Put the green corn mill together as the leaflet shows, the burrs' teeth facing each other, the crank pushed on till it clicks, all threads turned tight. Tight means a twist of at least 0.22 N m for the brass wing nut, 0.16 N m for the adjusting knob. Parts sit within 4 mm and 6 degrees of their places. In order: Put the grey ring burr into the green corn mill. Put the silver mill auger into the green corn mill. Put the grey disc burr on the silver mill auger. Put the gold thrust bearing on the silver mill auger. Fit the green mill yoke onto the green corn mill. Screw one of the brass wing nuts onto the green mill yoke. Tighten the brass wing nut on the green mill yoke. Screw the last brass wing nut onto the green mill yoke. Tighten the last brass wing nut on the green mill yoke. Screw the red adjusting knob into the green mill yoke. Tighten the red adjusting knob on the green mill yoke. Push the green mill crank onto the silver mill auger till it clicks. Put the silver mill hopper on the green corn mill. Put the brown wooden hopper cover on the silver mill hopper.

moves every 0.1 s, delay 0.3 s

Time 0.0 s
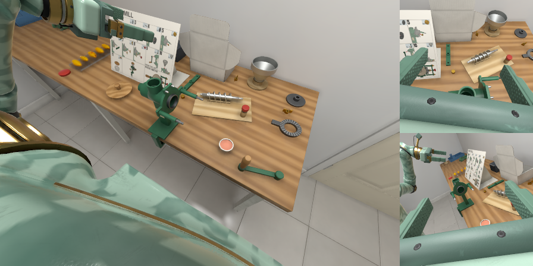C557 R573534275434507575575515565110e612581183 L462538351556550566571512430110e385563299 E531557

hold
L499498503498500501500
L498496509494499503500
L498495514490497505500
L498497518487495506500
L502505520487490505500
L508517520488484503500
L512524520490482501500
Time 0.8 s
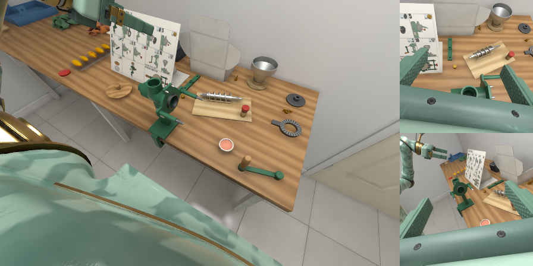C557 R573534275434507575575515565110e612581183 L462537356551560561572508431110e383554302 E531557

L513524522494484500500
L511519521497489500500
L508511517498493500500
L505505511499496500500
hold
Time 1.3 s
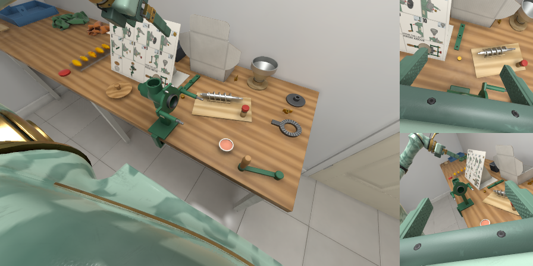C557 R573534275434507575575515565110e612581183 L467547368532573560588501453110e384528307 E531557

hold
hold
hold
hold
hold
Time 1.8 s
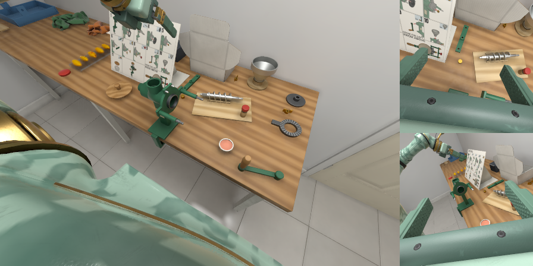C557 R573534275434507575575515565110e612581183 L469549372528574561590500457110e388520310 E531557

L499499499
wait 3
B501503500
B503510500
B507519500
L498501502 B511528500
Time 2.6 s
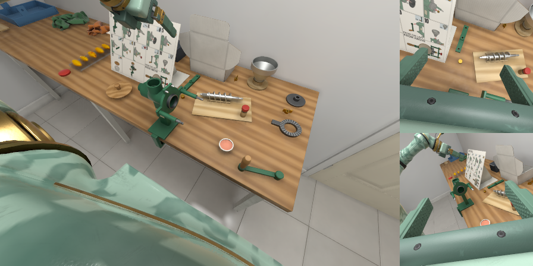C557 R573534275434507575575515565110e612581183 L468548372529574561590500457110e387521310 E531557

B514537499
B516545499
R498499500 B518551499
B521556500
B522561500
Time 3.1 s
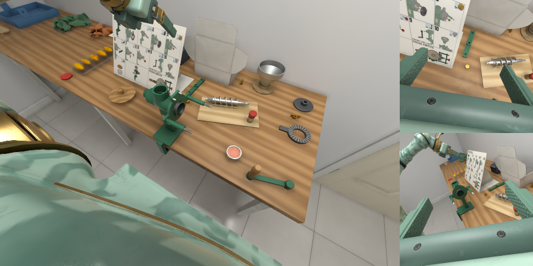C557 R573534275434507575575515565110e612581183 L468548372528574561590501457110e387520310 E531557

B523563499
B523563499
B523562499
B522560499
B521556499
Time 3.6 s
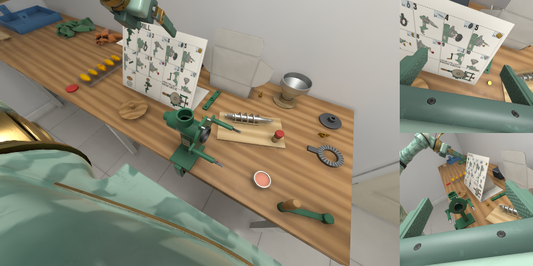C557 R573534275434507575575515565110e612581183 L468549372529574561590500457110e388520309 E531557

B518551500
B516545500
L501498498500500500500 B514537499
B511528499
B507519500
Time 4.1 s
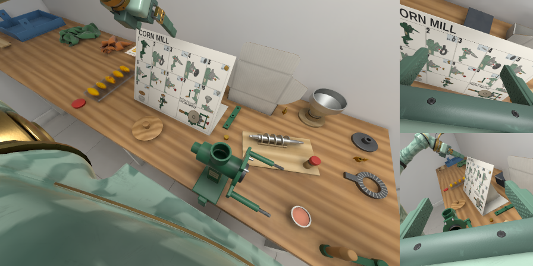C557 R573534275434507575575515565110e611581184 L468549372529574561590500457110e386520311 E531557

L501499497500500500500 B503510500
hold
hold
hold
hold
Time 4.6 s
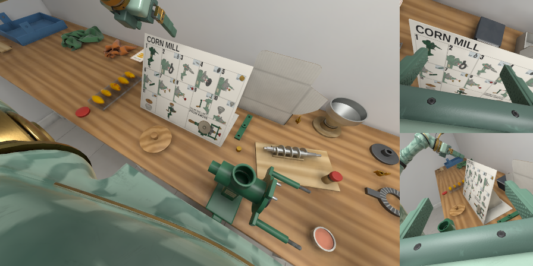C557 R573534275434507575575515565110e612581182 L469549372529574560590500457110e388520309 E531557

hold
hold
L500499500
hold
hold
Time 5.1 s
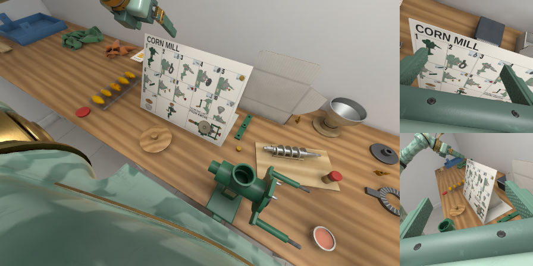C557 R573534275434507575575515565110e612581183 L469549372529574560590500457110e388520309 E531557

hold
E490496
E465488
E433476
E408468
E401465
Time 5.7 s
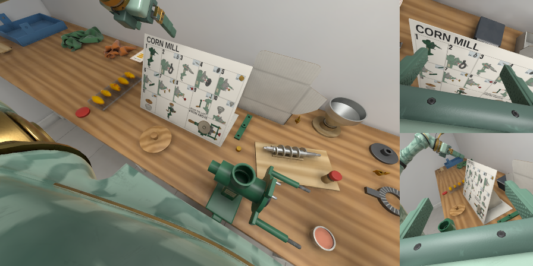C557 R572534275433507574574515565110e613581184 L467549372528574561591500458110e387520309 E530557

E415470
E445480
hold
hold
hold
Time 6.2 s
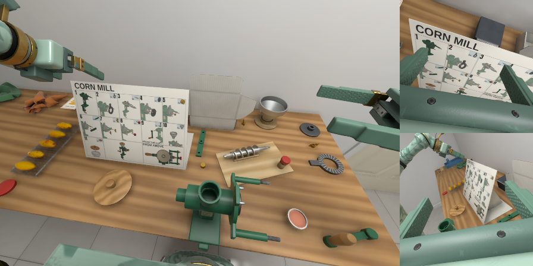C548 R548537299408507540540515590110e622584232 L412551343501574567600500499110e365523252 E506548

hold
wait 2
R504504505496502499494
R508510511492504497500
R514516517487507495500
R519522522482510494500
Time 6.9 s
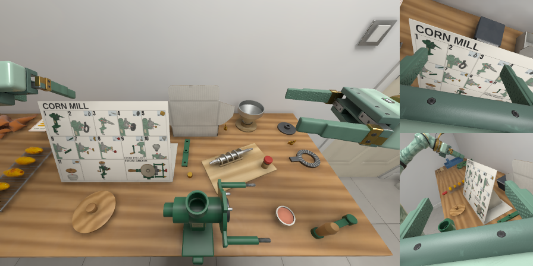C546 R541538303405507531531515594110e622585244 L402552334494574567600500509110e364524239 E500546

R526529526479512493500
R531534527477514492500
R534538526476515491500
R537540524476516490500
R539540522476517490500
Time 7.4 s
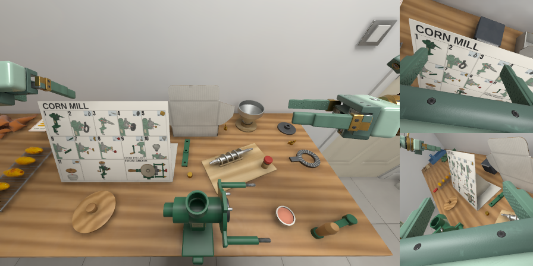C546 R550548313412525540546536581104e628577241 L402552334494574567600500509110e364524239 E500546

R540540520477518490500
R541539518478518490500e506479505
R541538516479518490500e503486508
R540536514479519489500e500491513
R539533512479520489500
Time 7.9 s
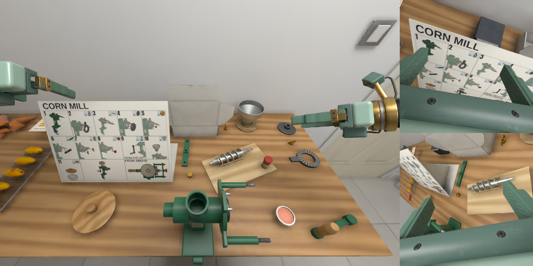C546 R570570326432558545573555541104e634563239 L402552334494574567600500509110e364524239 E500546

R537530511480520489500
R535528510480520489500
R534526510481520489500
R533526509481520489500
R532527508481520488500
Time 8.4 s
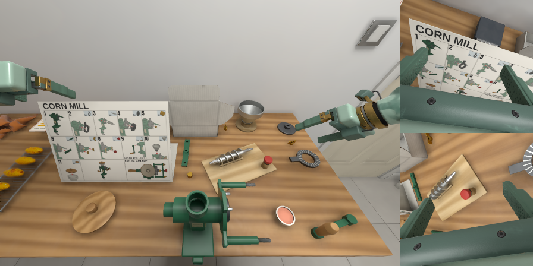C546 R590588333457582537588548495104e634559246 L402552334494574567600500509110e364524239 E500546

R530528507483519487500
R525530506485516488500
R519531504488513490500
R511527503493508493500
R504521501497503496500e495503507
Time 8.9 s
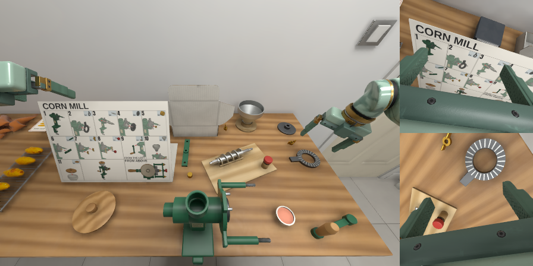C546 R609603337486598515583520448104e628560260 L402552334494574567600500509110e364524239 E500546

R501511500
R500503500
hold
hold
R499508500
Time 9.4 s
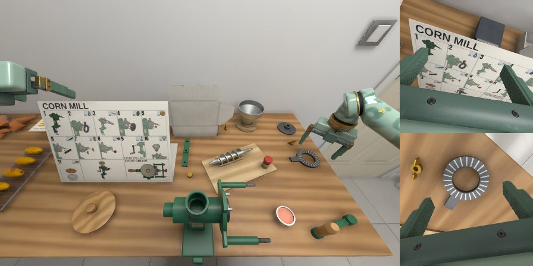C546 R617617339500600500574500433104e624562267 L402552334494574567600500509110e364524239 E500546

R500517500
R500523500
R499525500
R500522500
R500517500
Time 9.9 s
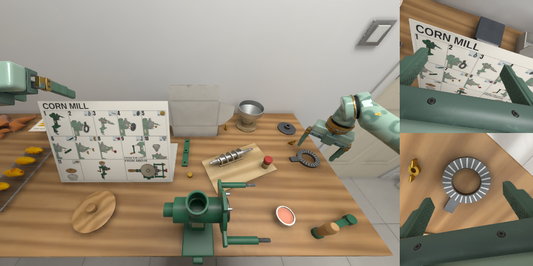C546 R617621339500600500575500433104e623564267 L402552334494574567600500509110e364524239 E500546

R500512500
R500509500
R500504500
R500501499500500500460
R500499499500500500460
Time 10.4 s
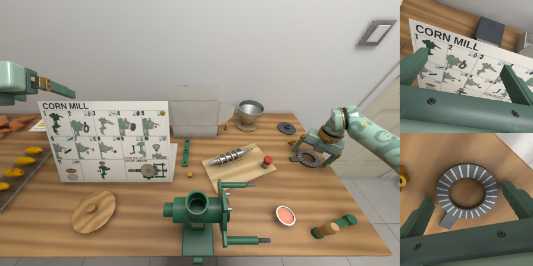C546 R617632339500600500575500433104e621569267 L402552334494574567600500509110e364524239 E500546

R500499500500500500460
R500499500500500500490
R500499500500500500490
R500499500500500500490
hold
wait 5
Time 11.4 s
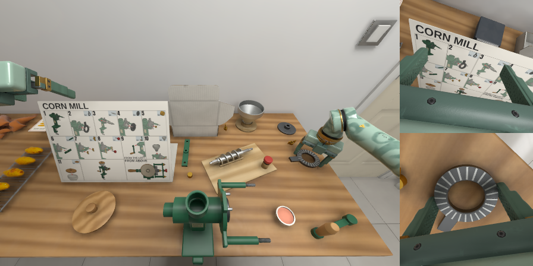C546 R617633339500600500575500433087e621569267 L402552334494574567600500509110e364524239 E500546

hold
R500498499
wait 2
R500488499
R499477499
R498470499501500501500
R494467496500500504500
R482469487500500512500
R467476478501500520500
R457483470501501526500
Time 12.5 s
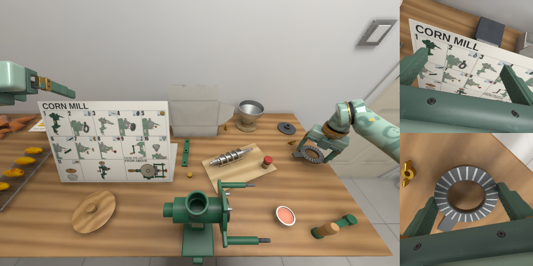C546 R616624339499600501575501433087e623566266 L402552334494574567600500509110e364524239 E500546

R452487466500501529500
R450487465499501530500e509510468
R450484464498501530500
R453480464497501529500
R455476463496500528500
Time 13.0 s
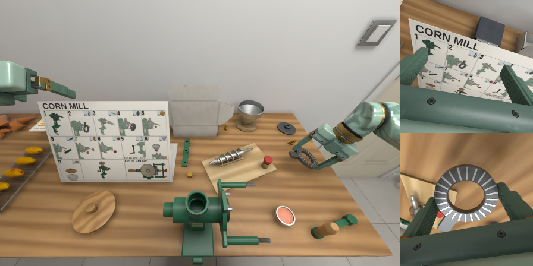C546 R596613325459591503567532433087e630564254 L402552334494574567600500509110e363524239 E500546

R458474462496500528500
R460473460496501528500e502506466
R464474456496501529500e498512461
R469477453497501530500e493518455
R472481452499501530500e485526452
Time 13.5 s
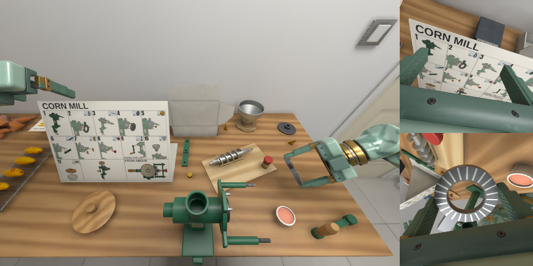C546 R573603308422562500545556431087e633567238 L402552334494574567600500509110e364524239 E500546

R472485453500500528500e478530452
R468490462500500522500
R464494473500500515500
R468497484500500509500
R477498493
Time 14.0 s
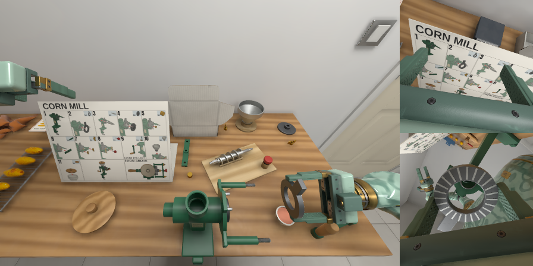C546 R554592282401511500508569428087e627578214 L402552334494574567600500509110e363524239 E500546

R488499498
hold
R500499500500500501500
hold
R498499500
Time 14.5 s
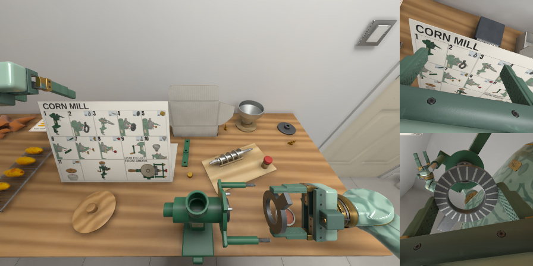C546 R541591276400500500500570429087e621585208 L402552334494574567600500509110e364524239 E500546

R486500500
R474500500
R468499501501500500500
R467499501
R468499501
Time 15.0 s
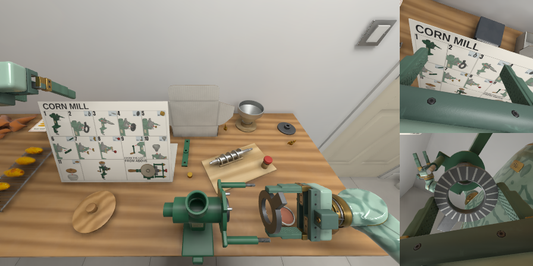C546 R537592276400499499500570429087e620587209 L402552334494574567600500509110e363524239 E500546

R470499500e487516510
R481499500e491511505
Re496504501
hold
hold
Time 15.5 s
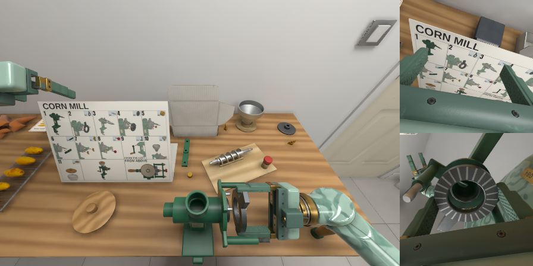C546 R522592277400500499500570429087e614595215 L402552334494574567600500509110e364524239 E500546

hold
hold
R494498499500501499500
R489497499
R489497499500501499500
R490498499
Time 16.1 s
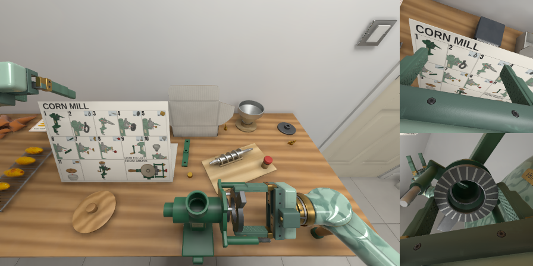C546 R520592277400500500500570429087e613596216 L402552334494574567600500509110e364524239 E500546

R491499500
R492499500
R495499499
hold
R496499499
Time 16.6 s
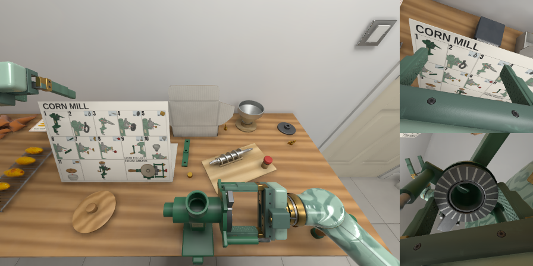C546 R514591277400501501500570429087e611598218 L402552334494574567600500509110e364524239 E500546

hold
hold
R498499499
R500499499500500500510
R500499500500500500509
R500500500
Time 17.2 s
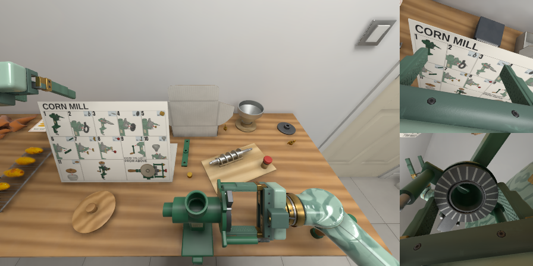C546 R514591277400501501500570429087e610598218 L402552334494574567600500509110e363524239 E500546

hold
R502500499
R512500499
R523500500
R531500500
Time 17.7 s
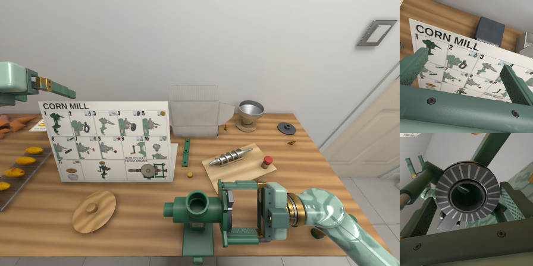C546 R514591277400501501500570429096e611598218 L402552334494574567600500509110e364524239 E500546

R534501500
R535500500e511485487
R536499501
R534497507500501498500
R531496516499503494500
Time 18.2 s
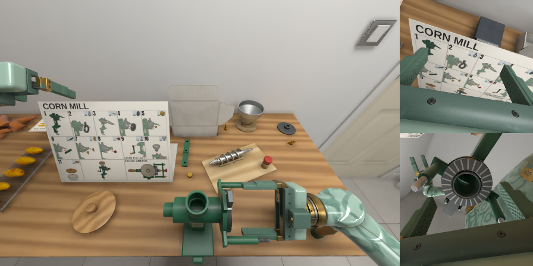C546 R527592277400502501500570429096e617591213 L402552334494574567600500509110e364524239 E500546

R520503534498506488500
R508512551497509483460
R497515558497510480460e508496549
R489514558496510480460e502499554
R482510556496510480466e495501560
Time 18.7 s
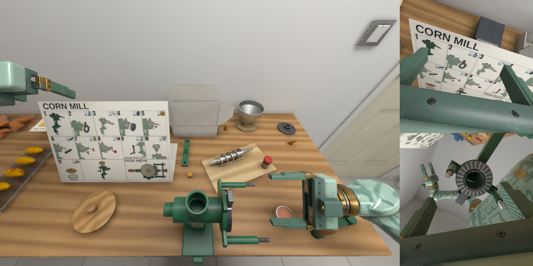C546 R543591285401511506503569428096e624583214 L402552334494574567600500509110e364524239 E500546

R476507554496510479500e487502564
R471503550496509478500e479500568
R468501544496509476500e472495571
R468501532498510472500e468488567
R471502519500510470500
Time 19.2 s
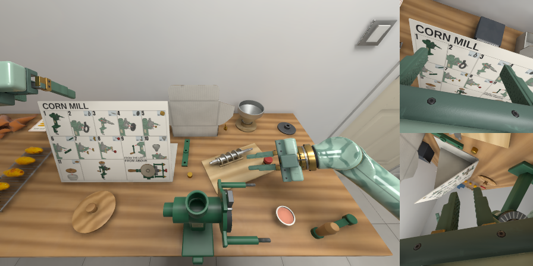C546 R537598315414547520515560421022e623583245 L402552334494574567600500509110e364524239 E500546

R479504502503510470500
R486509488506510470500
R491516483507509474500e478477533
R493523486506507480500e482472529
R496524494504504488500e488477520
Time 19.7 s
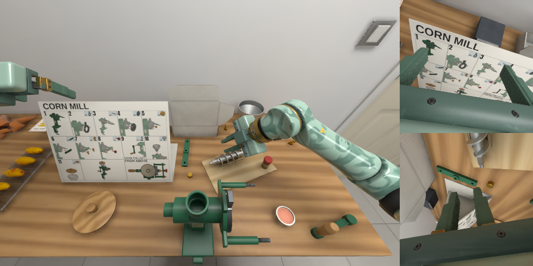C546 R522600329452583529528546416022e607577278 L402553334494574567600500509110e364524239 E500546

R498521501502501495500e493488510
R499513502500500498500e497496504
hold
hold
hold
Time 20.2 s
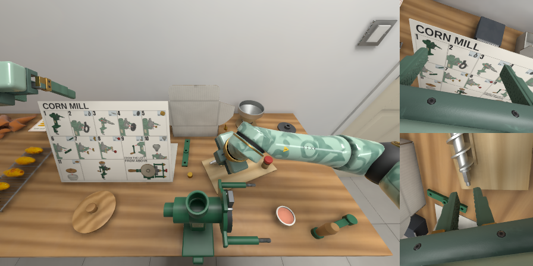C546 R518610325483590541532545417022e599565290 L402552334494574567600500509110e364524239 E500546

R498508503
R497517508e495505501
R496524511e493506501
R495526513500501500500e492507501
R495523511e492508500
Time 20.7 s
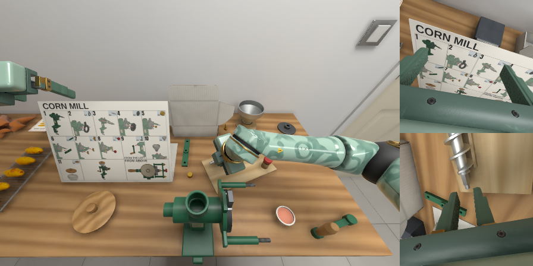C546 R517614326484590541533544416022e598566291 L402552334494574567600500509110e364524239 E500546

R497518508e494507500
R498514505e496506500
R498509503e497504500
R499504502
R500501500500500500478
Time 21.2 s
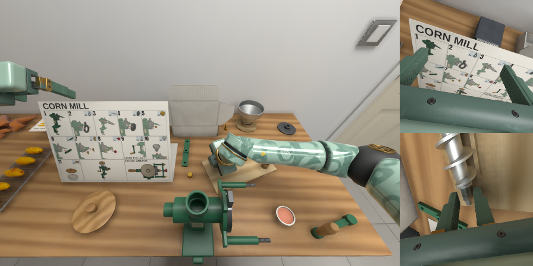C546 R515626332484590541532544416022e594569291 L402552334494574567600500509110e364524239 E500546

hold
R500499500
R500500499500500500500
hold
hold
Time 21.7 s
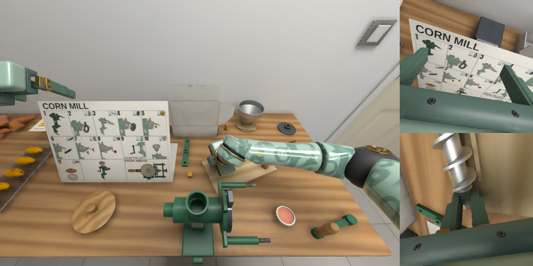C546 R515628333484590541533544416013e593571291 L402552334494574567600500509110e364524239 E500546

R501492499e501491504
R501485499e502482507
R501480500e502482507
R501479499e501486505
R501478499e501487504
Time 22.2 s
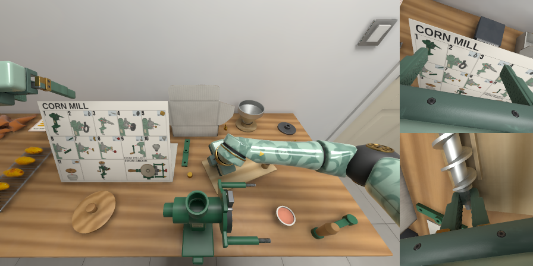C546 R515626332484590540532544416014e593569291 L402552334494574567600500509110e364524239 E500546

R502476499500498499500e503486503
R507473497498493500500e511483500
R514469494495487500500e520479495
R521467491493480501500e528478489
R525469488492476502500e532479484
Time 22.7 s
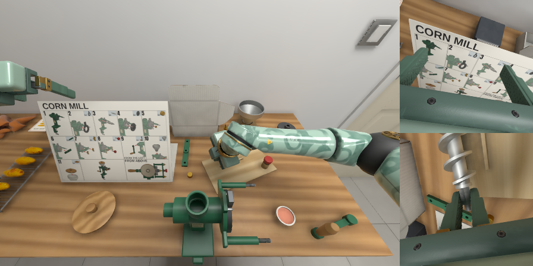C546 R516616332482591538534542416014e595562294 L402552334494574567600500509110e364524239 E500546

R527473486492473504500e531486480
R528475485493471505500e528490479
R528480483495470506500e524492480
R527483481497470507500e521491481
R525486480498470508500
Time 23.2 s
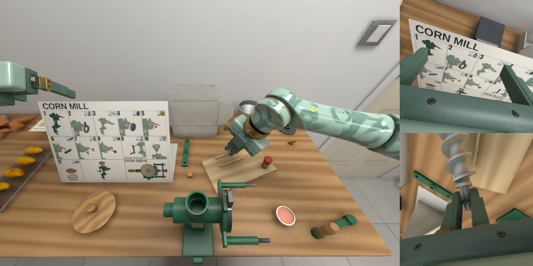C546 R528600326465593513564534431014e610553287 L402552334494574567600500509110e364524239 E500546

R524490478499470508500
R523495475501470508500
R522499472502471507500
R520505468503471506500
R518510464505470506500
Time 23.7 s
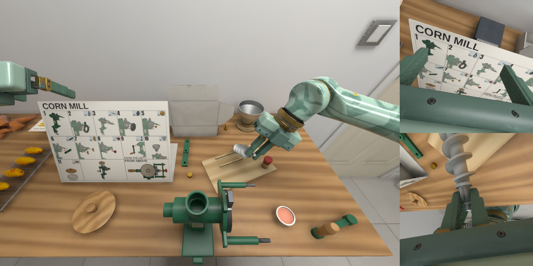C546 R541593315452586484586543473013e621549276 L402552334494574567600500509110e364524239 E500546

R516515462506470505500
R515518461506471503500
R515519462506471501500
R516518463506470500500
R518514467505470501500
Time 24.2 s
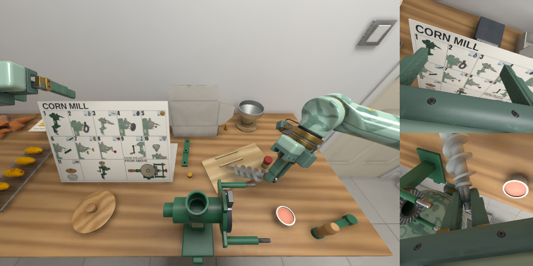C546 R551599296458584464582552525013e627549268 L402552334494574567600500509110e364524239 E500546

R521508471503470502500
R526498478501470503500
R529489485499469504500
R528481492496471506500
R524475496494473507500
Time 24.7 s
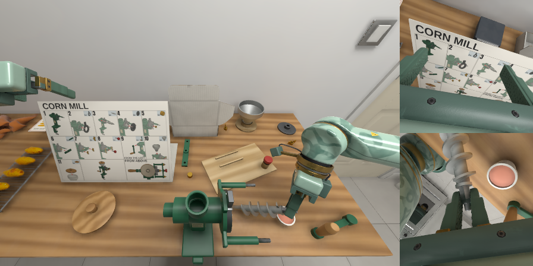C546 R561607278482586453554549569013e629549263 L402552334494574567600500509110e364524239 E500546

R513473500494477508500
R500475502494482508500
R489482503495489505500
R483490502497495503500e489497518
R488496500e495498509
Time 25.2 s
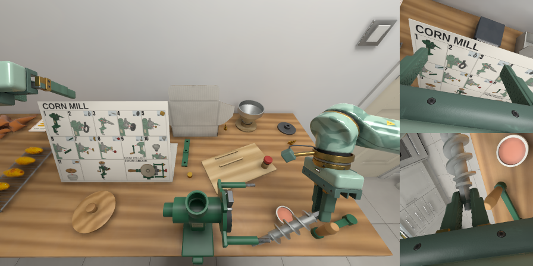C546 R572596275498581441508559581013e630542263 L402552334494574567600500509110e363524239 E500546

R495498499e498499503
hold
R500498500
hold
R502499501500502504500
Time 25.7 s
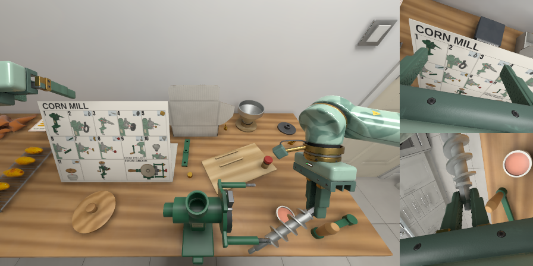C546 R567593276501579439501561579013e626541269 L402552334494574567600500509110e364524239 E500546

R505500502502504508500
R507502504504507511500
R507503505506510513500
R508503504508512516500
R509502502509514518500
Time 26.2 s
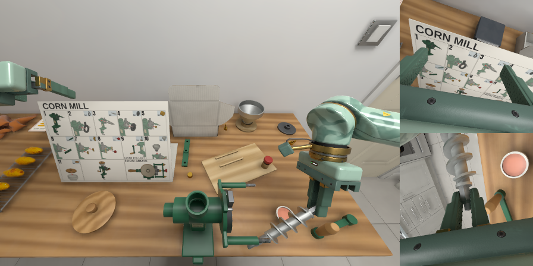C546 R569594276492580441500559581013e629541266 L402552334494574567600500509110e364524239 E500546

R512497498509512520500
R512492496509509521500
R498491495507506518500
R483492496504503514500
R478494498502501509500
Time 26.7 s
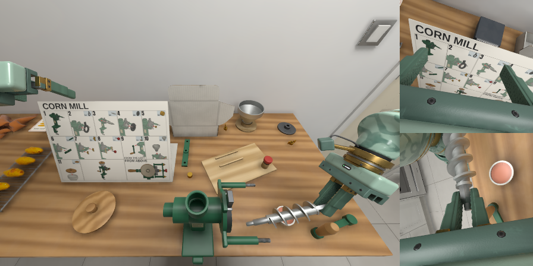C546 R574595278456580460503545589014e637541242 L402552334494574567600500509110e363524239 E500546

R482496499
R490498499
R497498499
hold
hold
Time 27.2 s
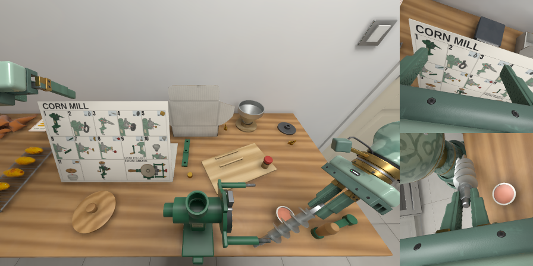C546 R567593276442575468500539592013e639540234 L402552334494574567600500509110e364524239 E500546

R501498499496504502500
R502498499492508502500
R503497499488512502500
R503496499485515503500
R504496499484516504500
R504497499483516505500
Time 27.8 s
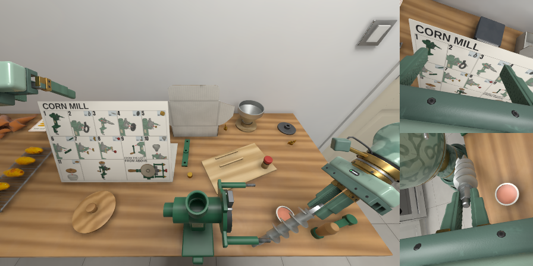C546 R567593276439572467505545589013e639540234 L402552334494574567600500509110e364524239 E500546

R503497499482516506500
R502497499481516507500
R501497499481514508500
R501498499481513509500
R500498500481513510500
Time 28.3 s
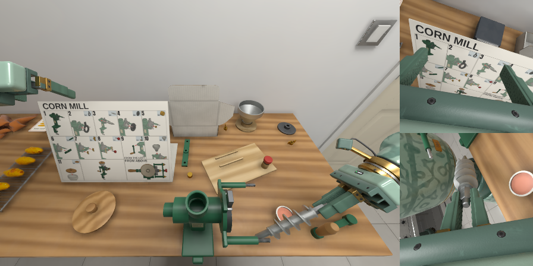C546 R569592276424557468524570567013e639540230 L402552334494574567600500509110e364524239 E500546

R498498499481512511500
R497498499481511512500
R496499499482510513500
R495499500484509514500
R495499500486507514500
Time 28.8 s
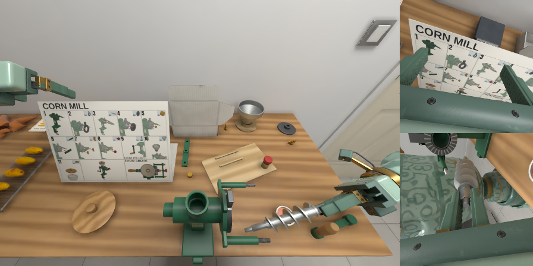C546 R569591276409532474524592531013e639541229 L402552334494574567600500509110e363524239 E500546

R496499499490505512500
R497499499494503509500
R498498499498502506500
R499498499
hold
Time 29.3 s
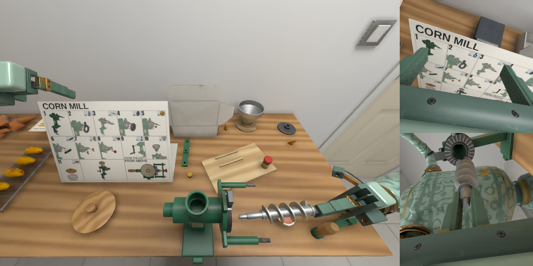C546 R567592276401504484504600502013e639543232 L402552334494574567600500509110e364524239 E500546

hold
R489498500499501502500
R479498501499503502500
R476498500
R478497498
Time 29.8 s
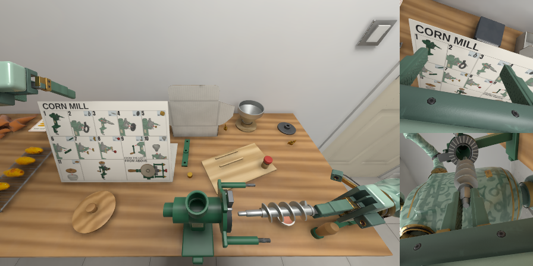C546 R566592276401500486500600500013e638544232 L402552334494574567600500509110e363524239 E500546

R480498498
R480498498
R480498497
R481498497
R488498498
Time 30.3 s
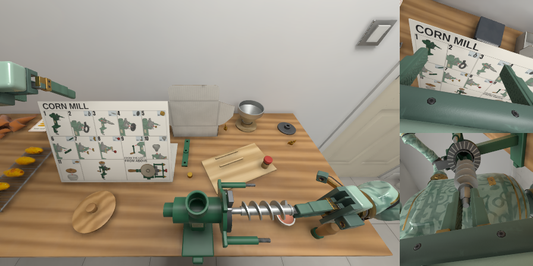C546 R554592276401500489500600499013e638546235 L402552334494574567600500509110e364524239 E500546

hold
R500498500
hold
R499498500500500503500
R496498500501500503500
R493499500501500503500
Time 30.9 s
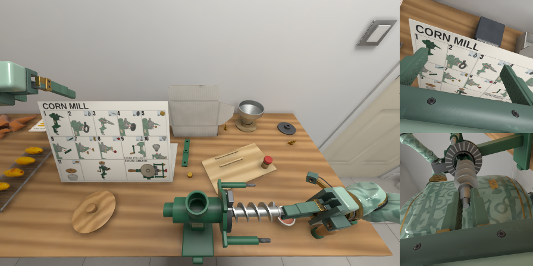C546 R548592275401500489500600499013e638547237 L402552334494574567600500509110e364524239 E500546

R491497501
R490496502
R490497502
R491498500
R494498499
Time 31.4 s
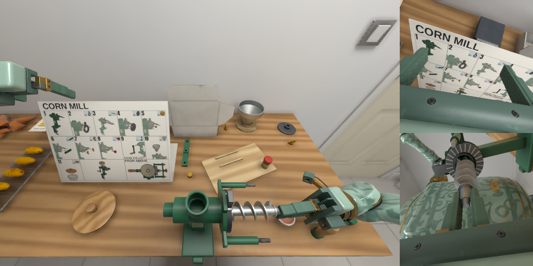C546 R545592276401498489498600500013e637549239 L402552334494574567600500509110e364524239 E500546

R498498499
hold
hold
R491498499
R482498499
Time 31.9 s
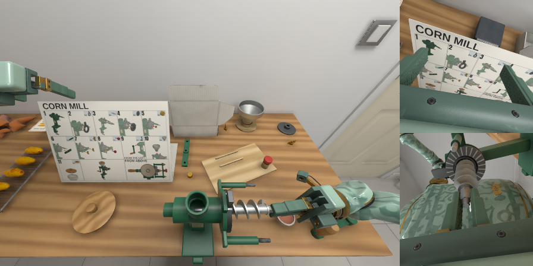C546 R542592277401498489498600500013e637550241 L402552334494574567600500509110e364524239 E500546

R479498499500500502500
R480498499
R480498499
R480498499
R482498499
R484498499
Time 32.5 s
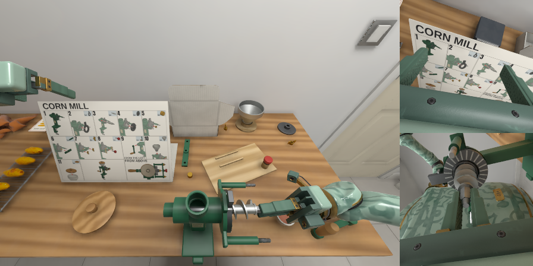C546 R535592277401498489498600500013e635553246 L402552334494574567600500509110e364524239 E500546

R485498500
R482498500
R481498500
R484498500
R491499499
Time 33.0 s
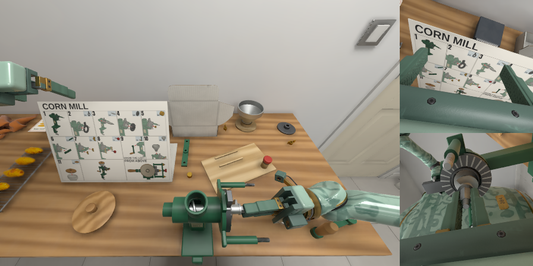C546 R524592277401498489498600500014e633557251 L402552334494574567600500509110e363524239 E500546

R497499500
hold
hold
R500499500500500501510
R502498500
R511499499
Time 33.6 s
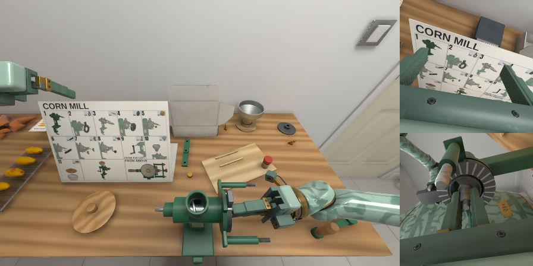C546 R518592277401498489498600500013e631560255 L402552334494574567600500509110e364524239 E500546

R522500499
R530499501501501500500
R534498504501502498500
R536499515501505492500
R537502529502510486500
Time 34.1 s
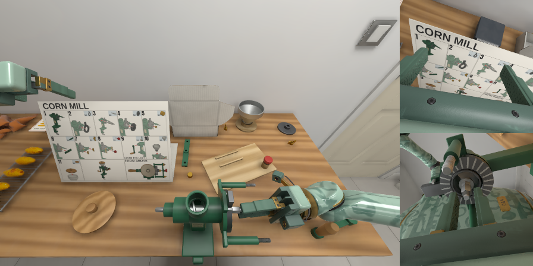C546 R525591276401498489498600500023e633557251 L402552334494574567600500509110e364524239 E500546

R536505539504513480500
R535508545505515476520
R535510549505516475500
R535511550505516475500
R536511549506515476500
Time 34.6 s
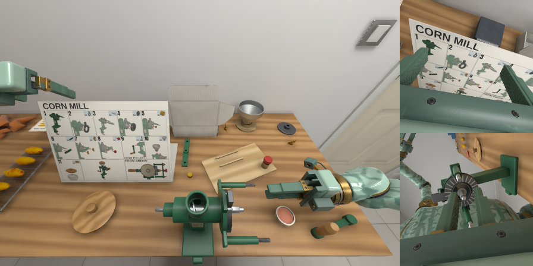C546 R545593290403523506523597503026e638546238 L402552334494574567600500509110e364524239 E500546

R537509549506514476500
R537508549505514476500
R538508549505513477500
R538508548505513477500e496498523
R539506548505512477500
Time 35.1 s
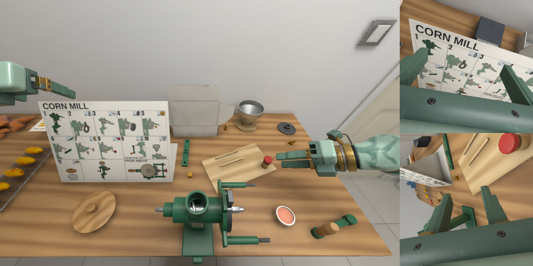C546 R565598317428560534564577499043e638543237 L402552334494574567600500509110e364524239 E500546

R538504549505512477500
R537505549505512477500
R536504549506511477500
R535504549506511476500
R534506550505511477500
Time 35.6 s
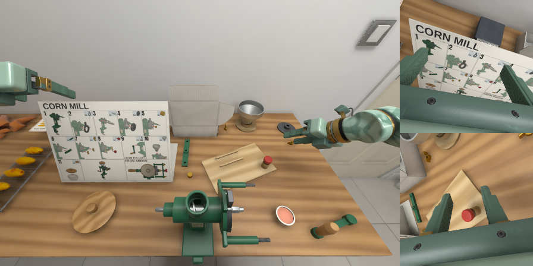C546 R586601343468579553588546486043e636543249 L402552334494574567600500509110e364524239 E500546

R531509549505510479500
R526516544504508482500e475506539
R521521538504507485500
R513520527503504491500
R506518514501502496500
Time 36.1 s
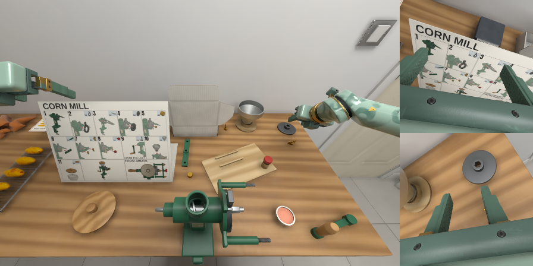C546 R605605370511578562595510471043e627544268 L402552334494574567600500509110e364524239 E500546

R502511505
hold
hold
hold
R499501500
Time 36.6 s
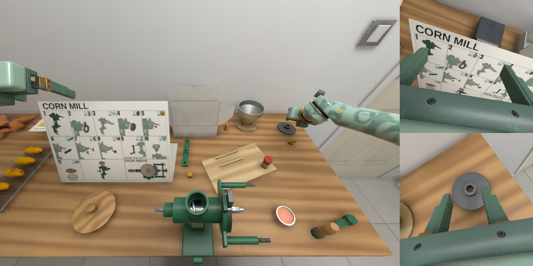C546 R611612380523574563594501465043e618548279 L402552334494574567600500509110e364524239 E500546

hold
R500501500500502500500
R501503501500506500500
R503506503500511499500
R504509505500516499500
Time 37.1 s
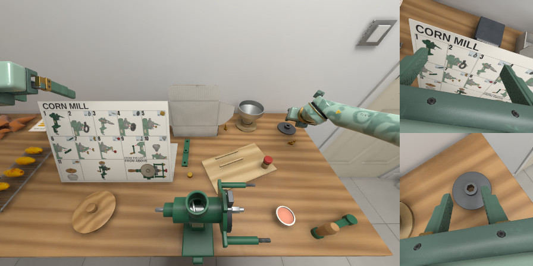C546 R611613380523574563594501465043e618549280 L402552334494574567600500509110e364524239 E500546

R504511506500519500500
R505513505500520500500
R505514506500518499500
R504516507500514499500
R504518508500509499500e472509516
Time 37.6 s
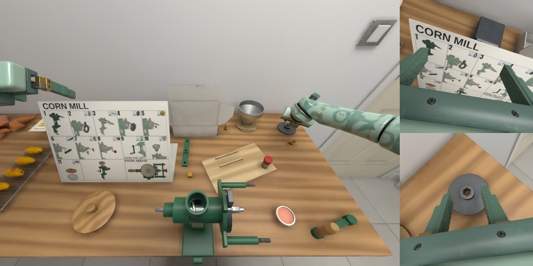C546 R613618382539574555581500442043e611552286 L402552334494574567600500509110e364524239 E500546

R503518508e475509513
R503515508500501500500
R502512505
R501507503
hold
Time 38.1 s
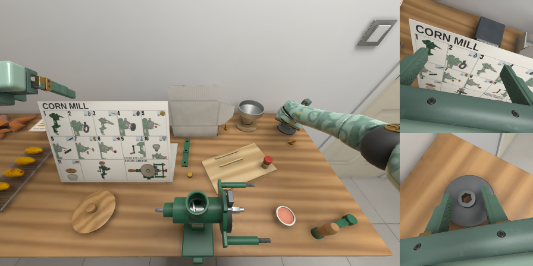C546 R615626386549574547569499428043e596557294 L402552334494574567600500509110e364524239 E500546

R501503500500500500460
R501503500500500500460
R501503499500499500471
hold
hold
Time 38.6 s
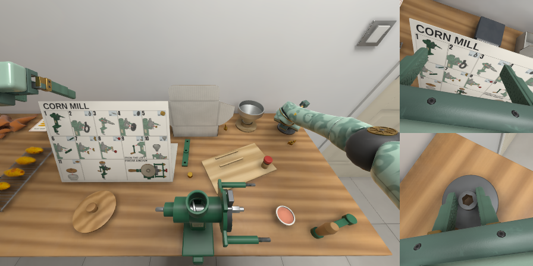C546 R615629388549574547569500428025e592561296 L402552334494574567600500509110e364524239 E500546

R500503500
hold
hold
hold
R500503499499500500500
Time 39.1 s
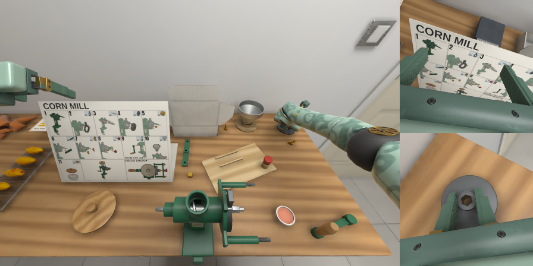C546 R615629388549574547569500428025e592561296 L402552334494574567600500509110e364524239 E500546

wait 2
R499493497
R498482494
R498470491500501501500
R495465486500502503500
R489468474499505509500
R482476460497509516500
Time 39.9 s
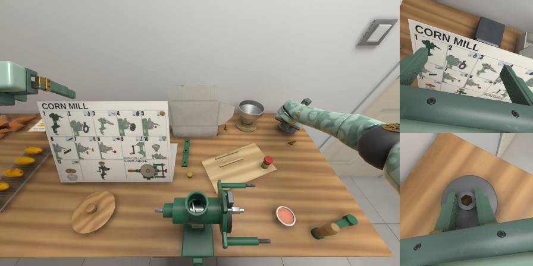C546 R615626386549574546569499428025e595557294 L402552334494574567600500509110e363524238 E500546

R478484450496512521500
R475489446495513522500
R473492445493514523500
R471494445491514523500
R469492446490514523500e520495476
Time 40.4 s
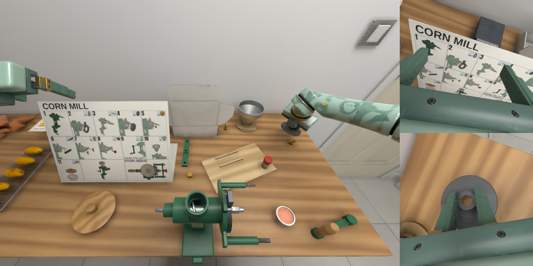C546 R607614370537585538559511420025e613546285 L402552334494574567600500509110e364524239 E500546

R468489446488514524500e518495476
R467487447486514524500
R466485447484514523500
R467484446482512522500
R469482446482511522500
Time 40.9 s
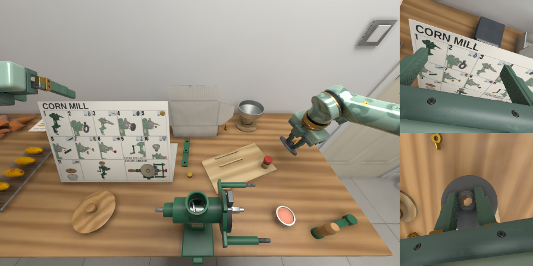C546 R591610342504598518529516406025e625543271 L402552334494574567600500509110e364524239 E500546

R471482445482511521500
R473483444482511521500
R474484444481509520500
R473484445481508519500
R470484446482507518500
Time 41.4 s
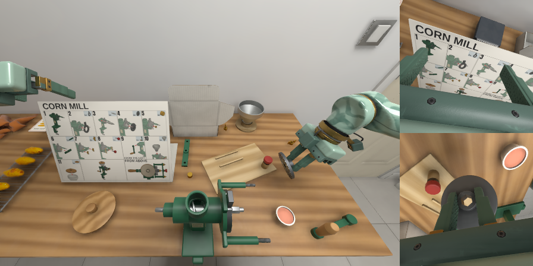C546 R572602310461591489502489401025e632544258 L402552334494574567600500509110e364524239 E500546

R468485449483506516500
R464487457486504513500
R463490466489502510500
R468493479493501507500
R476495489
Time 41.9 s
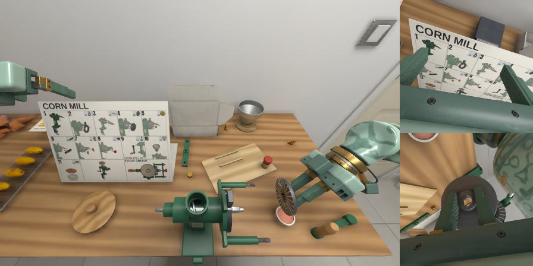C546 R558596285434569472497460408025e637544244 L402552334494574567600500509110e364524239 E500546

R487497495499500502500
hold
hold
hold
R489497500e497499510
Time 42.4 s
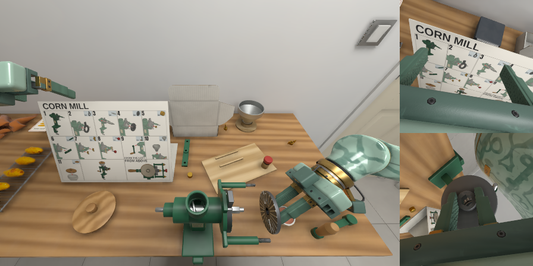C546 R543594276426559466500450413025e636547246 L402552334494574567600500509110e364524239 E500546

R478497501
R474496502
R476496501
R485497500
hold
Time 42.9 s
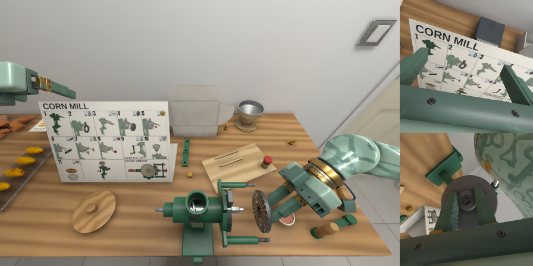C546 R537594276426559466500450413025e635547251 L402552334494574567600500509110e364524239 E500546

hold
hold
R497499500500501500500
R494499500
R491499500
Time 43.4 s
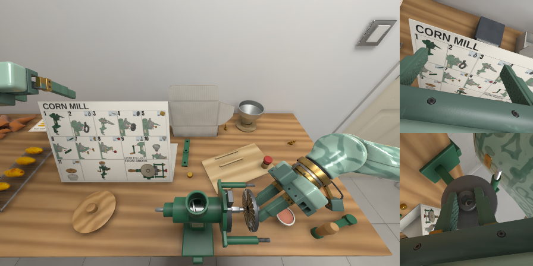C546 R532593277426559466500450413025e632549256 L402552334494574567600500509110e364524239 E500546

R489499500
R488498499
R489498499
hold
R498498500
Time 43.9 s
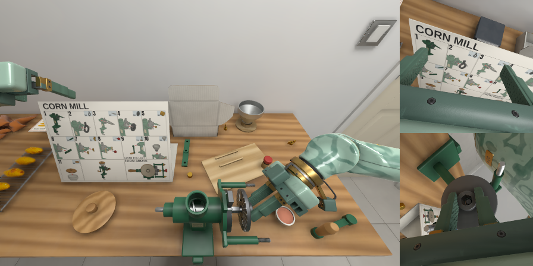C546 R528593277426559467499450413025e631550260 L402552334494574567600500509110e364524239 E500546

hold
hold
R495499500
R490498500
R488498500
R489498499
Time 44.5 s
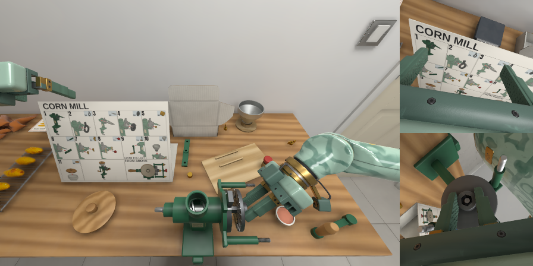C546 R525593277426559467499450413025e629551262 L402552334494574567600500509110e364524239 E500546

R493498499
hold
hold
hold
R499499499500500500514
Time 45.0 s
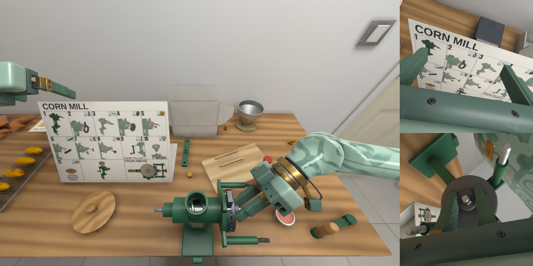C546 R520593277426559467499450413025e627552266 L402552334494574567600500509110e363524239 E500546

R501497500
R508492503
R517487507
R522481511502499501500
R520478513505496502500
R512480516512492505500
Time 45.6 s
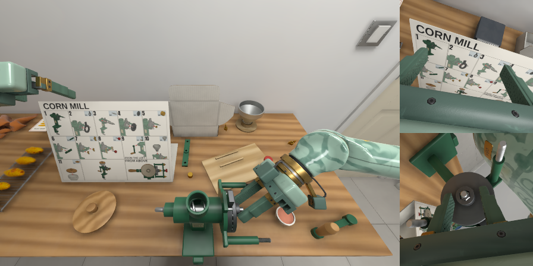C546 R523591278427559467499450413039e628552265 L402553334494574567600500509110e364524239 E500546

R504485518518487507500
R498489519522484508500
R495492518524483508500
R493495518524483508500e493497514
R492497518524482508500
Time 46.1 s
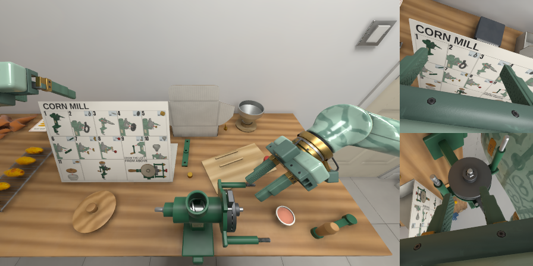C546 R530581285426560468512466407039e630547262 L402552334494574567600500509110e364524239 E500546

R492498517525482508500
R492500516525482508497
R491502516524482507500
R491504517524482507500
R491506516525482506500
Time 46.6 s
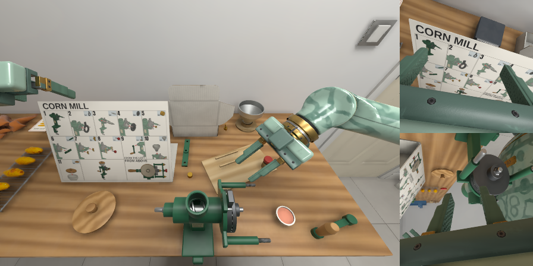C546 R526579296428563472548518414039e626547269 L402552334494574567600500509110e364524239 E500546

R491508515525482506500
R492511515525482506500
R492513514524482505500
R492515514524481505500
R492516513525481504500
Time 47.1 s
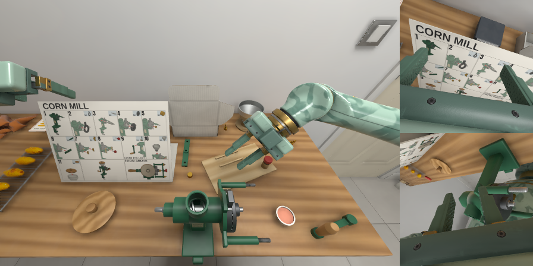C546 R522581304429566476567553448036e621549277 L402552334494574567600500509110e364524239 E500546

R491517511525481504500
R491516511524481503500
R491515509524481503500
R491514508524481503500
R491513507524480502500
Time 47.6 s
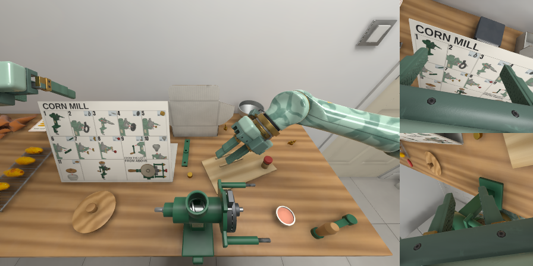C546 R517590312431570483571571504036e616553281 L402552334494574567600500509110e364524239 E500546

R490511507524480502500
R489509506524480502500
R488508505523480501500e491498508
R488508505523479501500
R488508505523479501500
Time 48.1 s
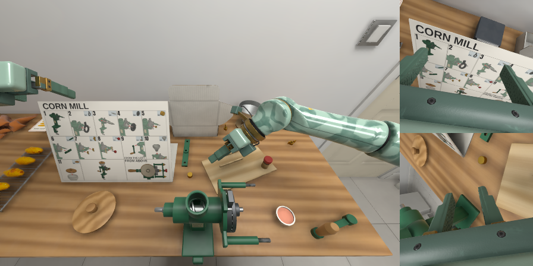C546 R511598317433574490553556563036e611556285 L402552334494574567600500509110e364524239 E500546

R487510504523479500500
R485511503522480500500
R484515503519482500500
R484518502515485499500
R486519501510491500500
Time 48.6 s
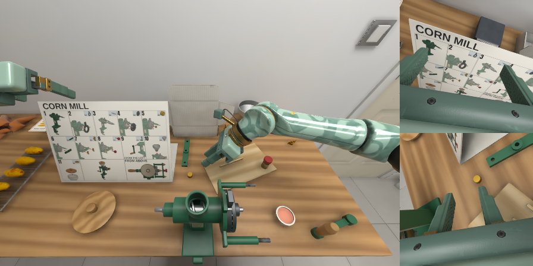C546 R504604319436577497520521596036e605556289 L402552334494574567600500509110e364524239 E500546

R489517500505496500500
R495510499502498500500
hold
R501500500
hold
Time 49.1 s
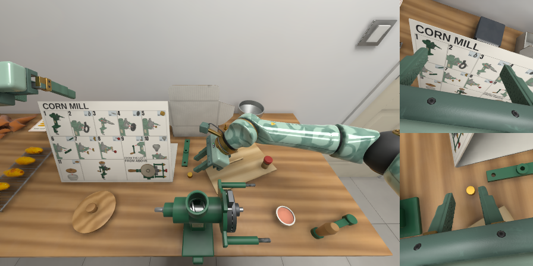C546 R497613320437577500501501600036e598560293 L402552334494574567600500509110e364524239 E500546

R499501500
R496509500
R493518501
R491525502500501500500
R489528502
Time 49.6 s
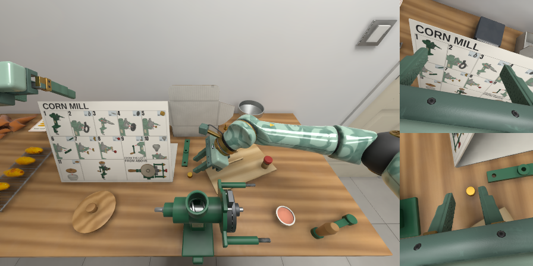C546 R496614321437577500500500600036e597561293 L402552334494574567600500509110e364524239 E500546

R490525501
R491520500
R493514499
R496509500
R498505500
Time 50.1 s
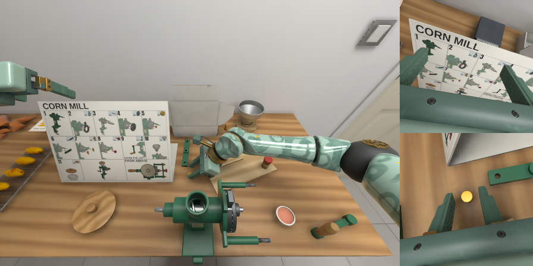C546 R491628321437577500500501600036e591568293 L402552334494574567600500509110e364524239 E500546

R500501499501500499464
hold
R500499500500500500500
hold
hold
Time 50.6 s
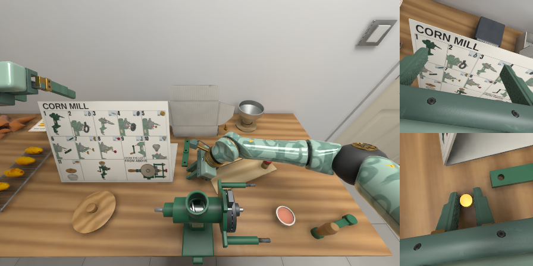C546 R490631321437578501500500600019e588571293 L402552334494574567600500509110e364524239 E500546

hold
R503489499
R506478499
R508472500500501502500
R510471499500502504500
R519480497498506511500
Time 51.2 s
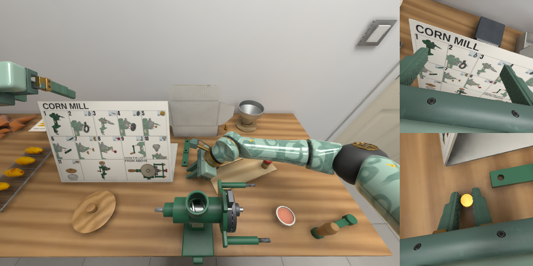C546 R490629321437578500501500600019e589570293 L402552334494574567600500509110e364524239 E500546

R529491496496509519500
R538496493494511524500
R543494491491512525500
R545486488488511524500
R544476486485509521500
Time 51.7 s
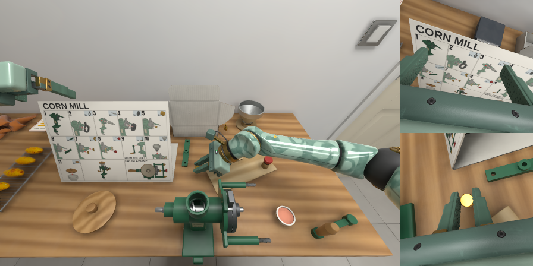C546 R499618320426567504509503600019e603569286 L402552334494574567600500509110e364524239 E500546

R540465485484507517500
R536459483484505514500
R532455482484504512500
R529454481483505511500
R527454479483507511500
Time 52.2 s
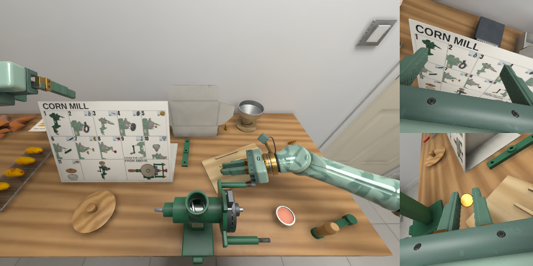C546 R522608314407535509521532592019e624573259 L402552334494574567600500509110e363524239 E500546

R526455476483509511500
R524462472482512513500
R520473470483515516500
R514489470485518519500
R508505472489520521500
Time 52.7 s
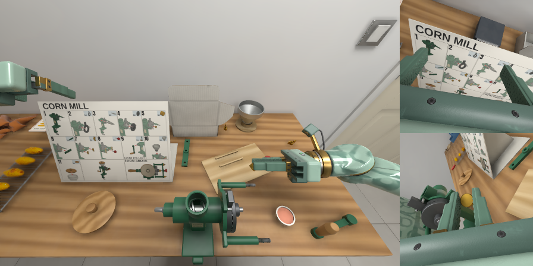C546 R537586304403520512522559578019e636555241 L402552334494574567600500509110e364524239 E500546

R502518474493520523500
R494526475496517523500
R482526478499513520500
R473522482501509516500e487565505
R473514489501504509500e486548504
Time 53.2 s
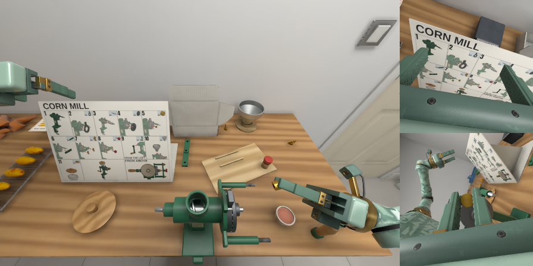C546 R544581287410490543515584551019e639540230 L402552334494574567600500509110e364524239 E500546

R479506495501501503500
R489502498
R496500499500500500500
hold
hold
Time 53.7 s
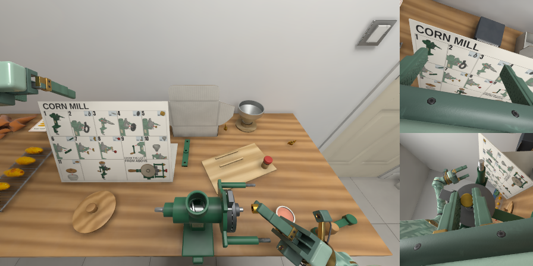C546 R533590279423469555501587550019e633568232 L402552334494574567600500509110e364524239 E500546

R494500500500499499500
R489500500
R488500500
R490500500
R491500500
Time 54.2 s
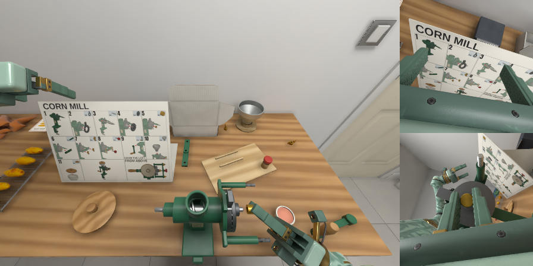C546 R530591279422469555501587550019e632570232 L402552334494574567600500509110e364524239 E500546

R490499500
hold
R492499500
hold
hold
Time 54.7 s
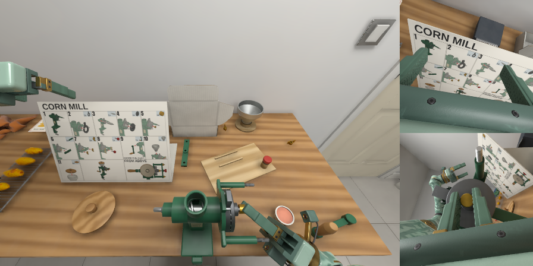C546 R525591279423469555501587550019e629575232 L401552334494574567600500509110e363524239 E500546

R491499500
R490499500
R490499500
hold
hold
hold
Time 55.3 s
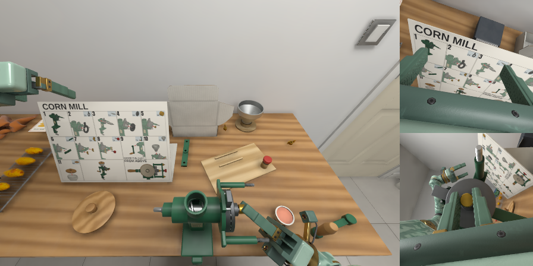C546 R525591279423469555501587550019e629575232 L401552334494574567600500509110e363524239 E500546

R496500500
R499500500500499499513
R500500500
hold
hold
R502500499
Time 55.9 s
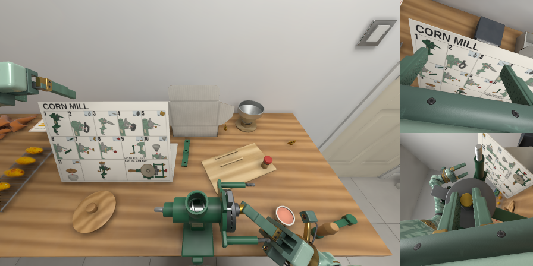C546 R525591279422469555501587550030e630575232 L402552334494574567600500509110e364524239 E500546

R510502496
R521503493
R529500495501500497500
R531494502503501493500
R528488519505503486500
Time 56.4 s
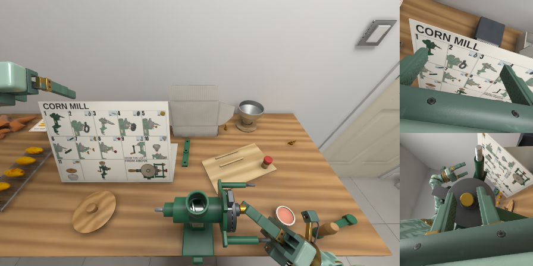C546 R527592278422469555501587550032e631573232 L402552334494574567600500509110e364524239 E500546

R523485536507504479500
R517487547508503475500
R512492551509503473508
R505500553510502473500
R498509553510500473500
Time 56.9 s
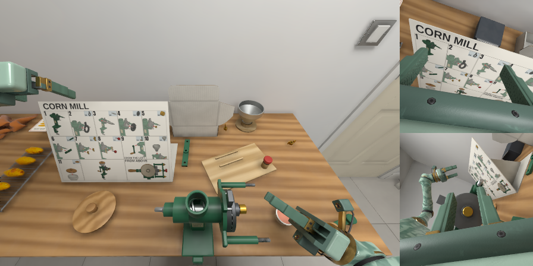C546 R541589283419480556517582554032e638552231 L402552334494574567600500509110e364524239 E500546

R489520549509498476500
R481529543508497478500
R472534536507497480500
R465535531506497482500
R459532526504497482500
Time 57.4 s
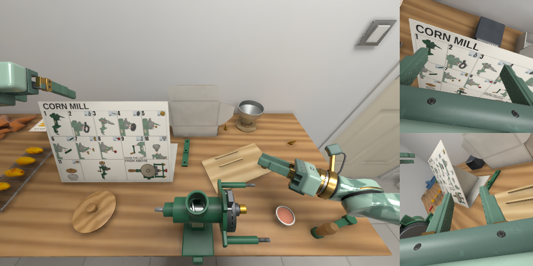C546 R543590313418513556554551567040e637553237 L402552334494574567600500509110e364524239 E500546

R455527523502498481500e468529545
R451518521500499479500e462525547
R449508520498500477500
R449499519496500476500
R451495517494499476500
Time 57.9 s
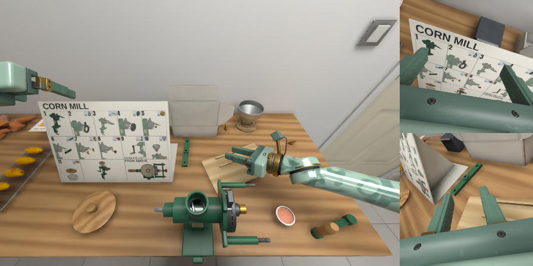C546 R525607330423536554563524574040e624570260 L402552334494574567600500509110e364524239 E500546

R455498517493499478500
R460503516492499482500
R472509512494499489500
R485512508498499495500
R495509503
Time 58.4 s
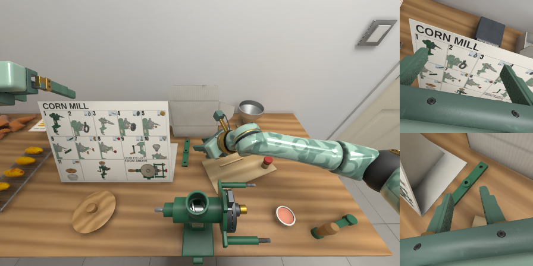C546 R498608341445568548567503574040e597568290 L402552334494574567600500509110e364524239 E500546

R499503500500500500500
hold
hold
R498509503
R495519506
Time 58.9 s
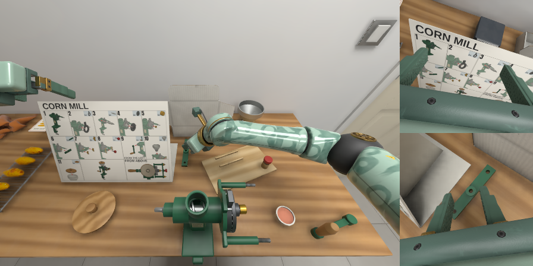C546 R490612345452576543567500575040e584566297 L402552334494574567600500509110e364524239 E500546

R493526508500501500500
R492528509
R493525508
R494519506
R495513504
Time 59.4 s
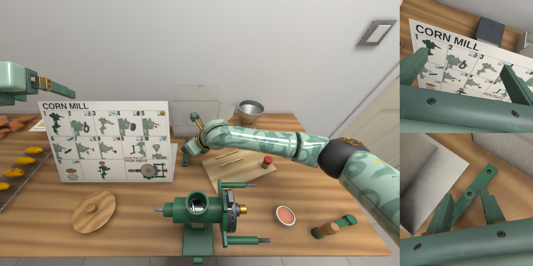C546 R487621348452576543567500574040e581570296 L402552334494574567600500509110e364524239 E500546

R497509503
R499505501
R500501500501500501460
hold
hold
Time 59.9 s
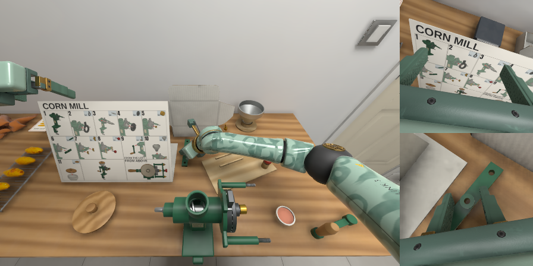C546 R485630351452576544567500574040e575574296 L402552334494574567600500509110e364524239 E500546

hold
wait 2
R502490497
R504479495499500500500
R506469495498502501500e511489503
R509467492496504502500
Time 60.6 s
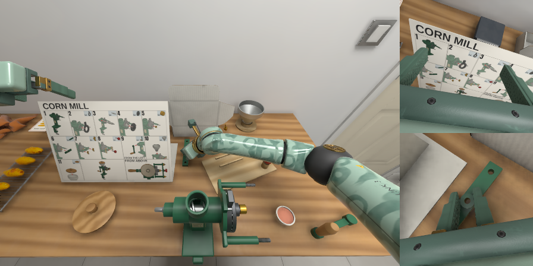C546 R485629350452576544567500574021e575575295 L402552334494574567600500509110e364524239 E500546

R514470486491509505500
R519475481486514509500
R524482477483518511500
R527486474481520511500
R528489474479521511500
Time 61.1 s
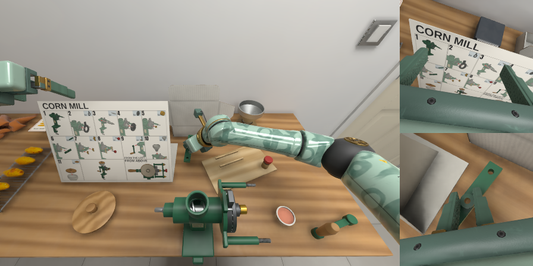C546 R489616346452577542572508568021e583569296 L402552334494574567600500509110e364524239 E500546

R528492475479521511500
R528494476479522510500
R529494476479522509500
R530494478479522508500
R530495479479523508500
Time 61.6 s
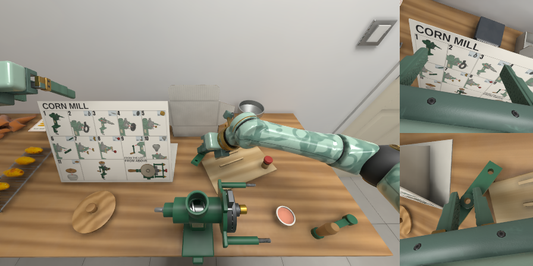C546 R505609332449580531586545524021e599567289 L402552334494574567600500509110e364524239 E500546

R531496480479523507500
R532496482479522507500
R532496484479522507500
R532495484478523506500
R531494484477522506500
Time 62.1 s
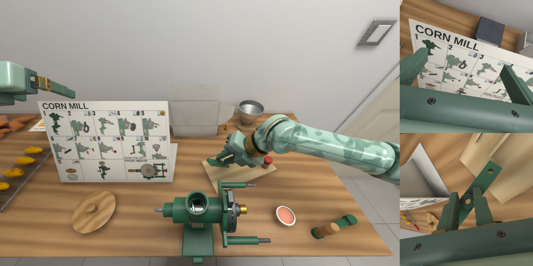C546 R521606320448582522576557468021e614564279 L402552334494574567600500509110e364524239 E500546

R530493484477522506500
R528492483477521506500
R526491482476520506500
R523489479475518507500
R520487477474517507500
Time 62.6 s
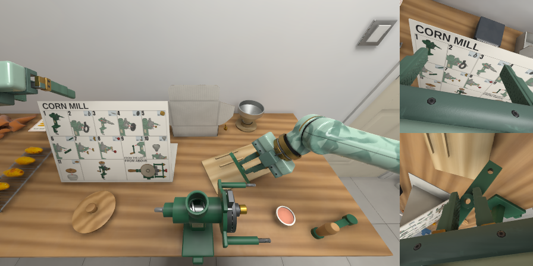C546 R538604312445583510546541421021e626557266 L402552334494574567600500509110e364524239 E500546

R517486474473515506500
R515484472472514506500
R512483470471512506500
R509482469470510506500
R505481468470508505500
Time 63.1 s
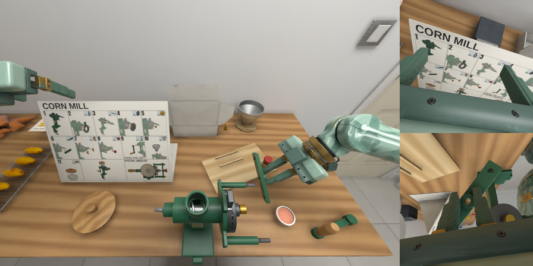C546 R548598299435576491515501401021e634550253 L402552334494574567600500509110e364524239 E500546

R501480467470507504500
R496481470473505503500
R491484475478503502500
R486489482485501501500
R484493489491500501500
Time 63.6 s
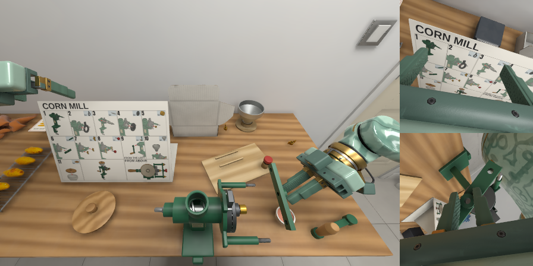C546 R551588282425558467500450413021e636546245 L402552334494574567600500509110e364524239 E500546

R489496495
hold
hold
hold
hold
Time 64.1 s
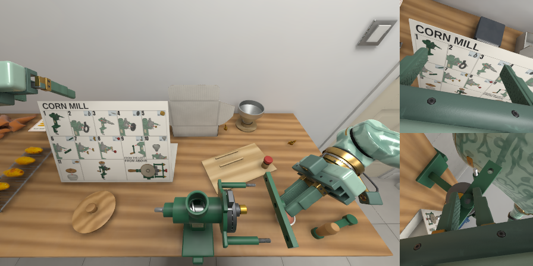C546 R545584276424549457500434425021e636547247 L402552334494574567600500509110e364524239 E500546

R500500500
hold
R500500500
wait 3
R498504499499501501500
R496510499498502502500
R495512499498503502500
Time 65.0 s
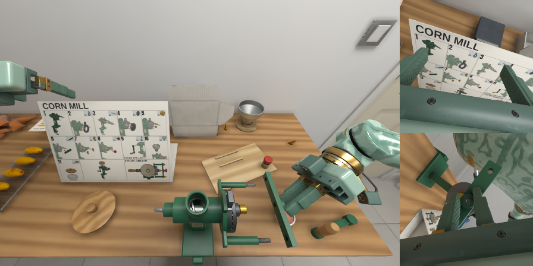C546 R545585276424549457500434425021e636547247 L402552334494574567600500509110e364524239 E500546

R496512499499503502500
R496510499
R496508500
hold
R499501500
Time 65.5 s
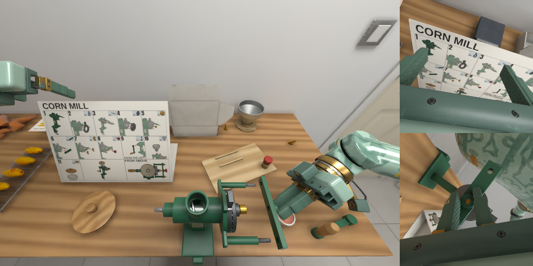C546 R543591276421546459499432427021e636549247 L402552334494574567600500509110e364524239 E500546

hold
hold
R499499500500500501500
R497499500
R493499500
R490499500
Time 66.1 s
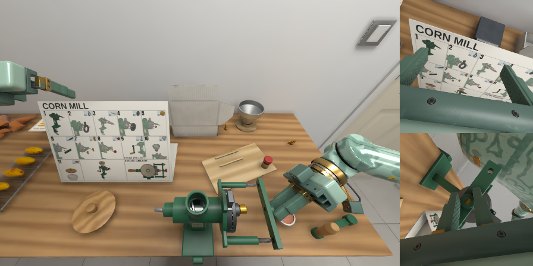C546 R542592276421546459499432427021e635551248 L402552334494574567600500509110e364524239 E500546

R493499500
hold
R500499499
hold
hold
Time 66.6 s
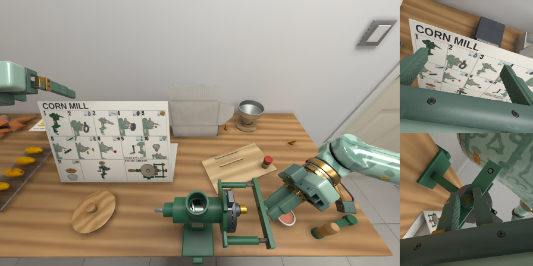C546 R539592276421545459499432427021e634552250 L402552334494574567600500509110e364524239 E500546

hold
R495499499
R490499499
R488499500
R489499500
R493499500
hold
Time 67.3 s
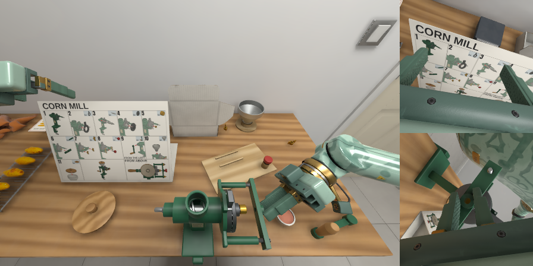C546 R536592276421545459499432427021e634553252 L402552334494574567600500509110e364524239 E500546

hold
hold
R499499499500500500517
R501499500
R509494504
R518490509
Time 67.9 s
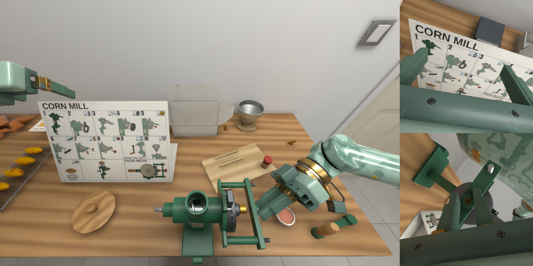C546 R534592276421545459499432427021e632554254 L402552334494574567600500509110e363524239 E500546

R527490511501501499500
R531493512503501496540
R529505512506502489540
R526518512509504482514
R530523516511504480500
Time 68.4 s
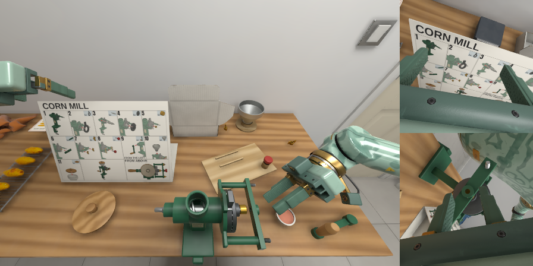C546 R541589279421546460498433426038e634551250 L402552334494574567600500509110e364524239 E500546

R536519520510504481500
R545509521505503486500
R551499520500502490500
R552496517498503490500
R547496514497505488500
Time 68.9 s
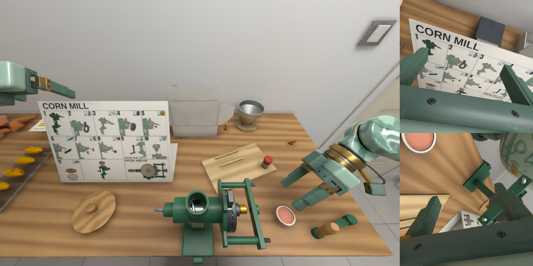C546 R558597287436572474475449418081e637546245 L402552334494574567600500509110e364524239 E500546

R535497510498505488500
R522498505498504491500
R511499501499502495500
R503500500
hold
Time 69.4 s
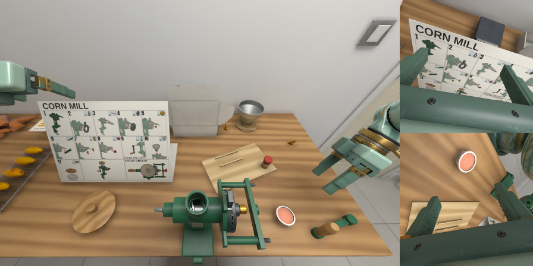C546 R583595296450583476460453421081e637543242 L402552334494574567600500509110e364524239 E500546

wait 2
B499498506
B498493516
B496488528
B494484538
B493481548
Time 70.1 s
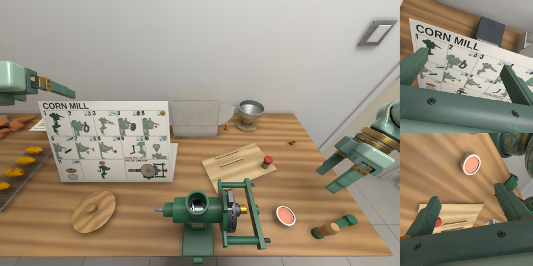C546 R586595296453585476456454423081e637543242 L402552334494574567600500509110e364524239 E500546

B493477557
B492473564
B491471570
B490469574
B490468577
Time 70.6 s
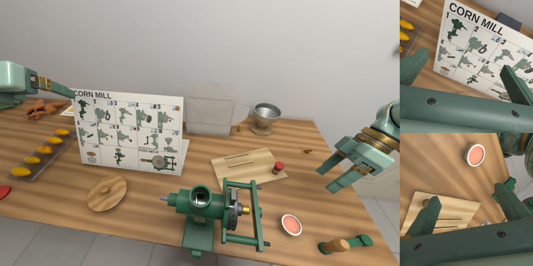C546 R586595296453585476456454423081e638543242 L402552334494574567600500509110e364524239 E500546

B490468578
B491468577
B491469574
B491471569
B492474563
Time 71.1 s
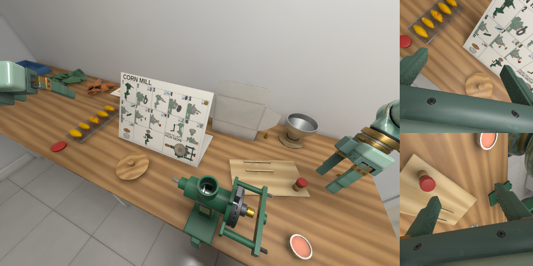C546 R586595296453585476456454423081e637543242 L402552334494574567600500509110e364524239 E500546

B493477556
B494481547
B495485537
B496489527
B497493516
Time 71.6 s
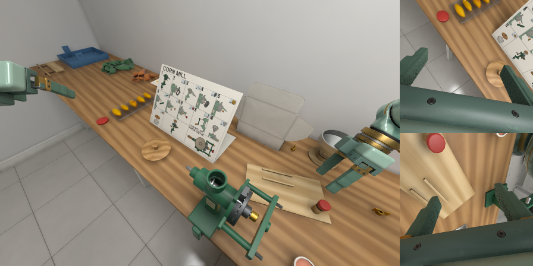C546 R586595296453585476456454423081e637543242 L402552334494574567600500509110e363524239 E500546

hold
hold
hold
hold
hold
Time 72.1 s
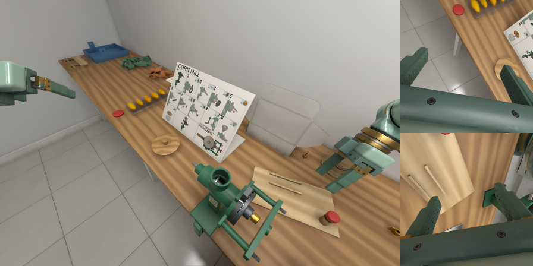C546 R586595296453585476456454423081e637543242 L402552334494574567600500509110e363524239 E500546

R509500506503499496500
R519500514507499492500
R530500524510499489500
R539501532512500486500
R544501537512501486500
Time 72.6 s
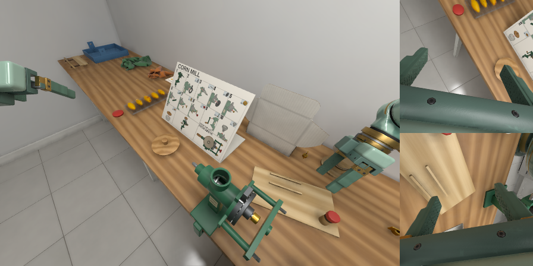C546 R588595297456587477456457422081e637543242 L402552334494574567600500509110e364524239 E500546

R545500540511503487500
R544500542510505487500
R542501543508506488500
R539503545505508490500
R533505548503509491500
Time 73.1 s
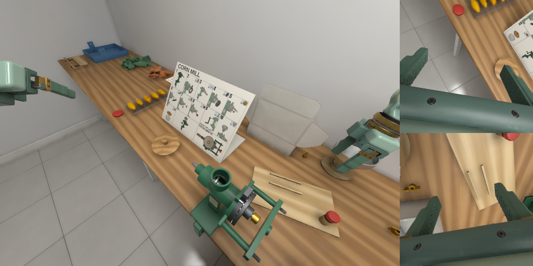C546 R608596314477597495447483417081e636544246 L402552334494574567600500509110e364524239 E500546

R520511549501510492500
R505519546498510493500
R491528533497507494500
R483535518498504496500
R485532506499502498500e490510509
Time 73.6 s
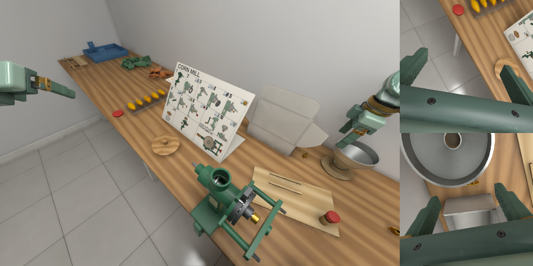C546 R626598336493600504436498423081e629548264 L402552334494574567600500509110e363524239 E500546

R491523500500500499500
R496512499
hold
hold
hold
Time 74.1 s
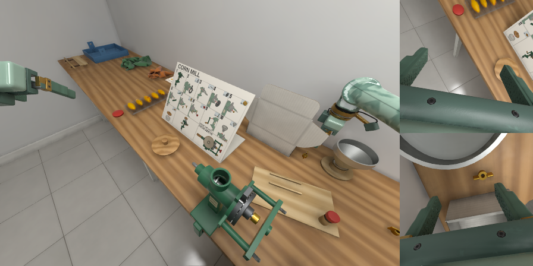C546 R622614348500600500429500430081e620554276 L402552334494574567600500509110e364524239 E500546

R499509498
R497519496500501500500
R495525495
R495526495
R496524495
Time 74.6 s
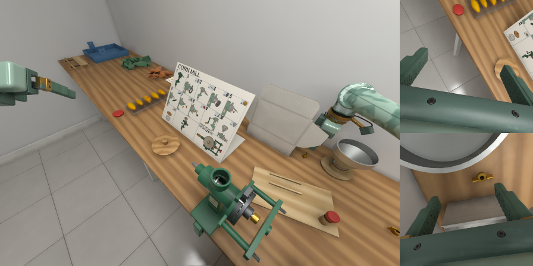C546 R621618348500600500429500430081e620555276 L402552334494574567600500509110e364524239 E500546

R496519496
R497514497
R498509498
R500504499
R500501499500501500460
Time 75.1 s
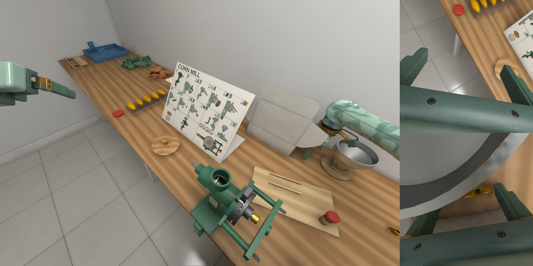C546 R619631346500600500429500430081e619561275 L402552334494574567600500509110e364524239 E500546

R500500500500501500460
R500500500500500500460
R500499500500500500460
R500499499500500500460
R500499499500500500461
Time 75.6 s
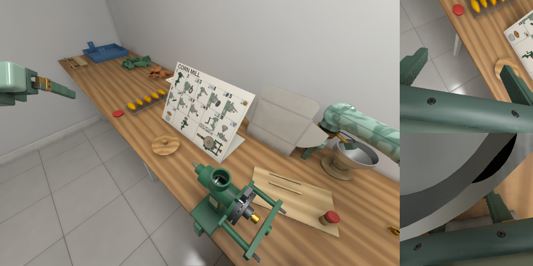C546 R618633345500600500428500431041e618562275 L402552334494574567600500509110e364524239 E500546

hold
hold
R502490502
R504479503
R505472504
R505470504
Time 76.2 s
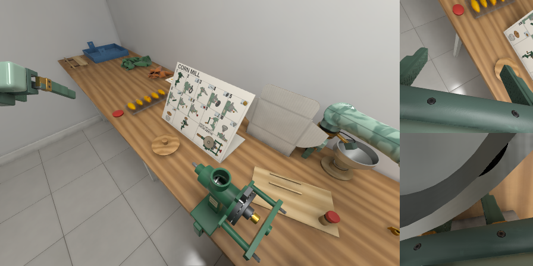C546 R618632345500600500428500431039e618562275 L402552334494574567600500509110e364524239 E500546

R506466504500499501500
R507461503501497502500
R509454502503495504500
R511449500504492506500
R507447495507490509500
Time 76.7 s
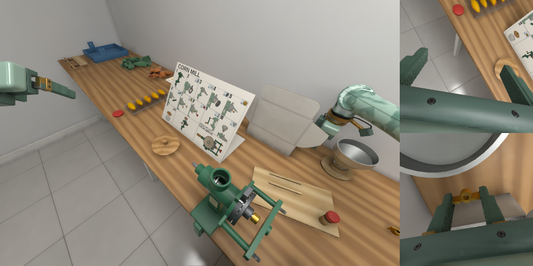C546 R621616348499600500429499430039e620556275 L402552334494574567600500509110e364524239 E500546

R500449487510489511500
R489455477512489511500
R477463469513489511500
R468472464513490510500
R462480462513491509500
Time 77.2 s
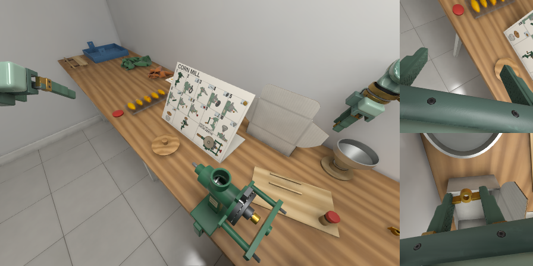C546 R624589344484598513442501419039e627547268 L402552334494574567600500509110e364524239 E500546

R459489461513491509500
R457497462513490509500
R456507464513489508500
R457516467512488507500e502486461
R459526471511486507500e500494473
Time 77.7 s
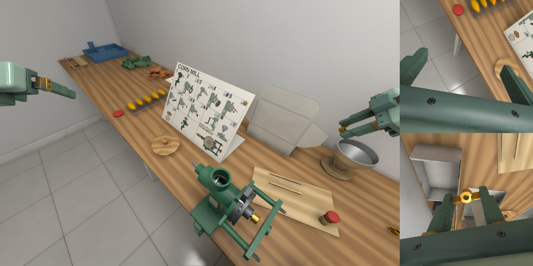C546 R607577327467589531454514412039e638541240 L402552334494574567600500509110e364524239 E500546

R463533477510485507500
R470539484508486506500
R476539489506488504500
R483532493504491503500
R490523496502494502500
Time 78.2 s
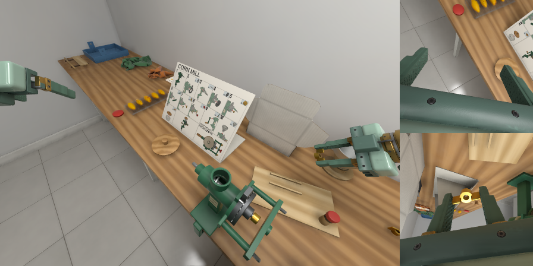C546 R584589311447575539476531408039e639534223 L402552334494574567600500509110e364524239 E500546

R496512498501497501500
hold
hold
hold
B496499496
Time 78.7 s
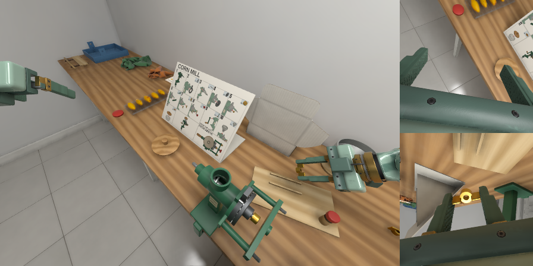C546 R578602309439571536486535407039e639538227 L402552334494574567600500509110e364524239 E500546

B485498483
B469496467
B456494453
B449493445
B447494443
B452494448
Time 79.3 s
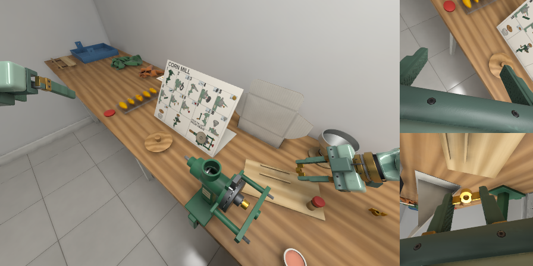C546 R578602308439571536486535407039e638538231 L402553334494575566600500509110e363524238 E500546

B463495459
B478497475
R499501503
hold
hold
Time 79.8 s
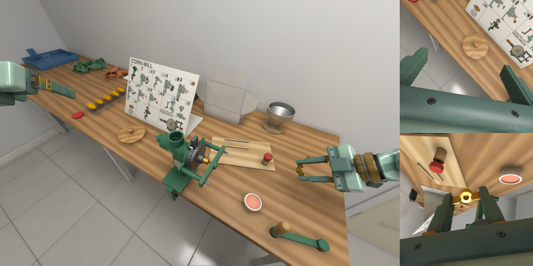C546 R578602309439570536486535408039e639538228 L402552334494574567600500509110e363524240 E500546

hold
hold
hold
hold
R495499507504500500500
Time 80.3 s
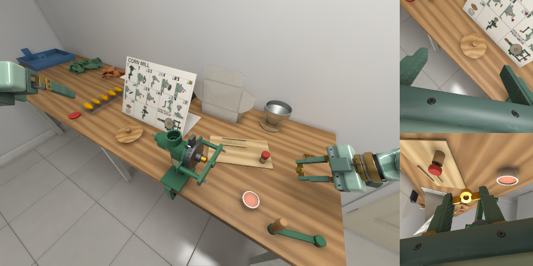C546 R578602309439571536486535407039e639538227 L402552334494574567600500509110e364524239 E500546

R489499516510499499500
R482500526515499498500
R476499533519499499500
R470496539523499501500
R465494540526499504500
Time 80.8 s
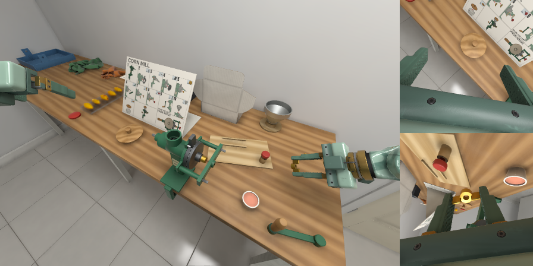C546 R575602312439569540487541410039e639539229 L402552334494574567600500509110e364524239 E500546

R460491534526497509500
R459488524526495512500
R461486503525492512500
R464485480524488511500
R467485462522486507500
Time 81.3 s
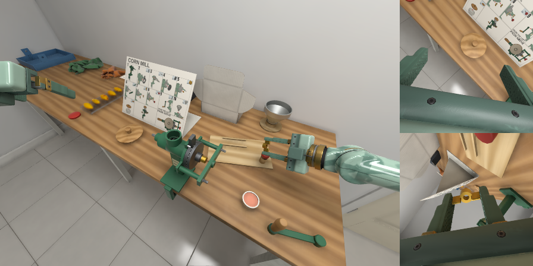C546 R556600333433539563486577438039e636550245 L402552334494574567600500509110e364524239 E500546

R468488455520487503500
R466491463516490501500e496510503
R464493475512492500500
R469496491507495500500
R478498501503498500500
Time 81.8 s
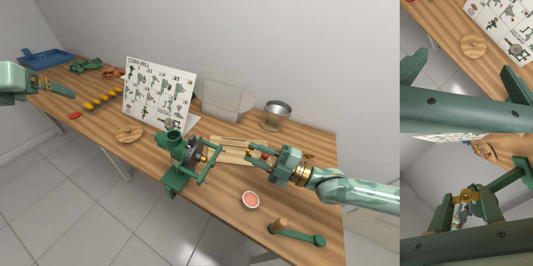C546 R537593319417505556485594470039e634557249 L402552334494574567600500509110e364524239 E500546

R489499503
hold
hold
hold
hold
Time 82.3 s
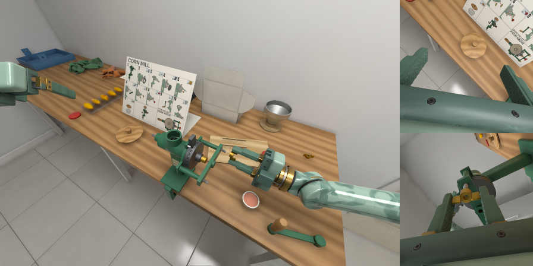C546 R525592316414500551487597478039e630565254 L402552334494574567600500509110e364524239 E500546

R494500502500500499500
R488499505
R487499506500500499500
R489499506
R493500503
hold
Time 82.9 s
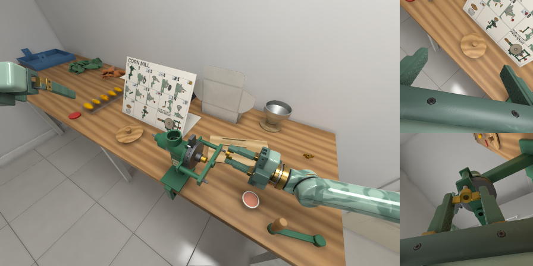C546 R521592318414501551488597478039e628567255 L402552334494574567600500509110e364524239 E500546

hold
R496500501
R493500503497499502500
R493500503481499511500
R493500503464500520500
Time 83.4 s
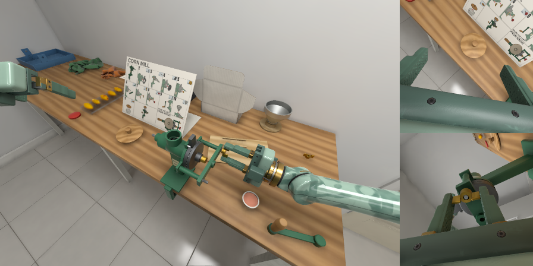C546 R519592319414501551488597478039e626569257 L402552334494574567600500509110e363524239 E500546

R493500503457500525500e498495511
R493500503458500524500
R493501503473500515500
R493501502490499506500
hold
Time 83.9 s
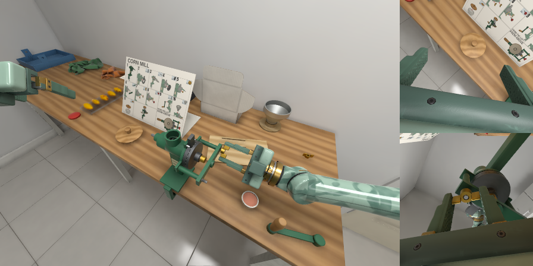C546 R518591320414500551462566435039e625567259 L401552334494574567600500509110e363524239 E500546

hold
R498501500
R502501498
R503501497
hold
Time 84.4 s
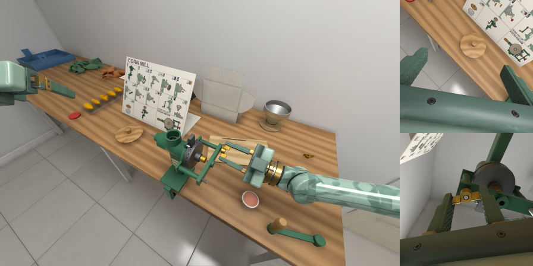C546 R519591320414500551456551426039e626566260 L402552334494574567600500509110e363524239 E500546

hold
hold
R501501499499500500513
R501502500
R506509503
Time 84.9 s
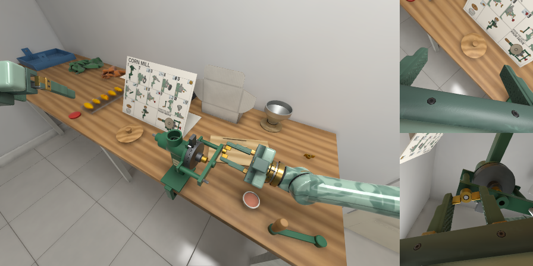C546 R520591319414500551456551426039e627566259 L402552334494574567600500509110e364524239 E500546

R511514507
R510507507
R506495505501499499500
R499485497502500498500
R493480489504500498500
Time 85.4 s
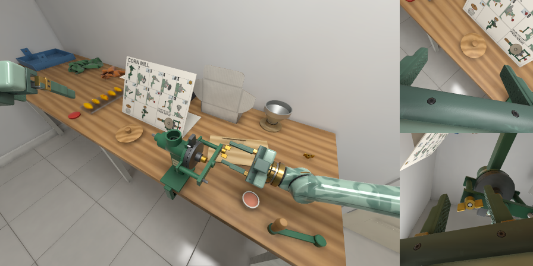C546 R522595321414500551456550426052e627566260 L402552334494574567600500509110e364524239 E500546

R494477489505500498500
R497476495505500497500
R502479503505500497500
R505483509505500497500
R507491513505500498500
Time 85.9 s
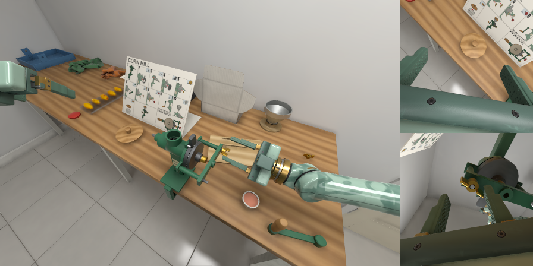C546 R521586319414500551458556429052e628564258 L402552334494574567600500509110e364524239 E500546

R509498516505500498500
R510506516505500497500
R509512515505500497500
R506517510505500497500
R503520505505500497500
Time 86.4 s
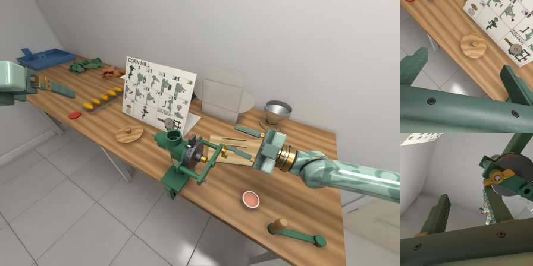C546 R525581325414500551462565434052e630560258 L402552334494574567600500509110e364524239 E500546

R499518497505500497500e497507502
R495515491505500497500e497508500
R492510485505500497500
R490503482505500497500
R489495481505500497500
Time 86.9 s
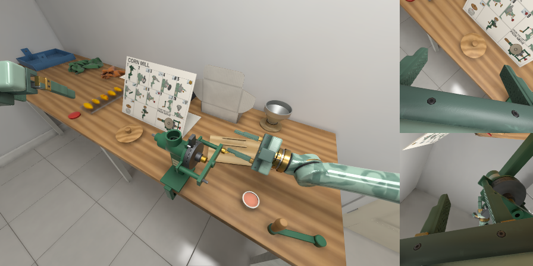C546 R526589327414500550466573441051e628561261 L402552334494574567600500509110e364524239 E500546

R489488481505500497500
R491482485505500497500
R494479490505500497500
R498479497505500497500
R501481503505500497500
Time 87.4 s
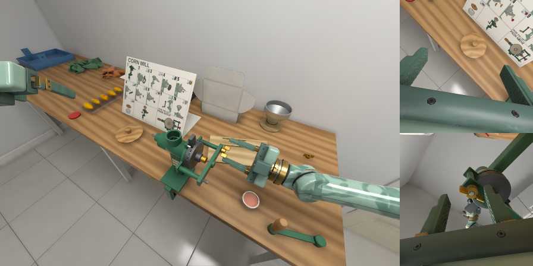C546 R521588319414500551470580448052e628567256 L402552334494574567600500509110e364524239 E500546

R505485510505500498500
R508491514505500498500
R510498517505500497500
R510506517505500497500
R509512514505500497500
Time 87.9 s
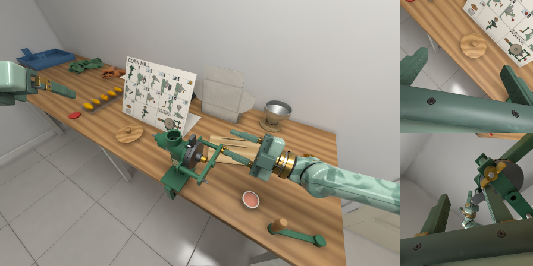C546 R521579320414501551475586456052e629565255 L402552334494574567600500509110e364524239 E500546

R506517510505500497500
R502518503505500497500
R499518497505500497500
R495515490505500497500
R491510484505500497500
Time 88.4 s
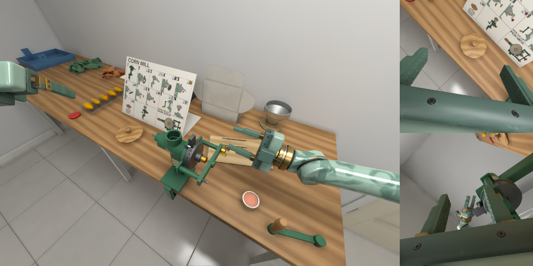C546 R525584327414501550480591464051e629561259 L402552334494574567600500509110e364524239 E500546

R489502480505500497500
R488496479505500497500e499515487
R489489481505500497500e498515486
R490484485505500497500e499512488
R494481490505499497500
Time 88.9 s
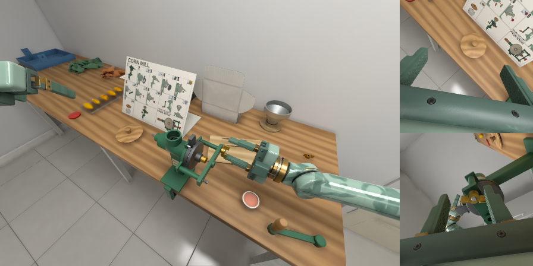C546 R521590320414501551485595473052e627568255 L402552334494574567600500509110e364524239 E500546

R497480497505499497500
R502482505505500497500
R506485511506500498500
R507491514505500498500
R509499517504501497500e500495504
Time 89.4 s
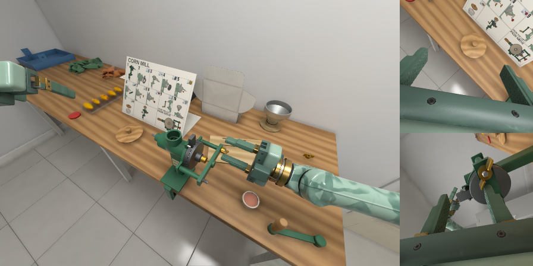C546 R518581315414501550491598481052e628570252 L402552334494574567600500509110e364524239 E500546

R510505517505501497500e502484511
R509510515505500498500e502483512
R507515509505499497500e500493508
R503518503505500497500e498502503
R499518496505500497500e497510498
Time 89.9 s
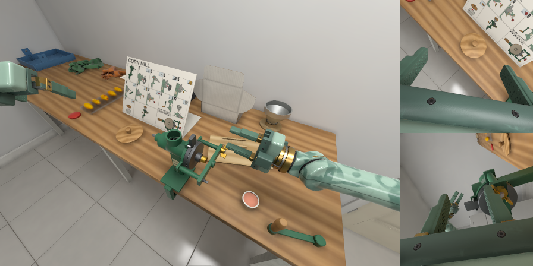C546 R523580323414501551496599491051e629566255 L402552334494574567600500509110e364524239 E500546

R495516490505500497500e497514494
R491512484505500497500e496519490
R488505480505500497500e496522485
R487499479505500497500e494527479
R487492479505500497500
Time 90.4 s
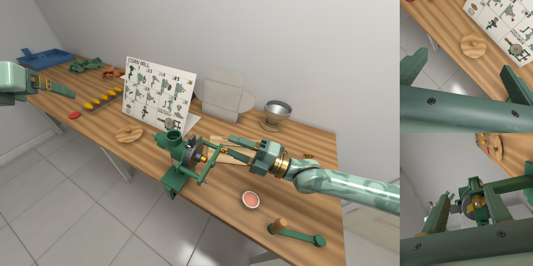C546 R522588322414501550501600500051e628567256 L402552334494574567600500509110e364524239 E500546

R491485484505500497500
R495482491505500497500
R499481499505500498500
R503481505506500498500e500500503
R506485511506500497500
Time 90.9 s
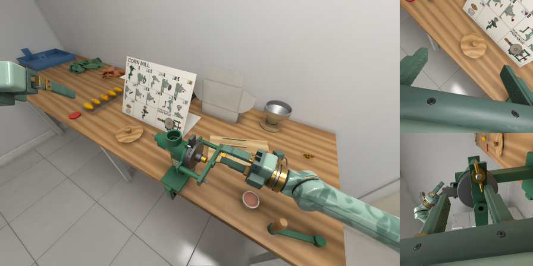C546 R517587313414502550507599508052e623584243 L402552334494574567600500509110e364524239 E500546

R508490515505500497500
R508497516505499498500e517463525
R508503516504500498500e518450532
R510510515504502497500e513457525
R509514510505501497500e505476514
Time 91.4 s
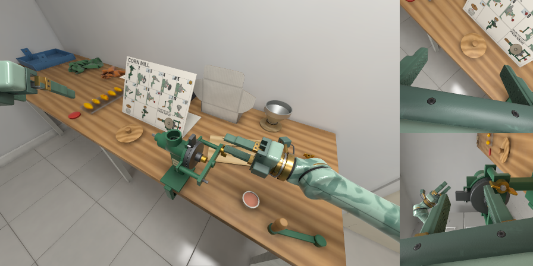C546 R518578316414502550512598518052e623583245 L402552334494574567600500509110e364524239 E500546

R504518502505500497500e500495505
R498521494505500497500e497510498
R497520493503500497500e497512496
R499517498e498506500
R501511501e498501503
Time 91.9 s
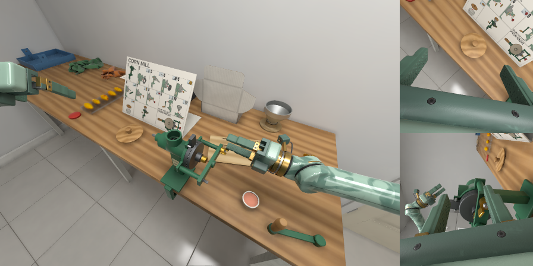C546 R522584322414500551516595527051e628567256 L402552334494574567600500509110e364524239 E500546

hold
hold
R500500499
hold
R497501498
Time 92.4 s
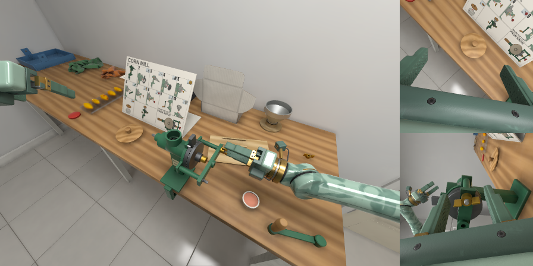C546 R521591321414501551519594529052e627570255 L402552334494574567600500509110e364524239 E500546

R492502496
R491501496
hold
R499500499500500500480
hold
hold
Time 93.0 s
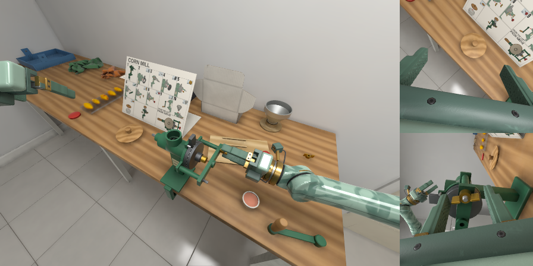C546 R519592320414502551519594529052e625573254 L402552334494574567600500509110e364524239 E500546

hold
R501501499489500506500
R501501499469500518504
R501501499455500526500
R500501499450500529500
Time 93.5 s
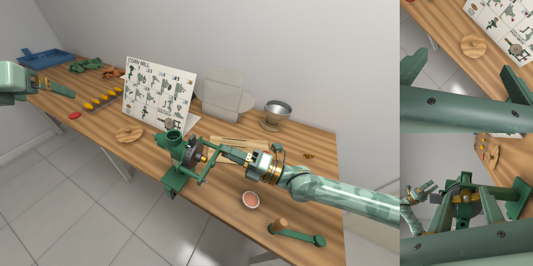C546 R518591320414501551517595527039e625574254 L402552334494574567600500509110e364524239 E500546

R501501499449500529500e500488510
R501501500448500529500
R501502500459500523500
R500501499480500511500
R500500499495500503505
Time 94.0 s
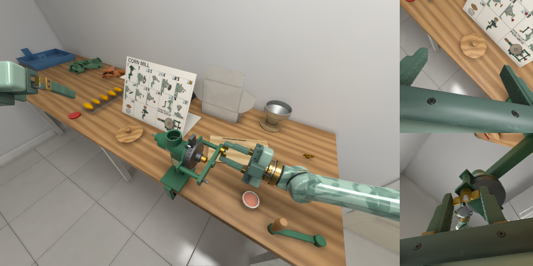C546 R519591320414500551470581449039e626569258 L402552334494574567600500509110e364524239 E500546

hold
hold
hold
hold
R500499499500500500500
hold
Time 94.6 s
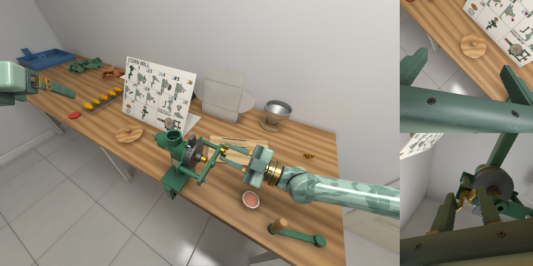C546 R519592320414500551458557429033e626567260 L402552334494574567600500509110e364524239 E500546

hold
hold
hold
R500499499500500500519
hold
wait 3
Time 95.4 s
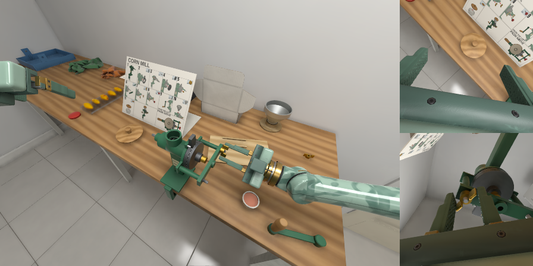C546 R519592320414500551458557429047e626567260 L402552334494574567600500509110e364524239 E500546

R500500500
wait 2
R500498500
R500497500503500499500
R500498500517500491500
R500499499531500482500
R500499499537500478500
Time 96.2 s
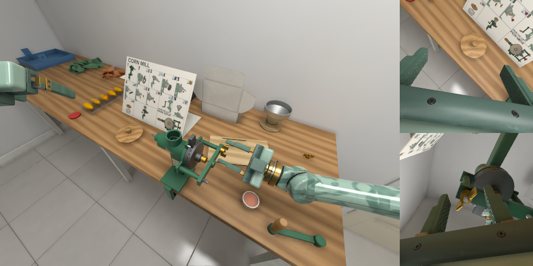C546 R519592320414500551458557430051e626567260 L402552334494574567600500509110e364524239 E500546

R500499500535500479500
R500500500522500487500
R500500500508500496480
hold
hold
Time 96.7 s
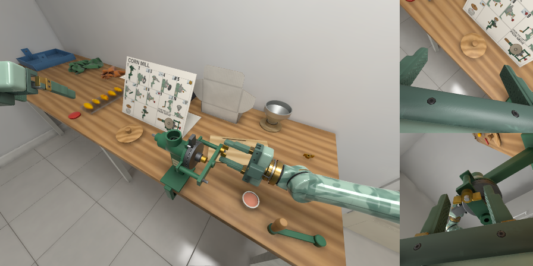C546 R519591320414501551485595472051e626570257 L402552334494574567600500509110e364524239 E500546

hold
R500499499496500502500e500497503
R500499499479500512500
R500499500460500524504
R500499500450500529500
R500499500449500529500
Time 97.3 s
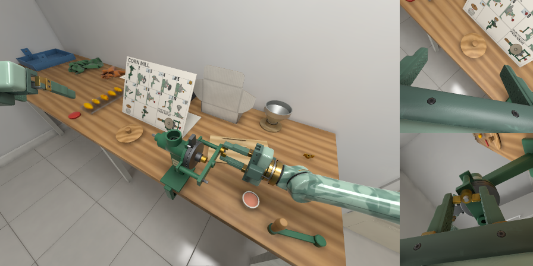C546 R519591320414501551485595474039e626570257 L402552334494574567600500509110e364524239 E500546

R500499499450500529504e500491507
R500499500454500527500
R500500500471500517500
hold
hold
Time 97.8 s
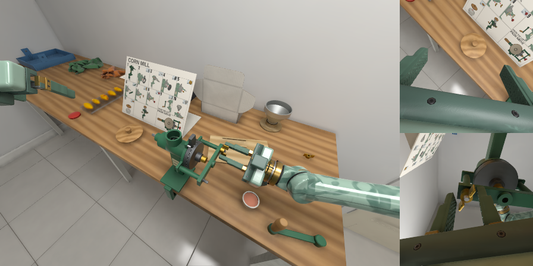C546 R519591320414500551451527417032e626566261 L402552334494574567600500509110e364524239 E500546

R500500500500500500520
hold
R500499499
R500499499
hold
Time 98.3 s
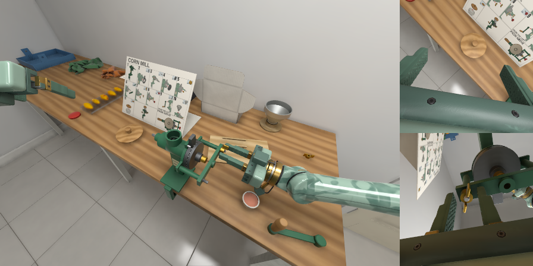C546 R518591320414500551449497414046e626565261 L402552334494574567600500509110e364524239 E500546

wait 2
R500500500504500498500
R500500500520500488500
R500500499538500478500
R500499499547500473500
R500499500549500472500e501505495
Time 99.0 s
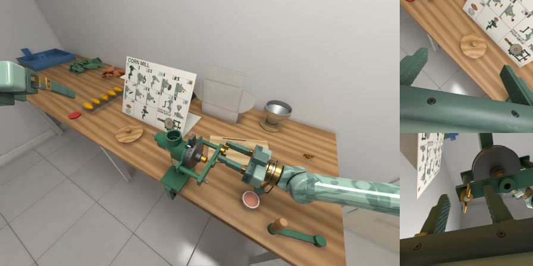C546 R518591320414500551449500414052e626565261 L402552334494574567600500509110e364524239 E500546

R500499500549500471500
R500499500545500473500
R500500499528500483500
R500500499510500494480
hold
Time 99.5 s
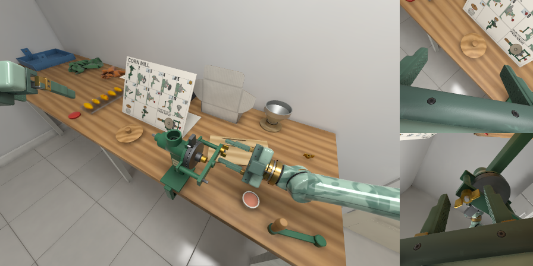C546 R518591320414500551471582450052e626569258 L402552334494574567600500509110e364524239 E500546

hold
hold
R500499500496500503500
R500499500479500513504
R500499500460500524500
R500499500451500529500
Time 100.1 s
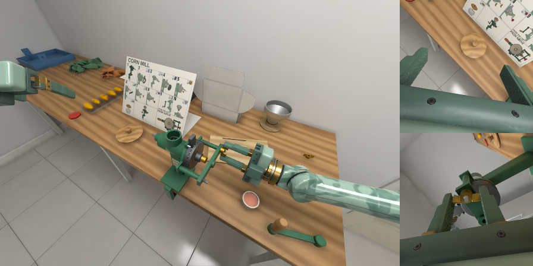C546 R518591320414501551485595472039e626571257 L402552334494574567600500509110e364524239 E500546

R500499499449500529500e500490508
R500499499450500529504
R500501500454500526500
R500500500472500516500
hold
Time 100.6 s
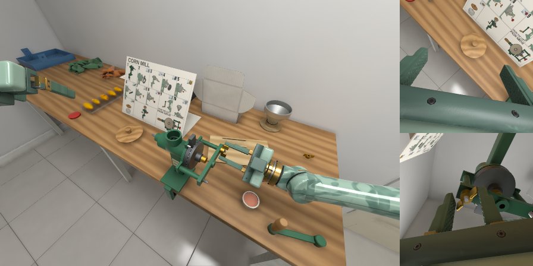C546 R518591320414500551454544423033e626567260 L402552334494574567600500509110e364524239 E500546

hold
R500500500500500500521
hold
hold
R500499499
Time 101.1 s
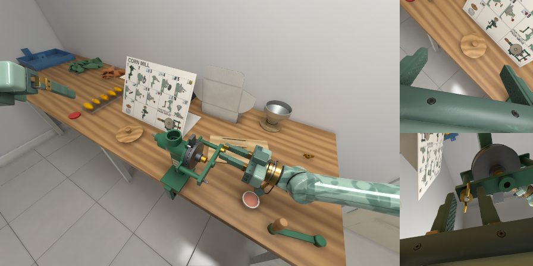C546 R518591320414500551449495414031e626566261 L402552334494574567600500509110e364524239 E500546

hold
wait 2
R500500500504500498500
R500500500521500488500
R500499499539500477500
R500499499548500472500
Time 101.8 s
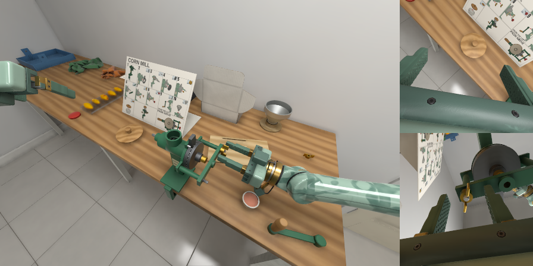C546 R518591320414500551449495414052e626566261 L402552334494574567600500509110e364524239 E500546

R500500500550500471500e500506495
R500500500550500471500
R500499500546500473500
R500500499529500483500
R500500499510500495480
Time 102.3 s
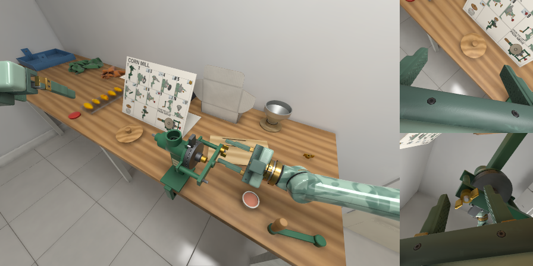C546 R518591320414500551462567436052e626569259 L402552334494574567600500509110e364524239 E500546

hold
R500499500
R500499500499500500500
R500499500496500502500
R500499500479500512493
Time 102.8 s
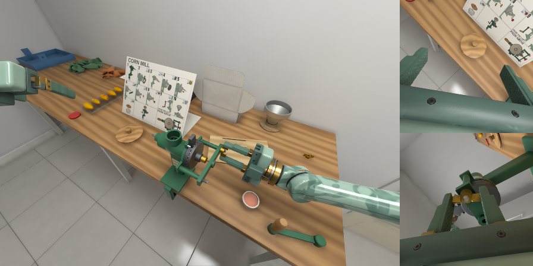C546 R518591320414500551485595473039e626571257 L402552334494574567600500509110e364524239 E500546

R500499500459500523504
R500499500450500529500e501489509
R500499499449500530500
R500499500450500529504
R500500500454500527500
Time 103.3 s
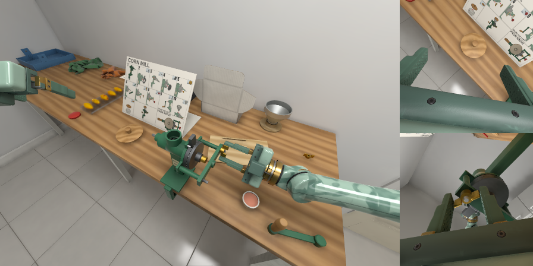C546 R518591320414501551465571439039e626570258 L402552334494574567600500509110e364524239 E500546

R500500500472500516500
R500500499491500505500
hold
hold
R500500500500500500521
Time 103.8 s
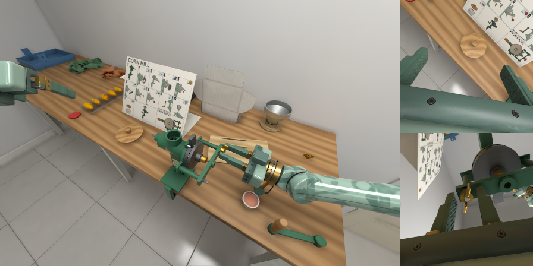C546 R518591320414500551449495414031e626566261 L402552334494574567600500509110e364524239 E500546

hold
hold
R500499499
hold
hold
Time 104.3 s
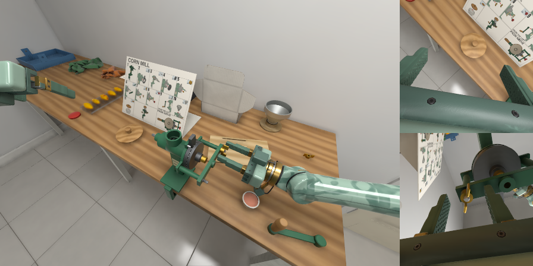C546 R518591320414500551449495414052e626566261 L402552334494574567600500509110e364524239 E500546

R500500500
R500500501503500498500
R500499500521500488500
R500499500540500477500
R500499500548500472500
R500500500549500472500
R500500499549500472500e500506495
R500499499545500473500
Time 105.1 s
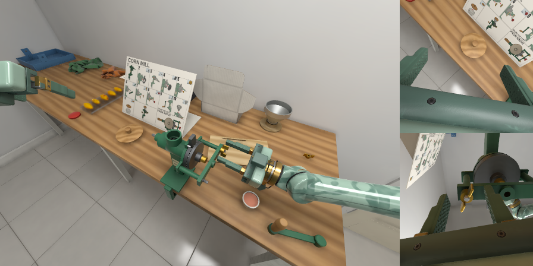C546 R518591320414500551451530418052e626568260 L402552334494574567600500509110e364524239 E500546

R500499500528500483500
R500500500510500494480
hold
hold
hold
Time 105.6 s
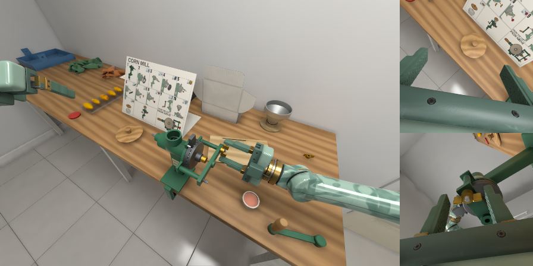C546 R518591320414501551483594470052e626571257 L402552334494574567600500509110e364524239 E500546

R500499499
hold
hold
hold
R500498500497500503493
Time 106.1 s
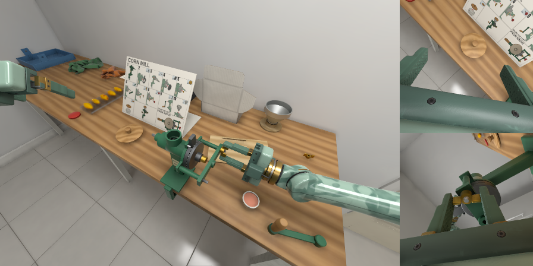C546 R518591320414501551485595472039e626571257 L402552334494574567600500509110e364524239 E500546

R500498499479500513504
R500498499460500524500
R500498500451500529500
R501499500449500529500
R501499500450500529504
R501499500454500527500e500491507
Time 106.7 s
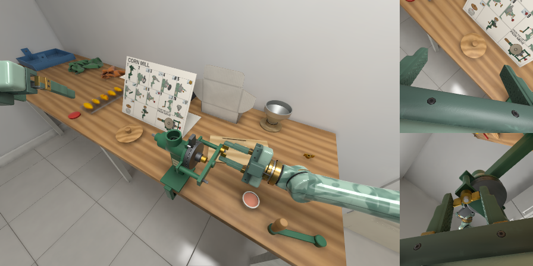C546 R518591320414500551468578446039e626570258 L402552334494574567600500509110e364524239 E500546

R500500500472500516500
R500500500491500505500
hold
R500500499
hold
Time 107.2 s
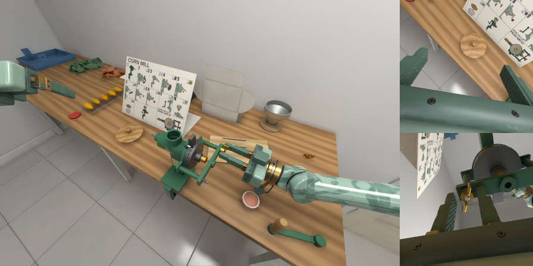C546 R518591320414500551449495414031e626566261 L402552334494574567600500509110e364524239 E500546

hold
R500500500500500500521
hold
hold
R500499499
hold
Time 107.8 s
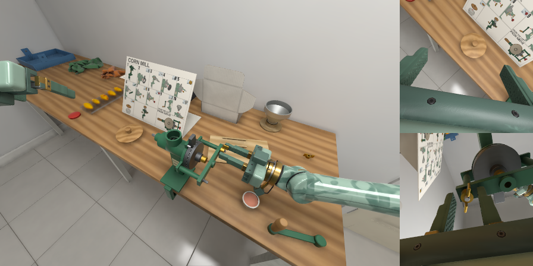C546 R518591320414500551449494414033e626566261 L402552334494574567600500509110e364524239 E500546

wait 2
R500500500503500498500
R500500500521500488500
R499499499540500477500
R500500499548500472500
R500499500549500471500
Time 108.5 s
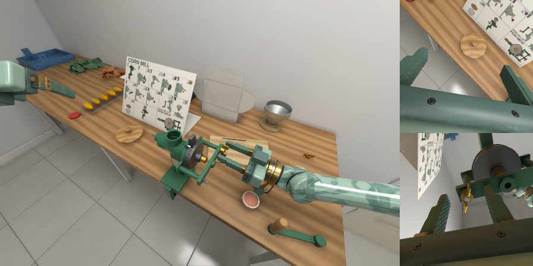C546 R518591320414500551449496414052e626566261 L402552334494574567600500509110e364524239 E500546

R500499500549500471500e500506495
R500500499546500473500
R500500500529500484500
R500499500510500495480
hold
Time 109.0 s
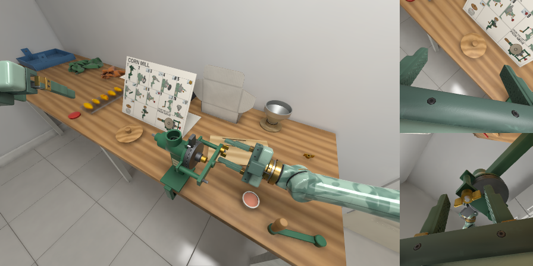C546 R518591320414501551475587457052e626570258 L402552334494574567600500509110e364524239 E500546

R500500499
hold
R500498500496500502500
R500498500479500512493
R500498499460500524504
R500498499451500529500
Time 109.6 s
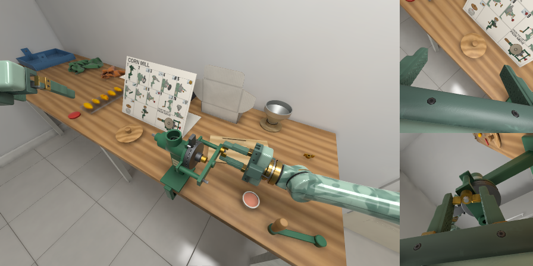C546 R518591320414501550484595472039e626571257 L402552334494574567600500509110e364524239 E500546

R500498500449500530500
R501500501450500529504e500491507
R501501500454500527500
R500500499472500516500
R500500499491500505500
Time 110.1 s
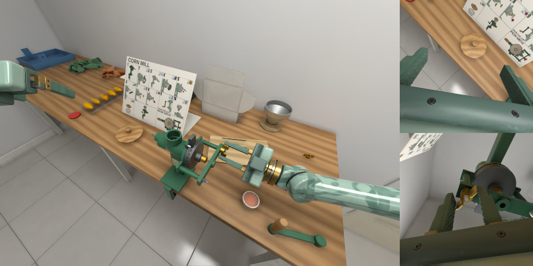C546 R518591320414499551457553427034e626568260 L402552334494574567600500509110e364524239 E500546

hold
hold
R500499500500500500521
hold
hold
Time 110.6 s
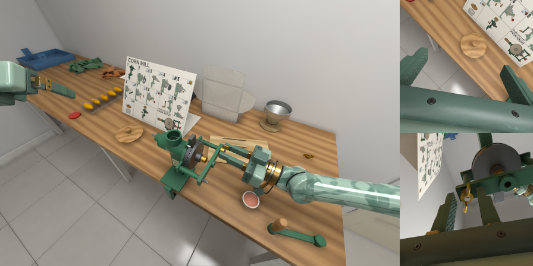C546 R518591320414499551449494414031e626566261 L402552334494574567600500509110e364524239 E500546

R500500499
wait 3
R500500500503500498500
R500500500521500488500
R500500500540500477500
R500499499548500472500
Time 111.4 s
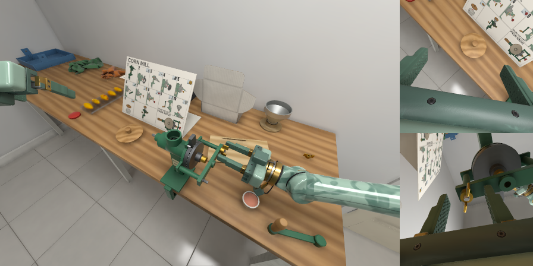C546 R518591320414499551449495414052e626566261 L402552334494574567600500509110e364524239 E500546

R500499499549500471500
R500499500550500471500e500506495
R500499500546500473500
R500500500529500483500
R500500499510500494480
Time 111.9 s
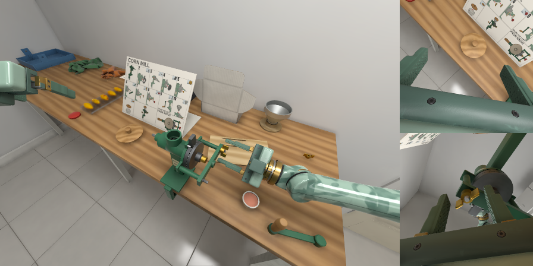C546 R518591320414500550466574442052e626570258 L402552334494574567600500509110e364524239 E500546

hold
hold
hold
R500498500496500503493
R500498500479500513504
R500498500460500524500
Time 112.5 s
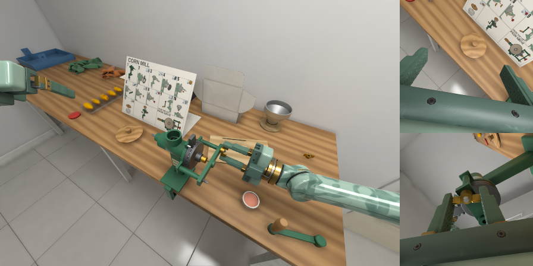C546 R518591320413501550485595472039e625572256 L402552334494574567600500509110e364524239 E500546

R500498500451500529500
R500498500449500530500
R500499500450500529504e500491508
R500501500454500526500
R500500500472500516500
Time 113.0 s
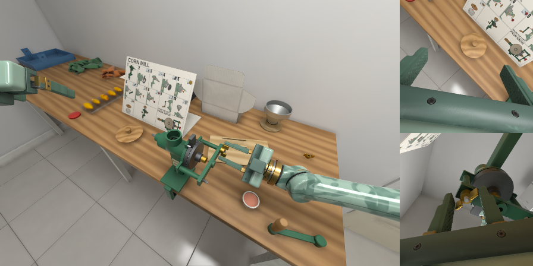C546 R518591320414499550457553427036e626569259 L402552334494574567600500509110e364524239 E500546

R500500499490500506500
hold
hold
R500500500500500500521
hold
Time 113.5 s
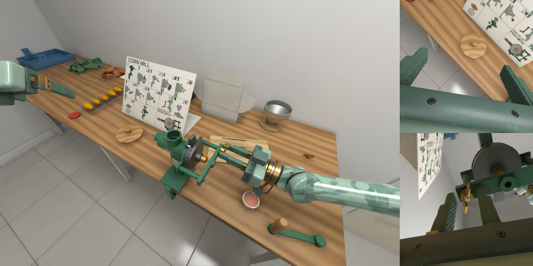C546 R518591320414499552449494414031e626566261 L402552334494574567600500509110e364524239 E500546

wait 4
R500499499
R500499499503500498500
R500499499521500488500
R500500499539500477500
R501500500548500472500
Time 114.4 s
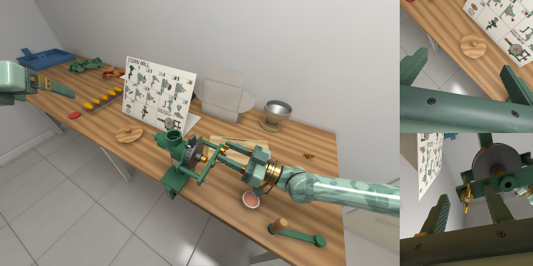C546 R518591320414499552449493414052e626567261 L402552334494574567600500509110e364524239 E500546

R501499500549500471500
R500499500549500472500e500506495
R500499499546499474500
R500499500529500483500
R500500500510500494480
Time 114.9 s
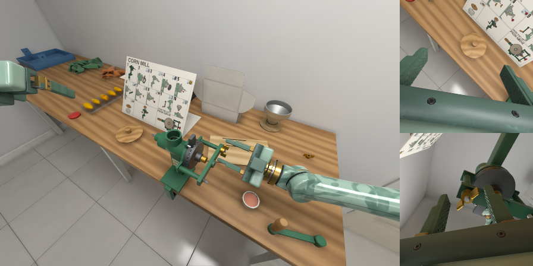C546 R518591320414500551462566435052e626570258 L402552334494574567600500509110e364524239 E500546

hold
hold
hold
R500498500496500502500
R500498500479501513493
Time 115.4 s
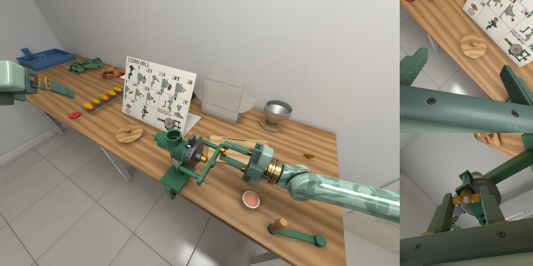C546 R518591320413500550484594471039e626571257 L402552334494574567600500509110e364524239 E500546

R500498499460501524504
R500498499450500529500
R500499500449500530500e500489509
R501499500450500529505
R500500500454500526500
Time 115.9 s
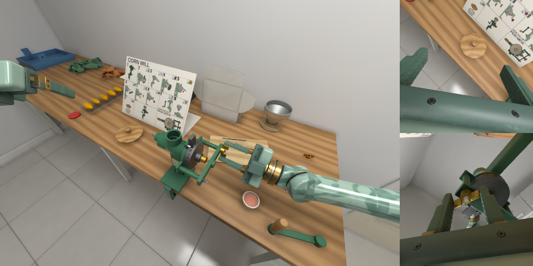C546 R518591320414500550464570438039e626570257 L402552334494574567600500509110e364524239 E500546

R500500500472500516500
R500500499
hold
R500500500500500500520
hold
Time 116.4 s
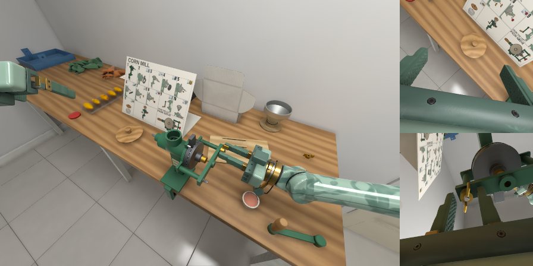C546 R518591320414499552449493414032e626567261 L402552334494574567600500509110e364524239 E500546

hold
R500499499
hold
hold
R500500500
R500500500503500498500
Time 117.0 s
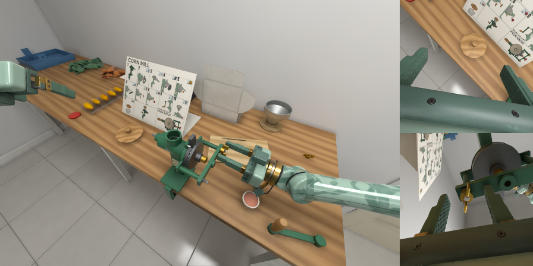C546 R518591320414499552449493415052e626567261 L402552334494574567600500509110e364524239 E500546

R500500500516500491500
R500500499530500483500
R500500499536500479500
R500499500537500478500
R500499500538500478500
R500500500538500478500e500504497
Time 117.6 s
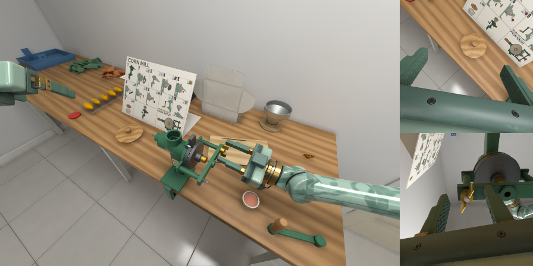C546 R518591320414499551451527417052e626568260 L402552334494574567600500509110e364524239 E500546

R500500500537500478500
R500499500535500480500
R500499499522500488500
R500500499507500496480
hold
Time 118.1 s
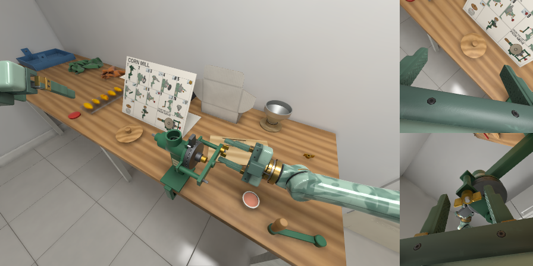C546 R518591320414500550474585455052e626571257 L402552334494574567600500509110e364524239 E500546

hold
hold
R500498500496500502500
R500498500479500512500
R500498500460500524500
R500498500451500529500
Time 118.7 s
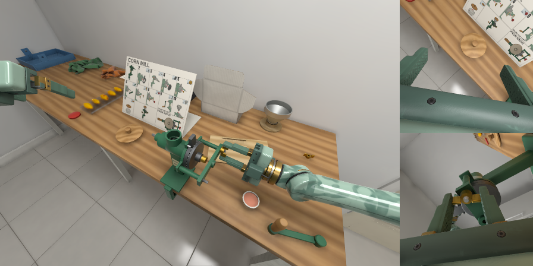C546 R518591320413500550484595472039e625572256 L402552334494574567600500509110e364524239 E500546

R500498500449500530500
R500498500450501530500e500491507
R500500500453500527500
R500501499471500516500
R500501499490500505500
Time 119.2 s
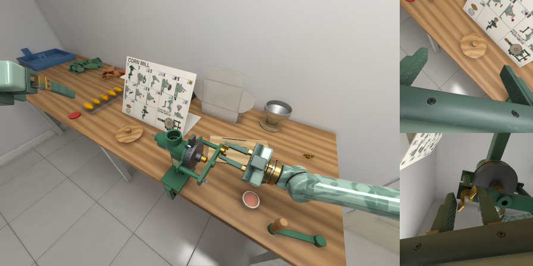C546 R518591320414499551454544423032e626569259 L402552334494574567600500509110e364524239 E500546

hold
hold
R500500500500500500520
hold
R500499499
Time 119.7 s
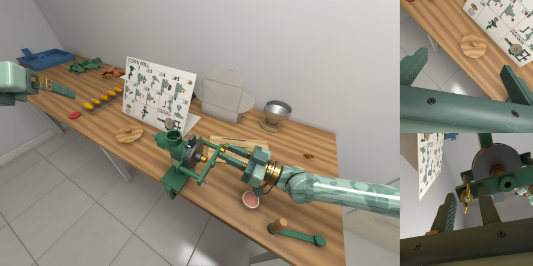C546 R518591320414499552448493415032e626567261 L402552334494574567600500509110e364524239 E500546

hold
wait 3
R500499500503500499500
R500499500516500491500
R500499500529500483500
R500500500536500479500
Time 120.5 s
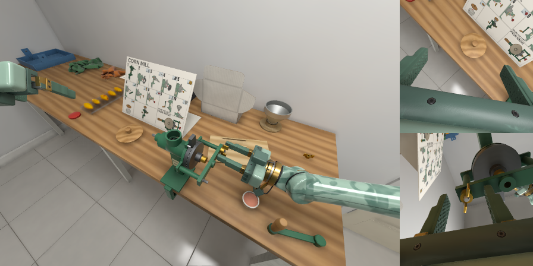C546 R518591320414499552448493415052e626567261 L402552334494574567600500509110e364524239 E500546

R500500500538500478500
R500500499537500478500e500504497
R500499499537500478500
R500499500537500479500
R500499500535500480500
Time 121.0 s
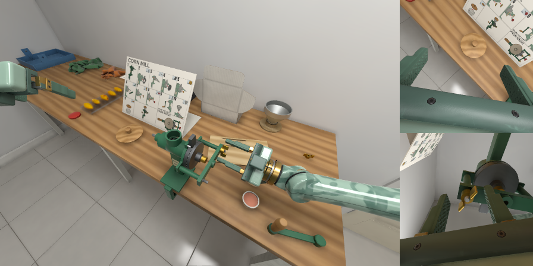C546 R518591321414499551456551426052e625569259 L402552334494574567600500509110e364524239 E500546

R500499500522500487500
R500500499507500496480
hold
hold
hold
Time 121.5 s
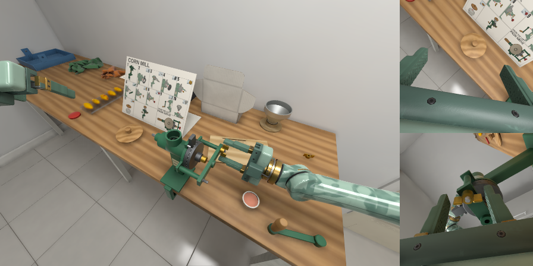C546 R518591320414500550484594472052e625572256 L402552334494574567600500509110e364524239 E500546

R501498500496500502500
R501498500479500513500
R500498500460500524500
R500498499451500529500
R500498499450500530500e500490508
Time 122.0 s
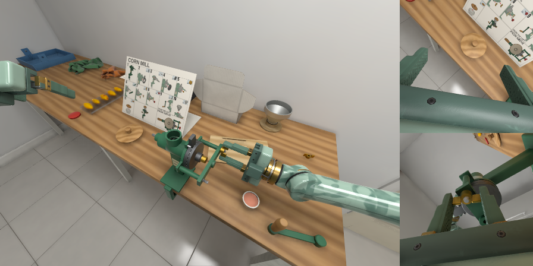C546 R518591320413500550481592467039e625572256 L402552334494574567600500509110e364524239 E500546

R501498500450501529500
R500501500453500526500
R500501500472500516500
R500500500491500506500
hold
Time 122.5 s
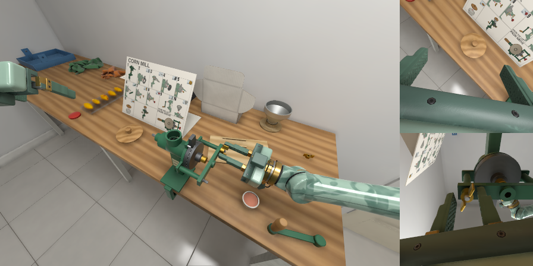C546 R518591320414499552449513415032e626568260 L402552334494574567600500509110e364524239 E500546

hold
R500500500500500500520
hold
hold
R500499499
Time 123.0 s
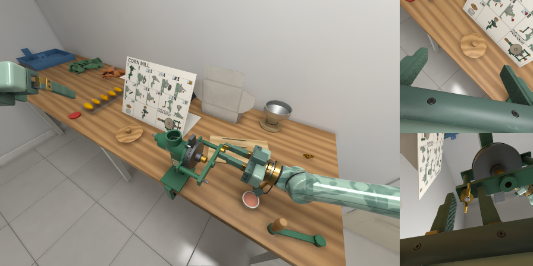C546 R518591321415499552448494415032e625567261 L402552334494574567600500509110e364524239 E500546

hold
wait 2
R500500499504500498500
R500500499521500488500
R500499500539500477500
R500499500548500472500
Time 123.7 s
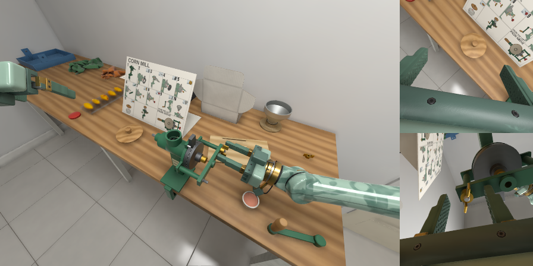C546 R518591320415499552448494415052e626567261 L402552334494574567600500509110e364524239 E500546

R500500500550500471500
R500500499550500471500e500506495
R500499499546500473500
R500499500528500483500
R500499500510500495480
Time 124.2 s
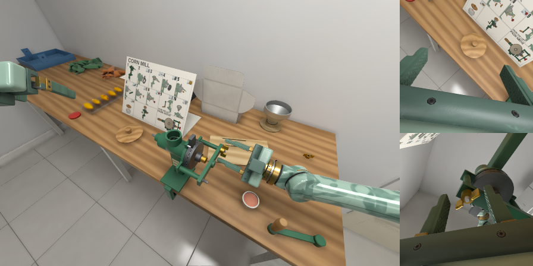C546 R518591320414499550466574443052e625571258 L402552334494574567600500509110e364524239 E500546

hold
hold
hold
R501498500496500502500
R501498500479500512500
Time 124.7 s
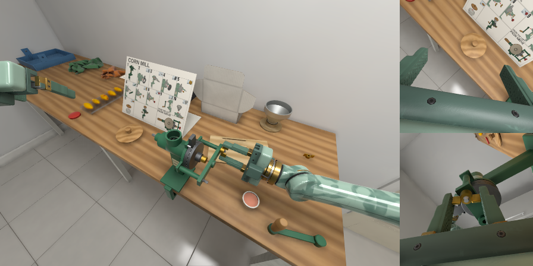C546 R518591320413500550484595472039e625572256 L402552334494574567600500509110e364524239 E500546

R500498500460500524500
R500498499451500529500
R500498499449501530500
R500498500449501530500
R500500500453500527500e500491507
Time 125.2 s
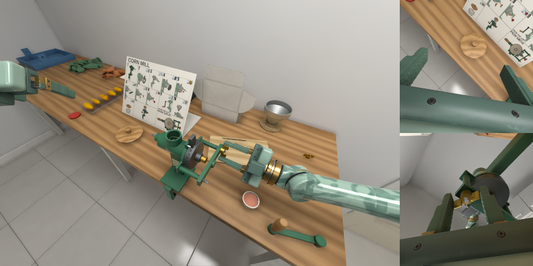C546 R518591320413499550464571439039e625571258 L402552334494574567600500509110e364524239 E500546

R500500500472500516500
hold
hold
R500500500500500500520
hold
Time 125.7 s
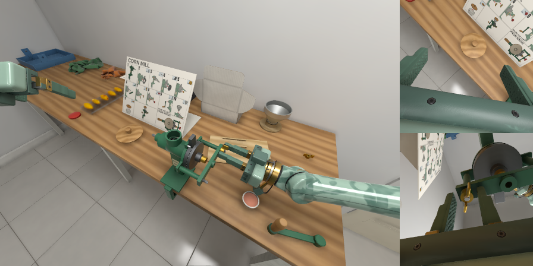C546 R518591321415499552448494415032e626567261 L402553334494574567600500509110e364524239 E500546

hold
R500499499
hold
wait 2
R500500499504500498500
R500500499521500488500
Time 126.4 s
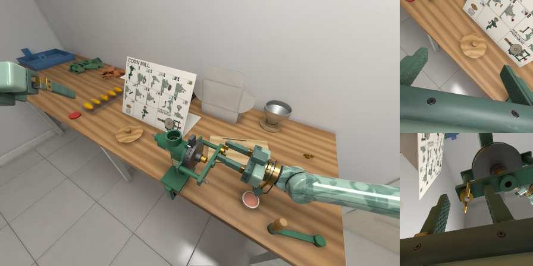C546 R518591321415499552448494415052e625567261 L402552334494574567600500509110e364524239 E500546

R500500499539500477500
R501499500548500472500
R501500500549500472500
R500500500549500472500e500505496
R500500500546500473500
R500499500529500483500
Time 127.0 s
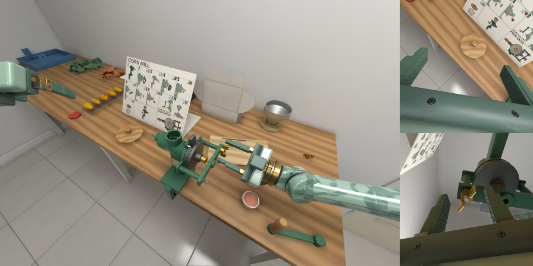C546 R518591320414499551455549425052e625569259 L402552334494574567600500509110e364524239 E500546

R500500499510500494480
hold
hold
hold
R500498500496500503500
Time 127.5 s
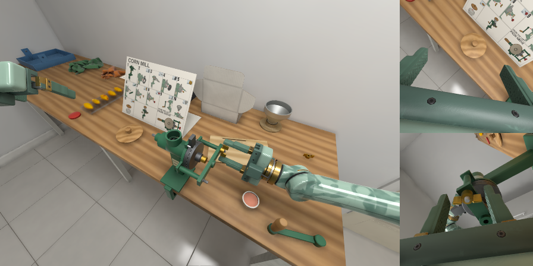C546 R518591320413499550483595473044e625572257 L402552334494574567600500509110e364524239 E500546

R500498500478500513500
R500498500460500524500
R500498499451500529500
R500498500449501530500
R501499501450501529500e500492506
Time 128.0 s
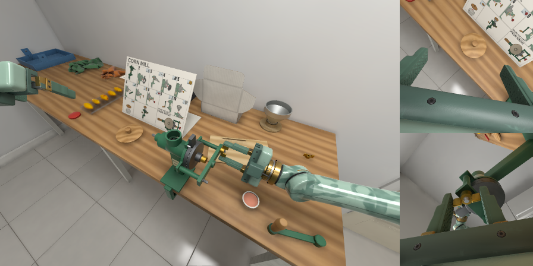C546 R518592320414500550472584453040e625571257 L402552334494574567600500509110e364524239 E500546

R500501500454500527500
R500500499472500516500
R500500499491500505500
hold
hold
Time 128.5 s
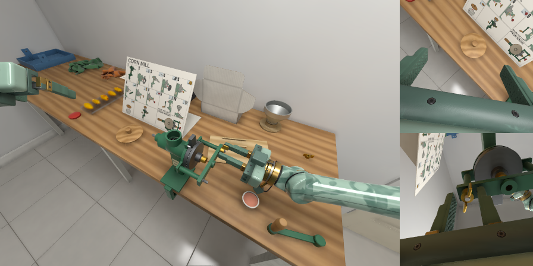C546 R518591321415499552448497415032e625568260 L402553334494574567600500509110e364524239 E500546

R500500500500500500520
hold
hold
hold
hold
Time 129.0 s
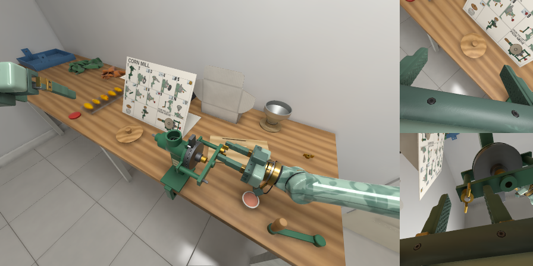C546 R518592321415499552448493415052e626567261 L402553334494574567600500509110e364524239 E500546

R500499499
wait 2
R500500499483500510500
R500500499465500520500
R500499500458500524500
R500500500461500523496
R500500499476500514500
R500499500492500505496
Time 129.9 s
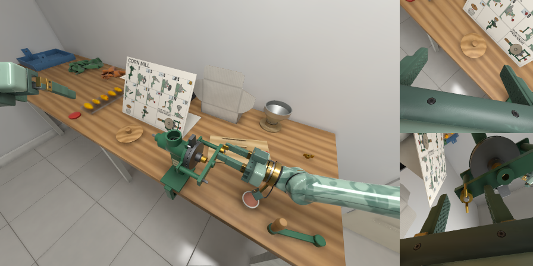C546 R518592320415500553451465420052e626567261 L402553334494574567600500509110e364524239 E500546

hold
R500500500500500500496
hold
R500499499500500500496
hold
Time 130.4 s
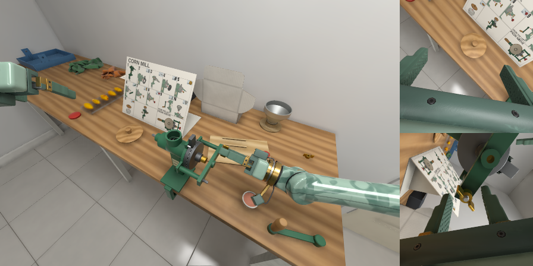C546 R518591321415500553463428441044e626566261 L402553334494574567600500509110e364524239 E500546

R500500500500500500496
R500500500
R500500500501500500496
hold
R500499499500500500496
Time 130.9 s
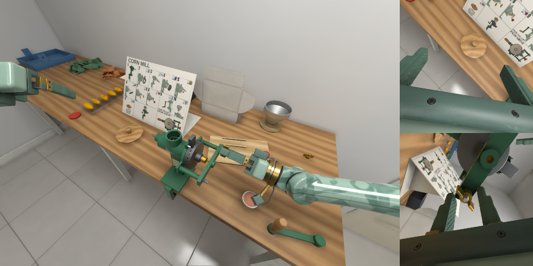C546 R518591321415501553463428441032e626566261 L402553334494574567600500509110e364524239 E500546

R500499499
R500500500500500500496
R500500500
R500499499500500500496
hold
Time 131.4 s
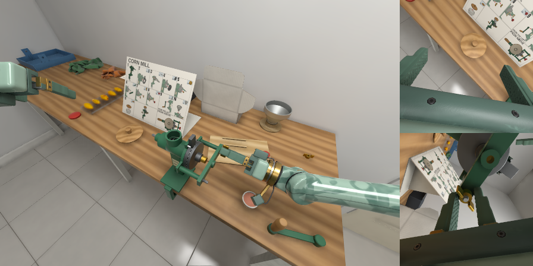C546 R518591320415500553463428441024e626566261 L402553334494574567600500509110e364524239 E500546

R500499499500500500496
hold
R500499499498500501500
R500499499491500505500
R500499499483500510500
R500500499479500513500
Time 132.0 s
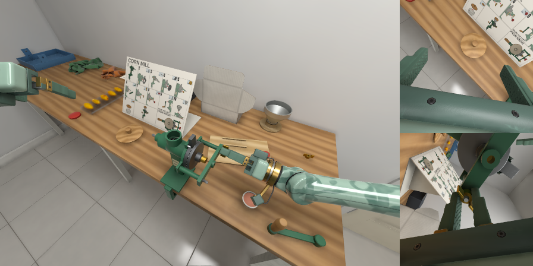C546 R518592320415500553463428441017e626566261 L402553334494574567600500509110e364524239 E500546

R500500499479500512500
R500499499486500508500
hold
hold
R500499499498501501500
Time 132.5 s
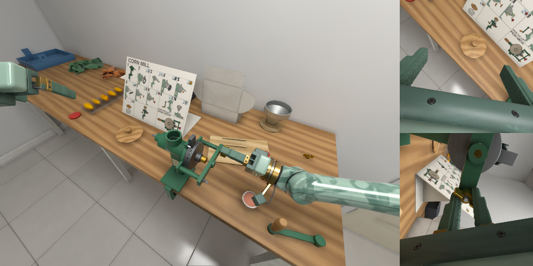C546 R518592321415501553476410463018e626566262 L402553334494574567600500509110e364524239 E500546

Re500497502
hold
hold
R500499499498500501534
hold
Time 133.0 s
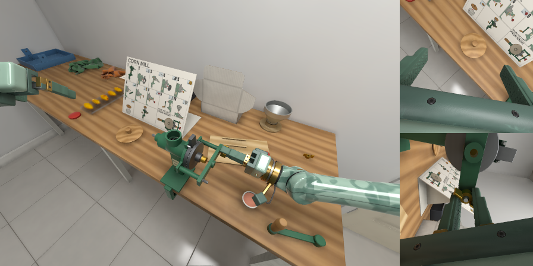C546 R518592320415501553478408467018e626565262 L402553334494574567600500509110e364524239 E500546

hold
R501500500
R501500501500501500500
hold
R500500499
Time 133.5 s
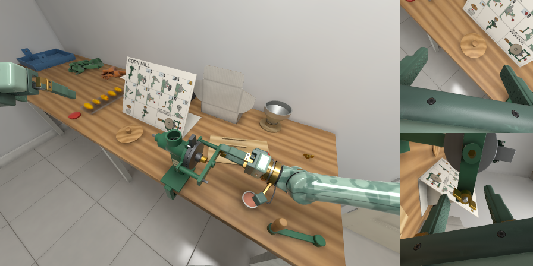C546 R518591320415501552479408468052e626565263 L402553334494574567600500509110e364524239 E500546

hold
hold
R500500500500500500497
hold
R502499498
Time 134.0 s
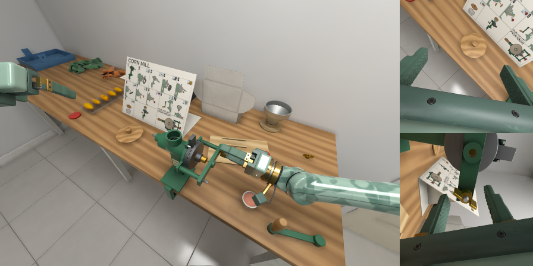C546 R518592320415501553479408468052e626565262 L402553334494574567600500509110e364524239 E500546

R510499493
R520499488
R527497485498500497500
R532497486495500494500
R534502491490501487500
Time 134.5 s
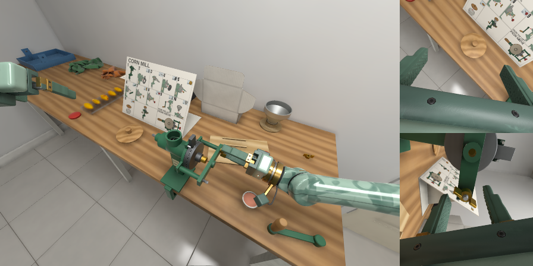C546 R520592319415501553479408469049e627564260 L402553334494574567600500509110e364524239 E500546

R535508497485502481505
R537513501482502477500
R539516504481502476500
R544516508480502476500
R549514512480502477500
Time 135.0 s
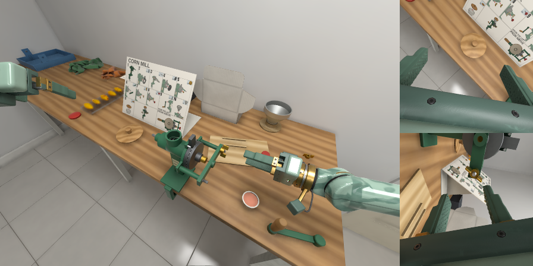C546 R538593314419525553461409483054e636550246 L402553334494574567600500509110e364524239 E500546

R553509516483500480500
R556505520485499483500
R556503523487499484500
R555503525488499483500
R555504526488499482500
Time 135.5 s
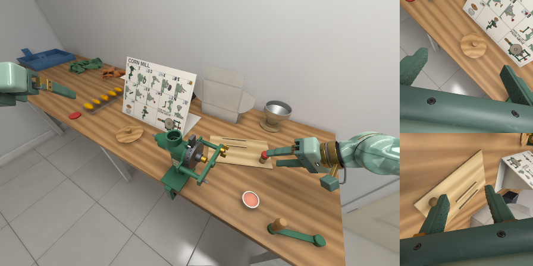C546 R563600319441571538428432514054e637544242 L402553334494574567600500509110e364524239 E500546

R556505527488500480500
R556509526489500478500
R555513525489500478500
R549520523490500479500
R541526520492500482500
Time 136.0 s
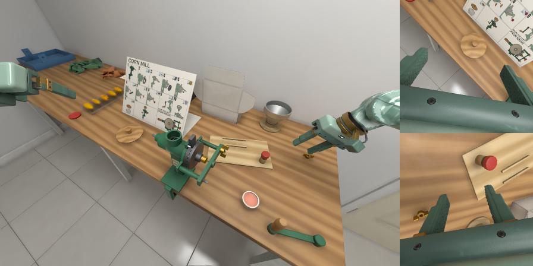C546 R593602331466593517411463526054e634544253 L402553334494574567600500509110e364524239 E500546

R526526513495500488500
R512522506498500493500
R504514502
hold
hold
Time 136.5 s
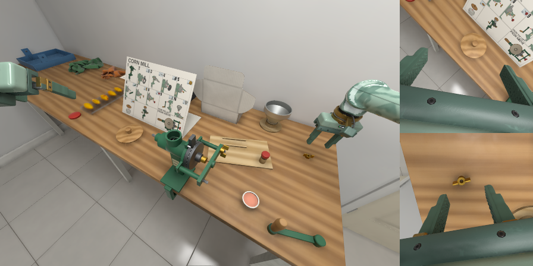C546 R617612341497600500405497530054e626547270 L402553334494574567600500509110e364524239 E500546

R500500500500500500500
hold
hold
R500508499
R501518499
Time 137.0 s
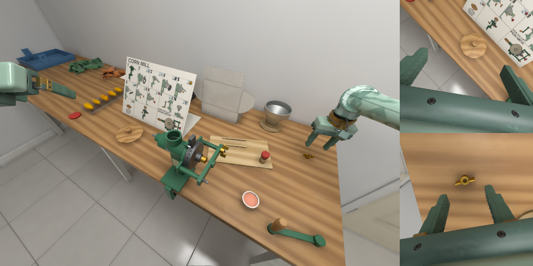C546 R618616342500600500405500530054e625548271 L402553334494574567600500509110e364524239 E500546

R501525500
R501527500500499500500
R501524500
R500519499
R500513499
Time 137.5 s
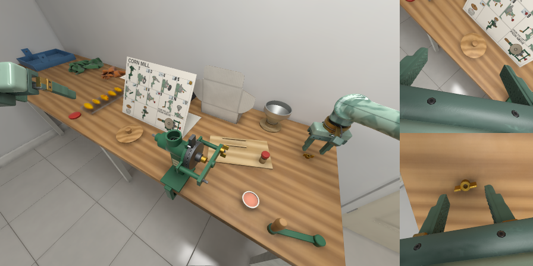C546 R618624342500600500404500530054e624551272 L402553334494574567600500509110e364524239 E500546

R500509500
R500505500
R500501500501500500460
R500499500501500500460
R500499499500500500460
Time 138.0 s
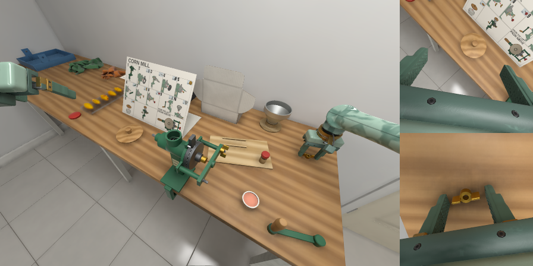C546 R619633342500600499404500529054e622555273 L402553334494574567600500509110e364524239 E500546

R500499499500500500490
R500499500500500500490
R500499500500500500490
hold
hold
hold
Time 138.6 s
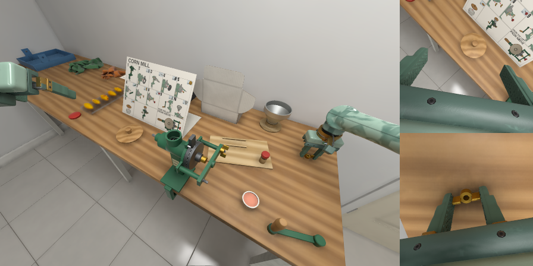C546 R618633342500600500404500529039e622556273 L402553334494574567600500509110e364524239 E500546

hold
R501490499
R501480499
R500474500
R497471499500501501500
R491468497501506503500
R483468494503511506500
R474477490504516510500
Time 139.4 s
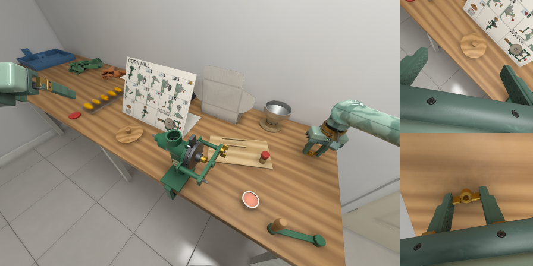C546 R619626342500600500404500529039e623553272 L402553334494574567600500509110e364524239 E500546

R466487488504520514500
R464492488504521516500
R465494488503521516500
R470496489502518514500
R475496492501514512500
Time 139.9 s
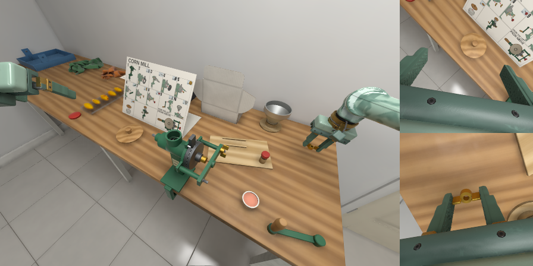C546 R608612339487599508415485550039e629547264 L402553334494574567600500509110e364524239 E500546

R482497494500510509500
R488498496500507506500
R494499498500504503500
hold
hold
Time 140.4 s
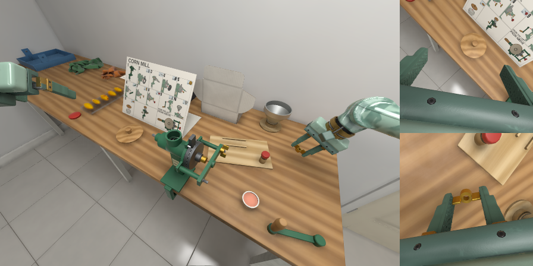C546 R593610334469593518439466571039e633547256 L402553334494574567600500509110e364524239 E500546

B499500500
B492497500
R500499499 B480491500
B467486499
B460483499
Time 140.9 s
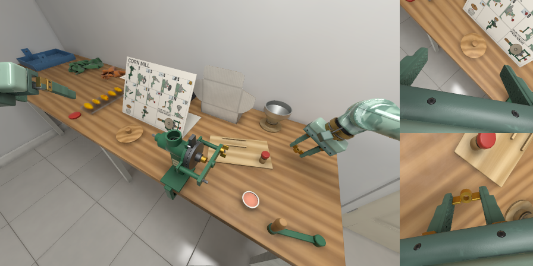C546 R591610334467592519442464573039e633547255 L402553334494574567600500509110e364524239 E500546

B461483499
B468486500
B480491500
hold
hold
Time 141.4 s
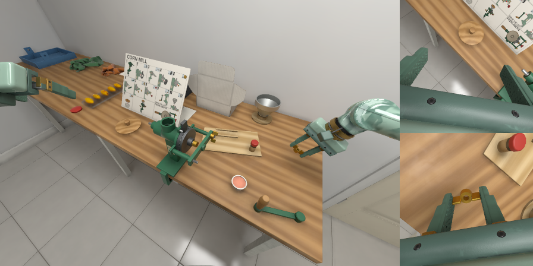C546 R591610334467592520442464573039e633547256 L402552334494574567600500509110e363524240 E500546

hold
hold
hold
hold
hold
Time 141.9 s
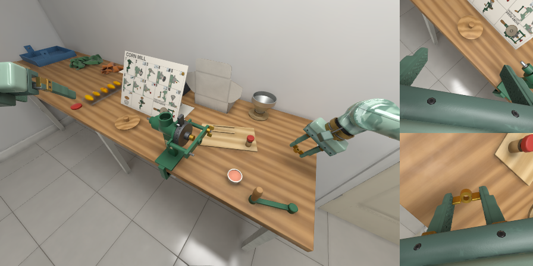C546 R591610333467593519442464573039e633547255 L402553334494574567600500509110e364524238 E500546

hold
hold
R492500497499503504500
R482500496497506508500
R472499494495508512500
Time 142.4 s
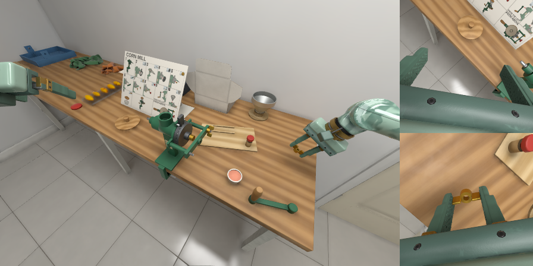C546 R591610333467592519442464573039e633547255 L402553334494574567600500509110e364524239 E500546

R464497493493511516500
R455494493491514520500
R449492495490516522500
R447489496489517523500
R447486497488517523500
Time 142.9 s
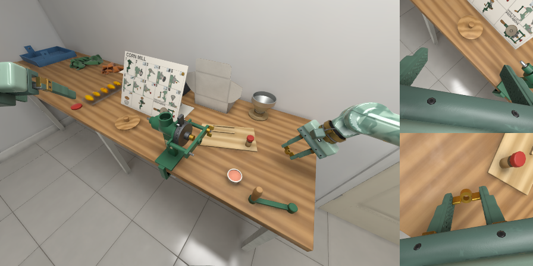C546 R580610331454587518459461582039e633548256 L402553334494574567600500509110e364524239 E500546

R449484497487516523500
R449483497487516523500
R452483496487516523500
R455483494487516523500e496507505
R458484490487516523500
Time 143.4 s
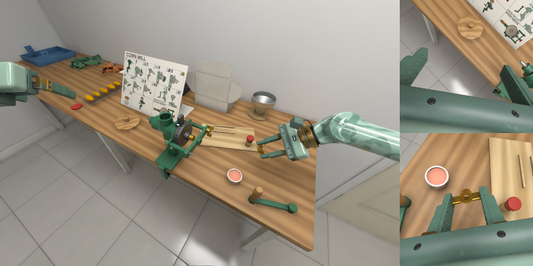C546 R552604330427566520502472596039e631553260 L402553334494574567600500509110e364524239 E500546

R461485486487515523500
R465487480487514524500
R468489476487514524500
R470492473487513524500
R469494472488512524500
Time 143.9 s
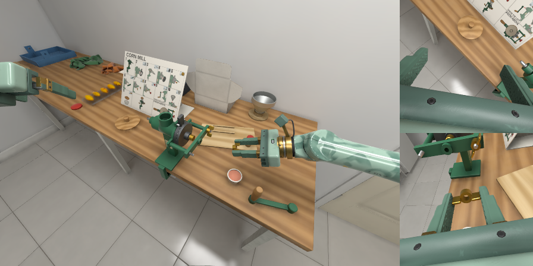C546 R528596326413537532536505593039e628558262 L402553334494574567600500509110e364524239 E500546

R467495478491510522500
R466497487494508517500
R471499497496504510500
R478500503498501504500
R489500503500500501500
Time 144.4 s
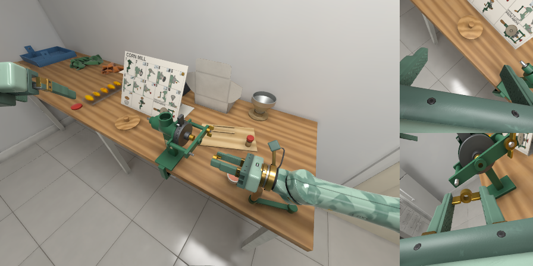C546 R510592313412506547545543578039e622578255 L402553334494574567600500509110e364524239 E500546

R497500501
hold
hold
R495500503501501501500
R491501507502503502500
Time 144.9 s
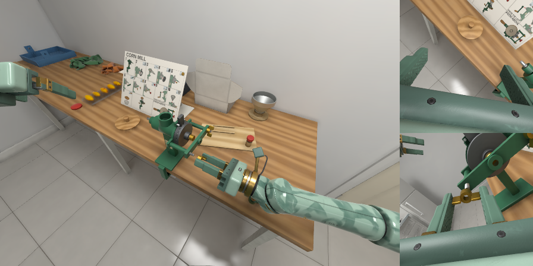C546 R500592313414500551544550575039e615587258 L402553334494574567600500509110e364524239 E500546

R490501507
R490500506
R494500503
R498500501
hold
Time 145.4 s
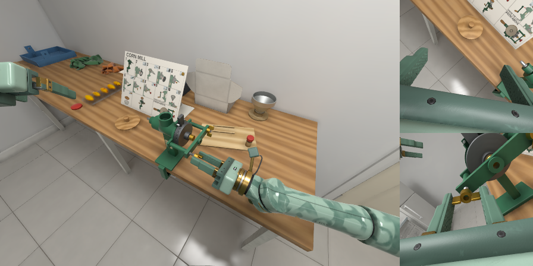C546 R497592315415497553545549575039e611590259 L402553334494574567600500509110e364524239 E500546

hold
R497500502
R494500504497500502500
R495500503481500511500
R496500503464500520500
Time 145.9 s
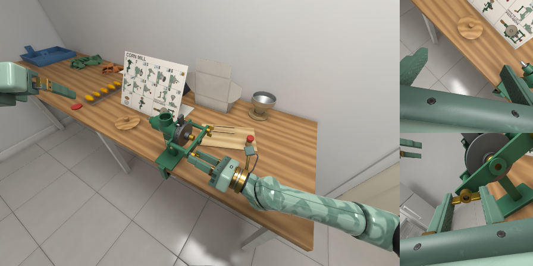C546 R495592316415497553545549575039e609590261 L402553334494574567600500509110e364524239 E500546

R497500503456500525500
R497500503458500525500
R497500503473500515500
R497501503490500506500
hold
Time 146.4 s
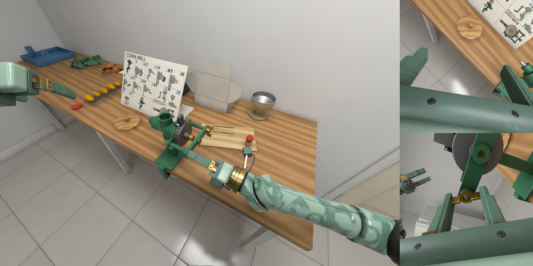C546 R494592317416499554523590538039e607593260 L402553334494574567600500509110e363524239 E500546

hold
R500500500
R503500498
hold
hold
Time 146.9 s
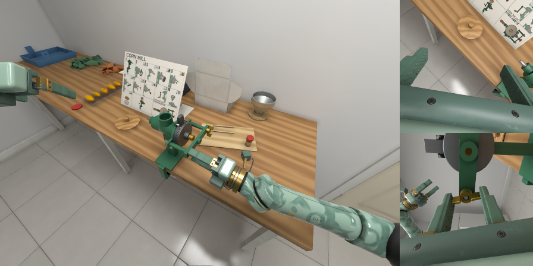C546 R494592317416499554514596523039e607594258 L402553334494574567600500509110e363524239 E500546

hold
hold
R501500499500500500513
R501499501
R508496507
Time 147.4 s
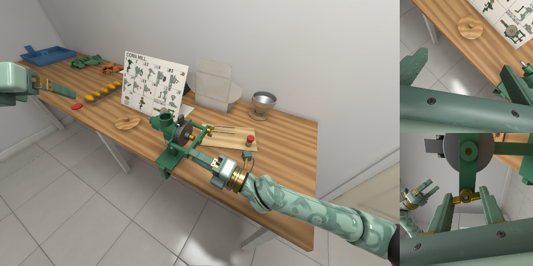C546 R495592316416499554514596523039e607594258 L402553334494574567600500509110e364524239 E500546

R514493511
R509490505
R500490496
R493498487502500499500
R488507480504500497500
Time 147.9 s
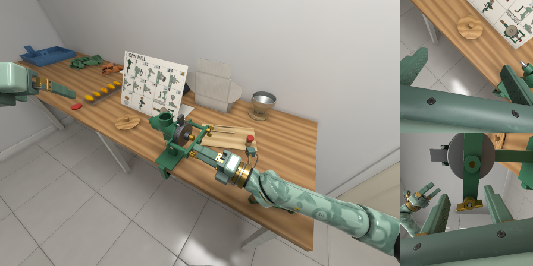C546 R498590319416499554514596523052e610592258 L402553334494574567600500509110e364524239 E500546

R487505478505500497500
R488498479505500497500
R491490483505500497500
R493485488505499497500
R497482495505499498500
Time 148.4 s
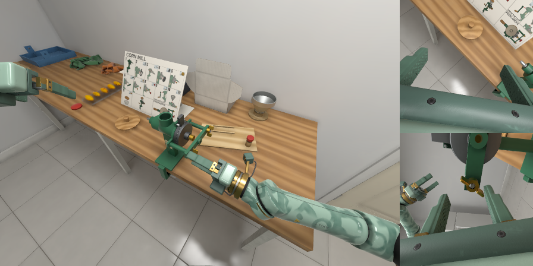C546 R494590311416499554518594528052e608593257 L402553334494574567600500509110e364524239 E500546

R501481502505500498500
R505484509505500497500
R508487514505500497500
R510493517505500497500e510482511
R511499517505500497500e509484507
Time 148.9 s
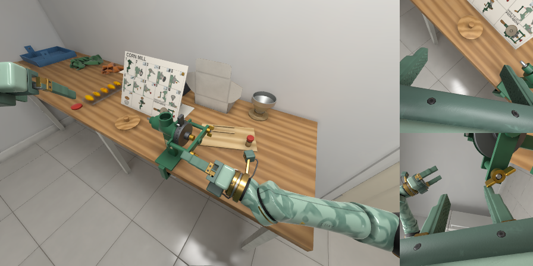C546 R492582308416499554522590537052e608590262 L402553334494574567600500509110e364524239 E500546

R509508515505500497500e506493500
R506514511505500497500
R503518504505500497500
R499520499505501497500
R495520492505501497500
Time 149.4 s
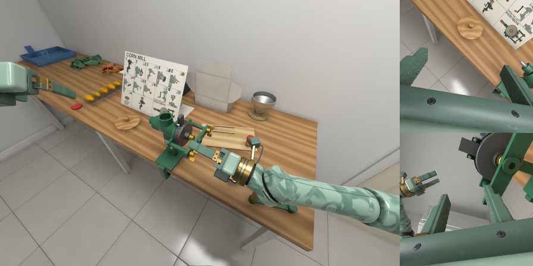C546 R496582316415499553527585545051e612583267 L402553334494574567600500509110e364524239 E500546

R492517485505500497500
R490511481505500497500
R489505480505500497500
R489497482505500497500
R491490485505500497500
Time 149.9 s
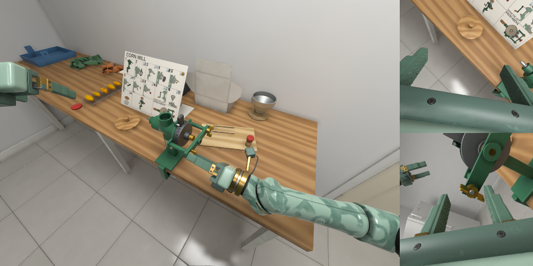C546 R494591313415498553532579553052e610590261 L402553334494574567600500509110e364524239 E500546

R494485490505500498500
R498481496504499498500
R502480503505499497500
R505482509505500497500
R508487514505500497500
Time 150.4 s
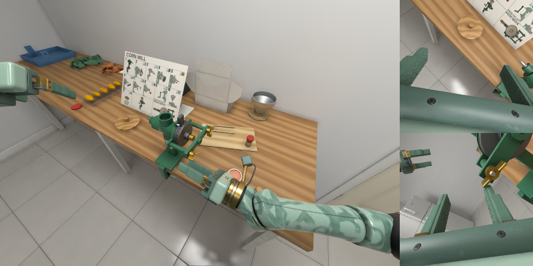C546 R490589306416498554536572559052e607591262 L402553334494574567600500509110e364524239 E500546

R510492516506500497500
R510501516505500497500
R508509514505500497500
R506515510505500497500
R503520505505501497500
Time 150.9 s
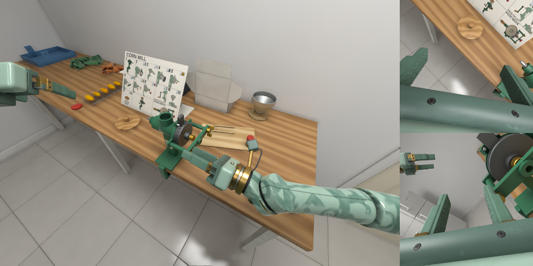C546 R494581312415498553540563566051e611583269 L402553334494574567600500509110e364524239 E500546

R499522498505501497500
R495522492505501497500
R492518486505500498500
R490512483505500497500
R490504482505500497500
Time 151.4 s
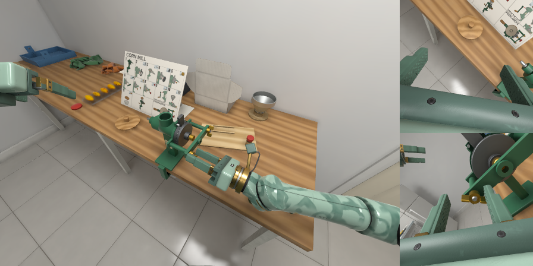C546 R495590314415498553543554572052e611587264 L402553334494574567600500509110e364524239 E500546

R490497483505500497500
R492490486504500497500
R495483491504499497500
R499480497505499497500
R502479503505500497500
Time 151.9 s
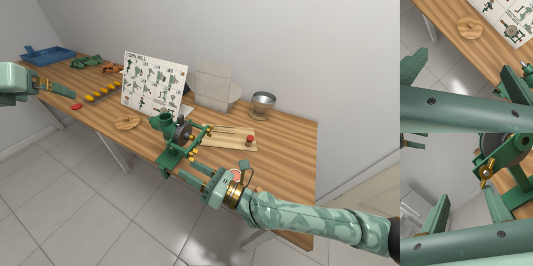C546 R490594306415498553546545576052e607593260 L402553334494574567600500509110e364524239 E500546

R505481509505500498500
R507486513506500498500
R509495515506500497500
R510503516505500497500
R508510514505500497500
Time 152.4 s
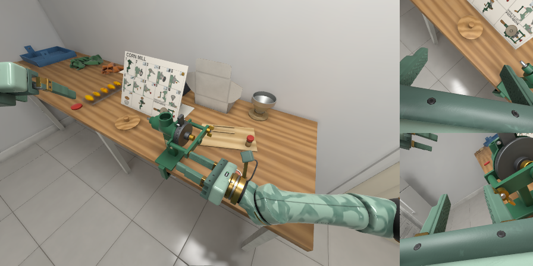C546 R490584307415498552548537580051e609586268 L402553334494574567600500509110e364524239 E500546

R506516511505501497500
R503522505505501497500
R500524499505500497500
R496523493505500497500
R493519488504500497500
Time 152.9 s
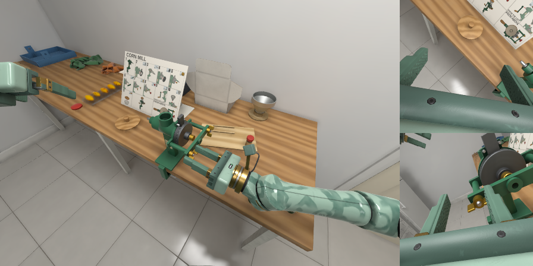C546 R494588314415497552550525583051e611584267 L402553334494574567600500509110e364524239 E500546

R491511484504500497500
R491504483505500497500
R491495484505500498500
R492487486505500498500
R495482491505500497500
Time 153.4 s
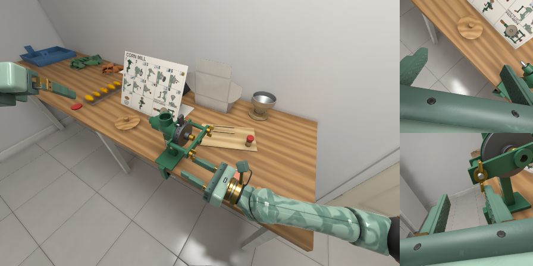C546 R491597309414497552551514585052e608592261 L402553334494574567600500509110e364524239 E500546

R499479497505500497500
R502479503505499497500
R505482508505499497500
R507489513505500497500
R509496516506500497500
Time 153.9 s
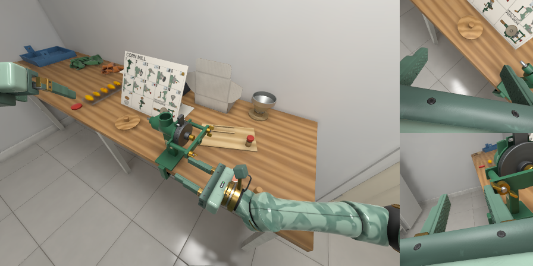C546 R489590305414497552551504586052e607589266 L402553334494574567600500509110e364524239 E500546

R509506516506500497500
R509513515505501498500
R509511514
R508503512501500499500
R504500507
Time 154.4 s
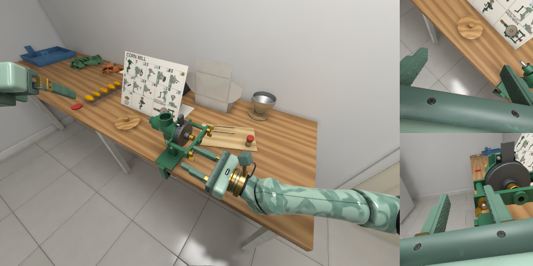C546 R493588312414497551551492586051e610583269 L402553334494574567600500509110e364524239 E500546

R501499502
hold
hold
R497505502
R494510504502500499500
R495508503515500492500
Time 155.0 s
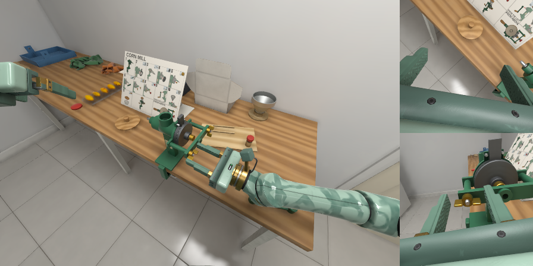C546 R495589316414497551551490586052e611584267 L402553334494574567600500509110e364524239 E500546

R498502501528501483500
R500499499535501480500
R500500499536500479500
R500501499535500479500
R500500500533500481500
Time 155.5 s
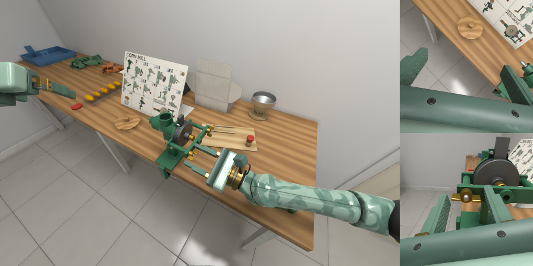C546 R493592317414497551548466581052e609584268 L402553334494574567600500509110e364524239 E500546

R500499500521500488500
R500499500507500495497
hold
R500500499499500500497
R501500499500500501497
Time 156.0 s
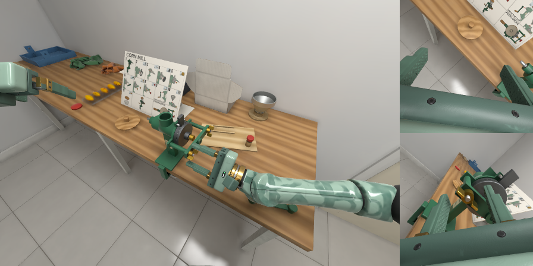C546 R493592317413498549527414544052e610579273 L402553334494574567600500509110e364524239 E500546

R501499500500500501497
R500499500500500500497
R499500500500500500497
R500500499500500500497
R500500499500500500497
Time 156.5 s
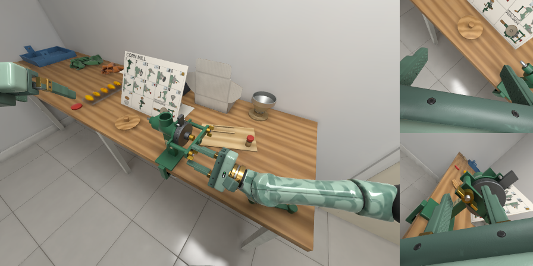C546 R493592317413498549526414543044e610579273 L402553334494574567600500509110e364524239 E500546

R500499499500500500497
R500499500500500500497
R500500500500500500497
R500500500500500500497
R500500499500500500497
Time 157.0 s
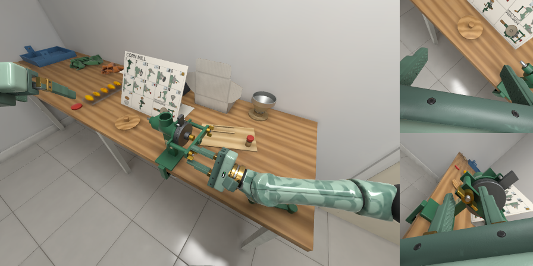C546 R493592317413498549526414543037e610579273 L402553334494574567600500509110e364524239 E500546

R500499499500500500497
R500499500500500500497
R501500500500500500497
R501500500500500500497
R500500499500500500497
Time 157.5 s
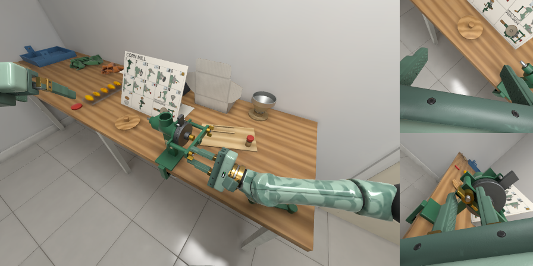C546 R493592317413498549526414543029e610579273 L402553334494574567600500509110e364524239 E500546

R500499499500500500497
R500499499500500500497
R500500500500500500497
R500500500500499500497
R500500499500499500497
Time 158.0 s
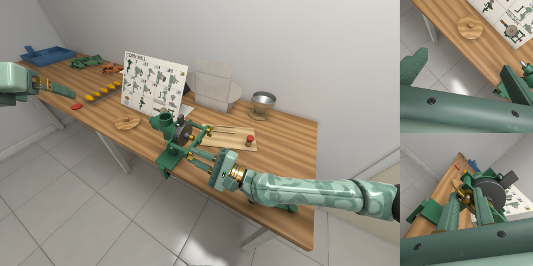C546 R493592317413498549526414544022e610579273 L402553334494574567600500509110e364524239 E500546

R500501499500500500497
hold
R500501499498500501500
R500501499488500506500
R500501499477500512500
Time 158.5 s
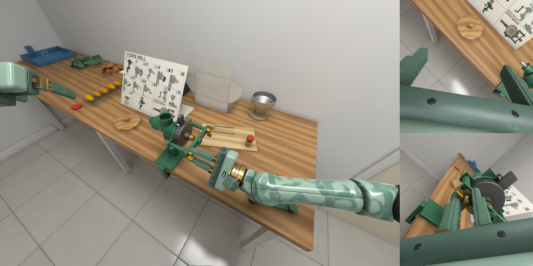C546 R493592317413498549526414543017e610579273 L402553334494574567600500509110e364524239 E500546

R500501499473500515500
R500501499472500516500
R500501499472500516500
R500501499474500515500
R500501499483500510500
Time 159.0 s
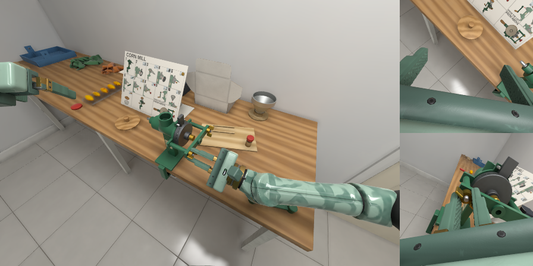C546 R493592317413497550540438567017e610581271 L402553334494574567600500509110e364524239 E500546

hold
hold
R500501500489500506500
R500501500481500511500
R500501500485500508500
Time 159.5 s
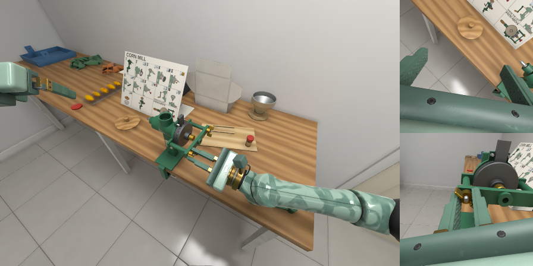C546 R493592317414497551549468581018e609585268 L402553334494574567600500509110e364524239 E500546

hold
R500501500498500502500
hold
hold
R500501500498500501534
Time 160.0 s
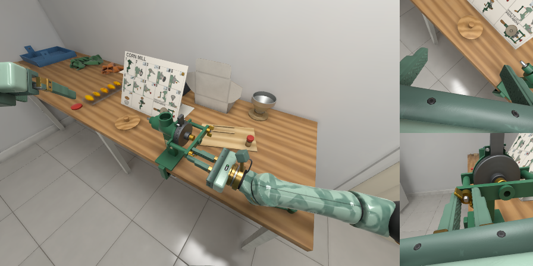C546 R493592317414498551550487585018e609586267 L402553334494574567600500509110e364524239 E500546

hold
hold
hold
hold
hold
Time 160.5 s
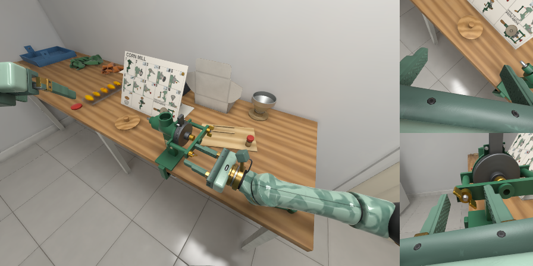C546 R493592317414497551551489586052e609587266 L402553334494574567600500509110e364524239 E500546

hold
R501500499500500500497
R509500494500500500497
R519499490
R528497488500500499500
R533495490501498497500
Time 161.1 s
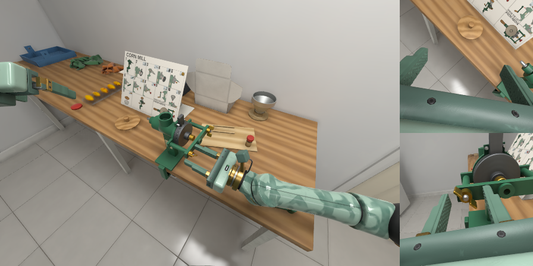C546 R494592317414497551551490586049e609587266 L402553334494574567600500509110e364524239 E500546

R538496501501494492500
R543500514501491486500
R546505524502489482500
R544506528502488481500
R541505532503489479500
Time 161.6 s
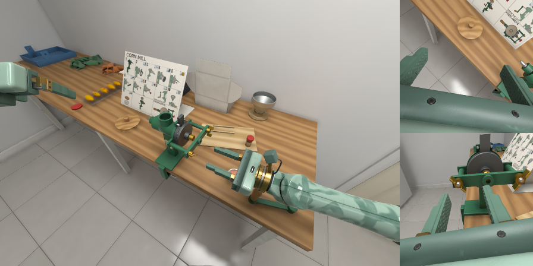C546 R512591315411505546544485588049e621581254 L402553334494574567600500509110e364524239 E500546

R537505536505490476500
R531503538505491473500
R526501538504493471500
R521500535504495470500
R517500530503495470500
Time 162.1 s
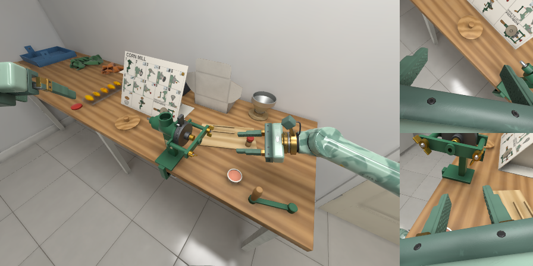C546 R534594332413539529516467593049e626570256 L402553334494574567600500509110e364524239 E500546

R516499525502495470500
R516499521500494470500
R515500518498492471500
R515502516496491471500
R515505514494491472500
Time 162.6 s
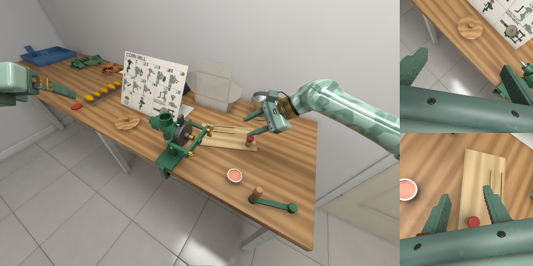C546 R545593349443579523486463592049e619558275 L402553334494574567600500509110e364524239 E500546

R515508512493490474500
R513514509492491478500
R511519506492492482500
R506522503495495489500
R502520501498498495500
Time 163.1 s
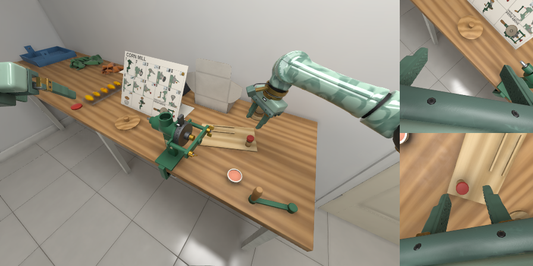C546 R554595357486599508457487589049e604547292 L402553334494574567600500509110e364524239 E500546

R501513499499499498500
hold
hold
hold
R500509499
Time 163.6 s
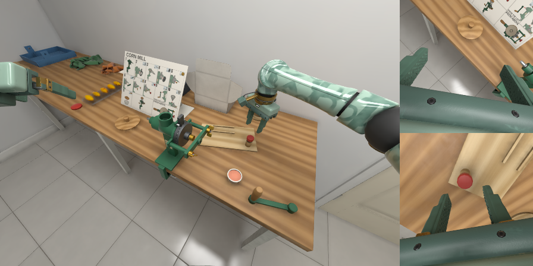C546 R556604358500600500451500587049e595549297 L402553334494574567600500509110e364524239 E500546

R501519499
R501525498
R501527499
R501524499
R500520499
R500514499
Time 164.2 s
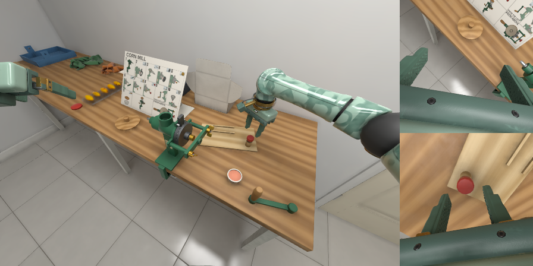C546 R556611358500600500450500587049e594552297 L402553334494574567600500509110e364524239 E500546

R500509500
R500505500
R500502499500500500460
R500499499501500501460
R501499500501500500465
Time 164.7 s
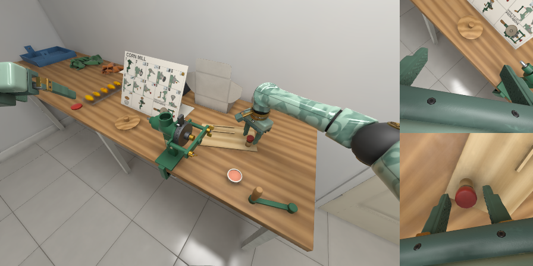C546 R557621358500600500450500587049e593558296 L402553334494574567600500509110e364524239 E500546

R501499500500500500500
hold
hold
hold
hold
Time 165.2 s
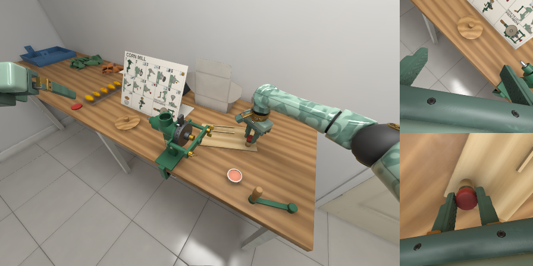C546 R557622358500600500450500587030e593558296 L402553334494574567600500509110e364524239 E500546

hold
R500499499
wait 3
R500489500
R500478500
R501472499
R500470499
R496470496503498503500
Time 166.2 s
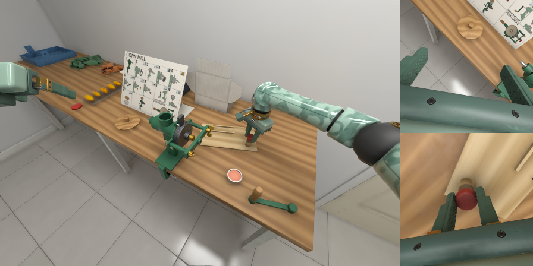C546 R557619358500600500450500587029e594557296 L402553334494574567600500509110e364524239 E500546

R492473492507495507500
R488483487513492511500
R483494484517490514500
R479502484520489515500
R475504486523488515500
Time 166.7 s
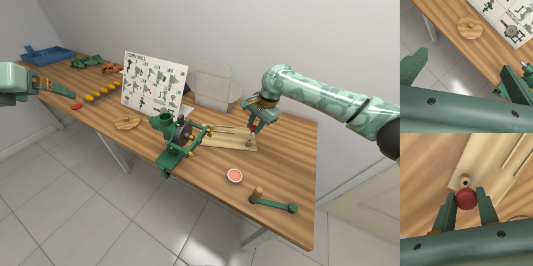C546 R554604356493599508446489584029e600551294 L402553334494574567600500509110e364524239 E500546

R471502489524488514500
R469498492524487514500
R469493489524486514500
R473489484523485514500
R479487477522484514500
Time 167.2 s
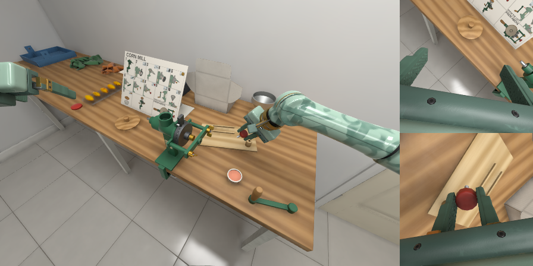C546 R541604349463583542439445557029e615561279 L402553334494574567600500509110e364524239 E500546

R484487471522484514500
R487488466523485514500
R488488465524486514500
R486489465524488514500
R484490468523490514500
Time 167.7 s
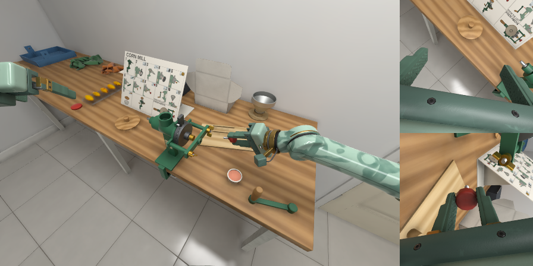C546 R529598337432548555447415509029e622569264 L402553334494574567600500509110e364524239 E500546

R479491475520492512500
R475492484517495510500
R475496496511497507500
R480498503
R489499503501500501500
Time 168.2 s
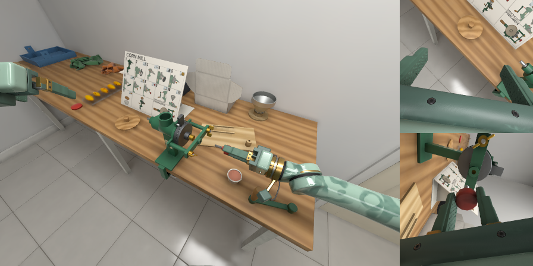C546 R519593321415507552470412463029e625577251 L402553334494574567600500509110e364524239 E500546

R497500501
hold
R500500500
hold
hold
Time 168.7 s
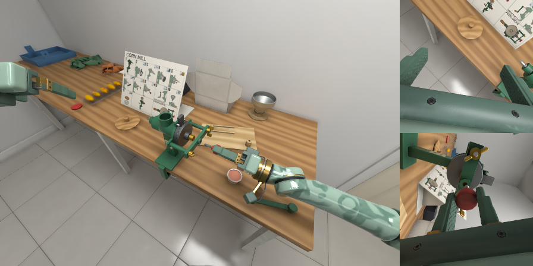C546 R512592322414499551475413457029e619585252 L402553334494574567600500509110e364524239 E500546

R496500504
R492500508500500499500
R490500509
R490500507
R494499503
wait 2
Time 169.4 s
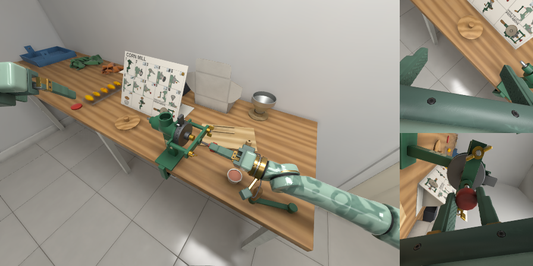C546 R509592324414500551474413457029e616587255 L402553334494574567600500509110e364524239 E500546

R496499502
R492499505
R490500506
R491500505497500502500
R496498503479500512500
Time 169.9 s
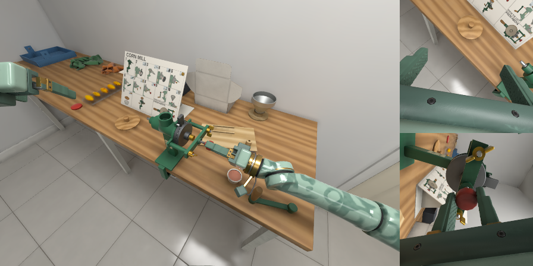C546 R507592326414500551474414457029e614588257 L402553334494574567600500509110e364524239 E500546

R497498502460500523500
R497498502452500528500
R497497502453500527500
R497497502470500517500
R497498502489500506500
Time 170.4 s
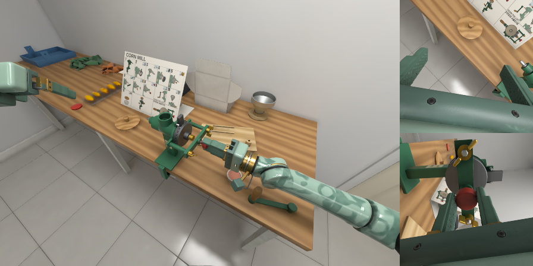C546 R504592328414501550496400494030e611590259 L402553334494574567600500509110e363524239 E500546

hold
hold
R500498500
R503499498
R503499498
R503499498
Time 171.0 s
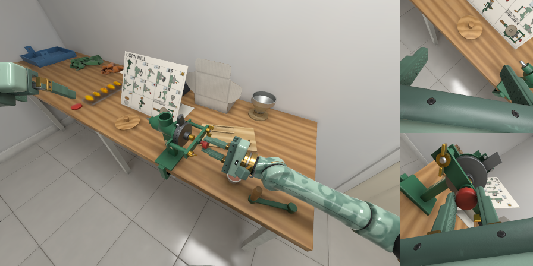C546 R504592327414500551517406529030e610591258 L402552334494574567600500509110e363524239 E500546

hold
hold
R501499499500500500510
R501501500499499498507
R505506503496496489500
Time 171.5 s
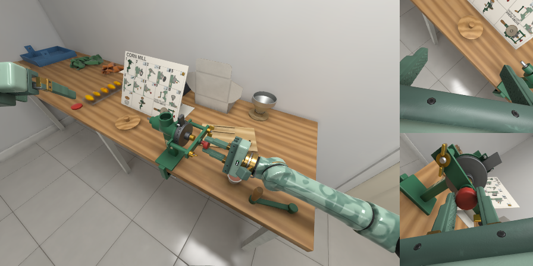C546 R505592327414500551517406529030e611591257 L402553334494574567600500509110e364524239 E500546

R510513507493493481500
R510516506496495485500
R507519504501499492500
R501521497503499496500
R497517491503499498500
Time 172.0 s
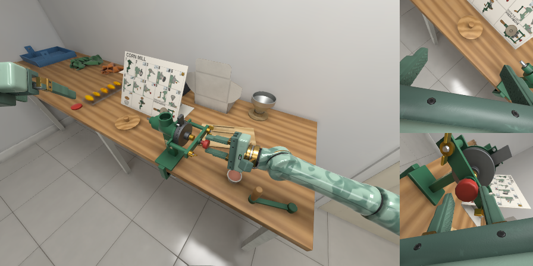C546 R507594330412518545499406535038e614584263 L402553334494574567600500509110e364524239 E500546

R495510488504499498500
R493505486504499498500
R491499484504499498500
R491494483505500498500
R491490485505500499500
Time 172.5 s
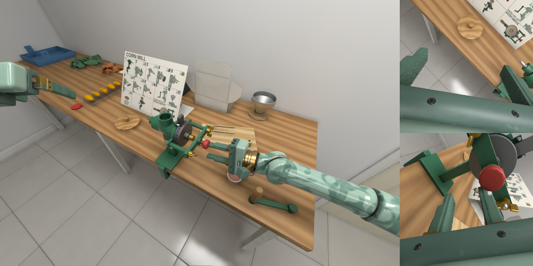C546 R507603328414521546493405530036e614584262 L402553334494574567600500509110e364524239 E500546

R493487489505500499500
R496483494505500499500
R500480500505500499500
R504481507505501499500
R507487512504501499500
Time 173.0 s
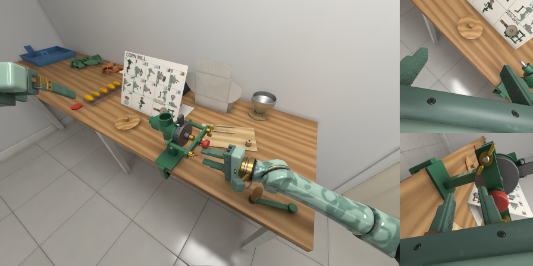C546 R503601321414523546488404524035e610592255 L402553334494574567600500509110e364524239 E500546

R510494517504501498500
R511501519504502497500
R510506518503502497500
R510507516502501497500
R508512513502501497500
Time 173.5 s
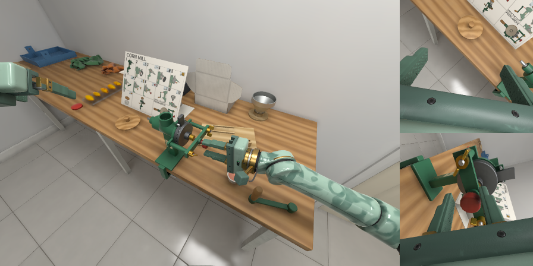C546 R504593324414520547486402516038e612590259 L402553334494574567600500509110e364524239 E500546

R506518510503501497500
R503522505502500496500
R499522498502499496500
R496514492504500497500
R494510488504500497500
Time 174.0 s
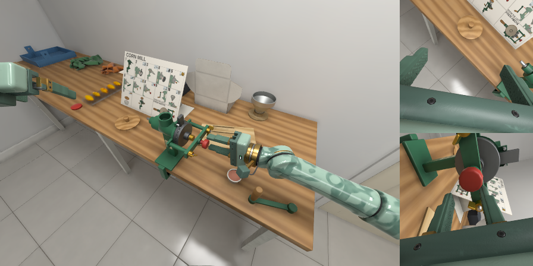C546 R509597332416519550483402509037e613586261 L402553334494574567600500509110e363524239 E500546

R491505484504499497500
R491499483504499498500
R491496484504499498500
R492492486505499498500
R494486490505500499500
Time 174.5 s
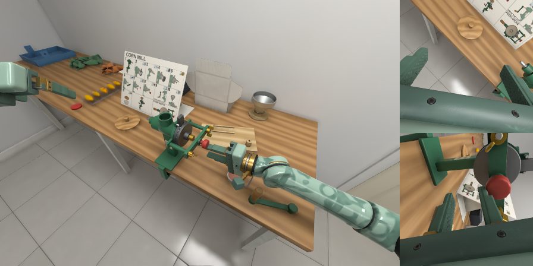C546 R507603328417522551477403503036e611591257 L402553334494574567600500509110e364524239 E500546

R497481494505500499500
R501479502505500499500
R504484508505501499500
R508489514504501499500
R510495518503502498500
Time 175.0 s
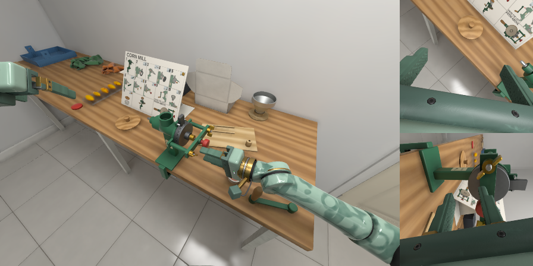C546 R504599323417522552472404496036e609595254 L402552334494574567600500509110e364524240 E500546

R511499519503502497500
R510502517503501497500
R509508515503501497500
R509514514503501497500
R506520510502501496500
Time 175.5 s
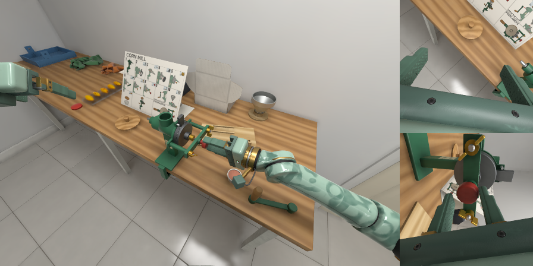C546 R506593329418519553470405488038e610591258 L402553334494574567600500509110e364524239 E500546

R503523504502500496500
R498516496503500497500
R495514491504500496500
R493515486504499497500
R491514484504499498500
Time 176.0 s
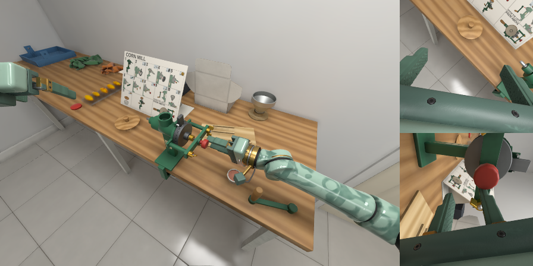C546 R510599334419519555467407483037e612589259 L402553334494574567600500509110e363524239 E500546

R491509483504500497500
R491500483504500497500
R492490485504500498500
R494483489504500498500
R497479494503500498500
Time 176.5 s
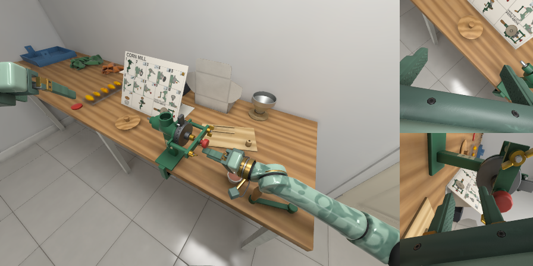C546 R506605327420519557462411476037e608596253 L402553334494574567600500509110e364524239 E500546

R500479500503500498500
R505482508504500498500
R507487513504499500500
R500493511507494508500
R493498505509490515463
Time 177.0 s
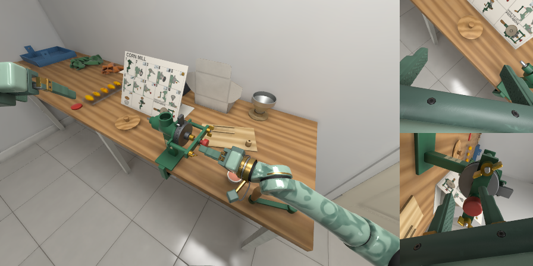C546 R504595324421518558458414470037e606599251 L402553334494574567600500509110e364524239 E500546

R496500502507493511500
R499500501503497504500
hold
R500500501497500502500
R499500501481500511500
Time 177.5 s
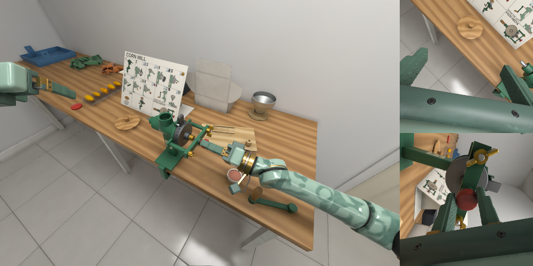C546 R503593328414501551474414457030e610591259 L402553334494574567600500509110e364524239 E500546

R499499501464500521500
R500499501456500525500
R500499501455500526500
R500499501454500526500
R500499502454500526500
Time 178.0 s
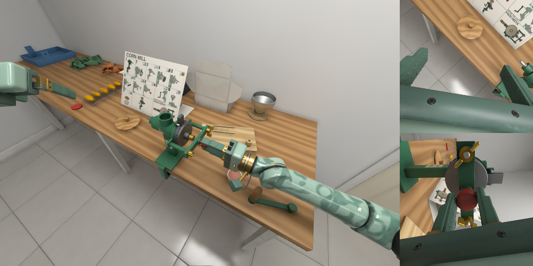C546 R503592328414500550494401490030e610591259 L402553334494574567600500509110e364524239 E500546

R500499502454500525500e492511492
R501499502457500523500
R501500502472500515500
hold
hold
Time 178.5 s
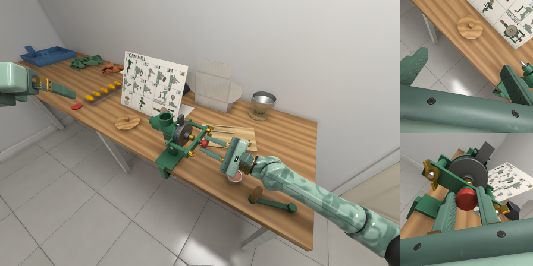C546 R503592328414501551538434565030e608595255 L402553334494574567600500509110e364524239 E500546

hold
R500500501498500500516
R501500499
R509500493
R520499488
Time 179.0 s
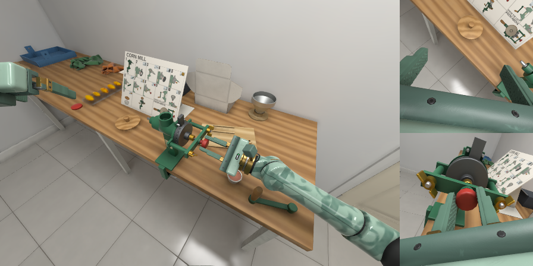C546 R504592328414501551543449574035e606597254 L402553334494574567600500509110e364524239 E500546

R529496486501500498500e534472492
R536494489502500495500e533472486
R544494496504501489500e532469483
R551495502507501483500
R555495507509501478500
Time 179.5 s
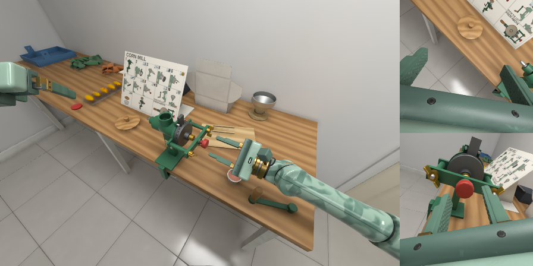C546 R513591323414503551542448574046e615590250 L402553334494574567600500509110e364524239 E500546

R555495510510500475500
R553493511511499473500
R550490511511497472500
R545486509511496471500
R539482508511496471500
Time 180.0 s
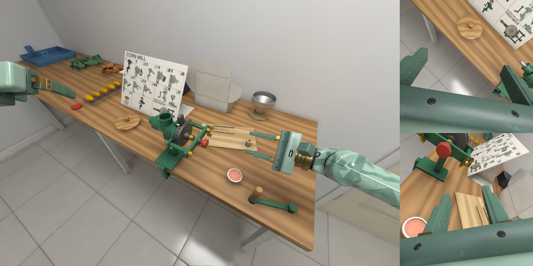C546 R542588326420526554519426565046e631569242 L402552334494574567600500509110e364524239 E500546

R535479506510496471500
R533476505510495471500
R532475504509495470500
R532475504508495470500
R532476503507495471500
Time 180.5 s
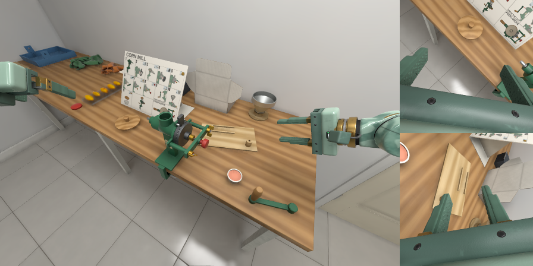C546 R563579330436552557476417550046e637549238 L402552334494574567600500509110e364524239 E500546

R533477502506495470500
R534478501505496470500
R535478500504496470500
R537480500502496470500
R538481500500496470500
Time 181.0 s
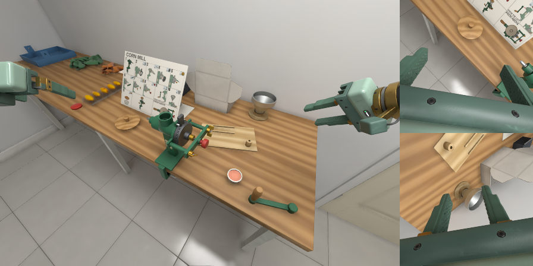C546 R580566331466572561429438534046e638544239 L402552334494574567600500509110e364524239 E500546

R535484499498497474500
R529488499498498478500
R521492499498499484500
R514495499498499490500
R507498499499500495500
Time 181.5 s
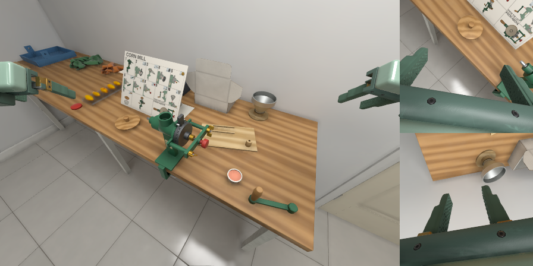C546 R602554331506579561404487526046e637544245 L402552334494574567600500509110e364524239 E500546

hold
hold
hold
hold
hold
R499501500
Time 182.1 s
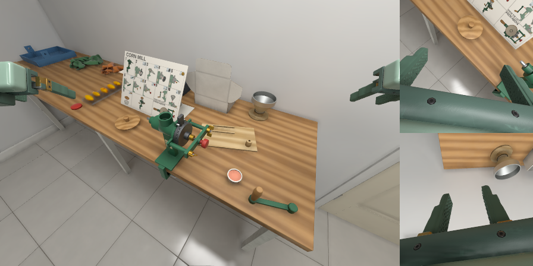C546 R607552331516579559403500526046e636544247 L402552334494574567600500509110e364524239 E500546

hold
R500500500
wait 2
B499499499
B496495496
B492489493
B487482489
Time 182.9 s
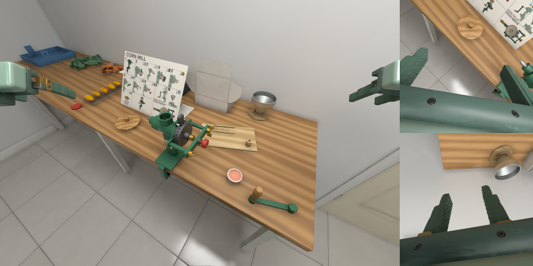C546 R607553331516579559403500526046e636544247 L402552334494574567600500509110e364524239 E500546

B483477485
B480473482
B477469479
B474465477
B472463476
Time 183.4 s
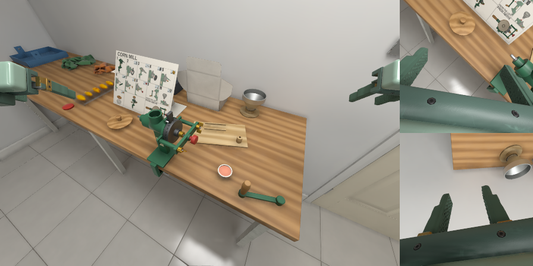C546 R607553331516579559403500526046e636544247 L402553334494574567600500509110e364524239 E500546

B471461475
B470461474
B470461474
B471462474
B473464476
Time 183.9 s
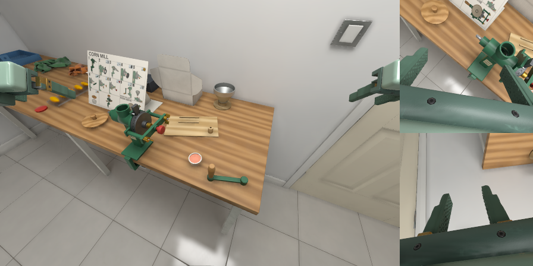C546 R607553331516579559403500526046e636544247 L402552334494574567600500509110e363524239 E500546

B475467478
B478471481
B482475484
B486480487
B489486490
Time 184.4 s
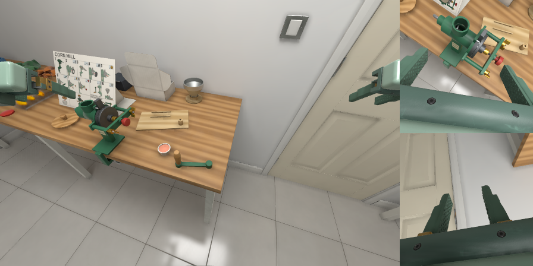C546 R607553331516579559403500526046e636544247 L402552334494574567600500509110e363524239 E500546

B493492494
hold
hold
hold
hold
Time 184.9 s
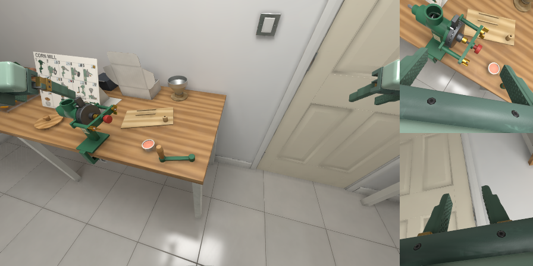C546 R607553331516579560403500526046e636544247 L402552334494574567600500509110e363524239 E500546

hold
L494506492501501499460
L487516484502501497460
L481526476503502494460
L481533473504504493472
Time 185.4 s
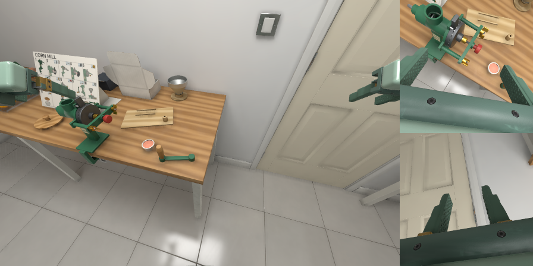C546 R607553331516579559403500526046e636544247 L402552334494574567600500509110e363524239 E500546

L494541478505506492500
L510544488506507492500
L530537503504507494500
L545526515502506497500
L553518519500504499500
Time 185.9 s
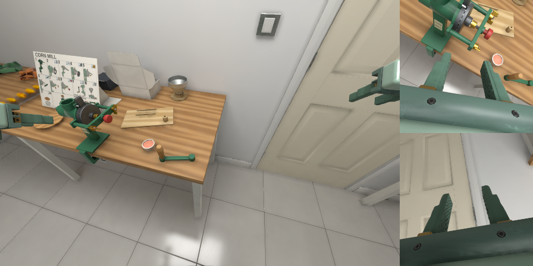C546 R607553331516579559403500526046e636544247 L395568323507570571599489502046e366566226 E500546

L555514518499503501500e495485541
L554512516498502501500e507503550
L554511513498501501500e522521554
L556511510498500502500e534530554
L557511507498499503500e542529552
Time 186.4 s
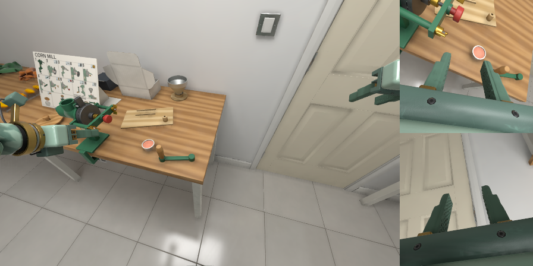C546 R607553331516579559403500526046e636544247 L415582328517567573598484492046e369572235 E500546

L557512503497499504500e547526548
L556514501496499504500e550522543
L555516499496498503500e553520536
L554517498496497503500e555518529
L553519496496497504500e557515522
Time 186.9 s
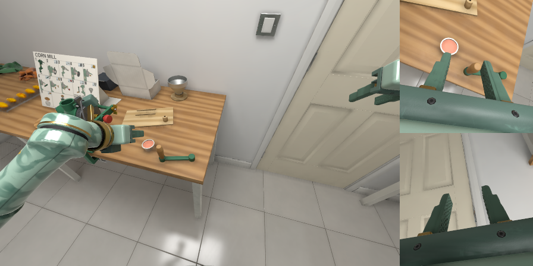C546 R607553331516579559403500526046e636544247 L449590334513571569599489493046e388586263 E500546

L552522496496497504500e555513515
L548525497496497504500
L541528499496498503500
L526526502497499502500
L512521504
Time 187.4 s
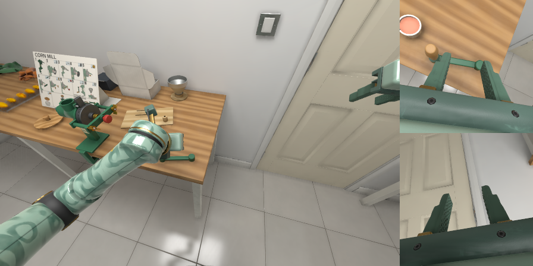C546 R607553331516579559403500526046e636544247 L479600333504577564600496498046e418595278 E500546

L503512503
L500504501
hold
hold
L499508503
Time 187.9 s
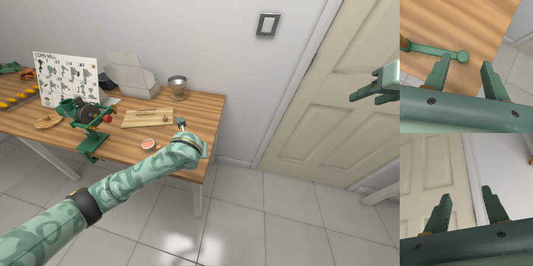C546 R607553331516579559403500526046e636544247 L492612334499580561600500501046e429597280 E500546

L498519507
L498526510
L498528511
L499524510
L500519508
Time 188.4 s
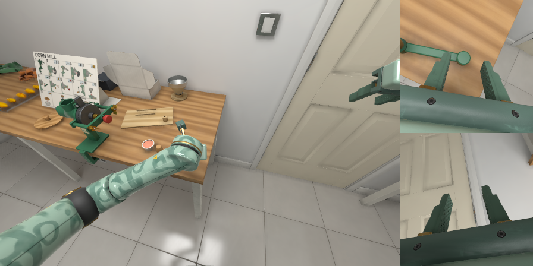C546 R607553331516579559403500526046e636544247 L491618336500580561600500501046e427596280 E500546

L500514506
L500510504
L499505502
L500501500500500500460
L500499499500500500460
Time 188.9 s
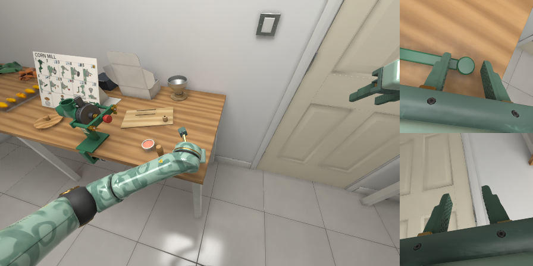C546 R607553331516579559403500526046e636544247 L491629341500580561600500501046e425596280 E500546

L500499499500500500468
hold
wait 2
L500489497
L500477494
L499468493499500499500
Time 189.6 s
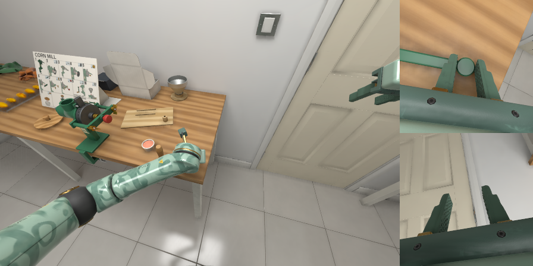C546 R607553331516579559403500526046e636544247 L491630341500580561600500501027e425596280 E500546

L499464493499501497500
L497460489497503489500
L494459483494505481500
L492464478491506475500
L490470475490507472500
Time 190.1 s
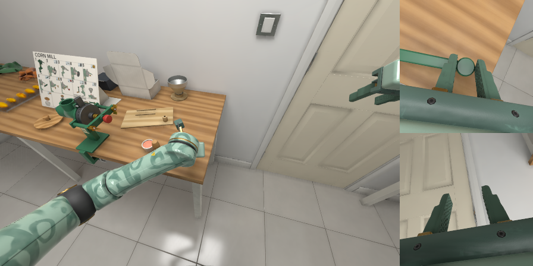C546 R607553331516579559403500526046e636544247 L491616338505581559600494500027e425595280 E500546

L489475472491507471500e460504470
L489480470491506471500e463508462
L488484469491506471500e465508454
L486486467492507471500e468507447
L485489464493507471500e473507440
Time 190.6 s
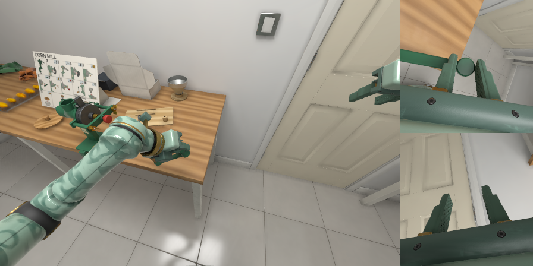C546 R607553331516579559403500526046e636544247 L486599325551575543584446495027e407594272 E500546

L486491462493506470500e480507436
L488492459494506470500e490506434
L489494457495506471500e500506434
L491495460497506475500e508505442
L494496464498505479500
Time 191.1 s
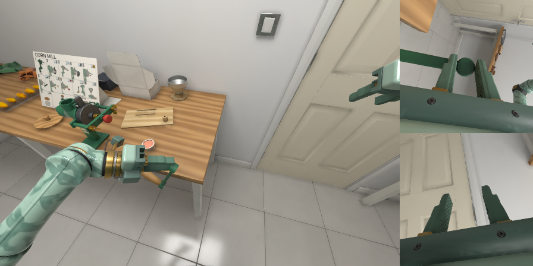C546 R607553331516579559403500526046e636544247 L479593306589539525540409498027e391599242 E500546

L496498472499504484500
L498499481499503489500
L500499490
L501499496500501498500
hold
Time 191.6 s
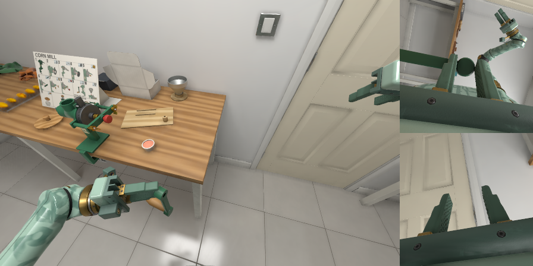C546 R607553331516579559403500526046e636544247 L475592288599502517501400501027e395601213 E500546

hold
hold
B502502501
B504506502
B508510504
B511515505
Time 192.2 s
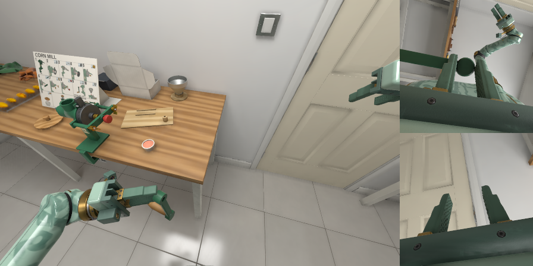C546 R607553331516579559403500526046e636544247 L475592286599498516498400501027e396602210 E500546

B514519506
B516522508
B519526510
B522530511
B524533511
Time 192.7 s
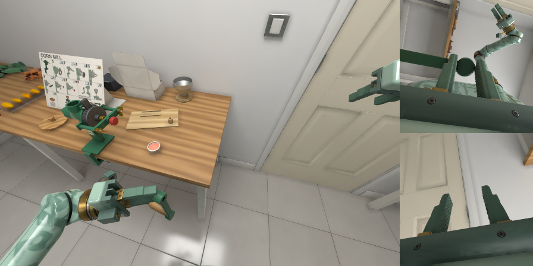C546 R607553331516579559403500526046e636544247 L475592286599499516498400501027e396602210 E500546

B526535512
B528538513
B530540514
B531542515
B532544516
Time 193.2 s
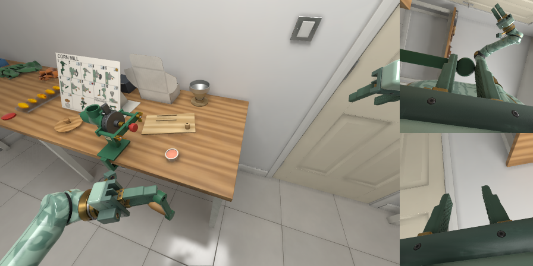C546 R607553331516579559403500526046e636544247 L475592286599499516498400501027e396602210 E500546

B533545516
B533545516
B533545516
B533545516
B532545516
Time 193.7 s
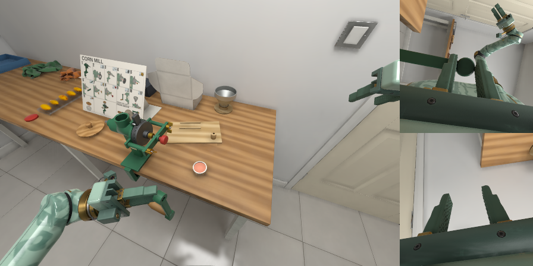C546 R607553331516579559403500526046e636544247 L475592286599499516498400501027e396602210 E500546

B531544515
B531542515
B530540514
B528538513
B526535513
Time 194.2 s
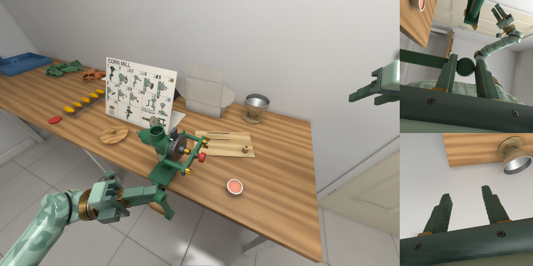C546 R607553331516579559403500526046e636544247 L475592286599499516498400501027e396602210 E500546

B524532512
B521529510
B519526509
B516522508
B513518507
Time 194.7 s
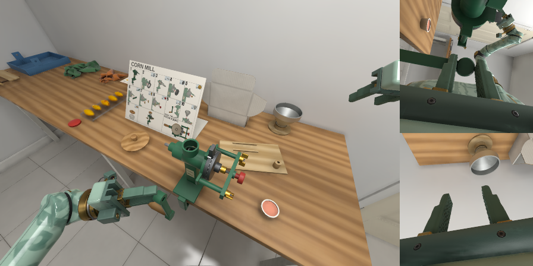C546 R607553331516579559403500526046e636544247 L475592286599498516498400501027e396602210 E500546

B511514505
B508510503
B504506502
hold
hold
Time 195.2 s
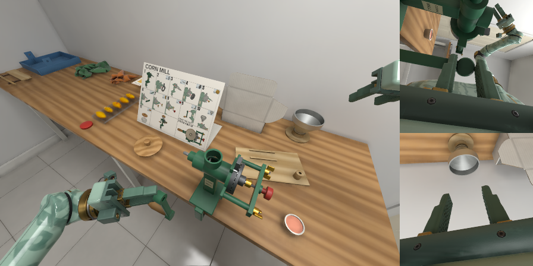C546 R607553331516579559403500526046e636544247 L475592286599498515498400501027e396602210 E500546

hold
hold
hold
hold
hold
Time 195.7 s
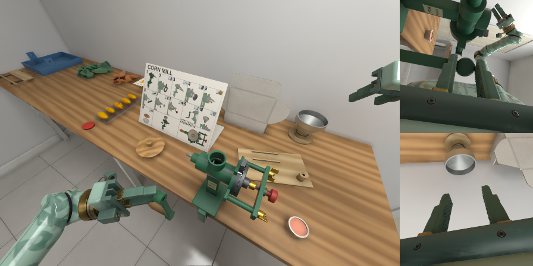C546 R607553331516579559403500526046e636544247 L475592286599499516498400501027e396602210 E500546

hold
L500499510
L499499521
L499500534500501500500
L500500542
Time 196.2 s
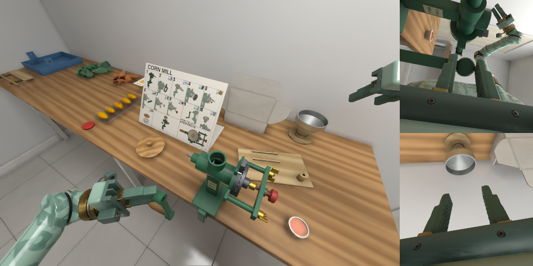C546 R607553331516579559403500526046e636544247 L475592286599498516498400501027e396602210 E500546

L505499543
L511499538
L512499529
L510499519
L505499509
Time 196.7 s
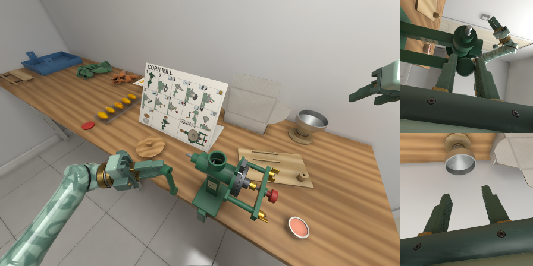C546 R607553331516579559403500526046e636544247 L476592306599498514498400501027e398605229 E500546

L501499502500500500500
hold
L500499499
L501499501
L507500511500499499500
L513501520500497498500
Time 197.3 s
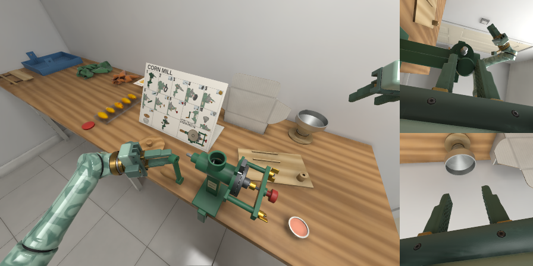C546 R607553331516579559403500526046e636544247 L480592314599499514498400501027e402607239 E500546

L513500517
L509499509
L506499501
L506499497
L507499496
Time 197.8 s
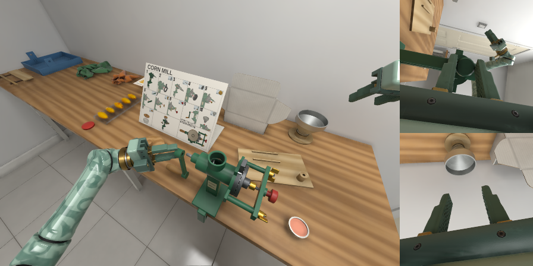C546 R607553331516579559403500526046e636544247 L484593319599497516497400501027e407608243 E500546

L507499495
L504499497500500499500
hold
hold
L502499498
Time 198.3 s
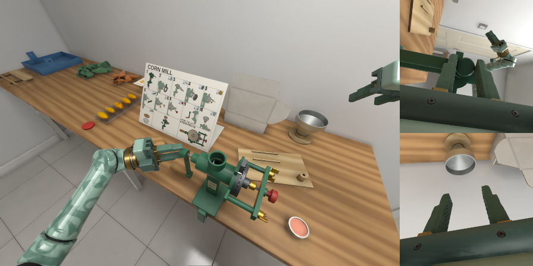C546 R607553331516579559403500526046e636544247 L488593319599497517497400501027e409609244 E500546

L505499496
L509499494
L510498494
L510498493
L513498491
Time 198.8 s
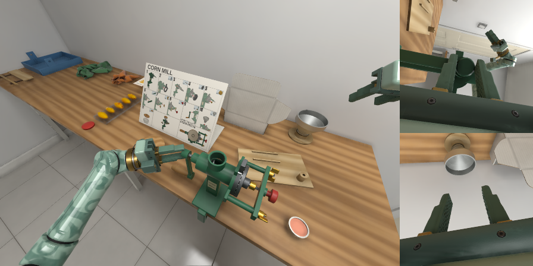C546 R607553331516579559403500526046e636544247 L489593318599497517496400501027e410610243 E500546

L513498491
hold
hold
hold
L507498495
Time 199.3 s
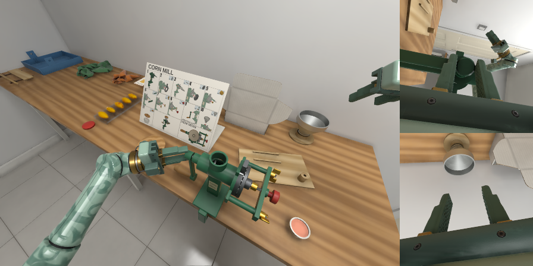C546 R607553331516579559403500526046e637544246 L492593317598497519496400501028e412610241 E500546

L504499497
L499499499
L496499502
L495499502
hold
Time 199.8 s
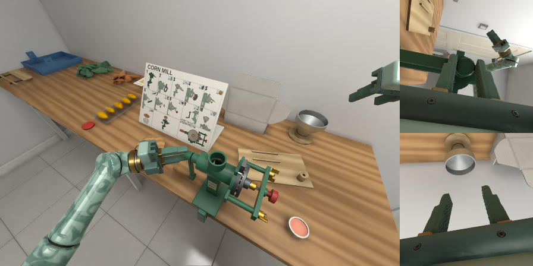C546 R607553331516579559403500526046e636544247 L491593317598498518497400501027e411610242 E500546

hold
R505504505499497497480 L499499500
R512510511497493494500 L501499500500500499516
R518517517495489490500
R524522522494486487500 L499500499
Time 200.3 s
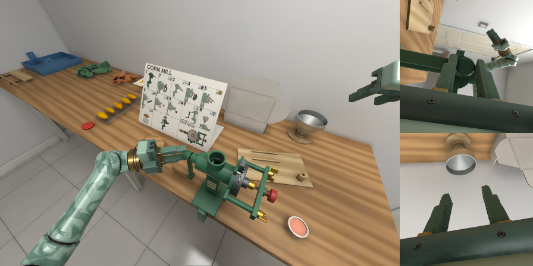C546 R607553331516579559403500526046e636544247 L490593318599497516497400501027e410610243 E500546

R527526525493483484500 L490500497499499499500
R527528527492480482500 L478500496
R525529526491479482500 L470498495500500500500
R522530524490479482500 L467493496501499502500
R518528521490479481500 L462486500503494507500
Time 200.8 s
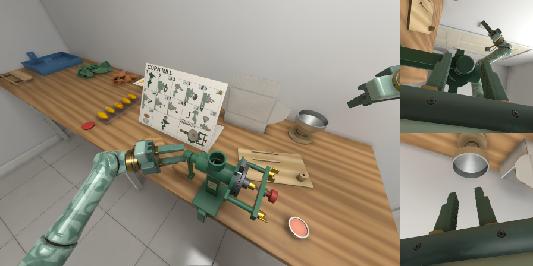C546 R619565342520581555403524499026e634550251 L488593317599497517497400501043e409610242 E500546

R513525517489479481500 L458480504506489513500
R508521514488479482500 L457478507508487519500
R504518511488479482500 L457477510509486523500
R501515509488480482500 L459478511509486524500
R499511506488480482500 L460479511509486524500
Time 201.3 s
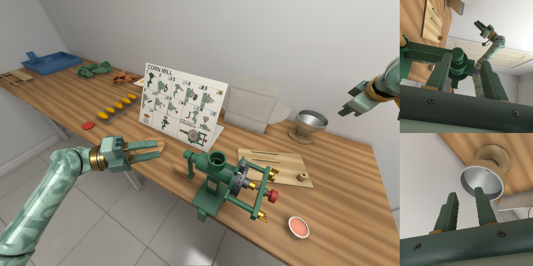C546 R630580354527584547425549455026e629558260 L467586317595510528512401495043e395603237 E500546

R499506505487480483500 L460479511508487526500
R499502504486481483500 L459479511507489527500
R500499504486481482500 L458479511506490527500
R501496503486481482500 L458479511505490527500
R502494503485482482500 L458478510503490528500
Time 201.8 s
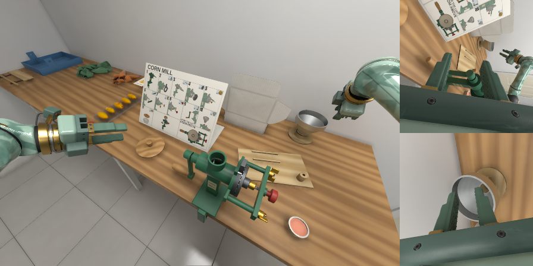C546 R630587358538584538467551421026e624561268 L444574324571545555559420489043e375582236 E500546

R503494503484483483500 L458478510502491528500e486441505
R504495503483484484500 L458478509501492528500e493462508
R504497503484485485500 L458479508500492527500e500486516
R503502502486487487500 L463480507499493523500
R503508502487489489500 L470483505498495520500
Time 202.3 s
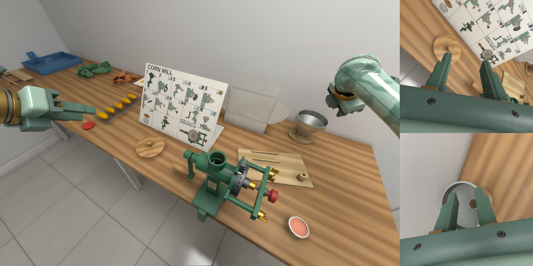C546 R631585360552580530507531405026e619560275 L423563329535566567590456497043e363552238 E500546

R503513501491493492500 L479488504498497515500
R502516500496497496500 L487492503499498510500
R500511499499499499500 L494496501499499506500
R500504499
R500500500500500500500 L500500499500500500500
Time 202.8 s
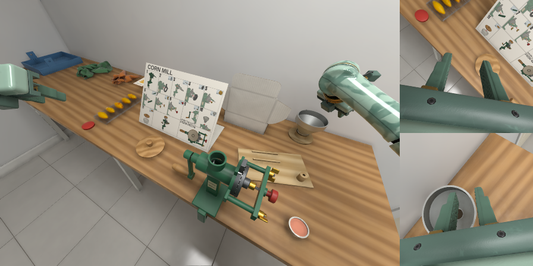C546 R633589361564574523533501406026e616560279 L404553333497574567600497508043e365548247 E500546

hold
hold
hold
hold
R500499499
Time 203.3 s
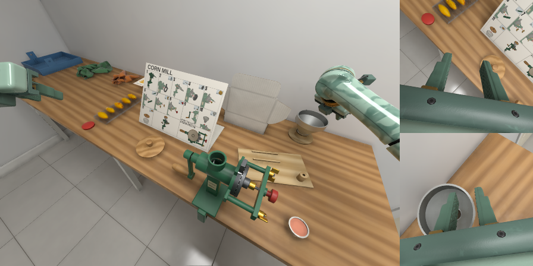C546 R633591361564573523534500406026e615561279 L403552333494574567600500508043e365548249 E500546

R500498499
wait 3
R499509499
R499519498
R499526497500499500500
R499528497
R499525498
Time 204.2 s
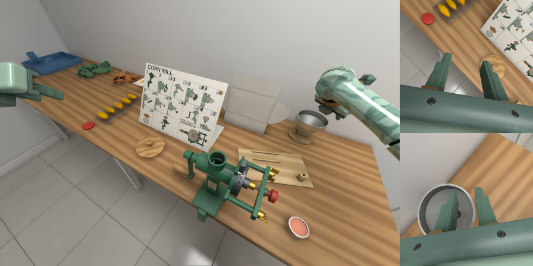C546 R633591361564573523533500406026e615561279 L403552333494574567600500508043e365548249 E500546

R499520499
R500514499
R500510499
hold
R500501500500500500474
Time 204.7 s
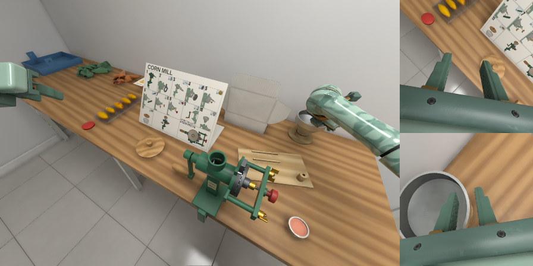C546 R632605360564573523534500406026e615566277 L403552333494574567600500508043e365548249 E500546

hold
hold
hold
hold
hold
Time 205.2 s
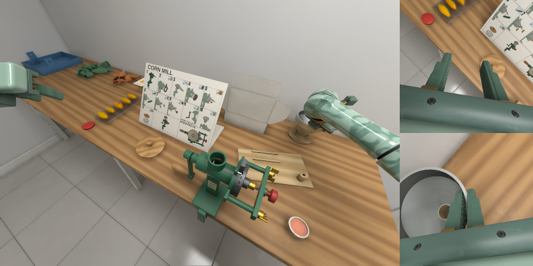C546 R632608360564573523534500406005e614567277 L403552333494574567600500508043e365548249 E500546

R500489499
R500478499
R500469499
R498465497500499500500
R494461489500495499500
R489457481500491498500
R480459474499485498500
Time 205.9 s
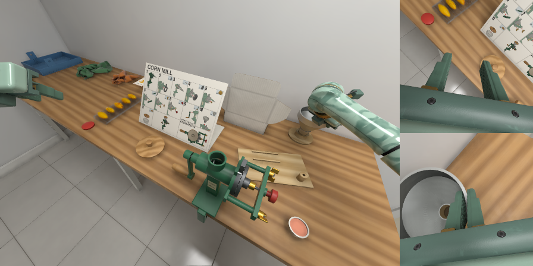C546 R632600360564574523534500406005e615564277 L403552333494574567600500508043e365548249 E500546

R471462472497480499500
R463467474495476500500
R457471480495473501500
R452475486495471503500
R449476491496470505500
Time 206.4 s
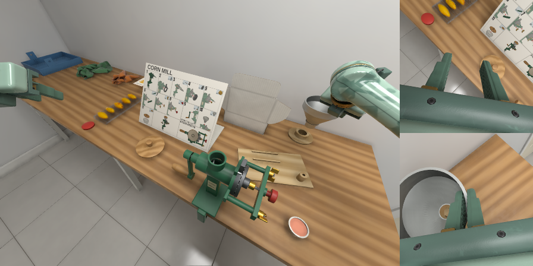C546 R623580350559573535555496417005e624558269 L403552333494574567600500508043e365548249 E500546

R447477495497470505500
R445478496497469505500
R444479496498469505500
R443480495500469505500
R442480494501470505500
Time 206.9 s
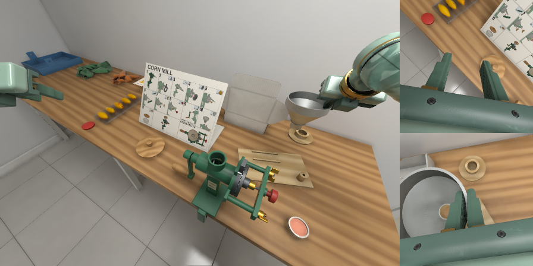C546 R598566343530579553590495457005e627553267 L403552333494574567600500508043e365548249 E500546

R442479491501470505500
R442480488502471504500
R443481484503472504500
R444482479503474503500
R446483476503475502500
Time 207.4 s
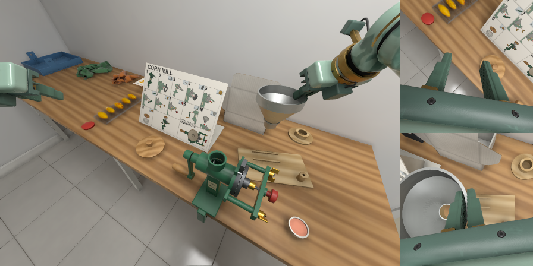C546 R567555340491581558599502513005e621552275 L403552333494574567600500508043e365548249 E500546

R447485472504477501500e478500521
R449488469504478501500
R454496469503480501500
R460503471502483500500
R473510479501489500500
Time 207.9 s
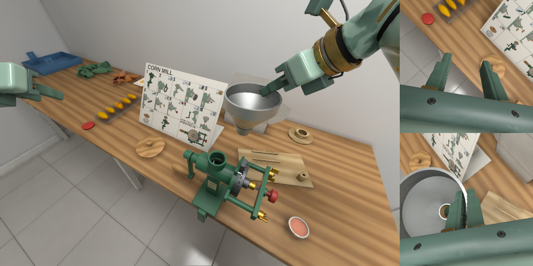C546 R537546329462577551582502558005e611551286 L403552333494574567600500508043e365548249 E500546

R486514488501495501500
R496510495500498501500
R500503498
hold
hold
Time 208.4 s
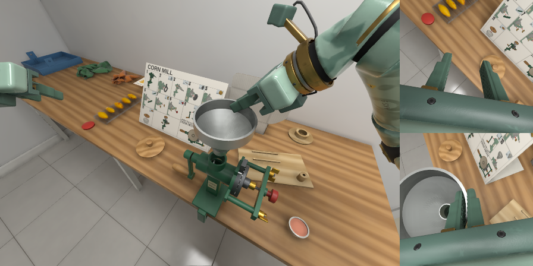C546 R520549317450575544565498576005e603554291 L403552333494574567600500508043e365548249 E500546

R499503499498501501500
R499507499497501501500
R499509499
R500508499e498512498
R500508499e498512497
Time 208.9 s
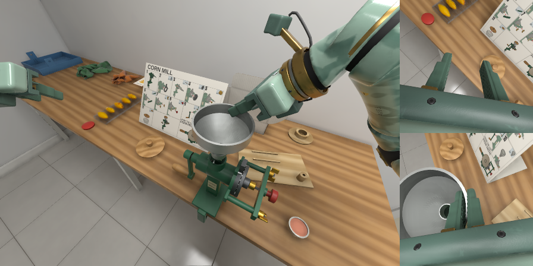C546 R519551317450575542565500576005e603556291 L403552333494574567600500508043e365548249 E500546

R500508499
R500505499
hold
hold
hold
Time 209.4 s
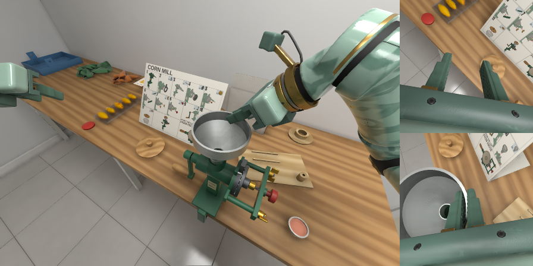C546 R519557317450576542565501576005e602561290 L403553333494574567600500508043e365548249 E500546

R500503499499500501500
R500508499
R500510499
R500508498
R500504498
hold
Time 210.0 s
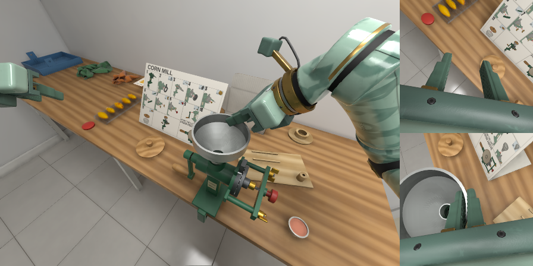C546 R519559317450576542565501576005e602563289 L403553333494574567600500508043e365548249 E500546

hold
R499501499499500499521 L507509503500501500503
R499498499 L516520506499503500500
R500489499 L525530509498505500500
R501478500 L532538511498506500500
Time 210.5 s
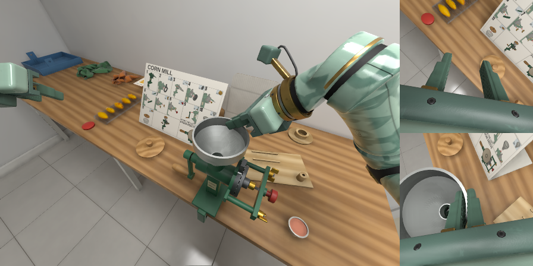C546 R519561317449575542565501576005e602566288 L403553333494574567600500508043e365548249 E500546

R504470501500501500500 L536542513498507500500
R510468502500503500500 L536543513498507500500
R527476506499509499500e517475494 L536543513498507500500e522536518
R546487510498515498500e529482482 L536544513498507500500
R556497512497519498500e535490473 L535544514498507500500
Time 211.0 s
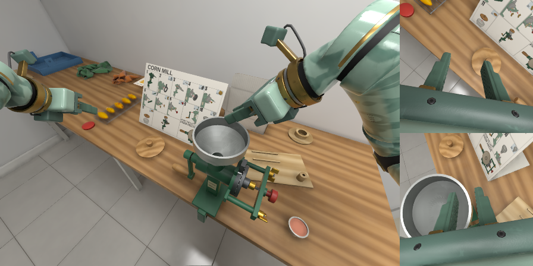C546 R520553317450576542566501576026e603557291 L417570339500576564600501499046e371560258 E500546

R558503512498520498500e533495469 L533544514499506500500
R557506512499520498500 L526544515500505500500
R557507512500520498500 L519543516500504500500
R557507513500520499500 L511534513
R557507513501521499500 L504523509
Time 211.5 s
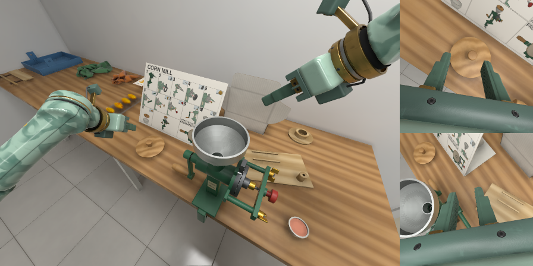C546 R540546321463578550582502558026e617548280 L435592345507579561599501487046e384578266 E500546

R558507512502521499500 L501511505500500499500
R557506511503520500500
R555506511503519500500e512501471 L499499500
R550505510503517500500
R538504508503513500500
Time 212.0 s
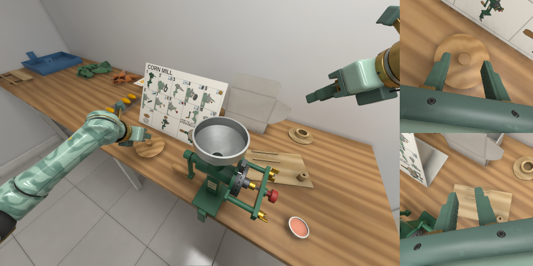C546 R575550329488578561598500519026e631548261 L442611352511579560598500483046e391586266 E500546

R525502505503509500500
R512500502
R503500500
R500500500
hold
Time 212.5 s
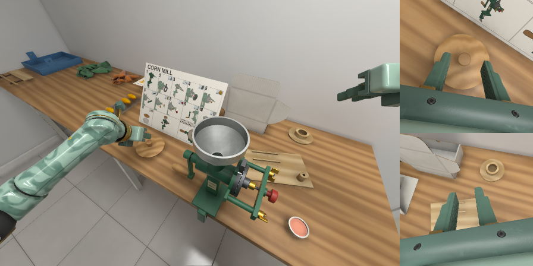C546 R598553333505575566600501492026e636547248 L442611352511579560598500483046e390586266 E500546

hold
hold
L500509501
L501519503
L502525505
L502526507
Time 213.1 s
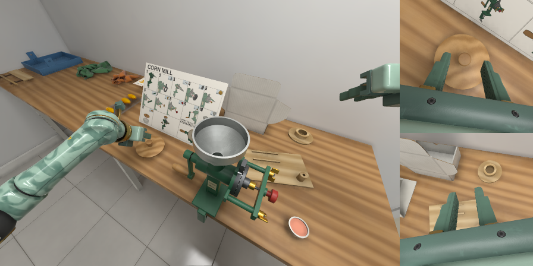C546 R599553334506574566600500491026e636547248 L442611352511579560599500483046e390586266 E500546

L502523508
L501519507
L501514505
L501510504
hold
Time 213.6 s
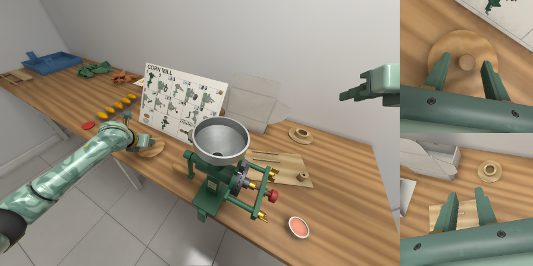C546 R599553334506574566600500491026e636547248 L443625356511579560598500483046e394590265 E500546

L500501500500500500460
L500499499500500500460
L500500499500500500460
L500499500500500500490
L500499500500500500490
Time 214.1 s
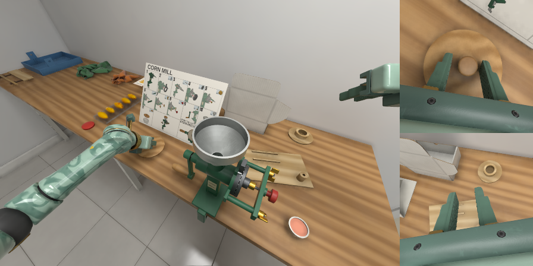C546 R599553334506574566600500491026e636547248 L443628357511579560598500483028e395591266 E500546

L500499500500500500490
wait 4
L500489497e499500499
L499477494
L500470492500501501500
L502465492
L508459488499502502500
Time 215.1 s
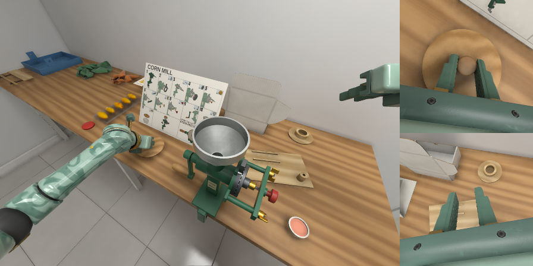C546 R599553334506575566600500491026e636547247 L443627357511579560598500483026e395591266 E500546

L514453482498504503500
L519451477497506503500
L522452474496508503500e502481520
L523453473496509502500
L523453473496510501500
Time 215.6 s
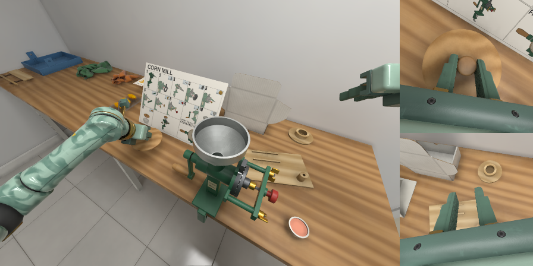C546 R599553334506575566600500491026e636547247 L446606351511580559598502479026e392585270 E500546

L523453475497511500500
L523451476497512499500
L523450477498514497500
L523448477499516495500e505470516
L524448476500518494500
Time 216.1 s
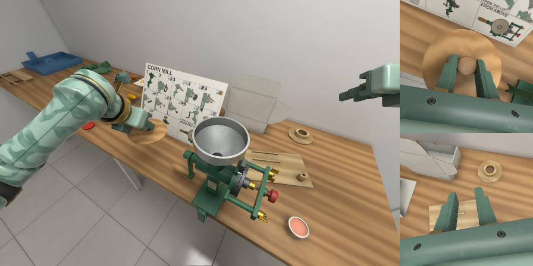C546 R599553334506574566600500491026e636547248 L459581337518584551593503463026e393571282 E500546

L526450475501520493500
L529455471502523493500
L532462465503525494500
L536474459503525497500
L539486457503524500500e529492518
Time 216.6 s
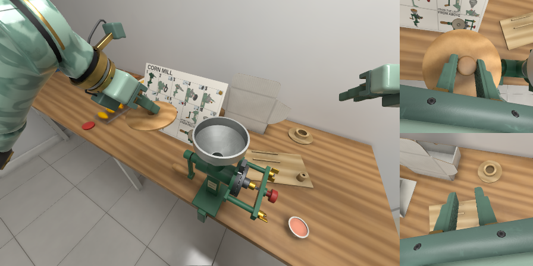C546 R599553334506574566600500491026e636547248 L472554325539582542577496436026e395554290 E500546

L542497462503521502500
L542504472502516502500
L535505485500510502500
L524504495500505501500
L512502500
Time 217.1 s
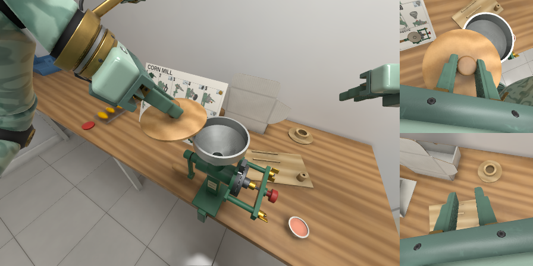C546 R599553334506575566600500491026e636547248 L489542306556578526546497411026e408548299 E500546

hold
hold
L500499499
L499499499
L492499497
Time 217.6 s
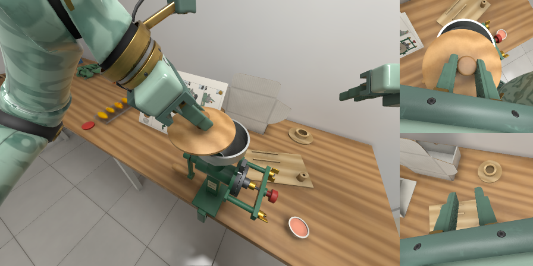C546 R599553334506575566600500491026e636547248 L503544301557580520534499406026e418548302 E500546

L485498494
L483498493
L486498495
L492499497
hold
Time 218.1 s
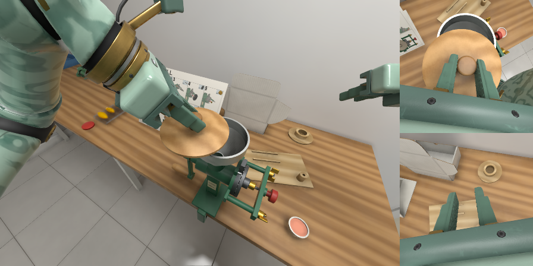C546 R599553334506575566600500491026e636547247 L499544300557579520534499406026e415548301 E500546

hold
hold
L509501502
L518503504500500499500e519507506
L521504505501500499500e522509506
L520504505
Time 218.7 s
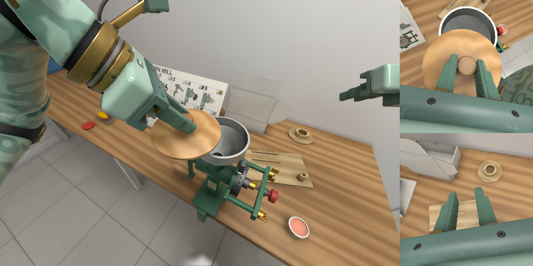C546 R599553334506574566600500491026e636547248 L496544299557579520534499406026e411547300 E500546

L520505505
L520505505501500499500
L521504505
L519504505
L511504503
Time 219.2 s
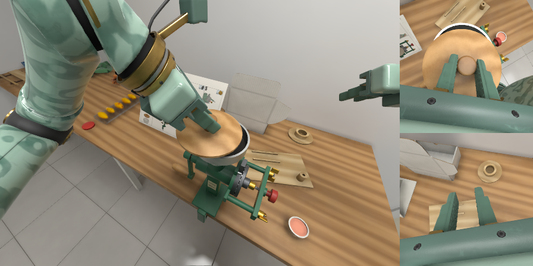C546 R599553334506574566600500491026e636547248 L507547302558579521534500406026e422550303 E500546

L503506500
L500508499
L499510499
L499511500e501515497
L499512501
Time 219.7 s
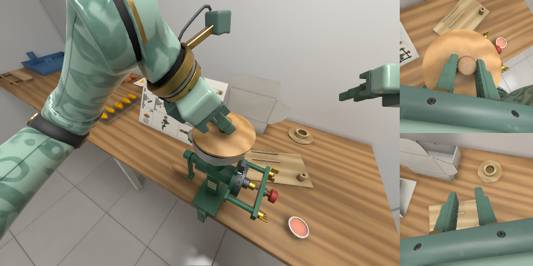C546 R599553334506574566600500491026e636547248 L514550304558578521534500406026e428554304 E500546

L501512499
hold
L501510498
hold
L501509498
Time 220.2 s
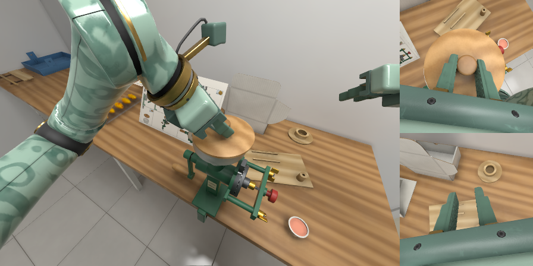C546 R599553334506574567600500491026e636547248 L513552304559577523534501406026e428559303 E500546

L501504498
L501499498
L501494498
L499489498
L489487496
L479487495499500500500
L474486494499500501500
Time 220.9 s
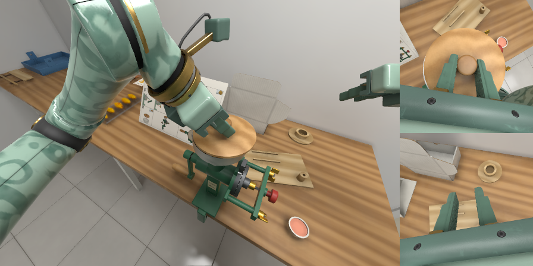C546 R599553334506575566600500491026e636547247 L514551303558579521534500406026e429556303 E500546

L476488494499500501500
L485493496
hold
L500499499
hold
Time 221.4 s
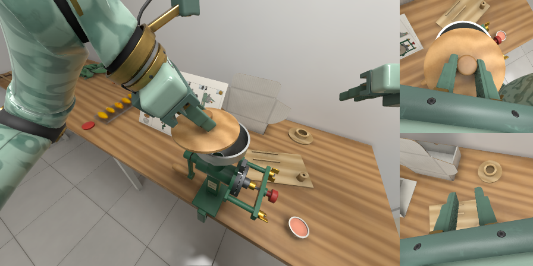C546 R599553334506574567600500491026e636547248 L503544301558579520534499406026e419549303 E500546

L502500500
L510503504501500501500
L519506507502500502500e522504505
L523507509503500502500
L522507508503500502500
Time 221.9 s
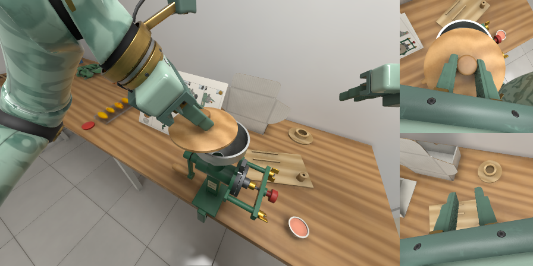C546 R599553334506574566600500491026e636547248 L504544301558579520534499406026e418548302 E500546

L513507504
L504506501
L499508500
L499510499
L500511499
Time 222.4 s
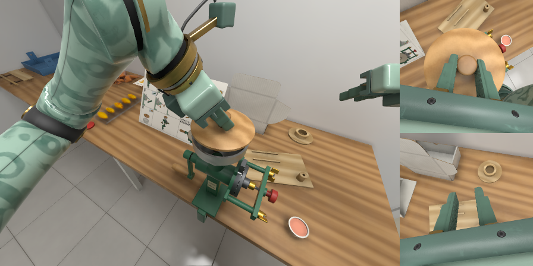C546 R599553334506574566600500491026e636547248 L513549305555581523534504406026e429550304 E500546

L500511499
hold
L500503499
hold
hold
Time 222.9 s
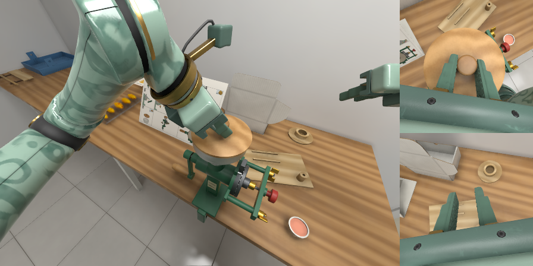C546 R599553334506574567600500491026e636547248 L513553305555580524534505406026e428555303 E500546

L500501499
L500500499499500500518
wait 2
L500499499
L500497499
L497489498
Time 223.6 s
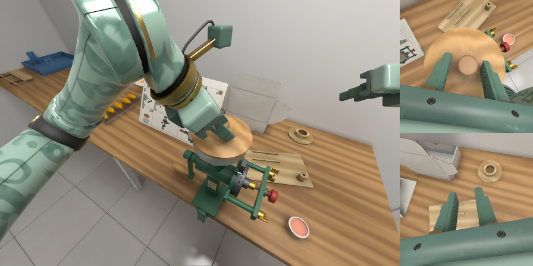C546 R599553334506575566600500491026e636547248 L513554305555580524534505406044e428555303 E500546

L493479497e497480502
L490471496e494471502
L487467496e491468501
L477468504e483475498
L468474513500500501500e475484495
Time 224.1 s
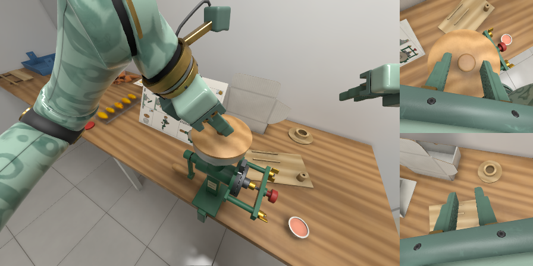C546 R599553334506574566600500491026e636547247 L512549304555580523534504406044e427551304 E500546

L462486522
L462497526
L470502522
L480502514
L490500507
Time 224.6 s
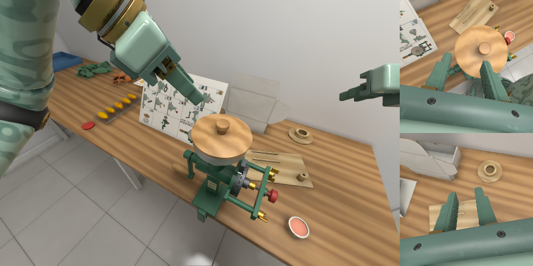C546 R599553334506574567600500491026e636547248 L496535311554581523534504406044e416540302 E500546

hold
hold
hold
L500500499
hold
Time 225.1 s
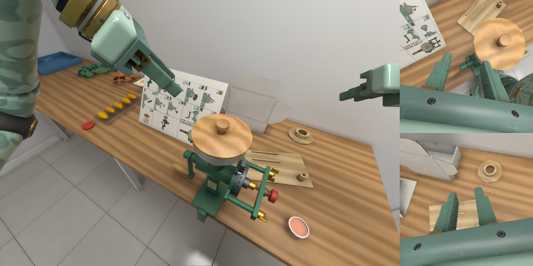C546 R599553334506574566600500491026e636547248 L488535316554581523534504406044e409544300 E500546

hold
hold
hold
hold
hold
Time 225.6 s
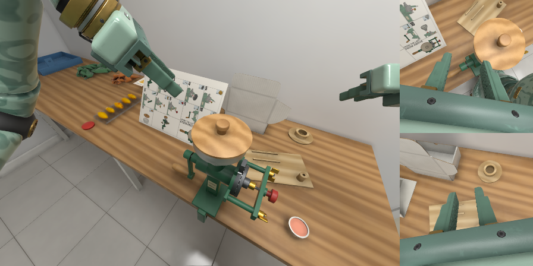C546 R599553334506574566600500491026e636547248 L488535316554581523534504406044e409544300 E500546

hold
hold
hold
hold
hold
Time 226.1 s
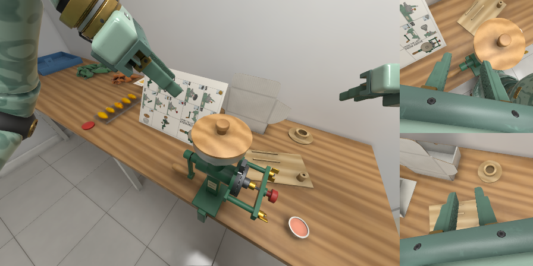C546 R599553334506574566600500491026e636547248 L488535316554581523534504406044e409544300 E500546

done
